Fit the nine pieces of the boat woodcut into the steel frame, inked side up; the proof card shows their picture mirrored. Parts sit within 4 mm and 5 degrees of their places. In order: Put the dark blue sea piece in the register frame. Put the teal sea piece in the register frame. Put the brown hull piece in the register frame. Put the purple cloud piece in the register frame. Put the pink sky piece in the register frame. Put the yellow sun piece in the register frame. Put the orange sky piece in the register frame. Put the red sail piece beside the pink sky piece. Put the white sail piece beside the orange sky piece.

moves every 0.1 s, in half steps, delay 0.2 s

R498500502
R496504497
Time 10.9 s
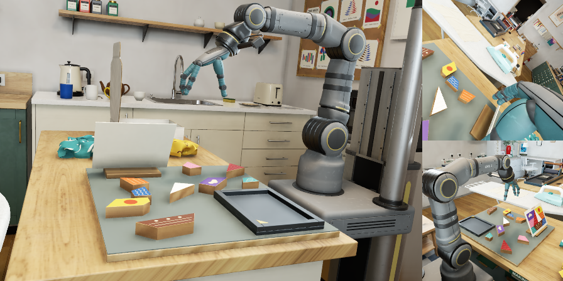C510 R492510481500600500406500466081t513490603i518589604m503590605e587472524

R493508493
R480526476t500506501i500494501m500494500
R464548455500498500500t500511501i500489501m500488500
R446576429500496500500t500511501i500488501m500488500
R433596410500496500500t500512500i500489500m500488500
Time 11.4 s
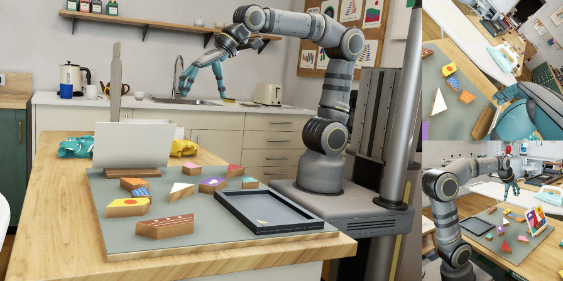C510 R491512479500600500406500466081t513491604i518588605m503589605e585472524

R425610399500496500500t500509500i500494500
R422616394500494500500t500509500i500495500m500497500
R422620394498494502500t500502500i500499500m500498500
R424622396498494502500t500501500
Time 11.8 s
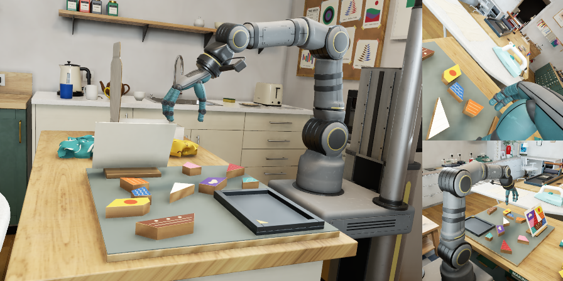C510 R480527465500600501407501464056t513505605i518573606m503574605e570473517

R435612413t501513499i500492500m500494500
R450596432t500502500i500498500m500497500
R467568457t500507500i500495500m500497500
R484542479500498502500t499495500i500501500
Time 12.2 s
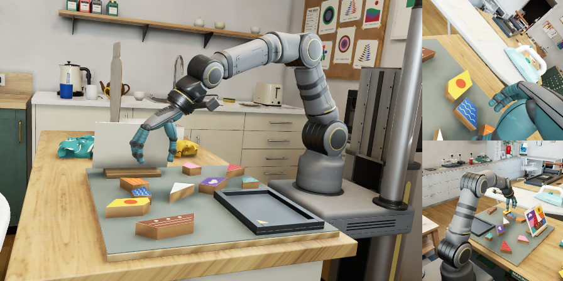C510 R467548447501600501408501461049t513510605i518571606m503571605e551481506

R493520495
Rt500496500
hold
hold
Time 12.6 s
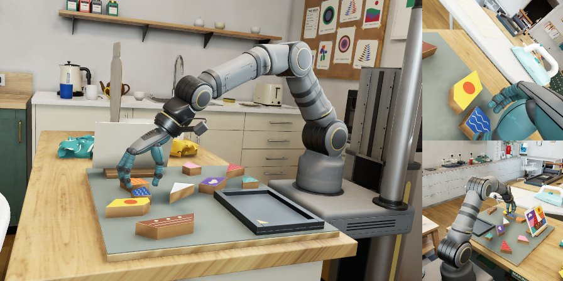C510 R463557442500600500408500460043t513513605i518568606m504569605e545487501

hold
hold
R498498502
hold
hold
R500498502
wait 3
R498506502
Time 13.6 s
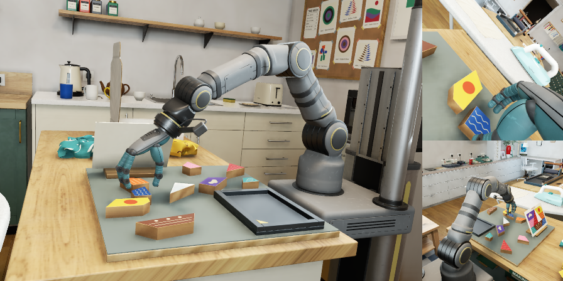C510 R463557442500600500408500460046t513510605i518569606m504569605e545487501

R498516502498502500500
R498522502
R500522500t500503500i500497500m500497500
R500518500t500505500i500495500m500495500
R500516500t500505500m500495500
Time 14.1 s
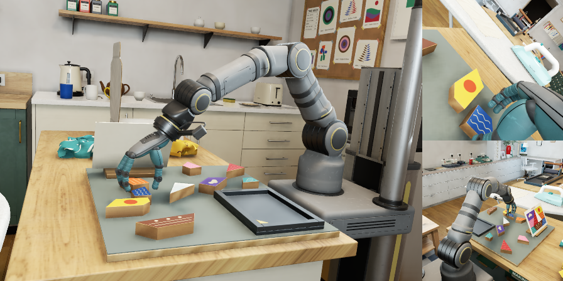C510 R463560442500600500408500460046t513510605i518569606m504569605e545487500

Rt500505500i500495500m500495500
Rt500504500i500495500m500495500
Rt500504500m500496500
Ri500497499m500499499
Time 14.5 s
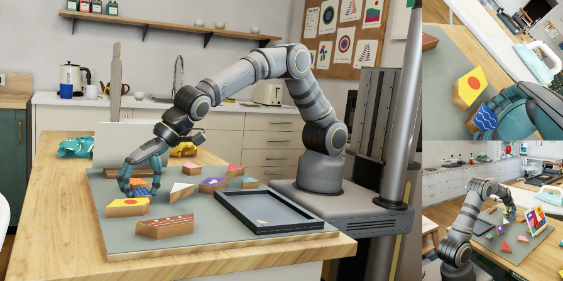C510 R463563442500600500408500460036t513515605i518564606m504563605e544488500

Rt500508498i500495498m500499499
Rt501513497i500492498m500497499
Rt501513497
R500498502t501513497i500491498m500495499
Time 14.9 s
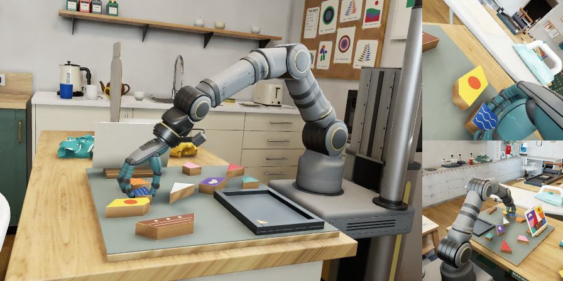C510 R463563442500600500408500460032t513516605i518561605m504561605e544488500

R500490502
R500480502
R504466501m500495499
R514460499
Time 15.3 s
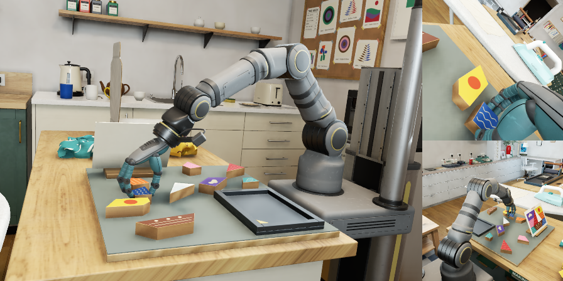C510 R463562442500600500408500460031t513518604i518561605m504561605e544488500

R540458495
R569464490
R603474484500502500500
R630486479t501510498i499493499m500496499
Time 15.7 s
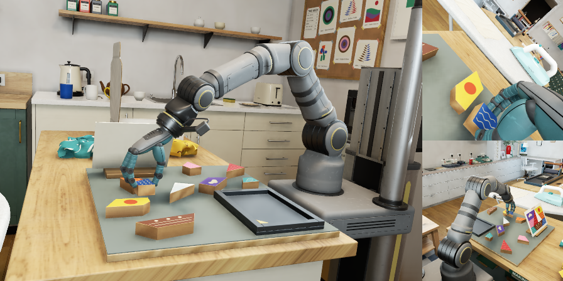C510 R466556441500600499408500461030t513518604i518560605m503561605e547485501

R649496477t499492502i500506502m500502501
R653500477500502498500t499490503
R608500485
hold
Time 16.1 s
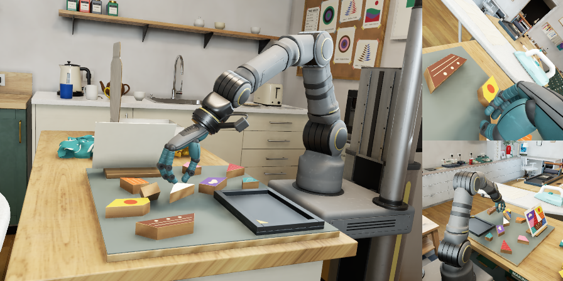C510 R486553438500600499408499461013t514529602i517552604m504556604e561478504

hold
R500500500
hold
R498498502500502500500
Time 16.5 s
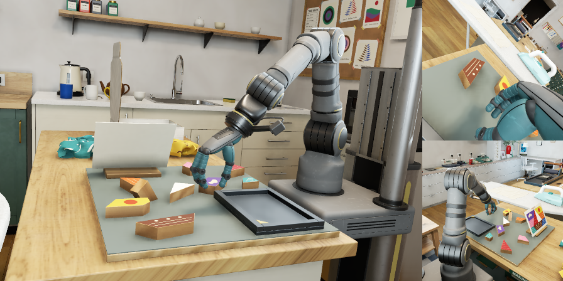C510 R500553436500600499408500462027t513520605i518559605m504559605e567475506

R491496502500506500500
R479492504500516500500
R453488510500536500500
R424486514500558500500
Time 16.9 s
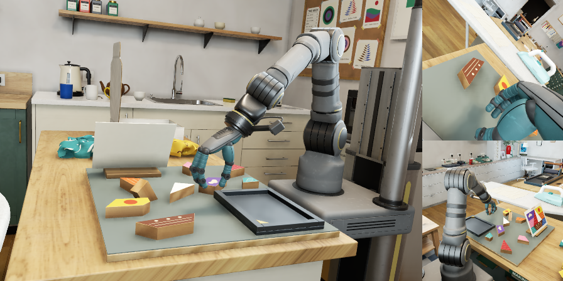C510 R500553436500600499407500463027t513519605i518559605m504559605e567475506

R395488519500584500500
R376492524500598500500t500497500i500503500m500503500
R369498525502604502500t500496500i500505500m500505500
R380504523502596502500t500496500i500504500m500504500
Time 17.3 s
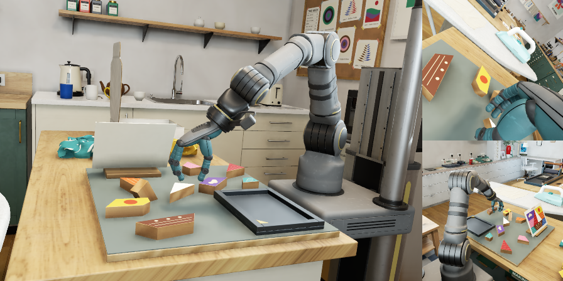C510 R486551438501600499400501501027t513519605i518559605m504559605e562479500

R407508517502576502500
R437510513500552502500
R466508508500528502500
hold
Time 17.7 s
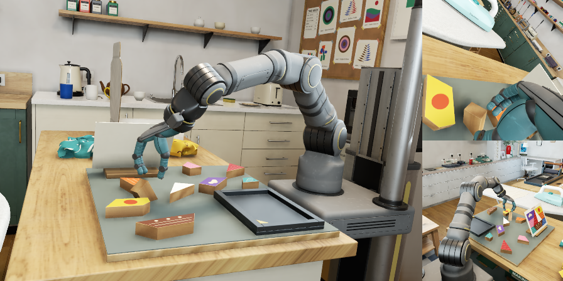C510 R468551442500600500413500549035t512516605i518563605m503563605e548495485

hold
hold
R498506502500498500500
R498512502
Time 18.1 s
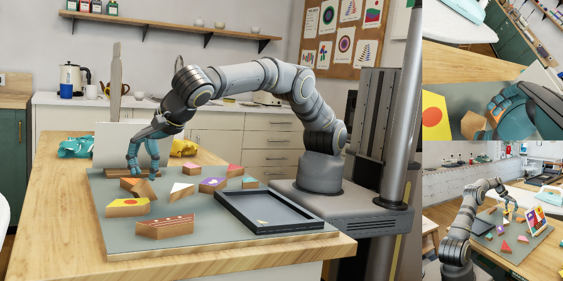C510 R463552442500600500420500560035t512515605i518563605m503563605e544501482

R498520502498498500500
R498522502
R500522502
R500520502t500504500i500497500m500497500
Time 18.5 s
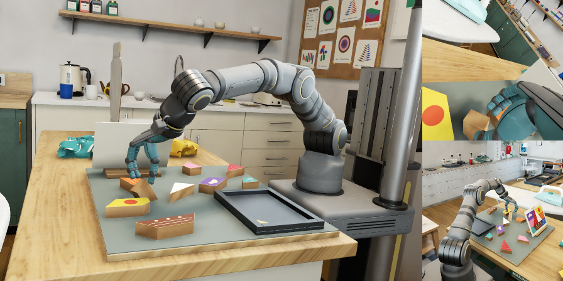C510 R463555442500600500419500559035t512515605i518563605m503563605e544501482

R500514500t500507500i500492500m500491500
R500510500i500490500m500490500
R500506502t500505500i500495500m500495500
Rt500505500i500496500m500496500
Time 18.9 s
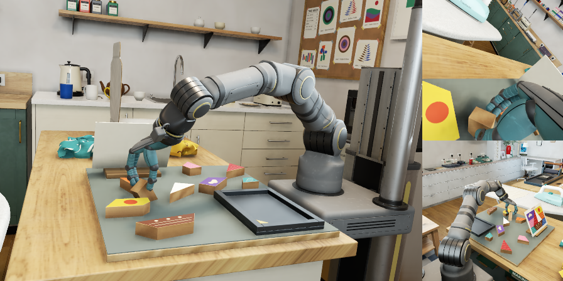C510 R463558442500600499419500559030t513518605i518561605m503561605e544501482

Rt500501500i500499500m500499500
Rt500504499i500496499m500497499
Rt501508497i500494498m500496498
Rt501510497i499493498
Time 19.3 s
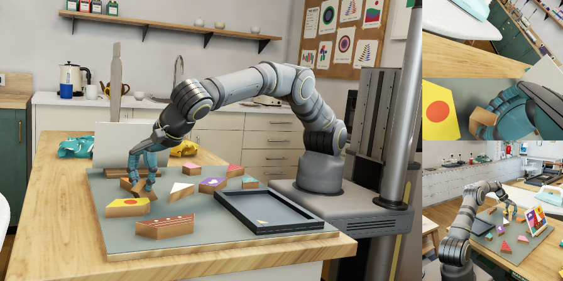C510 R463559442500600499419500559020t513522605i518555606m503555606e544502482

hold
Rt501510498i499493498m500496499
R500490502
R500482502i500493498
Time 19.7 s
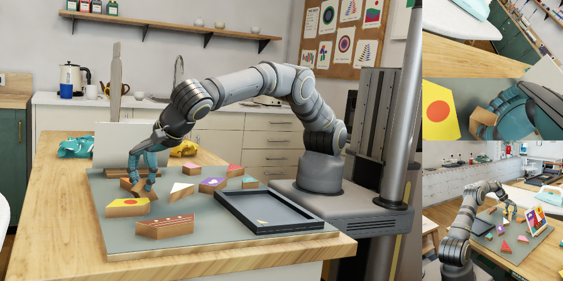C510 R463559442500600499419500559018t513523604i517554605m503554605e544502482

R502470500
R506462499
R525460495
R547462488
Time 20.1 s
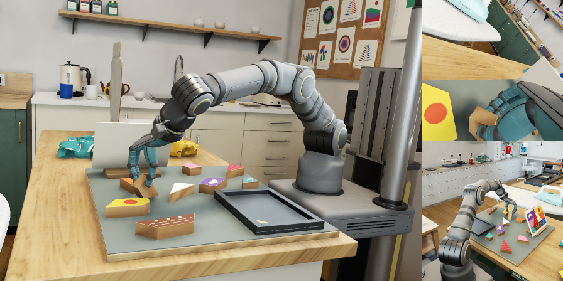C510 R463556442500600499419500559018t513523604i517553605m503553605e544501482

R575474481
R592488476
R596500477
R587508480
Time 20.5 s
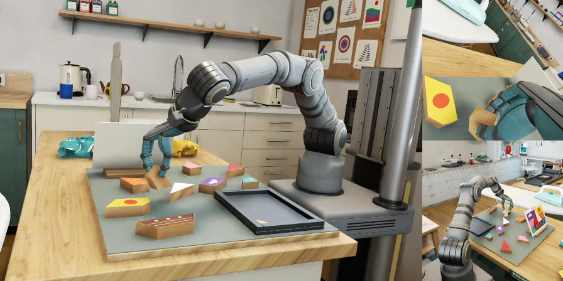C510 R470550440500600499419500559018t513523604i517553605m503553605e549496483

R562518485t500510497
R536526492500500498500
R515532497
R506532501
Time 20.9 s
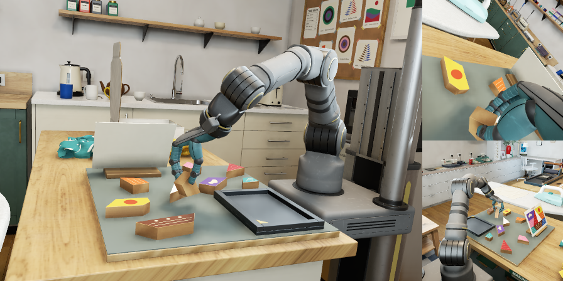C510 R487552436499600499419500559018t513523604i517553605m503553605e557490484

R502528502
R500522502t500508498i500495499m500497499
R500514500t500503500i500498500m500499500
R502506498t500499500i500501500m500501500
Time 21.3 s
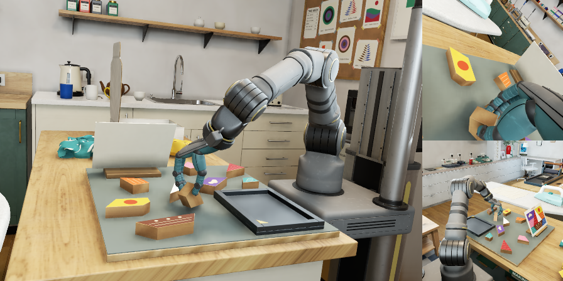C510 R488557436500600499419500559018t512523604i517553605m503554605e558490483

R507498497t500499500i500501500m500501500
R509492494t500498500i500502500m500502500
R514488490t500498500i500503500m500503500
R516488489t500495500i500506500m500507500
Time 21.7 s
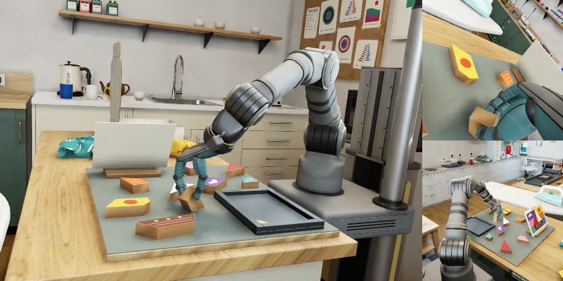C510 R489559435500600500419500559021t512521604i518555605m503555606e558491482

R521488488t500492500i500509500m500510500
R521490486i500508500
R519490487
R516492489
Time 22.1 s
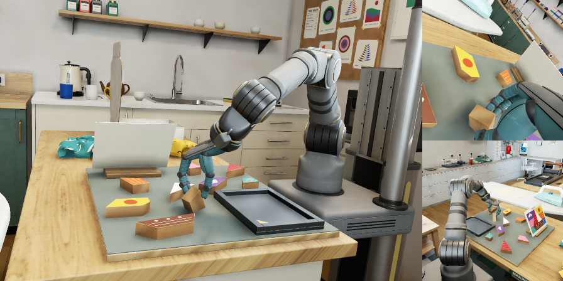C510 R491557433500600499419500559031t512517604i518560606m503561606e559491482

R514496490
R512498492500498500500t501499500i500502500m500501500
R507498495500490500500t501497500i500503500m500503500
R502498500500476500500i500503500
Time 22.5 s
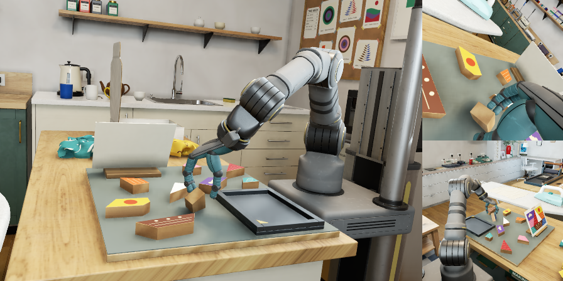C510 R495556431500600499419500559040t512513604i518565605m503566606e560491482

R499496504500450500500
R497496508500426500500t500499500
R497496508500406500500
R497496508500400500500
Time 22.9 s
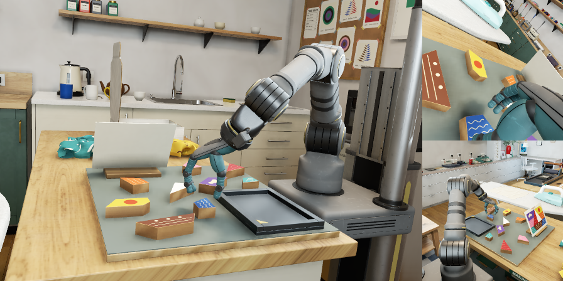C510 R495556430500600500409500542045t513510604i518568605m503569606e561488484

R497494508500408500500
R497494506500424500500
R497496504500448500500
R497498504500468500500
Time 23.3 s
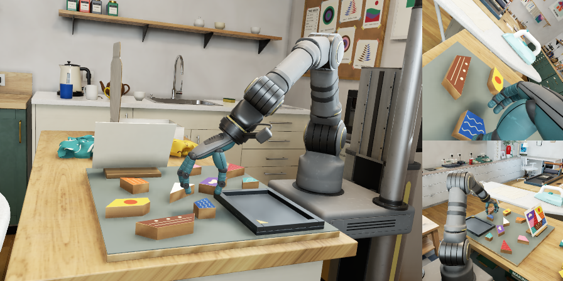C510 R495555431500600500401500486046t513510604i518568605m503569606e564480496

hold
hold
hold
hold
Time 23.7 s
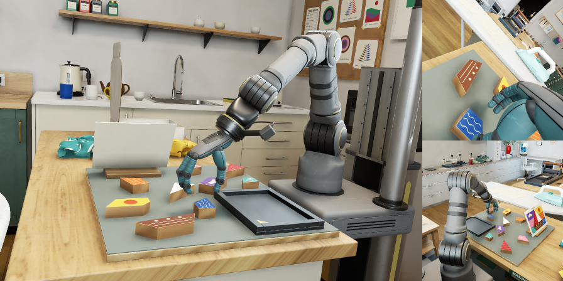C510 R495555432500600501405500467046t513510604i518568605m503569606e563478500

R503502496
R507506493
R509510496
R504514499
R502518500
R500524502
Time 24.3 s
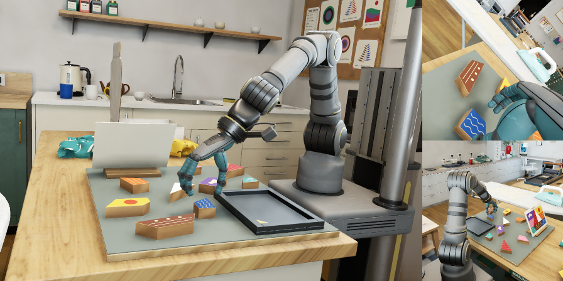C510 R496556431500600500405500468046t513510604i518568605m503569606e564478500

R500526502
R498524502t500503500i500497500m500497500
R498520502t500505500i500495500m500494500
R498514502t500505500
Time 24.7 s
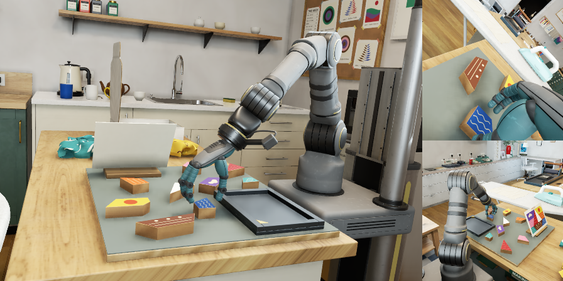C510 R496559431500600500405500468046t513510604i518568605m503569606e563479498

R500508502t500505500i500495500m500494500
Rt500504500i500495500m500495500
Rt500504500
Rt500501499i500498499m500498499
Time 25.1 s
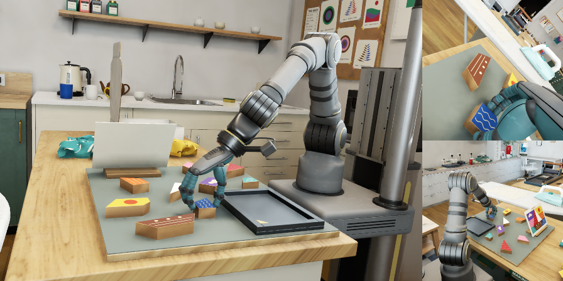C510 R496562431500600500405500468037t513514605i518564606m503563606e563480497

Rt500507499i500496499m500497499
Rt501512497i500493498m500496498
Rt501514498i500493499
R498498500t501514497i500492498m501495498
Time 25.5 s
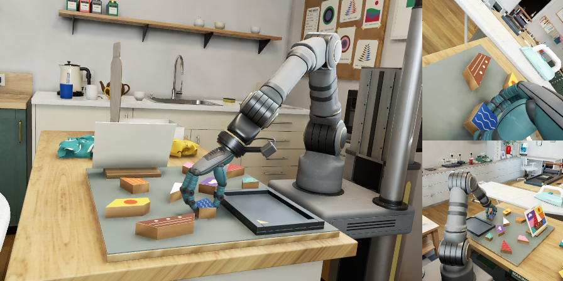C510 R496563431500600500405500468032t513516604i518561605m503561605e563480497

R498490500m501494499
R500478502
R508464501
R520456502
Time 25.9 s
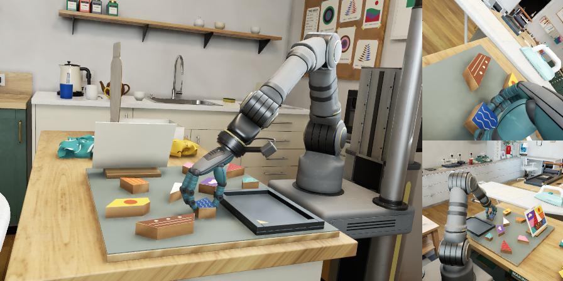C510 R496562431500600501405500468030t513517604i518560605m504561605e563480497

R551456499
R588466498500498500500
R627480495500496500500
R651492495500496500500
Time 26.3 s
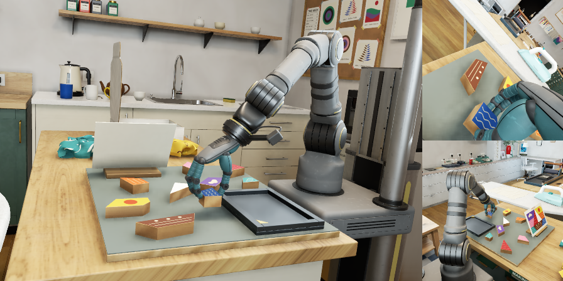C510 R500556431500600500405500468030t513517604i518560605m504560606e565477500

R660502495500496498500
R653510496500496498500
R625516497500496498500
R590518498
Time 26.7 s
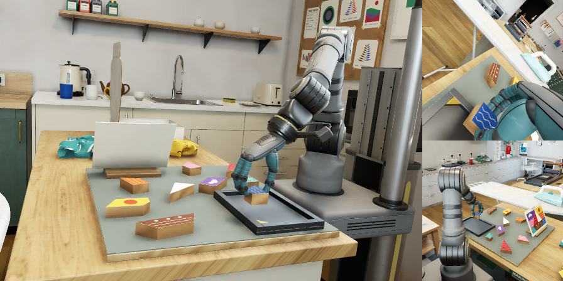C510 R521553429500600500406500466030t513517604i518560605m504560606e574474508

R551514499
R522512500
hold
hold
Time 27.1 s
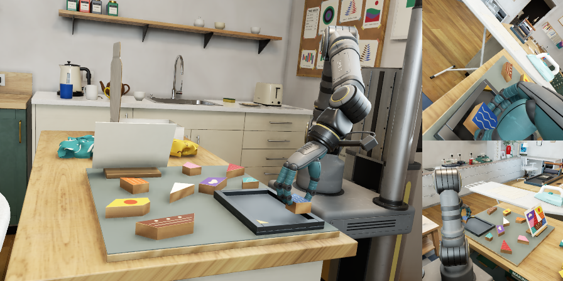C510 R543556429500600500407500464030t513517604i518560605m504560606e578473510

R498500500
hold
hold
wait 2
R500500502504498503500
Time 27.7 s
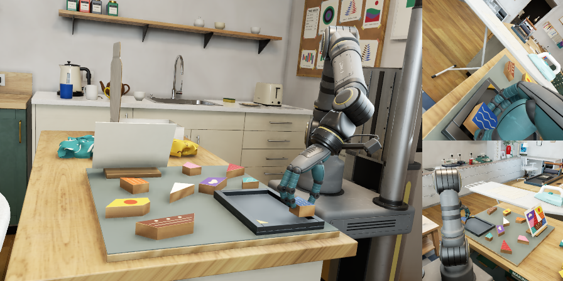C510 R543557428500600500407500464030t513517604i518560605m504560606e578473509

R499502504507498505500
R499506504507498505500
R498510502
R498510502
R498510502
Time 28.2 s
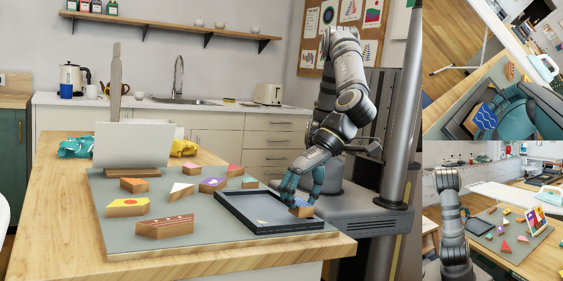C510 R543558429498600504407499463030t513517604i518560605m504560606e578473508

R500510502
R502510500
R504508499
hold
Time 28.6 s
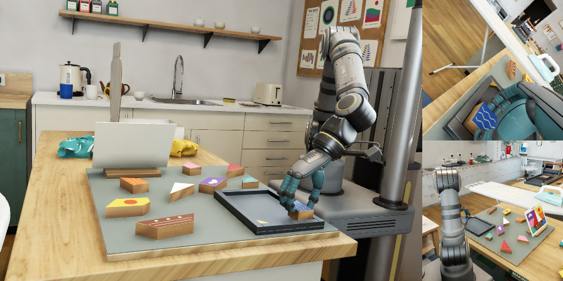C510 R543560429498600504407499463030t513517604i518560605m504560606e577474507

hold
hold
Rt501510498i499494499m500496498
Rt500503500i500498500m500498500
Rt500499500i500501500m500501500
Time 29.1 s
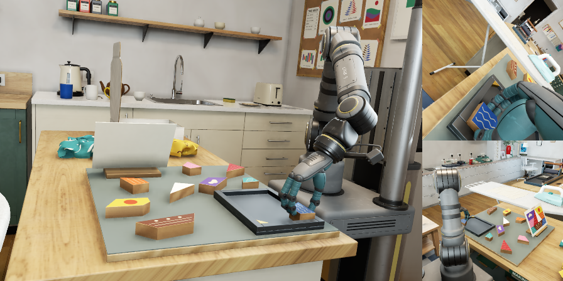C510 R544561429498600504407499463030t513517604i518560605m504560606e577474506

Rt500499500i500501500m500501500
Rt500499500i500502500m500502500
Rt500498500i500503500m500503500
Rt500497500i500503500m500503500
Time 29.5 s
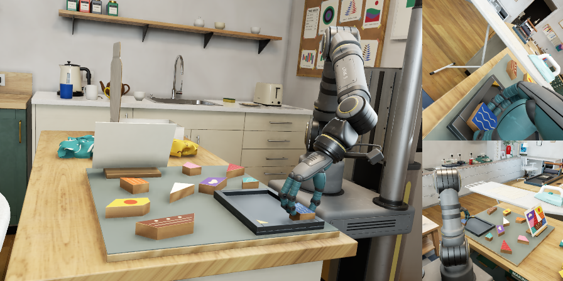C510 R544561429498600504407499463034t513515604i518561605m504561606e577474506

Rt500498500m500503500
Rm500503500
Ri500501500m500502500
hold
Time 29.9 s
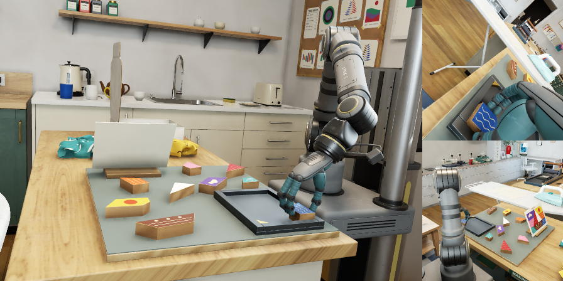C510 R544561429498600504407499463039t513513604i518565605m504565606e577474506

Rt499500500i500501500
hold
R500496502
R498494502
R498488500
R498480502
R497466508500506500500
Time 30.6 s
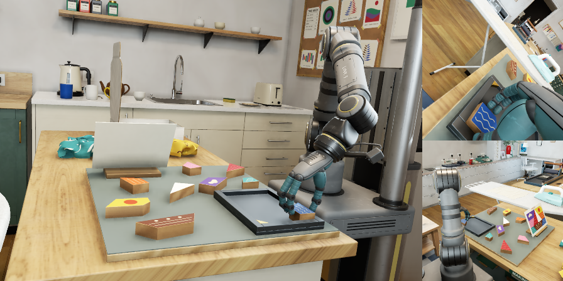C510 R544560429498600504407499463041t512513604i518566605m504566606e577474507

R492456519502514500500t500497500i500503500m500502499
R481456545502536500500
R470464576504558501500m500502500
R458478608506584501500
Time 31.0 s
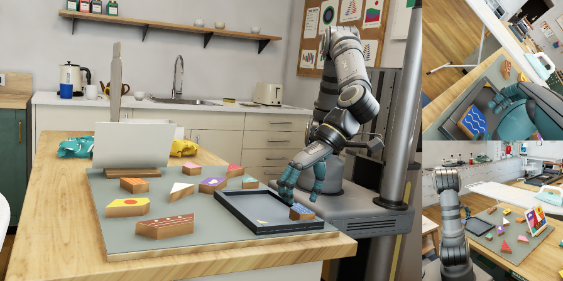C510 R543554430498600504405499468043t512512604i518567605m504567605e578473509

R449490631508602499500
R443498644511612498500
R442504650511616496500
R442512648509614496500
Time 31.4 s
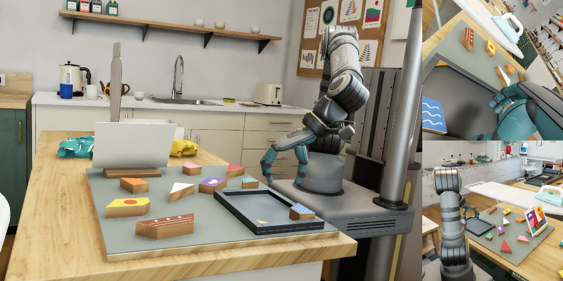C510 R536551449501600508402500518046t512510604i518568605m504569605e579472513

R446520638507608495500
R457526612505586495500
R469530582505564495500
R481526547505536497500
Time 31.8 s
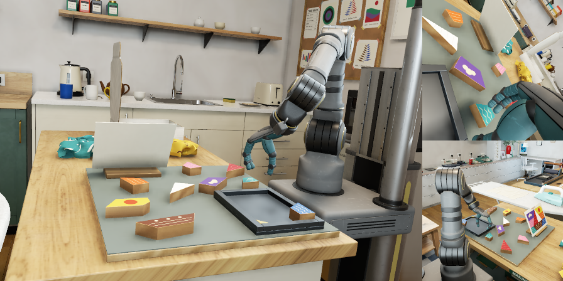C510 R528552471509599509429500570046t512510604i518568605m504569606e576472514

R490520523502518498500
hold
R497506504
hold
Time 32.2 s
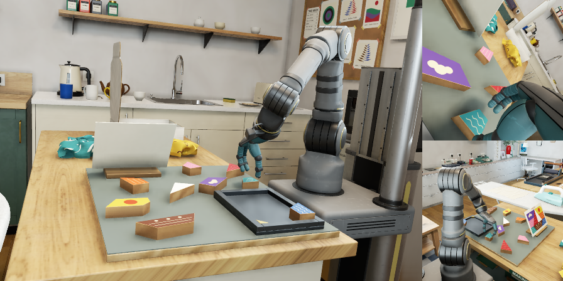C510 R524557482514599508452500588046t512510604i518568605m504569606e574473512

hold
hold
R500506500
R500516500
R500522500
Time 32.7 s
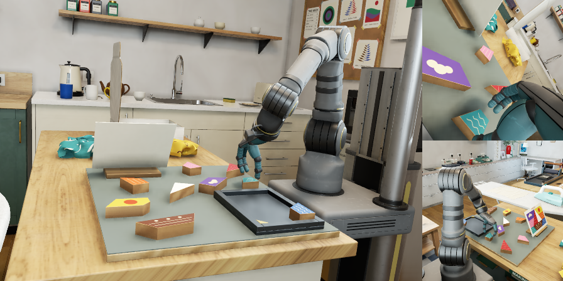C510 R524558482514599508452500588046t512510604i518568605m504569606e573473512

R498524502t500504500i500497500m500497500
R498518502t500506500i500495500m500495500
R498514502i500495500m500495500
Rt500505500i500495500m500495500
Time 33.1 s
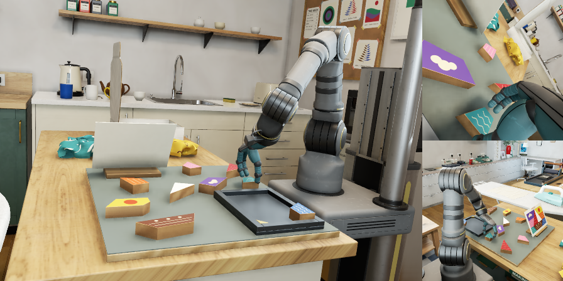C510 R524561482514599508452500588045t512510604i518568605m504568606e572473511

Rt500504500i500496500m500495500
Rt500504500i500496500m500496500
Ri500498500m500499499
Rt501509498i499496499m500498499
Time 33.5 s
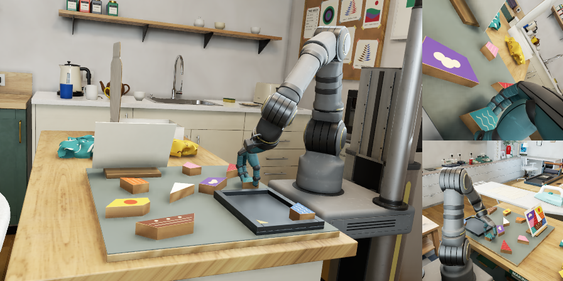C510 R524563482514599508452500588034t512516605i518562605m504562606e572474510

Rt501513497i499493498m500496498
hold
Rt501513497i500491498m500494498
R500488502m500494499
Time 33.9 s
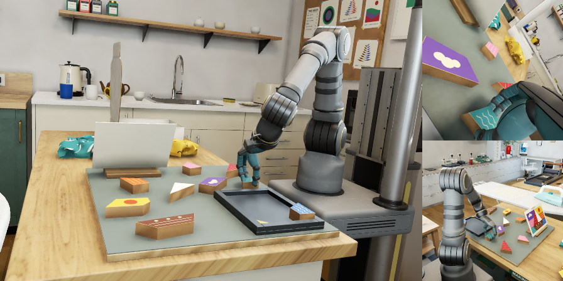C510 R524563482514599508452500588031t513518604i517561605m504562605e572474510

R500476500500498500500
R500460498500494500500m500495499
R501450494500488500500
R505450485500468500500
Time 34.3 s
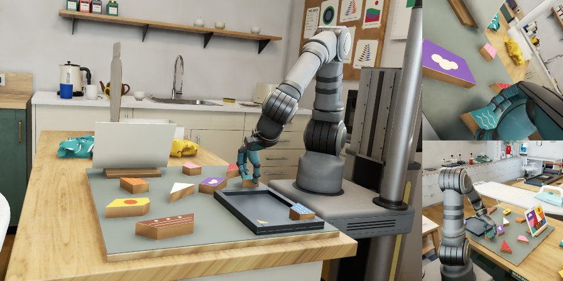C510 R524560482514599508452500588030t513518604i518561605m503561605e572473511

R509458471500444500500
R514474458500416500500
R518488448500398500500
R519498442500386500500
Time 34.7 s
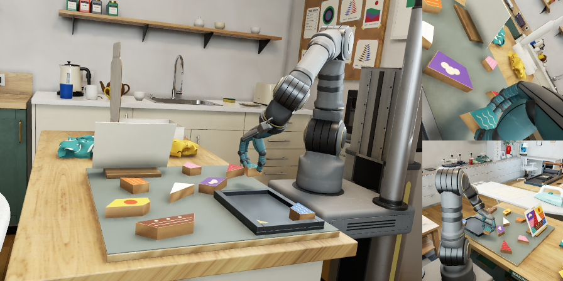C510 R525552479511599510433500574030t513518604i518561605m503561605e576472516

R521502441500384500500
R521510443500386500500
R520516449500396500500
R515522460500416500500
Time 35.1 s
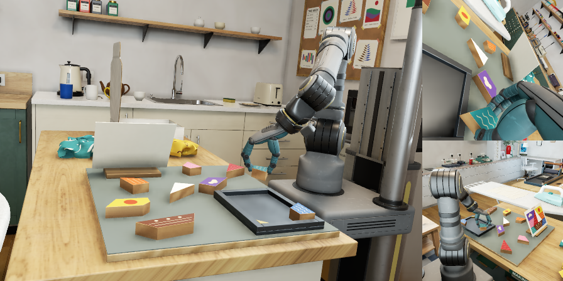C510 R529552469502599516401500515030t513518604i518561605m503561605e582472524

R509522471500440500500t500513498
R505520485498466500500
R501516492498484500500
hold
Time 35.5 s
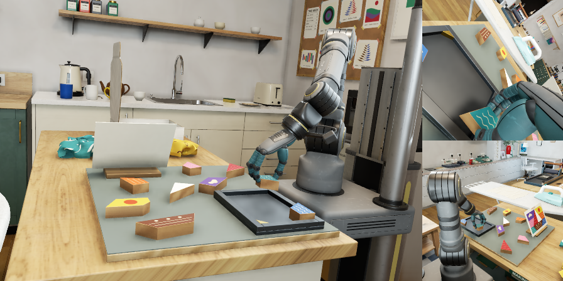C510 R531556462494599515406499467030t513518604i518561605m503561605e584472530

hold
R498500502
hold
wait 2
R496500501500500498500
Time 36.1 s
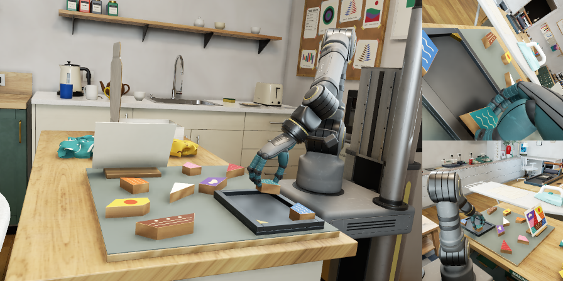C510 R531557461494599514407499463030t512518605i518561605m503561605e584472530

R496502499
R496506499
R498508500500500498500
R498510502
R498508502
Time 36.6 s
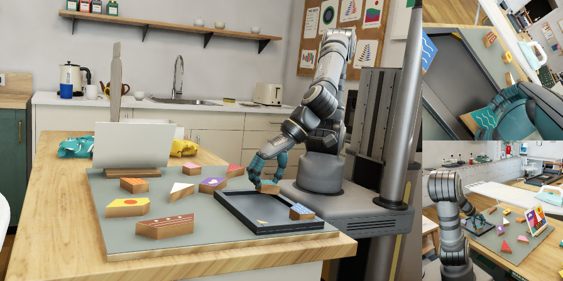C510 R531558461494599515407500463030t512518605i518561605m503561605e584472529

R500508502
R499508504
R501508506
hold
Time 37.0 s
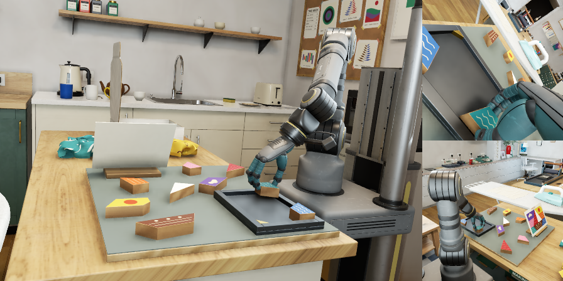C510 R531559461495599515407501463030t512518605i518561605m503561605e583472528

hold
hold
Rt500510498i500494499m500496499
Rt500503500i500498500m500499500
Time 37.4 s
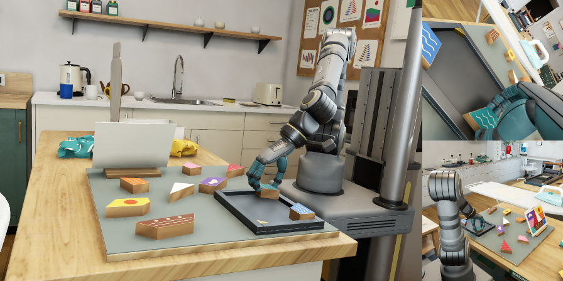C510 R531561462495599515407501463030t512518605i518561605m503561605e583472528

Rt500499500i500501500m500501500
Rt500499500i500501500m500501500
Rt500498500i500502500m500502500
Rt500498500i500502500m500503500
Rt500496500i500504500m500504500
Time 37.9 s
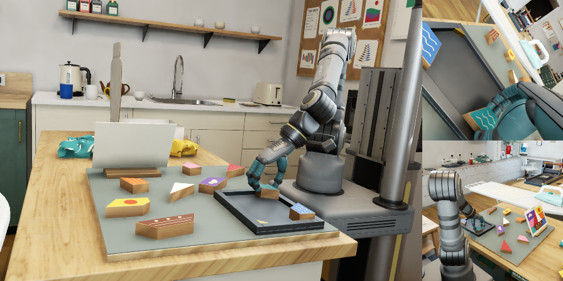C510 R531561462495599515407501463034t512516605i518562605m503563605e583472528

Ri500503500m500502500
Ri500501500
Rt500499500
hold
hold
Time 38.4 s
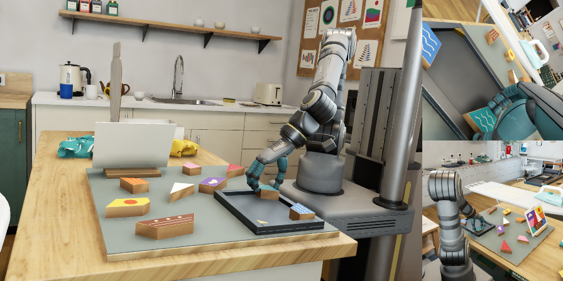C510 R531560462495599515407501463041t512512605i518565605m503566605e583472528

hold
R498498502
R498496502t500501500
R498488502
R498480500
R495468495500494500500
R486458485500486500500t500498500i500503501m500502500
R468458466500466500500t500497500m500503500
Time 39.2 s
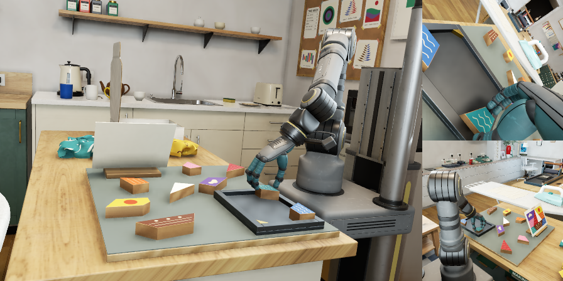C510 R531559462495599515407501463040t512513605i518565605m503566605e584472529

R449466444500446500500i500503500
R439480432500434500500
R436490429500432500500
R435496431498432500500
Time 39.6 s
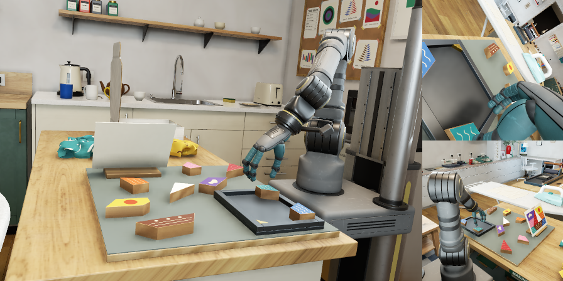C510 R527552457493599514415501448045t512511605i518568606m503568605e583472530

R437498433498434500500
R438498438498438502500
R440498438497440504500
R440498438497440504500
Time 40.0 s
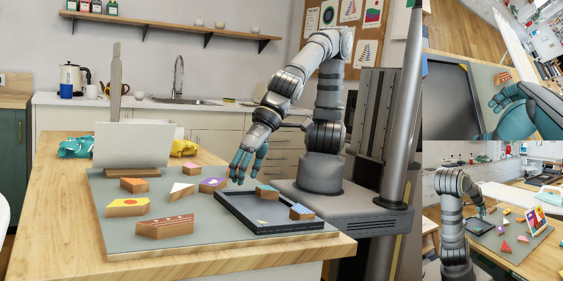C510 R518551446490599511439502421046t512510605i518569605m503569605e577472520

R431500424498426502500
R416502405498408500500
R411506400496404499500
R419512410494412499500
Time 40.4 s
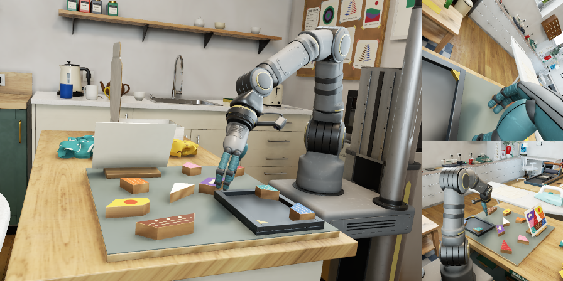C510 R507551434486599506471502404046t512510605i518569605m503569605e569475505

R431516424496424499500
R442520438496436499500
R453524449498448500500
R467524468498464502500
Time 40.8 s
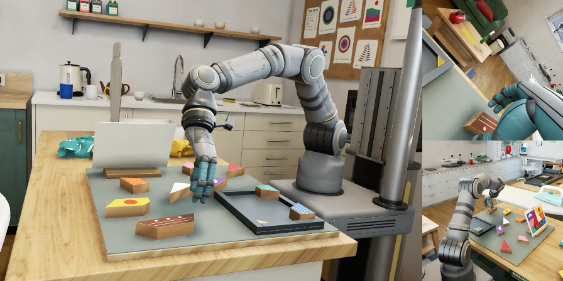C510 R492552417485599497525501403046t512510605i518569605m503569605e548492489

R483522483498480502500
R493512495
R496506497
hold
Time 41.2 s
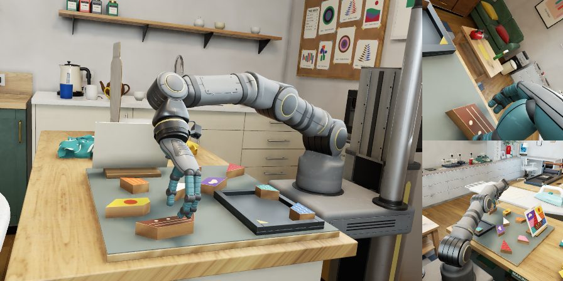C510 R485557409487599493553501415046t512510605i518569605m503569605e535513482

hold
hold
R500506502
R502514502
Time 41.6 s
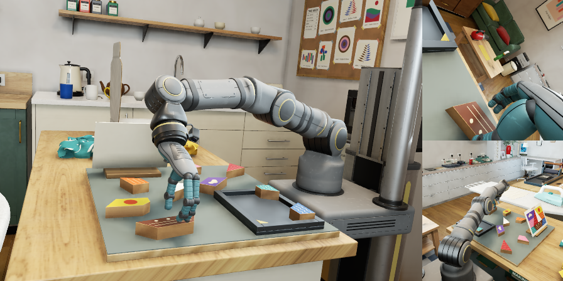C510 R484558408487599492554500416046t512510605i518569605m503569605e534515482

R502520502
R500520500t501503500i500497500m500497500
R500518500t501505500i500495500m500495500
R500514502i500495500m500495500
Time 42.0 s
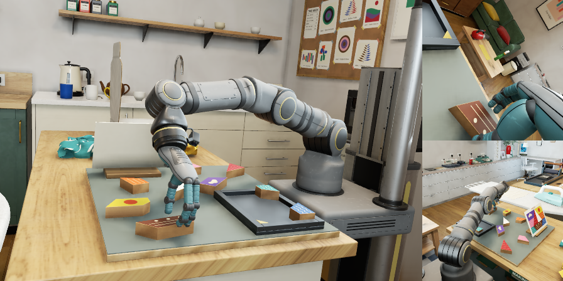C510 R485561408487599492554500416046t512510605i518569605m503569605e535514482

R500508502t500505500i500495500m500495500
Rt500505500i500495500m500495500
Rt500505500i500495500m500496500
Rt500504499i500498500m500498499
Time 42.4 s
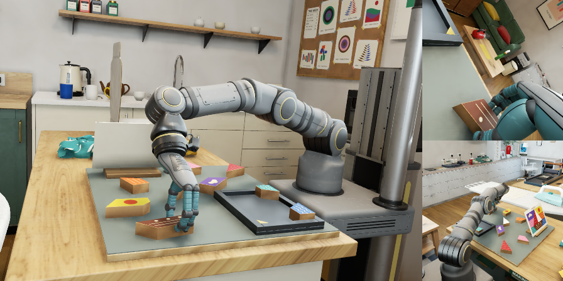C510 R485563408487599492554500416035t513515605i518563605m503563605e535515482

Rt500509498i500496499m500497499
Rt501514496i500492498m500496498
Rt501513497
R500496502t501514497i499491498m500494498
R500488502m500494499
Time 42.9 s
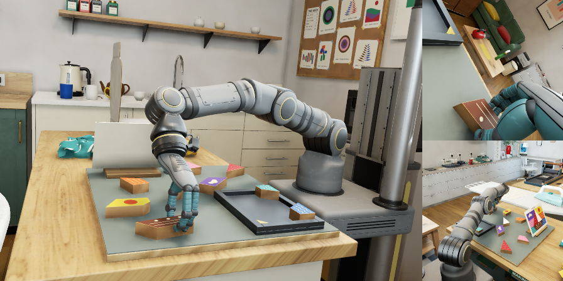C510 R484563408487599492554500416031t513518604i518561605m503561605e535515482

R500476502
R503462505500498500500
R510452510500492500500
R530448526500476500500
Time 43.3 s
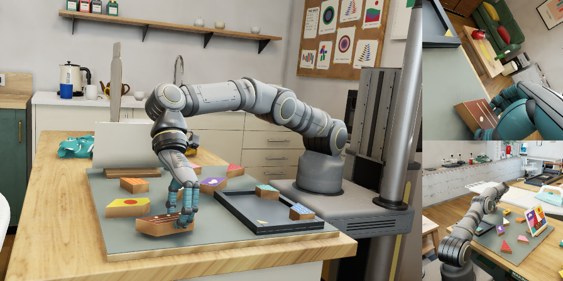C510 R485561408487599492554500416030t513518604i517561605m503561605e535515482

R551454544500460500500
R579470566500440500500
R601484582500422498500e546414529
R617494593500410498500e551418530
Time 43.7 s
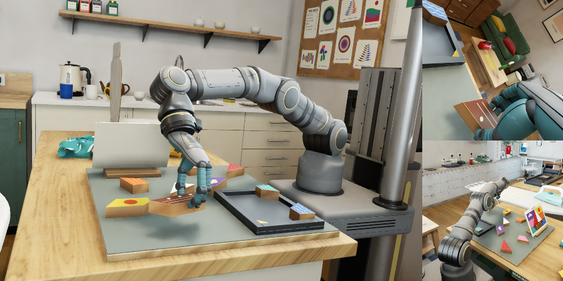C510 R490553413488599490567501425030t513518604i517561605m503561605e536509484

R623498596500406498500
R624500598500404498500
R622500598502404498500
R617504593502408498500
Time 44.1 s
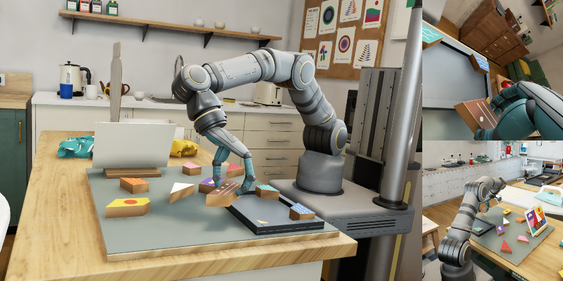C510 R511552428494599485595500469030t513518604i517561605m503561605e545493489

R606506585502418498500
R583510566502436498500
R556510547502454498500t500514497
R532510526500474498500
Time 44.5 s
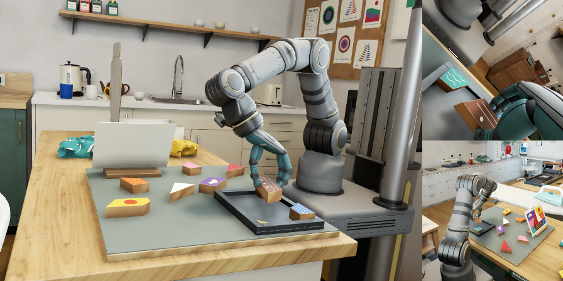C510 R531553443503599484598501521030t513518604i517561605m503561605e554483496

hold
R503504505500496500500
hold
hold
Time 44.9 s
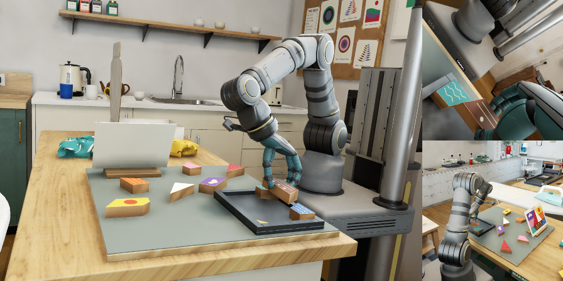C510 R536554448506599485593500536030t513518604i517561605m503561605e558481498

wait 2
R498500502498498498500
R498502502497494493500
R498506502
R498508502
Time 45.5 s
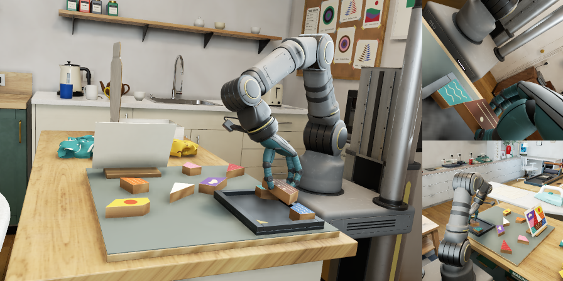C510 R536555448506599485593500537030t513518604i517561605m503561605e558481498

R498512502
R500516502498500500500
R500518502
R500518502
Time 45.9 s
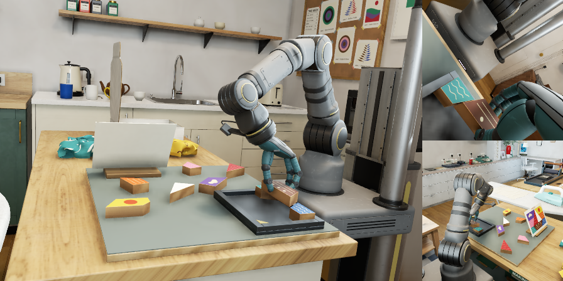C510 R536556448509598485592498539030t513518604i517561605m503561605e557482497

R500514502t499513497i500491498
R502512502
hold
R502504502
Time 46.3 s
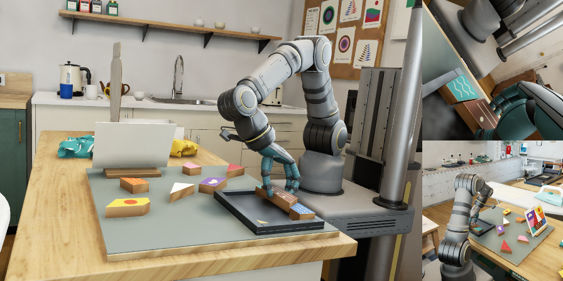C510 R536559448509598484592498539030t513518604i517561605m503561605e556482497

hold
hold
hold
R500500502t500507499i500496499m500497499
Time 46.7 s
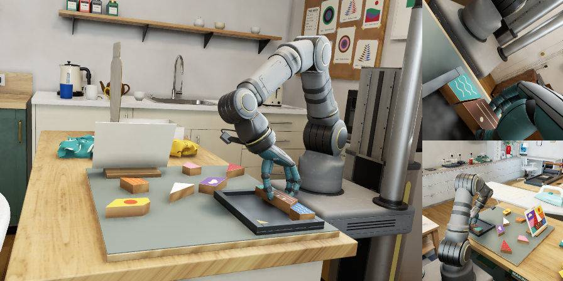C510 R537561448509598484592498539030t512518604i517561605m503561605e556482497

Rt500501500i500499500m500499500
Rt500499500i500501500m500501500
Rt500499500i500502500m500502500
Rt500498500i500503500m500503500
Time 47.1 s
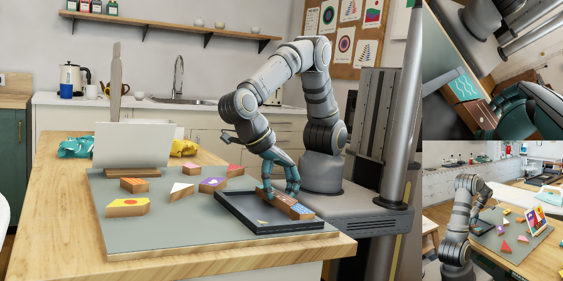C510 R537561448509598484592498539032t512516604i517561605m503561606e556482497

Rt500498500i500503500m500503500
Rt500497500m500503500
Rt500498500
Ri500501500
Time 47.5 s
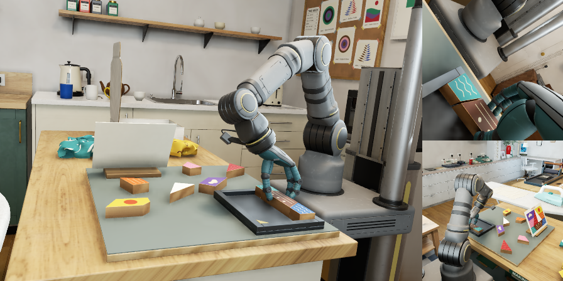C510 R537561448509598484592498539038t512514604i517564605m503565606e556482497

hold
Rm501500500
hold
Rt501500500
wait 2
R500490502
R498478502
R493464505502504500500
R484456511502508500500t500497500i500503500m500503500
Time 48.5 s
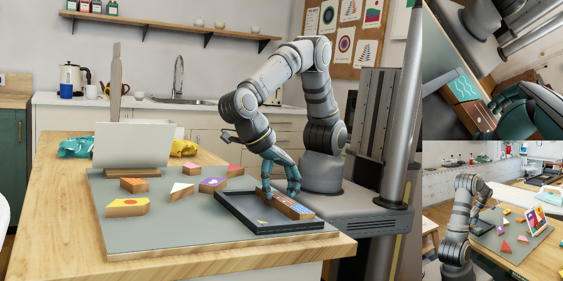C510 R537560448509598484592498539040t513513604i517565605m504566606e556482497

R462456530506524503500t500494500i500506500m500506500
R434464547509540504500
R404478570513558505500i500504500e488498520
R385494582516570503500
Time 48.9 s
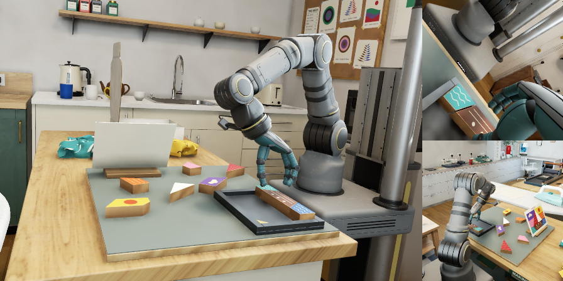C510 R533553451506599485595499531047t513510605i517569605m504569606e557481499

R378508589518576501500
R380518586518572501500
R404526570514558501500
R430528550510542500500
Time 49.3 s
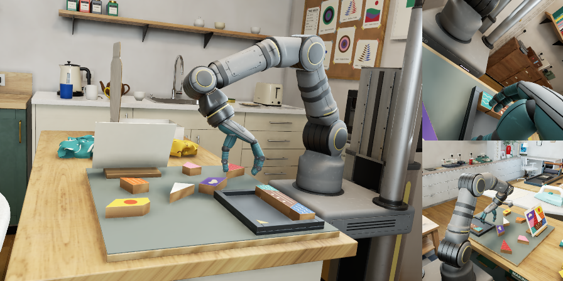C510 R513552465500600494599499489052t513507605i518571605m504572606e553481502

R460524529506524499500
R481518513
hold
hold
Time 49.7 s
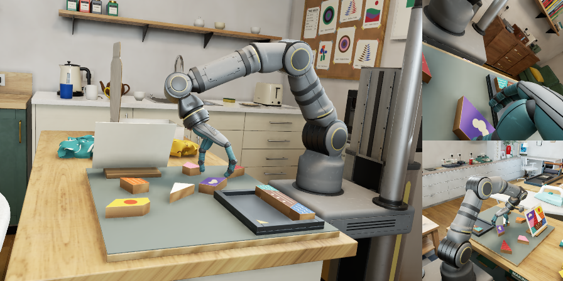C510 R502556473500600499594500466052t513507605i518572605m504572606e546485503

R500500502
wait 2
R500508500
R500516500500502500500
R500524500
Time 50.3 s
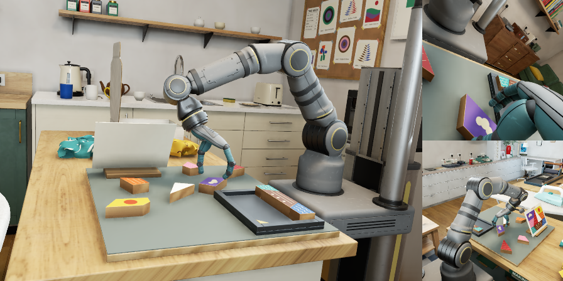C510 R501558474500600500594500465052t513507605i518572605m504572606e545485503

R500524500t500503500i500497500m500497500
R500520500t500506500i500495500m500495500
R500514502i500495500m500495500
R500508502t500505500i500495500m500495500
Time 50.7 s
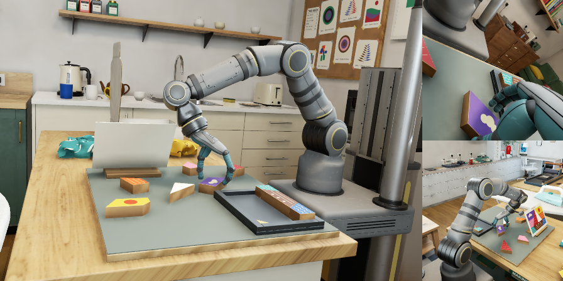C510 R501561474500600500593500464051t513507605i518571605m504571606e545486503

Rt500504500i500495500m500495500
Rt500504500
Ri500498500m500499499
Rt500510499i500496500m500498499
Rt501514498i500493499m500497499
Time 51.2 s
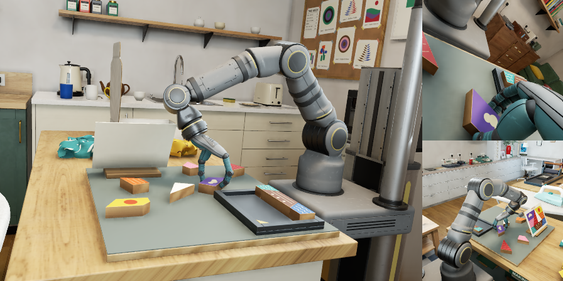C510 R501563474500600500593500464038t513514605i518564605m504565605e544487503

Rm500496499
R500498500t501514497i500490498m500493498
R500488502
R500476502m500493499
R500462500500504500500m500494499
R503452496500510500500
R506450489500528500500
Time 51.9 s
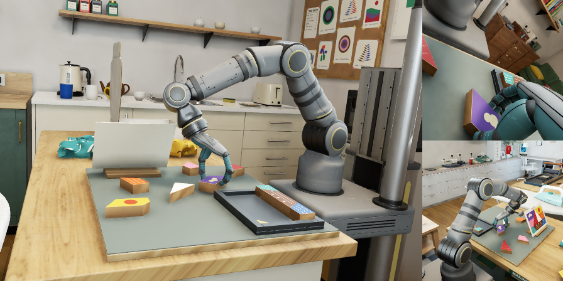C510 R501561474500600500593500464036t513515604i518563605m504564605e545486503

R510456481500550500500
R515472472500576500500
R518486467500596500500
R521494461500608500500
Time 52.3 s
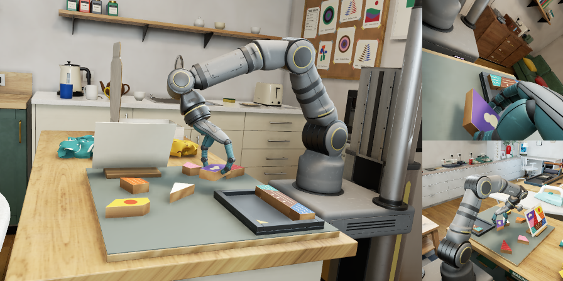C510 R502553472500600500587500451036t513515604i518563605m504564605e549483505

R524498460498614500500
R524498460498616500500
R524498460498616500500
R524498460500616500500
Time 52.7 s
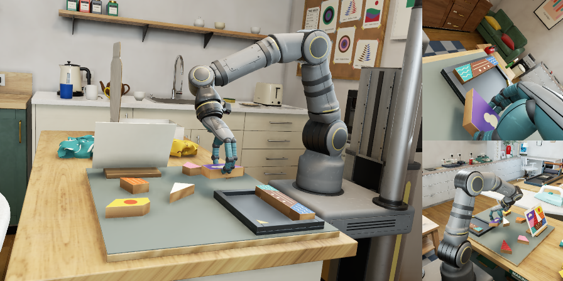C510 R506552465500600501542501409036t513515604i518563605m504564605e560476511

R521500461500612500500
R519500465500600502500
R514500468498586502500
R511500472498576502500
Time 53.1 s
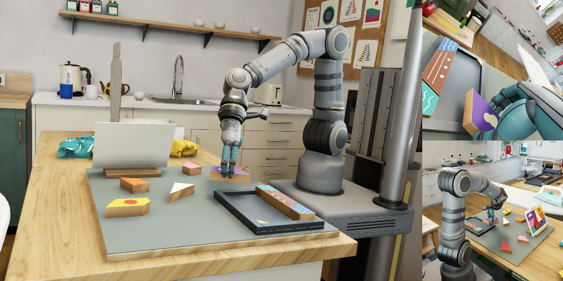C510 R510552459500600501482501402036t513515604i518563605m504564605e575472520

R511502472498570502500
R513508474498568500500
R513512474498568500500
R510516479498560502500
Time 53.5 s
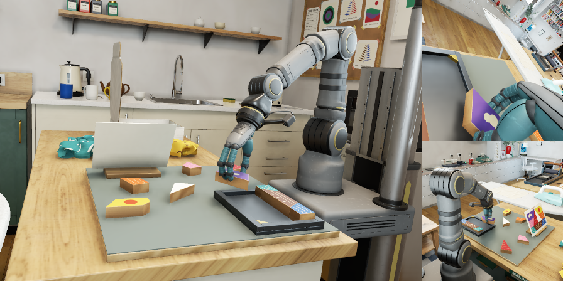C510 R513553453500600501431501427036t513515604i518563605m504564605e580472522

R505518483498550502500
R502518488498532502500
R499516494
R498510500500506500500
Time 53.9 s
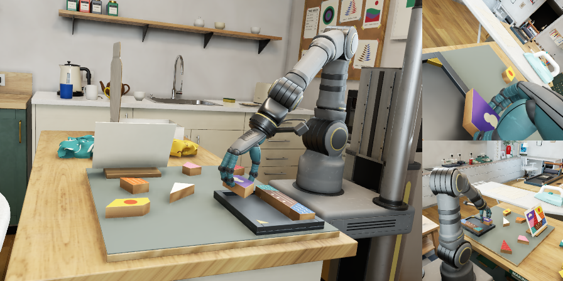C510 R515555449500600500410500456036t513515604i518563605m504564605e580472518

R498504502
hold
hold
R498500500502500502500
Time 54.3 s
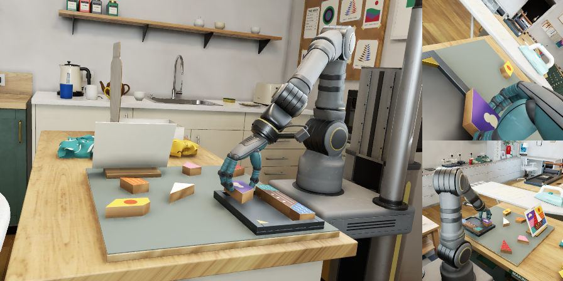C510 R515558448500600500407500463036t513515604i518563605m504564605e578472517

R498500500501502504500
R498504500501502504500
R498508502
R498510502
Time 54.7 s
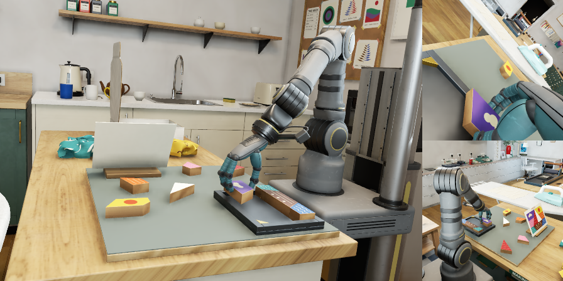C510 R515558448499600501407499464036t513515604i518563605m504564605e577472517

R498512502
R498510502
R495510503
R495508503
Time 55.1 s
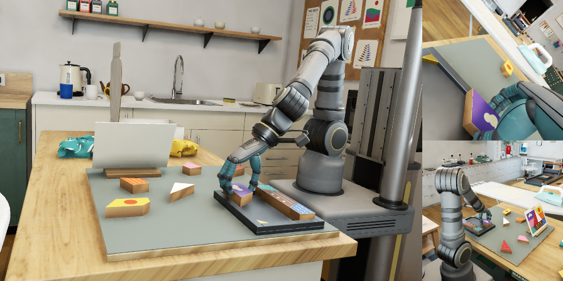C510 R515560448498600501407498464036t513515604i518563605m504564605e576472516

hold
R496502501
hold
hold
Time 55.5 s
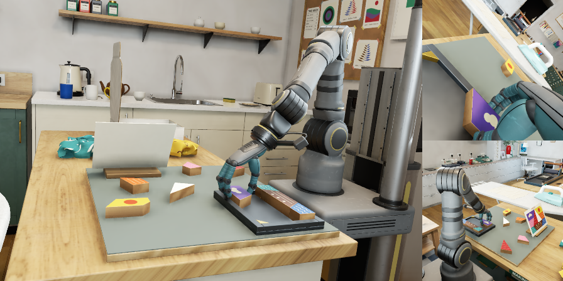C510 R515561448498600501407498464036t513515604i518563605m504564605e575472515

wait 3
R498500502
hold
hold
Rt501507499i500496499m500498499
Rt500501500i500500501m500500501
Rt500499500i500501500m500501500
Rt500499500i500502500m500502500
Rt500498500i500502500m500502500
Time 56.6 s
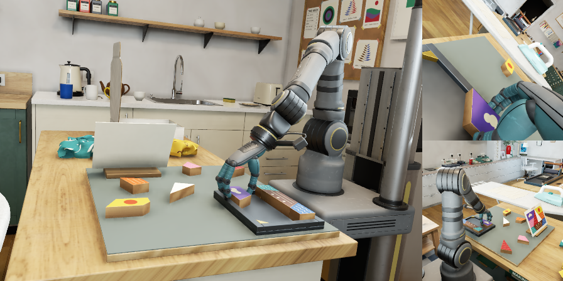C510 R514561448498600501407499464037t513514604i518563605m504564605e575472515

Rt500498500i500503500m500503500
Rt500497500i500503500m500503500
hold
Rt500499500
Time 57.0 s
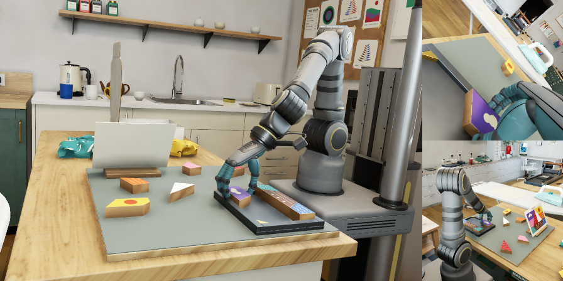C510 R514561448498600501407498464043t513511604i518567605m504567606e575472515

Ri500501500
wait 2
R498498502
R498496502
R498492500
R500488500
R500476502
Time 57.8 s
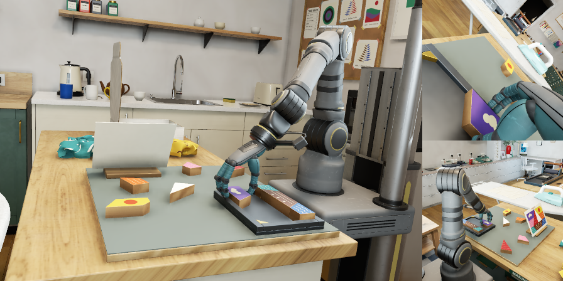C510 R514561449498600501407498464046t513510604i518569605m504569606e575472515

R497464508500502500500
R488456522500508500500t500495500i500505500m500506500
R477458547500518500500t500492500i500508500m500508500
R462468576500532500500t500493500
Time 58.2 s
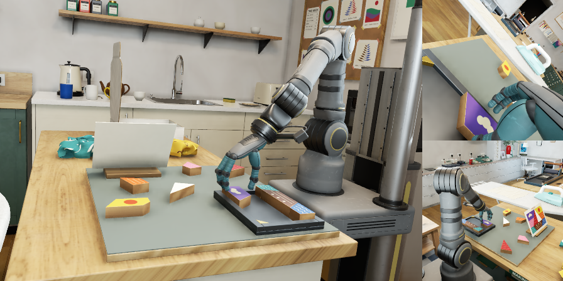C510 R514556449498600501406498465047t513509604i518569605m504569606e577472517

R448480604498544500500
R438490625498552498500
R434498638498556498500
R433502644500558498500
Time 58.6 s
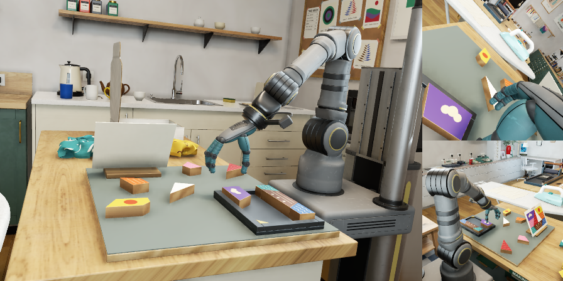C510 R507551463498600501401498484061t513502605i518576605m504576606e583472520

R433504644500560500500
R435510641500558500500
R439516631500554500500
R447522608500544500500
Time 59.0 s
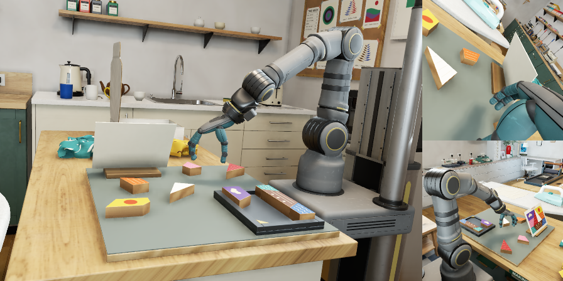C510 R496551488500600500402500519062t513502605i518576605m504576605e584472521

R461526580500532500500
R475526548500520500500
R487520524
R494514509
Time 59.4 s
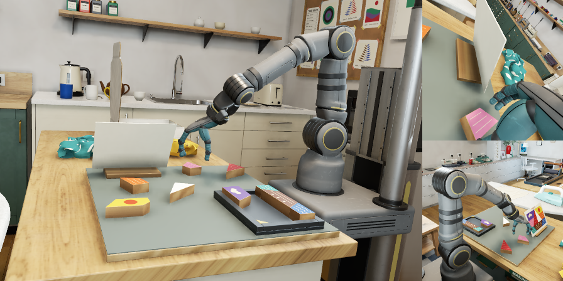C510 R487555506500600499410500543062t513502605i518576605m504576605e578472521

hold
hold
hold
hold
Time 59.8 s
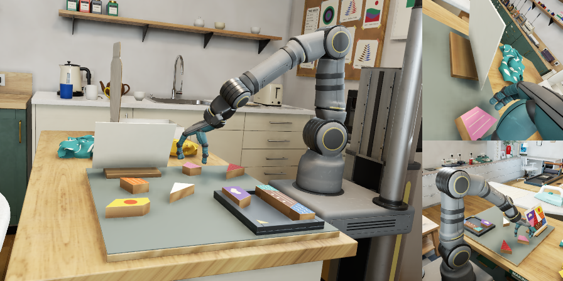C510 R486558508500600500411500546062t513502605i518576605m504576605e575472520

R500508500
R500516500
R500522500
R500522500t500503500i500497500m500497500
R500518500t500509500i500495500m500492500
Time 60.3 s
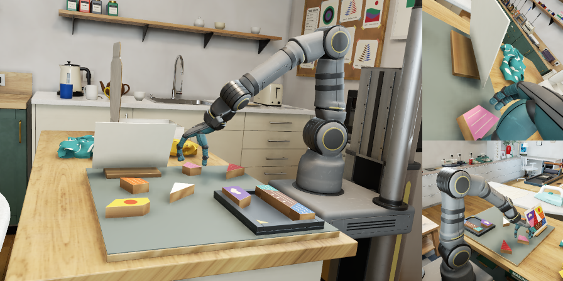C510 R487559507500600500411500546062t513502605i518576605m504576605e575472520

R498514500t500505500i500495500m500495500
R498508500t500505500i500495500m500495500
Rt500504500i500495500m500495500
Ri500495500
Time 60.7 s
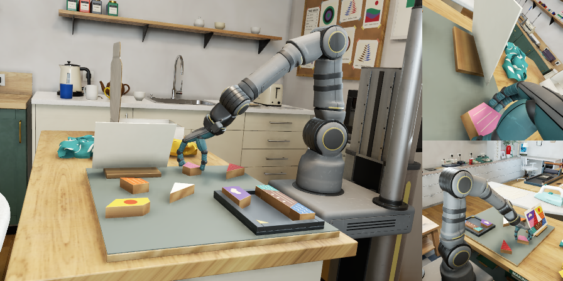C510 R487563507500600500411500546051t513508605i518572605m504571606e573472520

R500500502t500502500i500499500m500499500
Rt500506500i500498500m500499499
Rt500510499i500496500m500497499
Rt500510499
Rt500511499i500493499m500493499
Rm500492499
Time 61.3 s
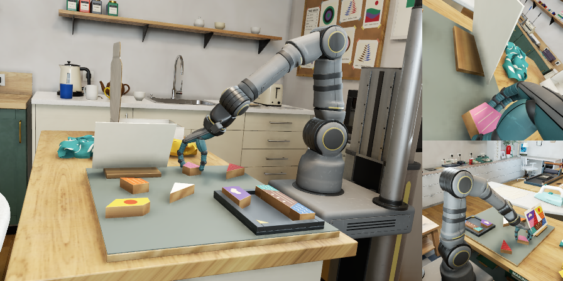C510 R487563507500600500411500546045t513511605i518567605m504570605e572472520

hold
R500490500t500511499m500493499
R500478500m500494499
R500460498500496500500
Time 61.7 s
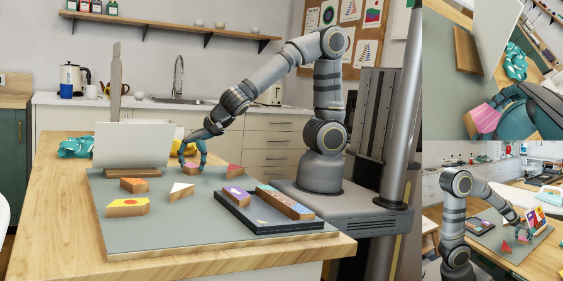C510 R487563507500600500411500546043t513511605i518565605m503569605e572472520

R503452492500490500500
R512450482500472500500
R520458467500450500500t500510499i499496500
R533472451500422500500
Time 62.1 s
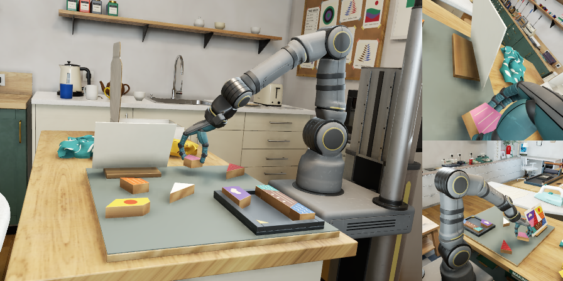C510 R487556507500600500409500542044t513511605i518565605m503569605e576472521

R542488439500404500500
R545496431500392500500
R548498429500386500500
R548498428500384500500
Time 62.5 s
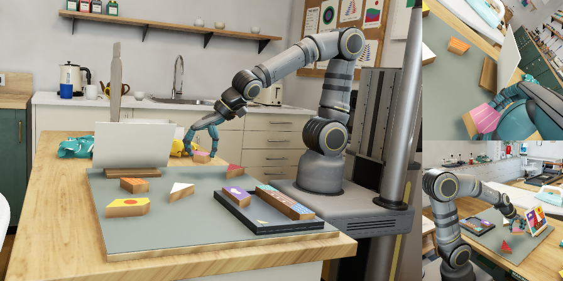C510 R492552499500600500400500505044t513511605i517566605m503568605e586472524

R548500428500382500500
R548502426500382498500
R550502426498382498500
R551500424498382498500e442498481
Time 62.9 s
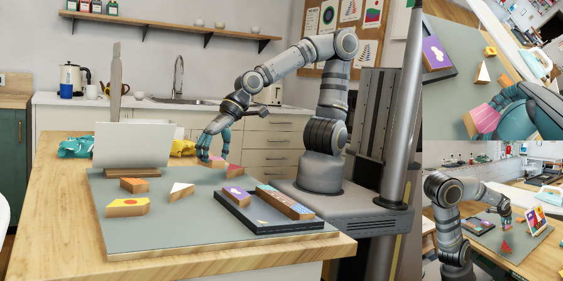C510 R502552485500600501426501433044t513511605i517566605m503568605e585473533

R551500424498382500500e446496441
R550500426498382500500
R548500428500384500500
R546504429498390500500
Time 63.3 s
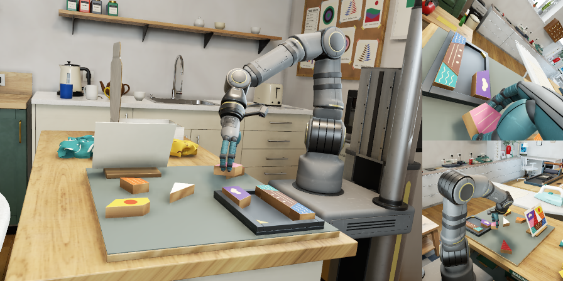C510 R511552472501600501487501401044t513511605i517566605m503568605e576472531

R543508435498398500500t499510498i500496499
R536512450498420500500
R525512466498444498500
R513510484500468498500
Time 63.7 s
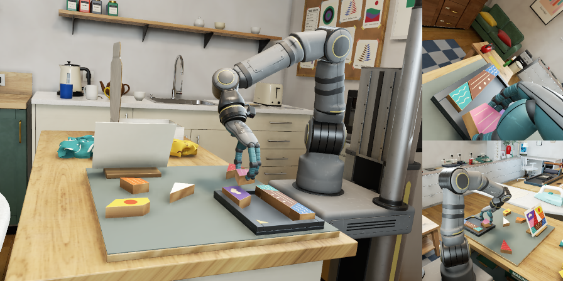C510 R519553460500600501550501414044t513511604i517566605m503568605e571474508

R505508493t500511499i500495500
R500504498500496500500t500512499
hold
hold
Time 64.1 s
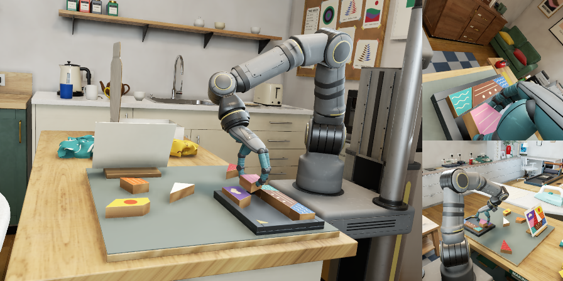C510 R522555456500600501566501425044t512511604i517565605m503569605e569477499

Rt500511499
Rt500510499
Rt500509499i500496499
R502500502498498500500m500495499
R503502505498494502500
R501504504t500510499i500496500
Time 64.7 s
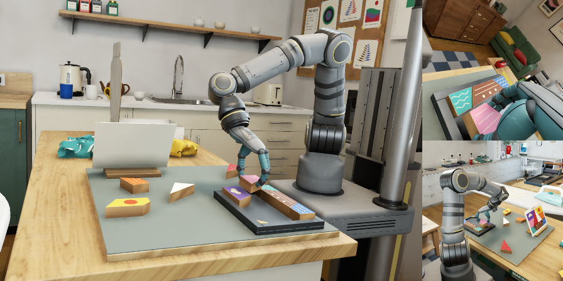C510 R522555456500600501566501425044t512511604i518565605m503568605e569477499

R500508502t500511499
R500514502i500495500m501494499
R500518502
R500520502
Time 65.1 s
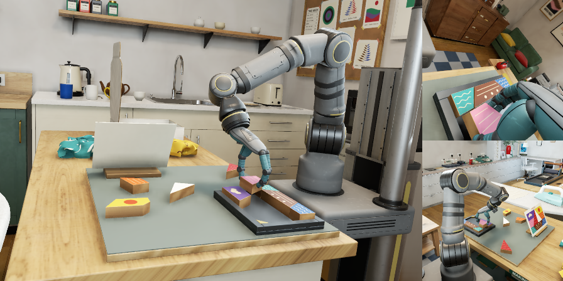C510 R522555457499600500568501427044t512511604i518566605m503569605e569477499

R498520500
R498518500
R498514502t500510499i500496499
R497508504
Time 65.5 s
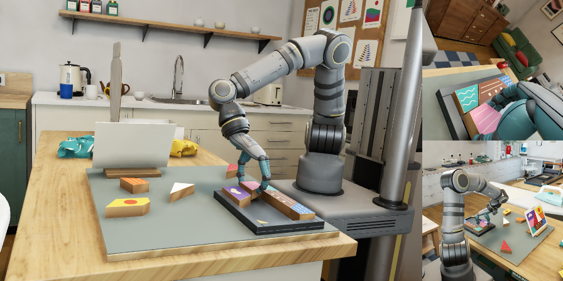C510 R522559457499600500568501427044t512511604i518565605m504569605e568478498

R497504504t500509499m500495499
R498502502t500510499
Rm500494499
Rt500511499i500495500
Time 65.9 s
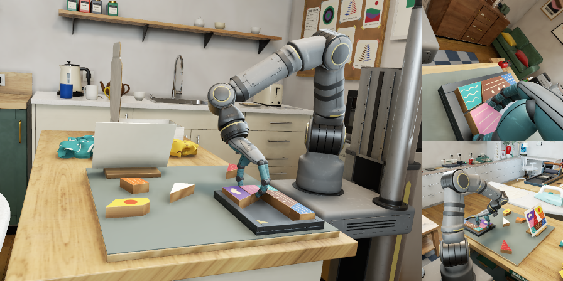C510 R522561457499600500568500427044t512511604i518565605m504569605e568478497

hold
Rt501511499
Rt501508500i500496500m500496500
Rt500503500i500499500m500498500
Rt500499500i500501500m500501500
Rt500499500i500502500m500501500
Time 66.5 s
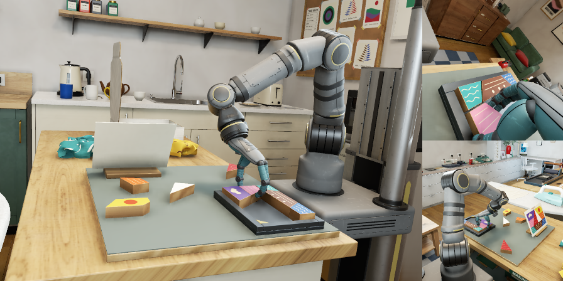C510 R522561457499600500568500427044t512511604i518565605m504569605e568478497

Rt500498500i500502500m500502500
Rt500498500i500503500m500503500
Rt500495500i500507500m500505500
Rt500496500m500503500
hold
Rt500499500
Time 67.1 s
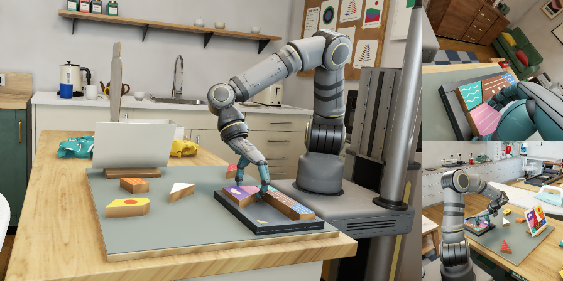C510 R522561457499600500568501427051t512507604i518570606m504573606e568479497

hold
R500498502
Ri499500500
hold
R498494502
R498484500
R498468500
R500444500
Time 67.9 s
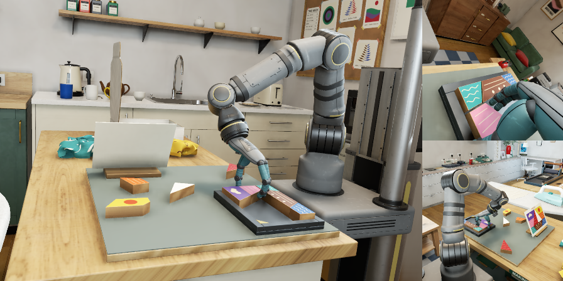C510 R522561457499600500568501427057t512504604i517574605m504574606e568478497

R500422502
R500408502
R500406502
R498420502
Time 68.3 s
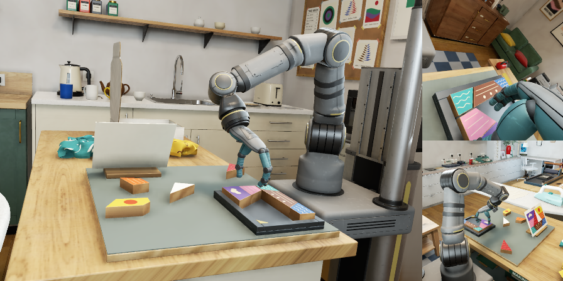C510 R522552457499600500568501427057t512504604i517574605m504574606e569476501

R498440502e508494512
R498466500
R500484500
hold
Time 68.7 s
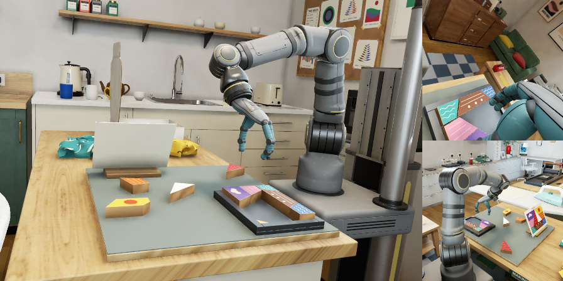C510 R522539457499600500568501427057t512504604i517574605m504574606e571474507

hold
hold
B500501500
B500508500
B500521501
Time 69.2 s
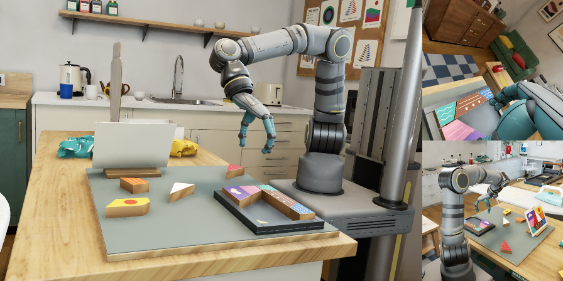C510 R522536457499600500568501427057t512504604i517574605m504574606e571474507

B500536502
B499548503
B499555504
B499558504
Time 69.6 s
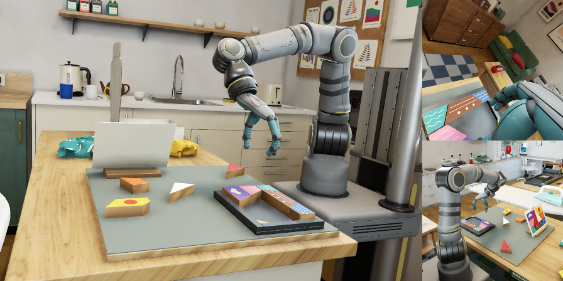C510 R525536449499600500568500427057t512504604i517574605m504574606e574474499

B500557503
B500552503
B500542502
B499533501
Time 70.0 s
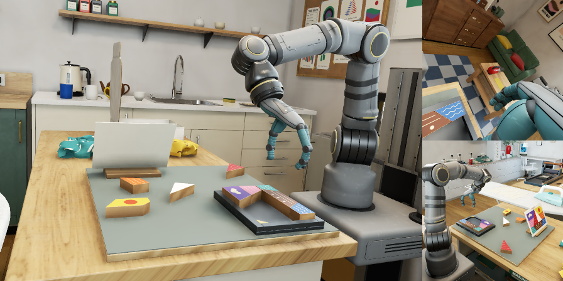C510 R535536425499600500569501428057t512504604i517574605m504574606e583474476

B500517501
hold
hold
hold
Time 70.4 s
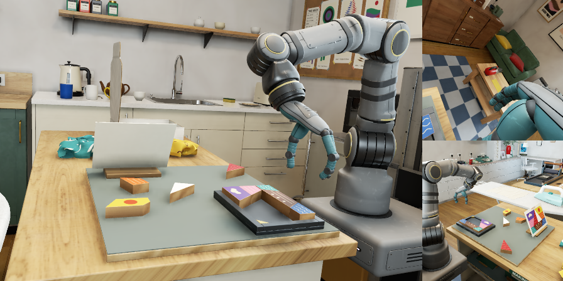C510 R541536411499600500570501428057t512504604i517574605m504574606e589475461

hold
hold
R498502498
hold
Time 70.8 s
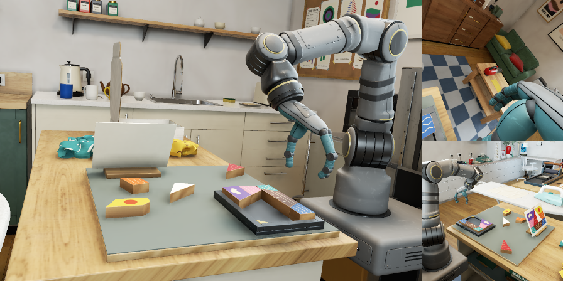C510 R540536413499600500569500428057t512504604i517574605m504574606e588475461

hold
R496504497
R486506499500502502500t500503500i500498500m500498500
R460510504497506504500t501504500m500499499
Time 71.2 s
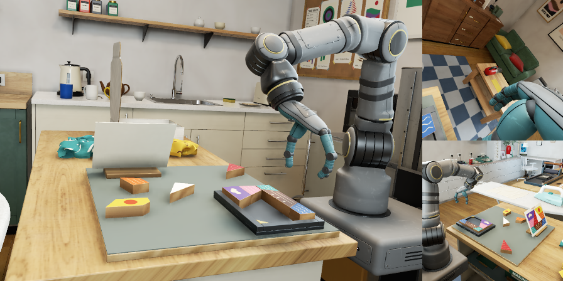C510 R540536413499600500569500428057t512504604i517574605m504574606e588475462

R432516511495510505500t500502500m500498500
R398524518492516509500t500503500i500498500
R375528523492518511500t500499500i500499500
R358532526491522513500t500499500
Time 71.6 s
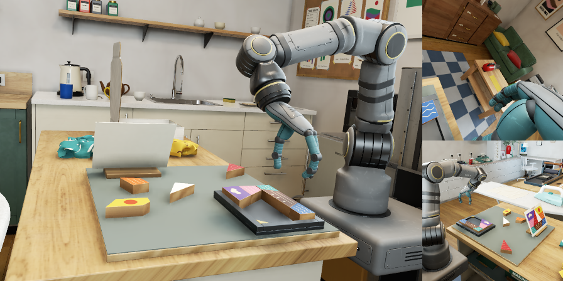C510 R532537414497600498567500425053t513507604i517572605m504572605e586476458

R352532527491522513500t500499500e405556464
R350534526491522514500e396562479
R350534526491522516500e391568494
R350538526491522516500
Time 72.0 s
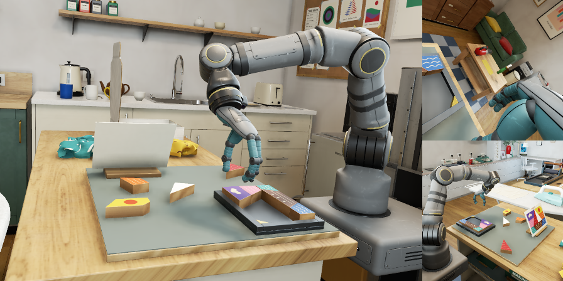C510 R507542419490599493556500417052t512507604i517571605m504572606e574483450

R352542527491522516500
R360548525493522515500
R373552523493520513500
R403550517494516511500
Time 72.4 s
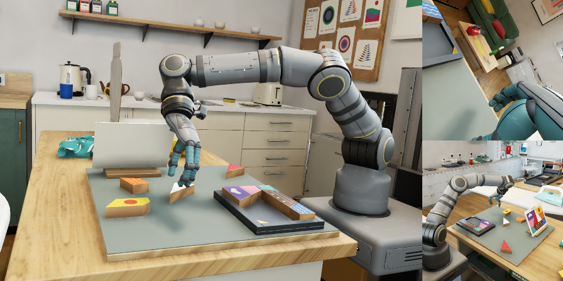C510 R480548423480598490545500411052t512507604i517571605m504572606e557496449

R432544511496512509500
R465534503
R485524501
R498514498
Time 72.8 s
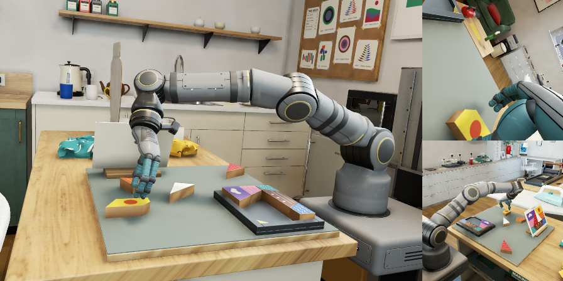C510 R464555426474596489538500407052t512507604i517571605m504572606e543509455

hold
hold
hold
hold
R502512498
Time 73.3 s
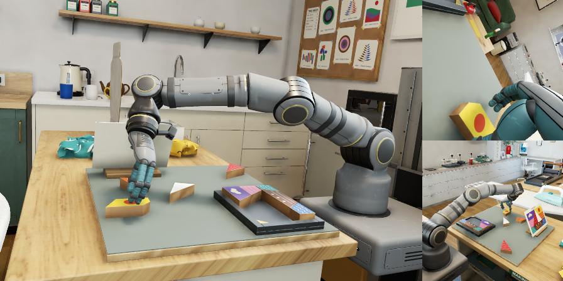C510 R462558427473596490536500407052t512507604i517571605m504572606e542511456

R504520499
R504526499
R504526499t500503500i500498500m500497500
R502522498t500505500i500496500m500495500
R502518498i500495500m500495500
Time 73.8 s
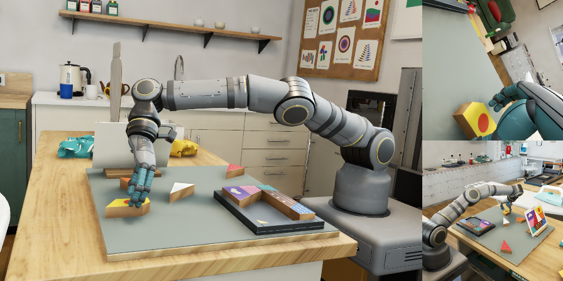C510 R462560427473596490536500407052t512507604i517571605m504572606e542512455

Rt500505500i500495500m500495500
Rt500504500i500495500m500494500
Rt500504500i500496500
Rt500499500i500499500m500499500
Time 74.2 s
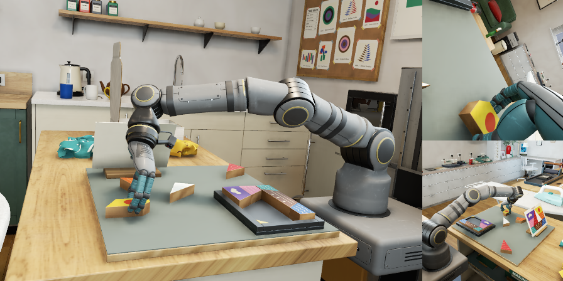C510 R462563427473596489536500407043t513511604i517567605m504567606e542512455

Rt500505499i500497499m500499499
Rt501511499i500494499m500498499
Rt501515498i500492499m500496499
Rt501513498
Rt501514498i500490499m500494499
R505504497i500490498
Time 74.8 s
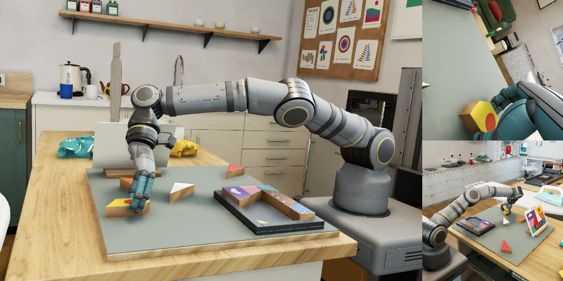C510 R462563427473596490536500407037t513514604i517564605m504564605e542512455

R507506495
hold
Rt501514498i500492499
hold
hold
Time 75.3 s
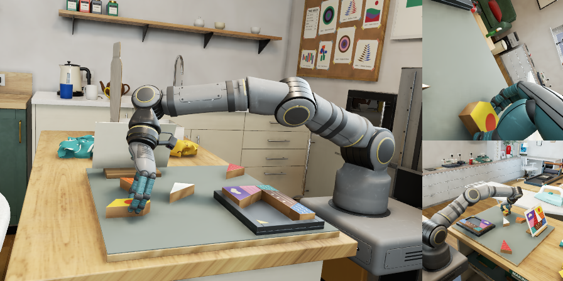C510 R462564427472596489536500407036t512514605i517562605m504563605e542512454

Rt501512498i500493499m500496499
Rt501511498i500494499e489498526
Re488492538
Rt502512498e486488546
Rt502515498i500493499e488490551
Re488492551
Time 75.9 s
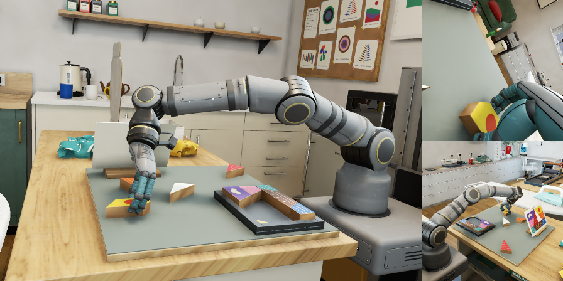C510 R462564426473596490536500407037t512513604i517562605m504563605e542511456

Rt502516498i500492499e488496551
Rt502515498m500495499e486498550
Re486502550
R505496497t502513498i500493499m500496499
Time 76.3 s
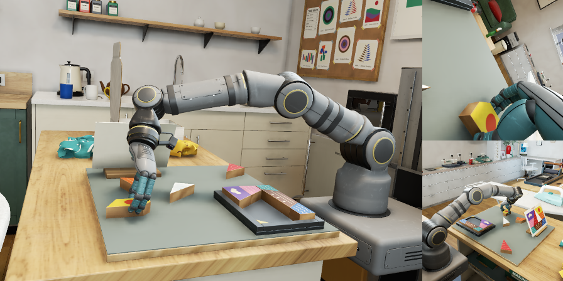C510 R462564426472596490536500407036t512514604i518562605m504563605e541508462

R505486497t502512498i500494499
R507468497500504500500t502511498
R513456497500508500500i500494499m500497499
R534452495500522500500
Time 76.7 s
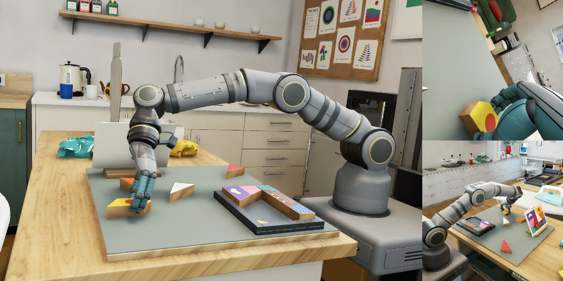C510 R463563426473596490536500407037t513513605i518563606m504563605e541507466

R558456494500540500500t501513498i500493498m500496499e575398523
R589468492500562500500t501514498i499492498m500495499
R612484492500576500500i499491498
R624498493500584498500t501515498
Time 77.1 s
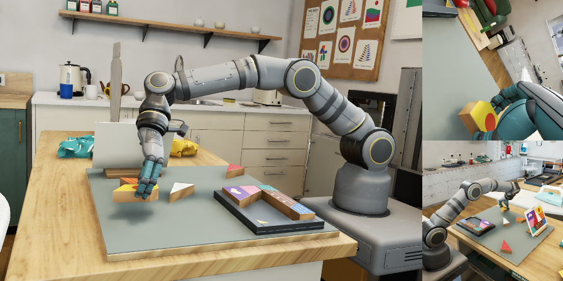C510 R467555426472596493525500403037t513514604i518563605m504563605e548496467

R624504495502588498500
R620506494503586496500
R604504491500572498500
R586502489498558498500t500514498
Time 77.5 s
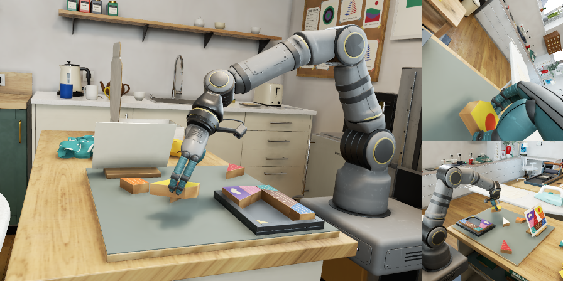C510 R487552425471596507476500403036t513514605i517563605m504563605e573477469

R572504488500550498500
R566506489503548496500t500513498i500492499
R565506491502550498500
R573506492502558500500t500512498i500493499m500496499
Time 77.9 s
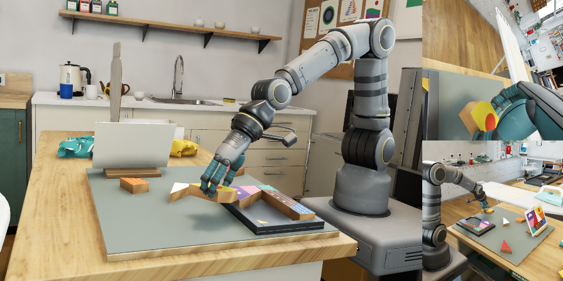C510 R503553425477596517442500419036t513514605i517563605m504563605e588473473

R581508492502564502500t500511498
R575510493500560502500
R560512494500550502500
R540512496500534502500
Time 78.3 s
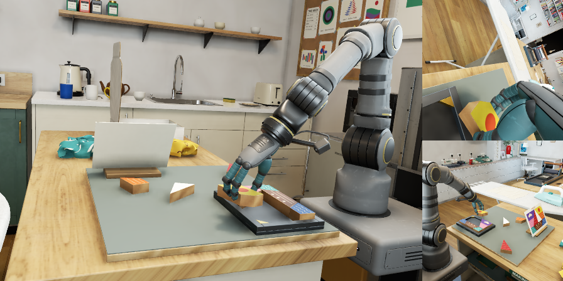C510 R516553425484596524418501442037t513514605i517563605m503563605e594472476

R521512496t500514498i500492499m500495499
R507510495i500491499
hold
hold
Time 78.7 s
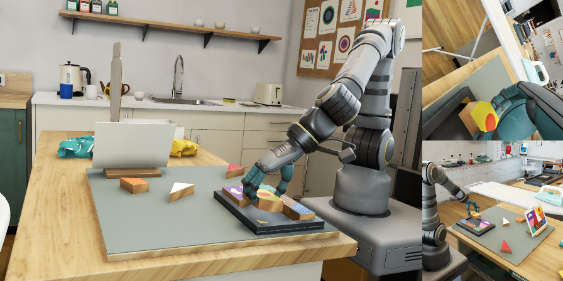C510 R525554424489596527407500462037t513514605i517563605m503563605e595472475

Rt500512498i500492499
Rt500511498i500493499m500496499
Rt500510498i500494499
R497506495t500508499i500495499m500497499
Rt500509499
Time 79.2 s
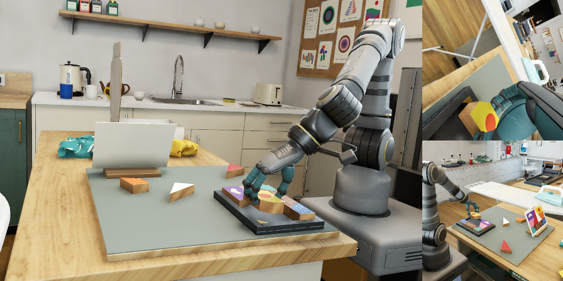C510 R525555424489596527407500463036t512514605i517563606m503563605e595472475

Rt500511498i500494498m501496499
Rt501514498i500492499
Rt501515497m500495499
Ri500491499
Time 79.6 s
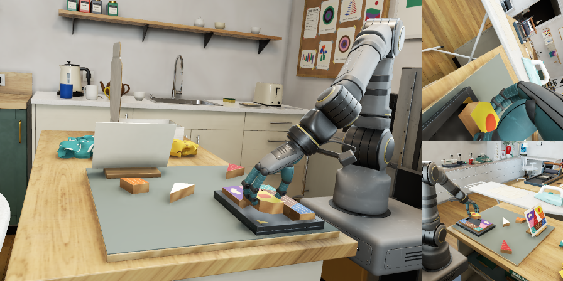C510 R525555424489596527407500463037t512514604i517563605m504563605e594472475

hold
R496504497502502498500t501513498i500491498
R496504497504502499500t501512498i500492498
R496508497
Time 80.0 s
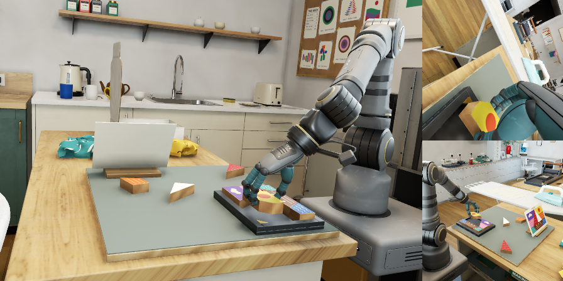C510 R525555424489596527407500463036t512514604i518563606m504564606e594472475

R498512498t501512498
R498516498502500500500t501513498
R499518496t501514498i499491499
R501520496
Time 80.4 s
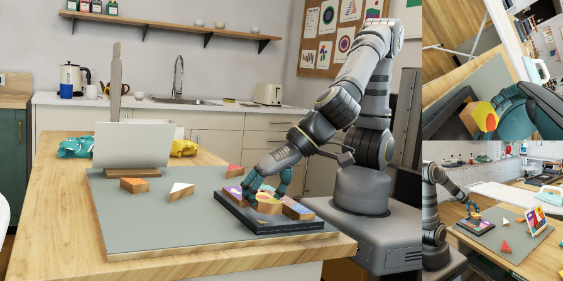C510 R524556424490595529407501464036t512514604i518563605m504563606e593472474

R501520496
R499518496
R497516493
R496512491t501512498i500492498
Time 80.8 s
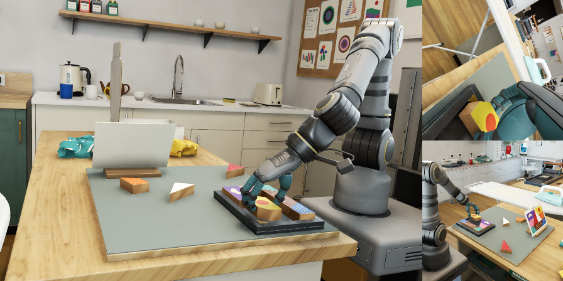C510 R525559424490595529407501464036t512514604i517563606m503563606e592472473

R496510491
Rt501511498i500493499m501496499
Rt501512498
Rt502514498i500492499m500495499
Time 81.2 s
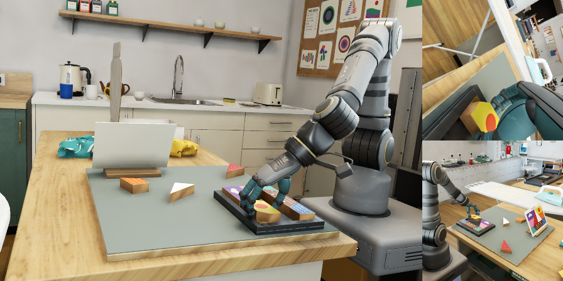C510 R524561424490595529407501464037t512514604i517563605m503563606e591472471

Rt502515498
hold
Rt502511499i500494499m500496499
Rt501503500i500498500m500499500
Rt500499500i500501500m500501500
Rt500499500m500502500
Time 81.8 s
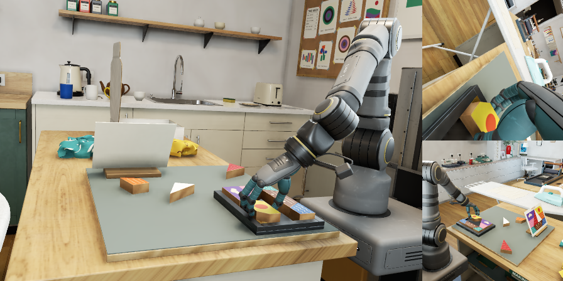C510 R524561424490595529407501464037t512514605i517563605m503563606e591472471

Rt500498500i500502500m500502500
Rt500498500i500503500m500503500
Rt500496500i500504500m500504500
Rt500498500i500504500
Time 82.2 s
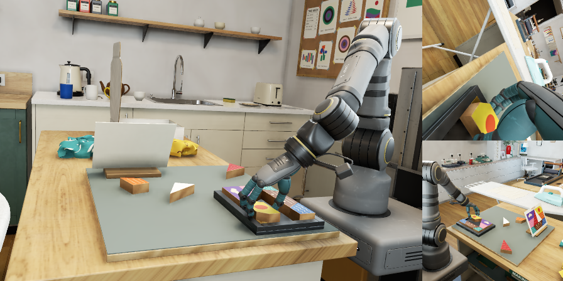C510 R524561423490595529407501464040t512512605i517564606m503565606e591472471

Rt501499500
hold
hold
hold
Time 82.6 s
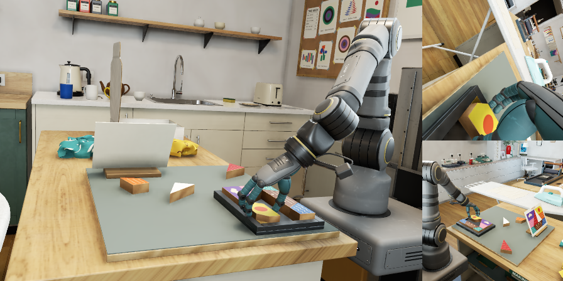C510 R524561423490595529407501464047t512509605i517569606m503569606e591472471

R501494496i501500500
R498482498t500501500
R492468500500504500500
R480460506498512500500t500498500i500503500m500503500
R450462523494532499500t500492500i500509500m500509500
R418470540490552498500t500491500
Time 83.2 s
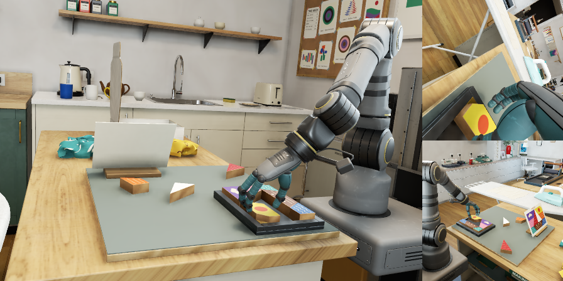C510 R524557424490595529406501465047t512509605i518569606m503569606e592472472

R384484558486572497500
R361494570484586501500
R349500579481596502500
R346504583482598507500
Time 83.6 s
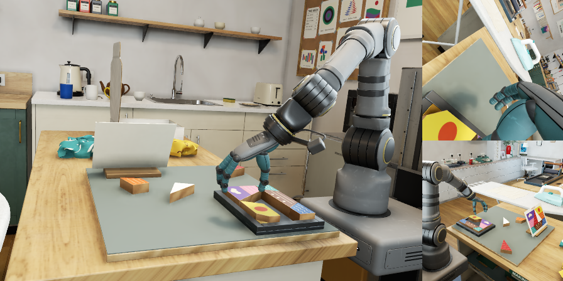C510 R515552428497596526401501485061t512503605i518577606m503577606e588473471

R346506585482600511500
R348508583485598513500
R353514580487596516500
R362522574489588516500
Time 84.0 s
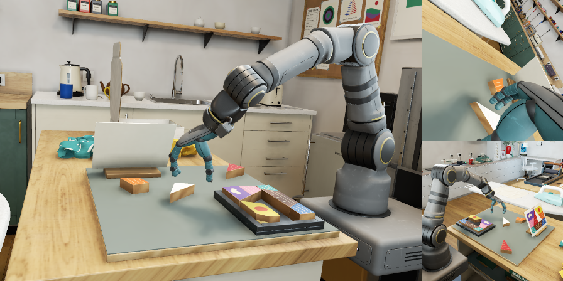C510 R485551444508599512412501548064t512500605i518578606m503578606e572479462

R390530557493572515500
R422532541496552511500
R457530522498530508500
R480522510499514504500
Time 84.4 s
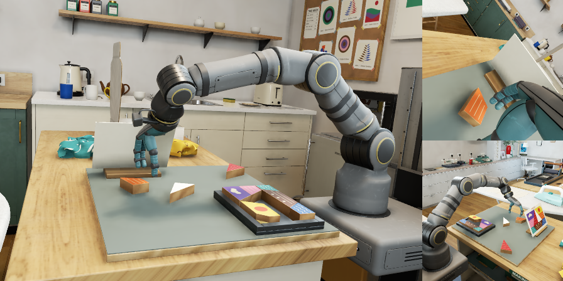C510 R461554457503600501450501586065t512500605i518578606m503578606e551497456

R494514501
hold
hold
hold
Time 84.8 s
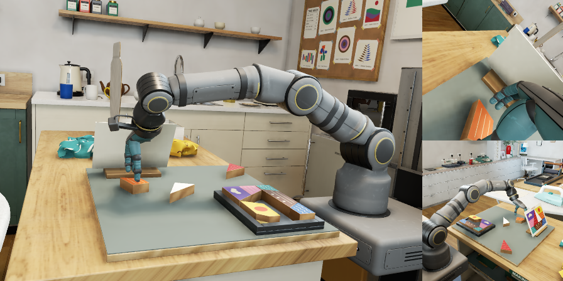C510 R455558460500600500462500592065t512500605i518578606m503578606e544507456

hold
hold
R504502499
R504500499
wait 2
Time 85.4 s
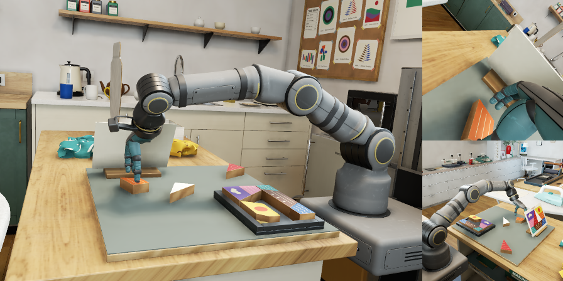C510 R455558460500600500462500592065t512500605i518578606m503578606e544507456

hold
R502510498
R502520500
R502526500
R500526498t500502500i500498500m500498500
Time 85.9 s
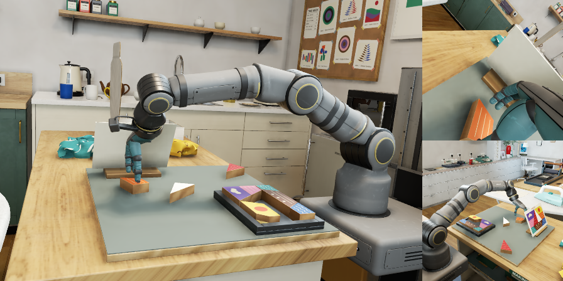C510 R455558460500600500462500592065t512500605i518578606m503578606e544506456

R500522498t500507500i500493500m500492500
R500518498t500502500i499500500m500500499
Rt500505500i500498500m500499499
R502506498t500501500i500499500m500498500
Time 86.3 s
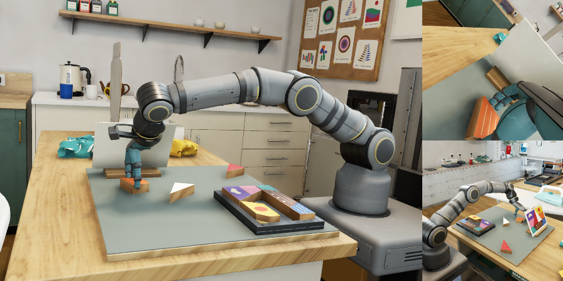C510 R455562460500600500462500592057t512504605i518574606m503574606e544507456

Rt500503500i500497500m500495500
Rt500503500i500496500
Rt500504500i500496500m500496500
Ri500496500
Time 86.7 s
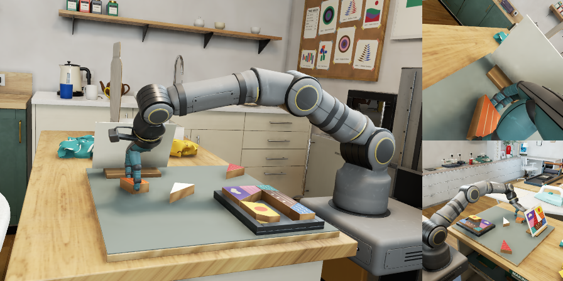C510 R455563460500600500462500592053t513506605i518573606m503571605e544507456

Rt500501500i500500499m500499500
Rt501505500i500497500m500499500
Rt501510500i500495500m500498500
R500500498t501510499i500494500
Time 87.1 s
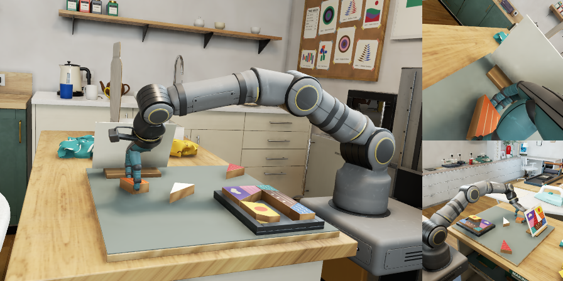C510 R455563460500600500462500592050t512507605i518571605m503569605e544507456

R502492498t500511499i500492499m500496499
R502480498m500495499
R507464495i500491499
R516452491500502500500t501511499
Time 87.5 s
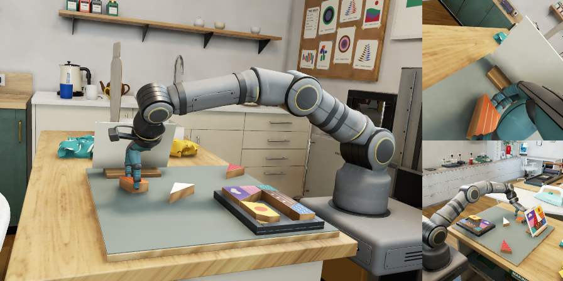C510 R455562460500600500462500592047t513509605i518571605m503568605e544507456

R543452480500506500500
R572460468500508500500
R604476452500512500500
R629488441500516500500
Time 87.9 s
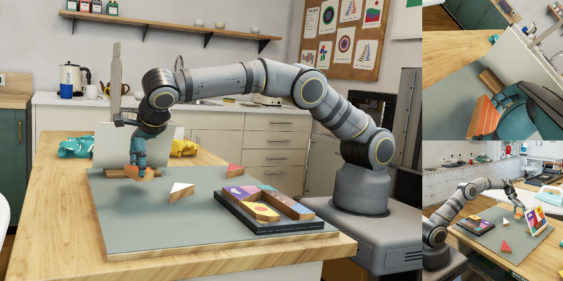C510 R460554459500600500464500593047t513509605i518570605m503568605e547503456

R644498434500518500500
R651502431500518498500
R653504431500518498500
R653504429500518498500
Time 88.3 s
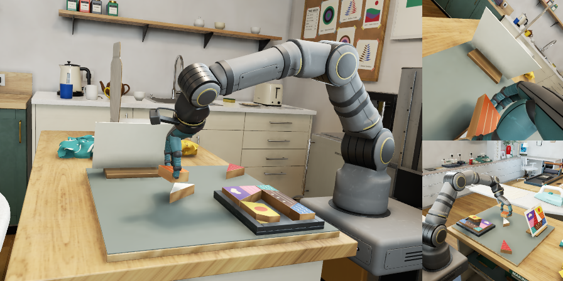C510 R482552449499600500472500596047t513509605i518570605m503568605e561489454

R653504429500518498500
R651504431500518498500
R644508434500518498500
R633512439500516498500
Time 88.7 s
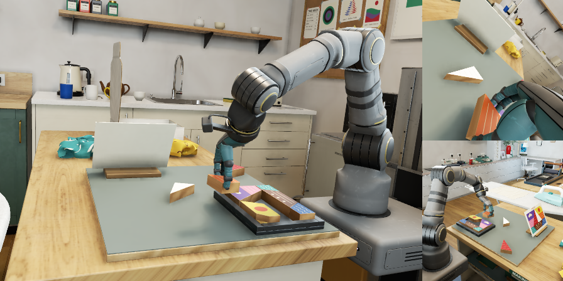C510 R509552437499600499482500598047t513509605i518570605m503568605e574481454

R604514450500514498500
R575514462
R542514476500506498500
hold
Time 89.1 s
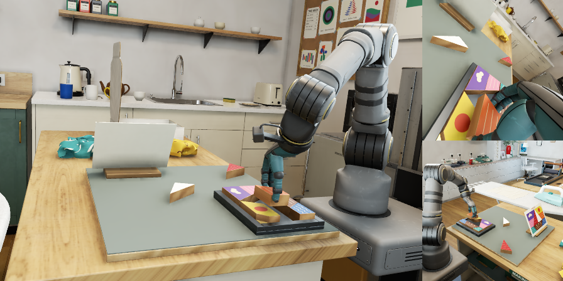C510 R529553429499600499490500600047t513509605i518570605m503568605e581478455

R506508493
R501504496500500498500
hold
hold
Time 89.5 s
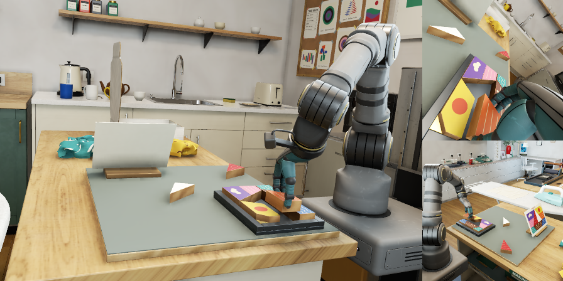C510 R534555426500600500493500600047t513509605i518570605m503568605e582478454

hold
hold
R497502495
R495502495
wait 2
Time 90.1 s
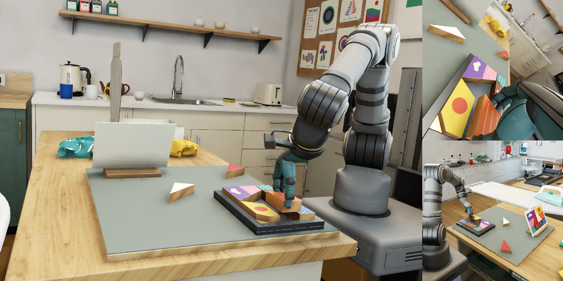C510 R534555426500600500493500600047t513509605i518570605m503568605e582479454

hold
R498504498500500498500
R496506497501500496500
R496508497
R496512497
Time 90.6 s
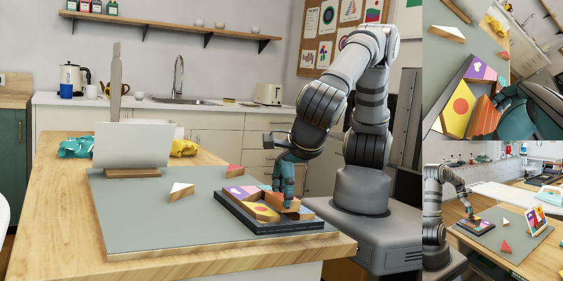C510 R534555426501600500493500600047t513509605i518570605m503568605e582479454

R498516498
R501522496
R501524496
R499524496
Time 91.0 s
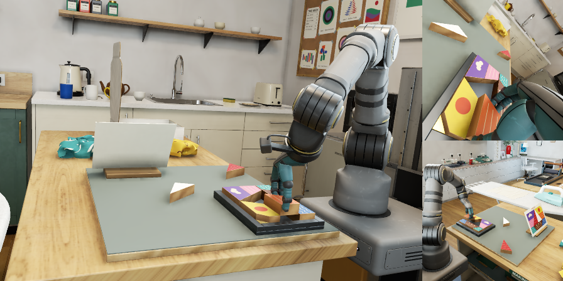C510 R533556426502600500493500600047t513509605i518570605m503568605e581479453

R499520496
R499516496
R499512496
R499508496
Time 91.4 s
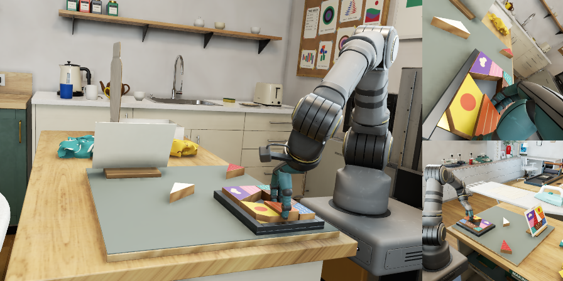C510 R533560426502600500493500600047t513509605i518570605m503568605e581480452

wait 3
Rt500506500i499496500m500498500
Rt500499500i500499500m500499500
Ri500501500m500501500
Rt500499500i500502500m500502500
Rt500499500i500503500m500503500
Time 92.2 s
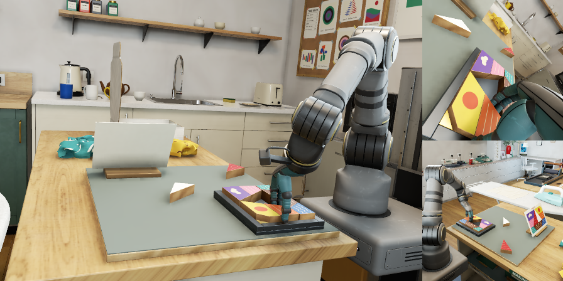C510 R533561426502600500493500600050t512507605i518571605m503568605e580480451

Rt500498500i500503500m500503500
Rt500496500i500504500m500506500
Ri500502500
hold
Rt500499500
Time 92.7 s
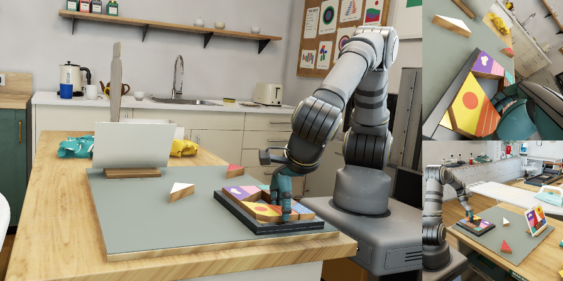C510 R533561426502600500493500600057t512505605i518575605m503573605e580480451

hold
R501502496
hold
R499500496
R499496496
R498488498
R498476502
R496464507500498500500
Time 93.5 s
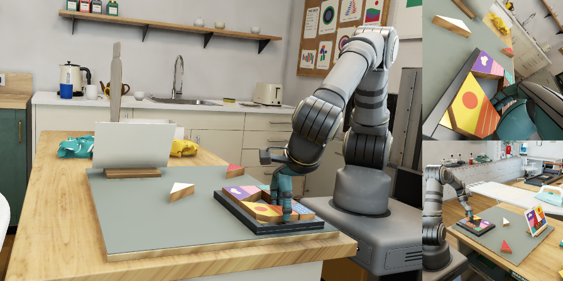C510 R533561426502600500493500600060t512503605i518575605m503575605e580480451

R493458525500490500500t500504500i500495500m500496500
R487460554500478500500
R481472592502464500500m500496500
R474486625502452502500i500498500m500499500
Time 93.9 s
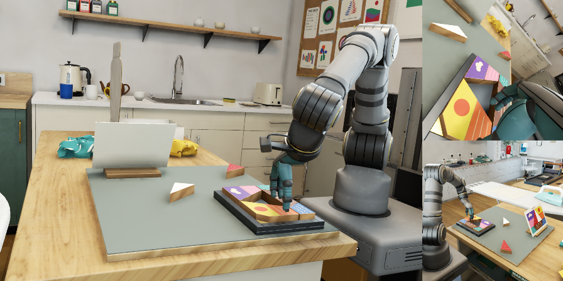C510 R533555428502600500491500600058t512503605i518574605m503575605e582478455

R472496647502444502500t500506500i500495500m500498500
R470502655502440502500t500499500i500499500m500499500
R470502659502438500500t500501500i500501500
R470504659502438500500t500499500
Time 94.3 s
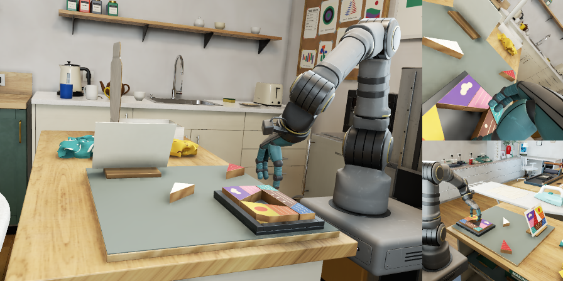C510 R529551448501600500466500594050t512507605i518570605m503571605e590472471

R470504659502438502500
R470506659502438502500e589532594
R470510655502440502500e573534574
R472518647502442502500e550530557
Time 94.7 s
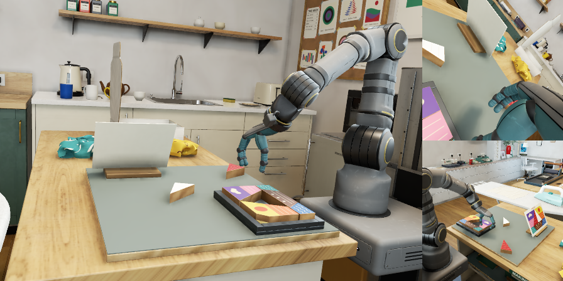C510 R523551476501600500433500575050t512508605i518570605m503570605e605473492

R476524628502452502500e526522542
R482528596502464502500
R490528561502478502500
R494524529502488502500
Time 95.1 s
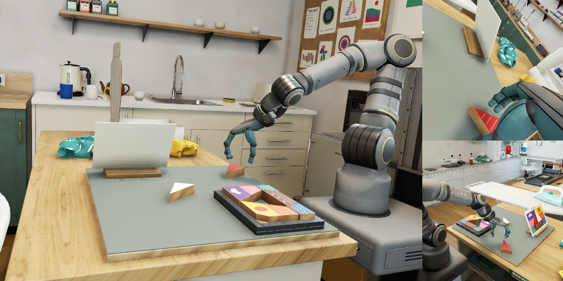C510 R518553500500600500413500550050t512508605i518570605m503570605e616479503

R498516510
hold
hold
hold
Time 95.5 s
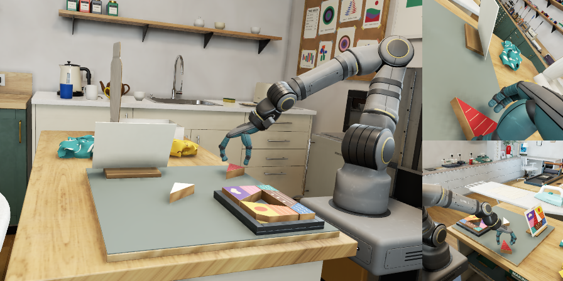C510 R516557511499600500407499537050t512508605i518570605m503570605e615479504

R502502492
hold
R502506492
R502514492
R504520493
R504524493
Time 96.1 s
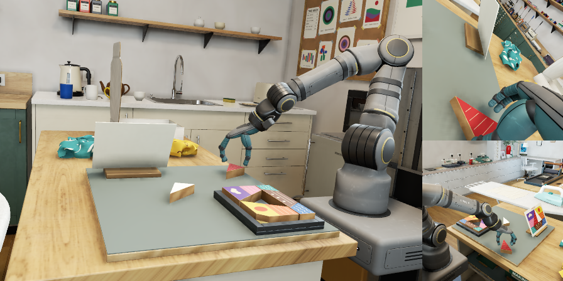C510 R516558511498600501407498537050t512508605i518570605m503570605e615479504

R504524493t500505500i500494500m500494500
R502520492t500510500m500490500
R504514493m500495500
Rt500504500i500495500m500495500
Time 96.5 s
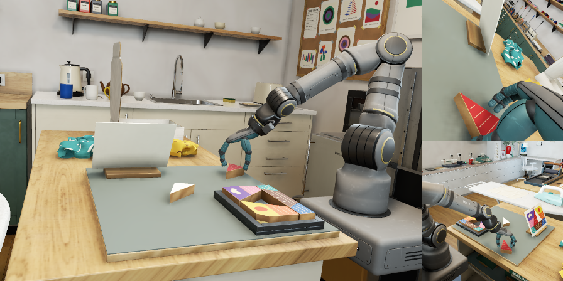C510 R516561511499600501407498537050t512508605i518570605m503570605e613477501

Rt500498500i500495500m500500499
Rt500502499i500499500m500498499
Rt500507499i500498500m500497500
Rt501512498i500497499m500496499
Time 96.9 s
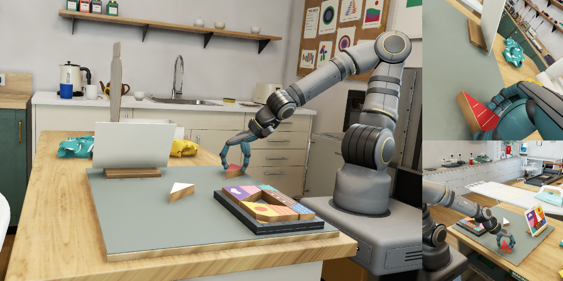C510 R517563511498600501407498537036t513514605i518562605m503564605e612477500

hold
Rt500511498i500495499m500493499
Rt500510498
hold
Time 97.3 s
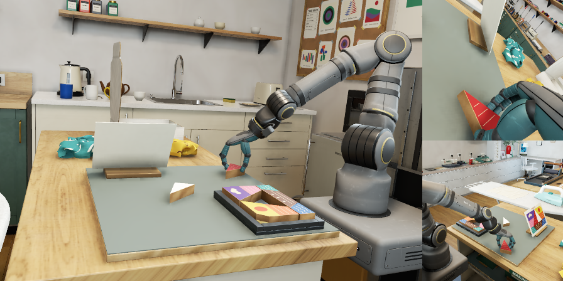C510 R517563511498600501407498537033t513517604i518561605m503564605e612477500

R501498494
R501488494
R502472490
R503458486500502500500
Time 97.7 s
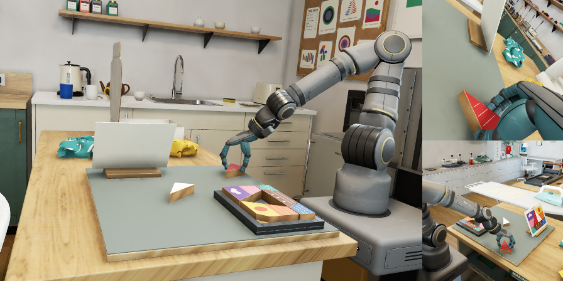C510 R517563511498600501407498537032t513517604i518560605m503563606e612477500

R504454468500506500500e519516526
R508456442500510500500
R511466406500516500500
R515482375500522500500
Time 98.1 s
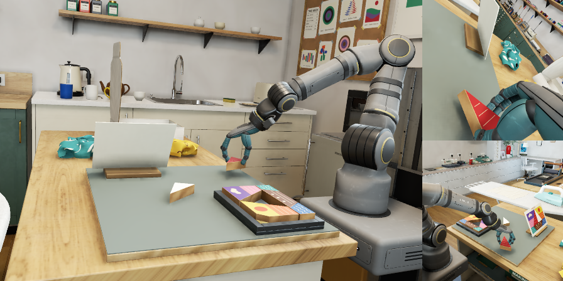C510 R517556510498600501408498539032t513517604i518560605m503563606e616479503

R520496353500528498500e458476467
R520502341500530498500e443472460
R521504337498532500500e433470448
R522506335498532500500e428472432
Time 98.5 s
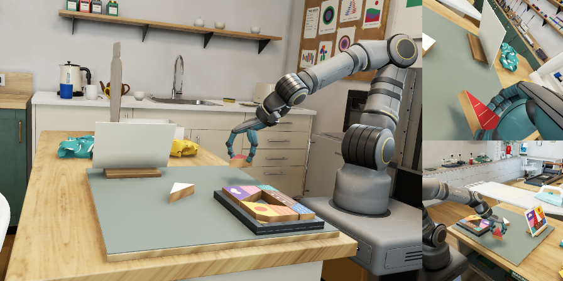C510 R519551494498600501412498548032t513517604i518560605m503563606e614477500

R520508341498530500500
R519512349500528498500
R514514372500524498500
R511516404500518500500
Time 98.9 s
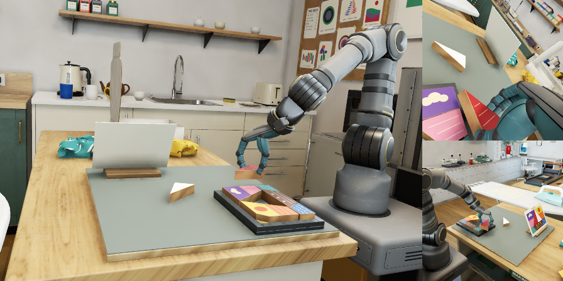C510 R523552463498600501424498565032t513517604i518560605m503563606e601472488

R506514440498510500500t499510498m501493497
R502512470
R500508488
hold
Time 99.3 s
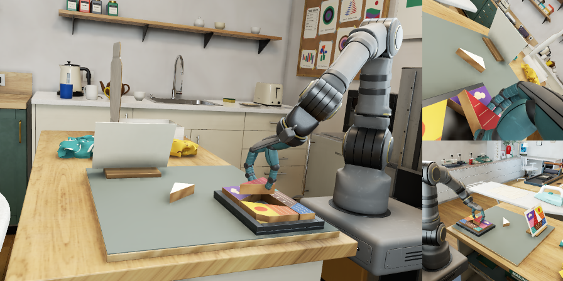C510 R525554445499600502433498574032t513517604i518560605m503563606e593472475

hold
hold
R499504496502496502500
R501506496503494507500
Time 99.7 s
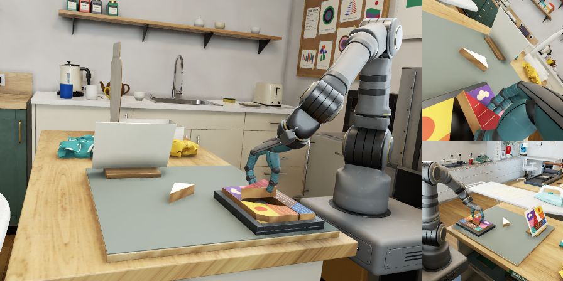C510 R526554444499600501433498574032t513517604i518560605m504563605e592472474

R501508496
R500512498
R498516498
R498518498
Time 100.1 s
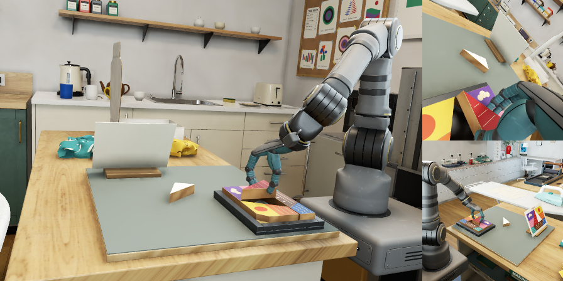C510 R526555444496600502431496573032t513517604i518560605m504563605e593472474

R500518498
R500516500
R500512500
R498508500
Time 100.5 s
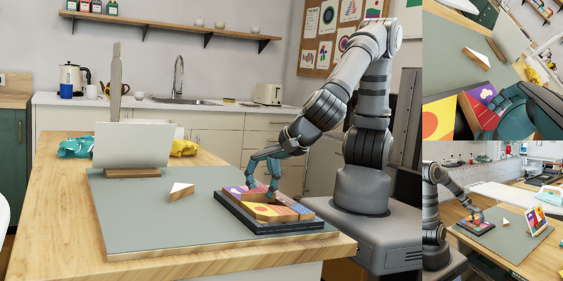C510 R526558444496600502431496572032t513517604i518560605m504563605e592472473

R498504498500502500500
hold
hold
Rt500508499i500497500m500495499
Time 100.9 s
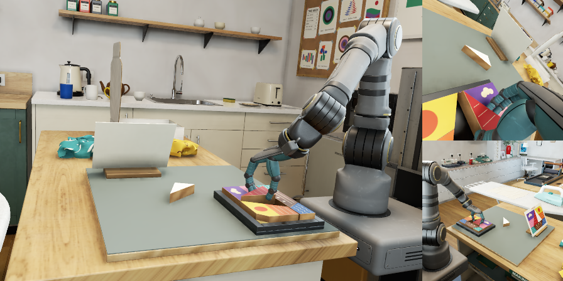C510 R526559445496600502432496573032t513517604i518560605m504563605e592472473

Rt500503500i500499500m500498500
Rt500499500i500501500m500501500
Rt500499500i500502500m500501500
R498504498t500498500i500502500m500502500
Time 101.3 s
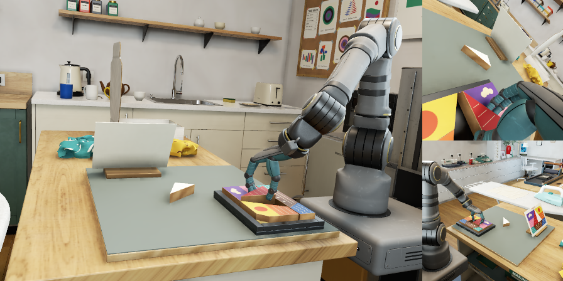C510 R526559445496600502432496573033t512516605i518560605m504563605e592472473

Rt500498500i500503500m500502500
Rt500496500i500504500m500504500
Rt500497500m500505500
Rm500505500
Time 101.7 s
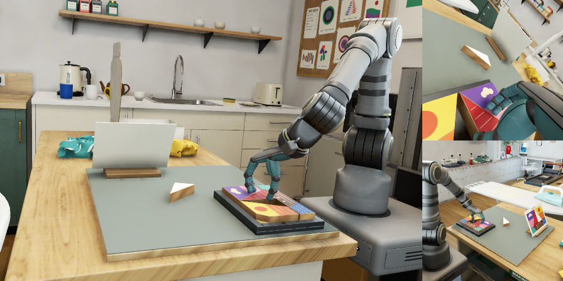C510 R526559445496600502432496573038t512514605i518563605m504565605e592472473

hold
hold
hold
R499494496
R498486498
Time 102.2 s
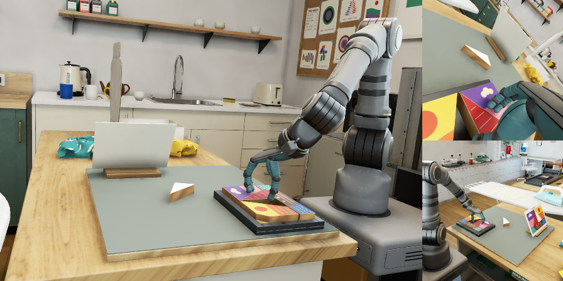C510 R526559445496600502432496573044t512511605i518565605m504570605e591472473

R492474498500498500500i500501500m500498500
R481468502500494500500m500497500
R451470510500482498500i500501500
R418476520500470498500i500501500
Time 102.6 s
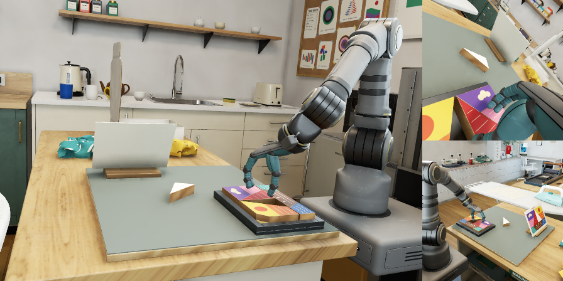C510 R525555445496600502431496572044t512511605i518566605m504569605e592472474

R381488531500456498500
R358498536500446498500
R349510541500442498500
R353518541500444500500
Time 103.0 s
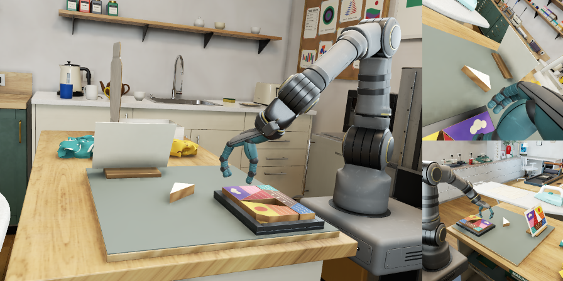C510 R513552448497600501421497561043t512511605i518567605m504567605e592472475

R381526533500454502500
R414530523500468502500
R451528510500482502500
R477524503
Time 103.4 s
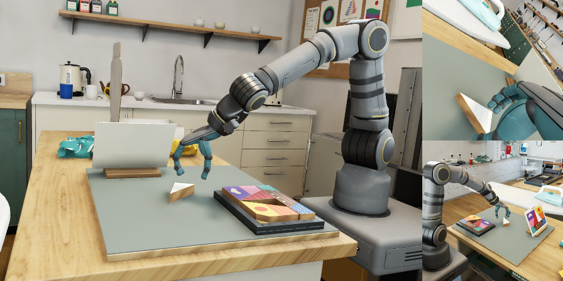C510 R486554455499600501405499530043t512511605i518567605m504567605e582474470

hold
R501510496500498500500
R503506496
hold
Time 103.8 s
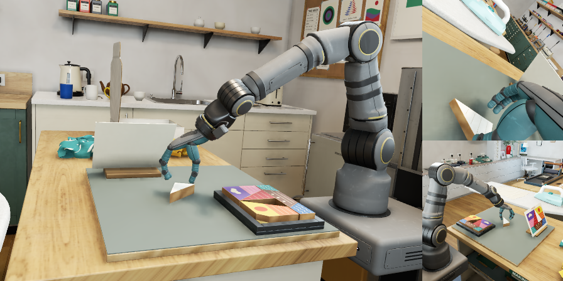C510 R482557457498600500403498525043t512511605i518567605m504567605e577476468

hold
R505512495
R505520495
R505526495
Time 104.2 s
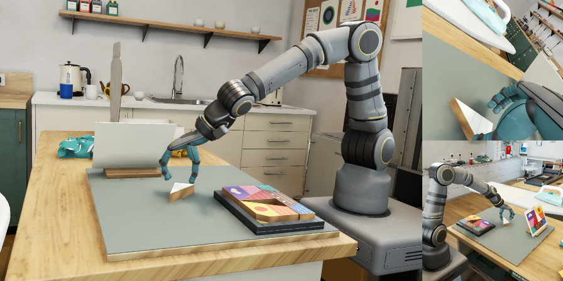C510 R482558457498600500403498524043t512511605i518567605m504567605e577476468

R505526495t500503500i500498500m500498500
R505524495t500509500i500492500m500492500
R503520495t500502500i500499500m499500500
Rt501506499i499496500m500499500
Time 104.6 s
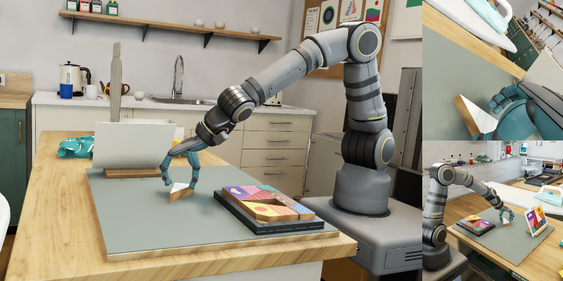C510 R482561457499600500403499524041t513512605i518566605m504566605e576476467

R503508496t500503500i500497500m500497500
Rt500504500
Rt500503500i500496500
Rt500499500i500501500m500501500
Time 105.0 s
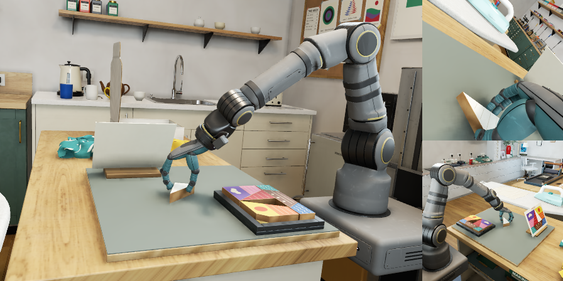C510 R482563457499600500403498524031t513518604i518561605m504562605e576477466

Rt500504499i500499500m500499500
hold
Ri500498500
Rt500504499i500497499m500498499
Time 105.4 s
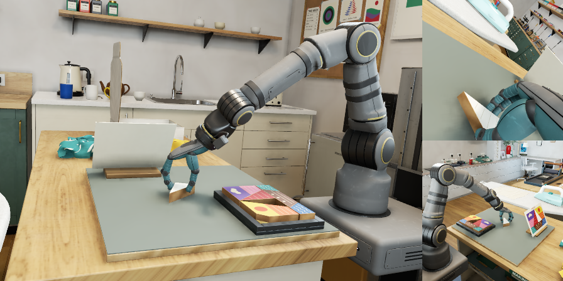C510 R482563457498600500403498524029t513519604i518560605m504562605e576477466

Rt500505499m500497499
Rt500506499i500496499
R505504497
R505506497t500507499
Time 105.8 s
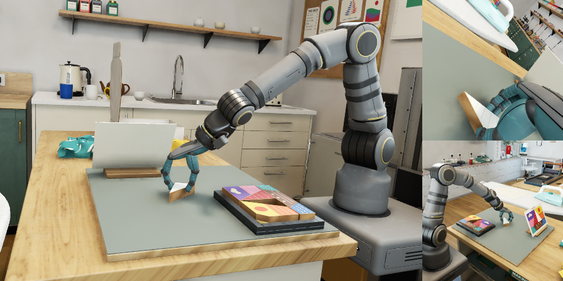C510 R482563457498600500403498524027t513520604i518558605m504561605e576477466

hold
Rm500497500
Rt501507499i499496500
Rm500496499
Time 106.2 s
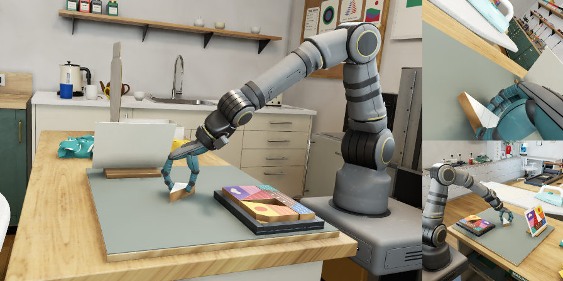C510 R482563457498600500403498524026t513521604i518558605m504561605e576477466

Rt501508498i499495499
R505500497t501509498i500494499m500495499
R505490497
R507474495500502500500
R509460494500506500500t500510498
R526454485500516500500
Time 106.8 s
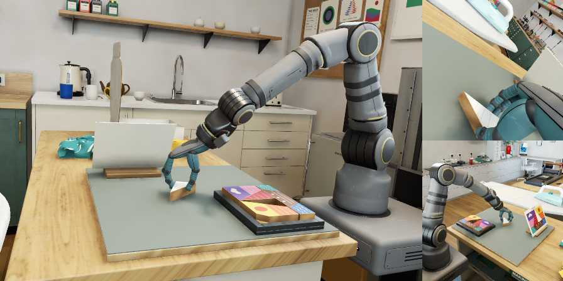C510 R482561457499600500403498524026t513521604i518558605m504560605e576476466

R548458475500532500500
R577470461500554500500
R604484450500576500500
R624496442502592500500
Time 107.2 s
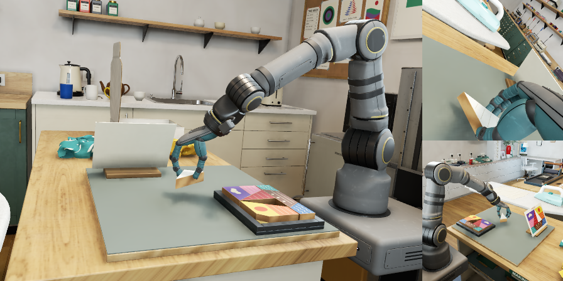C510 R488553454498600500407498536026t513521604i518558605m504561605e581474469

R635504438502600498500
R635506438502598498500
R629510441502594498500
R608512449500580498500
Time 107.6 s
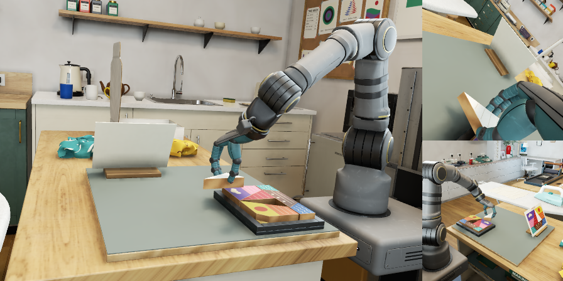C510 R509552445498600501439498579026t513521604i518558605m504561605e585474467

R581516462500560498500
R550516474500538498500
R526512485
R510510492
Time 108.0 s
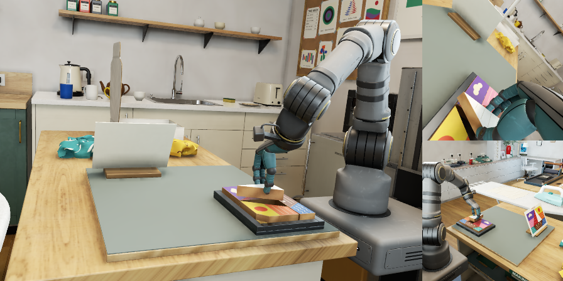C510 R527553437499600501479498598026t513521604i518558605m504561605e585475461

hold
hold
hold
hold
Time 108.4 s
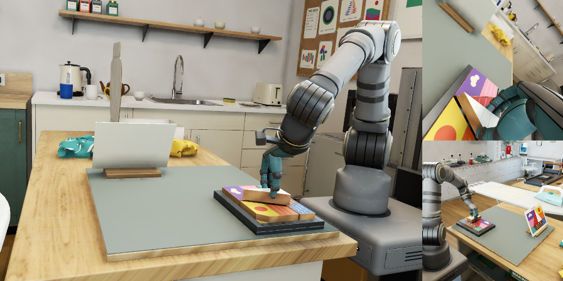C510 R529555436499600502484498599026t513521604i518558605m504561605e584476459

hold
R497502495
R497500495
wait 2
R498502498
hold
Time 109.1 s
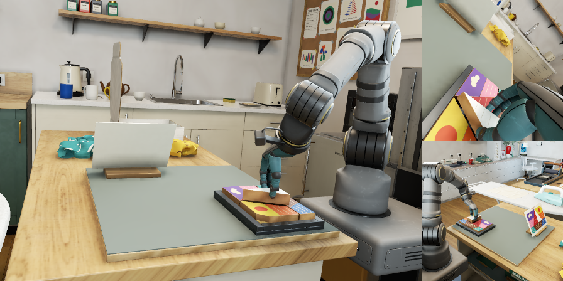C510 R529555436499600502484498599026t513521604i518558605m504561605e584476459

hold
R498502498502498502500
R498504498502494502500
R498508498
R498510498
R498514498
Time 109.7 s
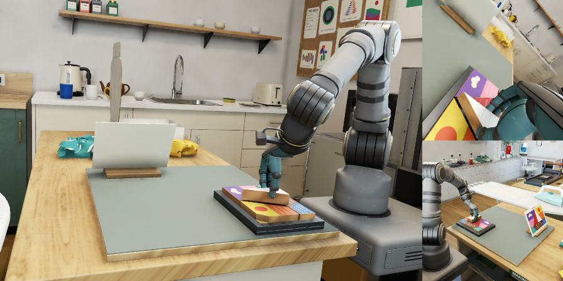C510 R529555436498600502482498598026t513521604i518558605m504561605e585476459

R500518498
R500518498
R498514498
R499510496
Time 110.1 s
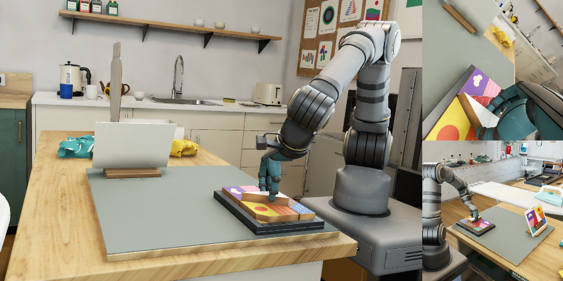C510 R529557437498600502482497598026t513521604i518558605m504561605e584476459

R499508496
hold
hold
hold
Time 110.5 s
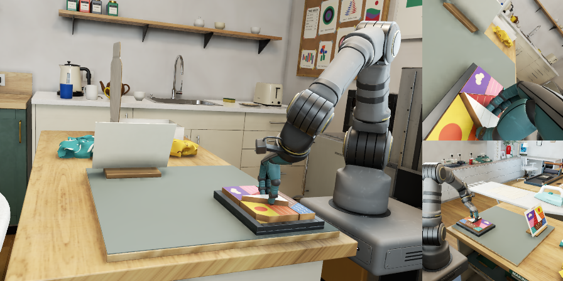C510 R529558437498600502482498598026t513521604i518558605m504561605e584477458

Rt500505499i500497499m500497499
Rt500499500i500499500m500499500
Ri500501500m500501500
Rt500498500i500502500m500502500
Rt500498500i500503500m500503500
Rt500497500i500503500m500503500
Rt500494500i500505500m500503500
Rt500494500m500501500
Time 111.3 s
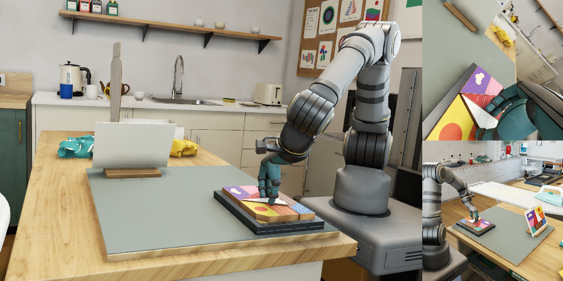C510 R529558437498600502482498598030t513519604i518560605m504563606e584477458

Rt500494500
Rt500495500
hold
hold
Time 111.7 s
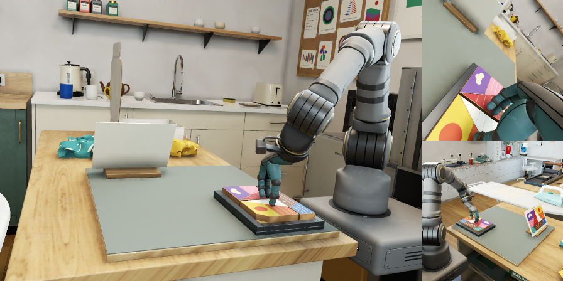C510 R529558437498600502482498598039t513513604i518565605m504565606e584477458

R498490498
R498472498t500500501
R498444502t500502501
R496422507t500499500i500504500m500504500
R488404528t500493500i500509500m500509500
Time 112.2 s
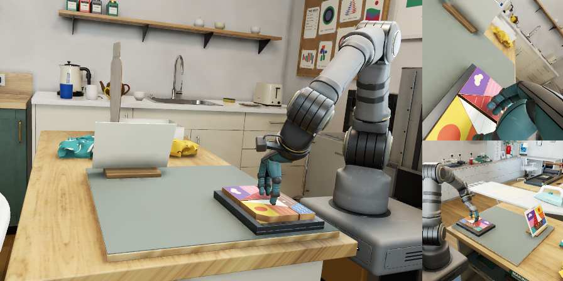C510 R529556437498600502482498598041t513511604i518565605m504565606e584476459

R479396553t500487500i500514500m500514500
R466400585t500483500i500517500m500517500
R460410608t500484498i500516498m500517499
R456432616t500489498i500510498
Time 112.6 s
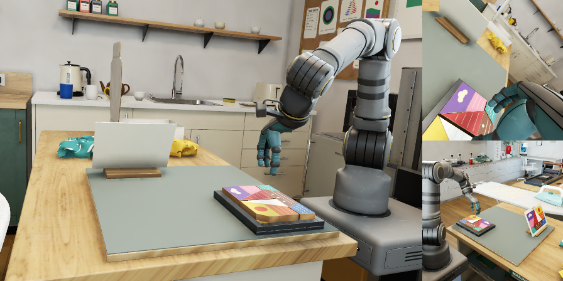C510 R527540441498600502482498598054t513506605i518573606m504573606e588474466

R459456612
R468480587m500502500
R478494559
R488500530
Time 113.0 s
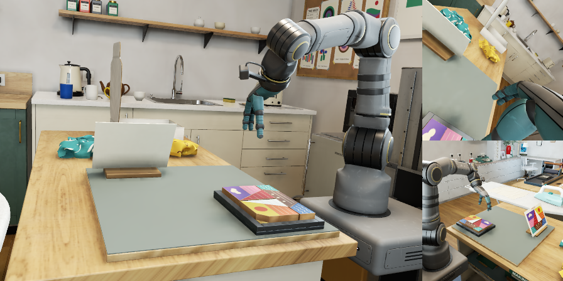C510 R520527461499600502482498598081t513490603i518588604m503589605e592472476

R494502511
hold
hold
hold
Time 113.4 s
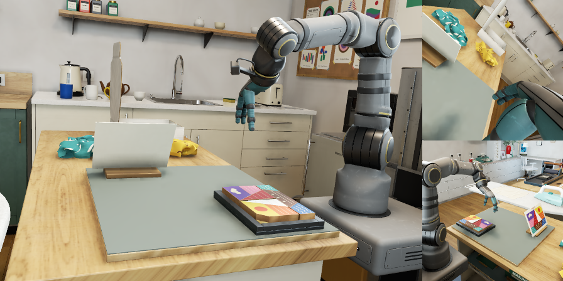C510 R517526469498600502482498598081t512489603i518589604m503590605e593472479

hold
hold
hold
hold
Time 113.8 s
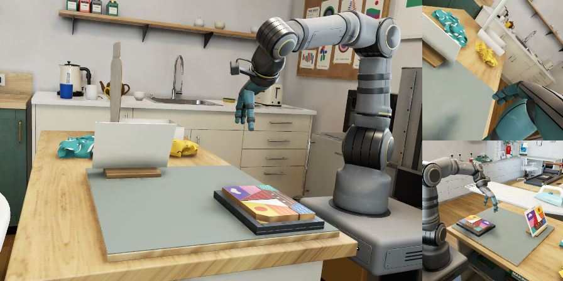C510 R517526469498600502482497598081t512489603i518589604m503590605e593472479

hold
hold
hold
hold
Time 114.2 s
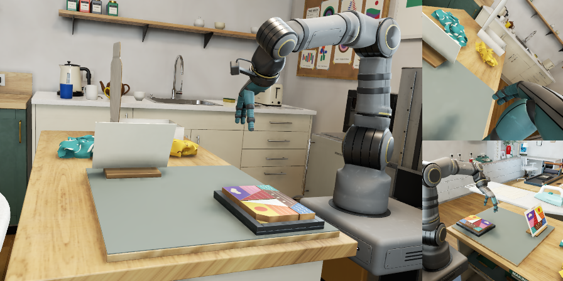C510 R517526469498600502482497598081t512489603i518589604m503590605e593472479

done
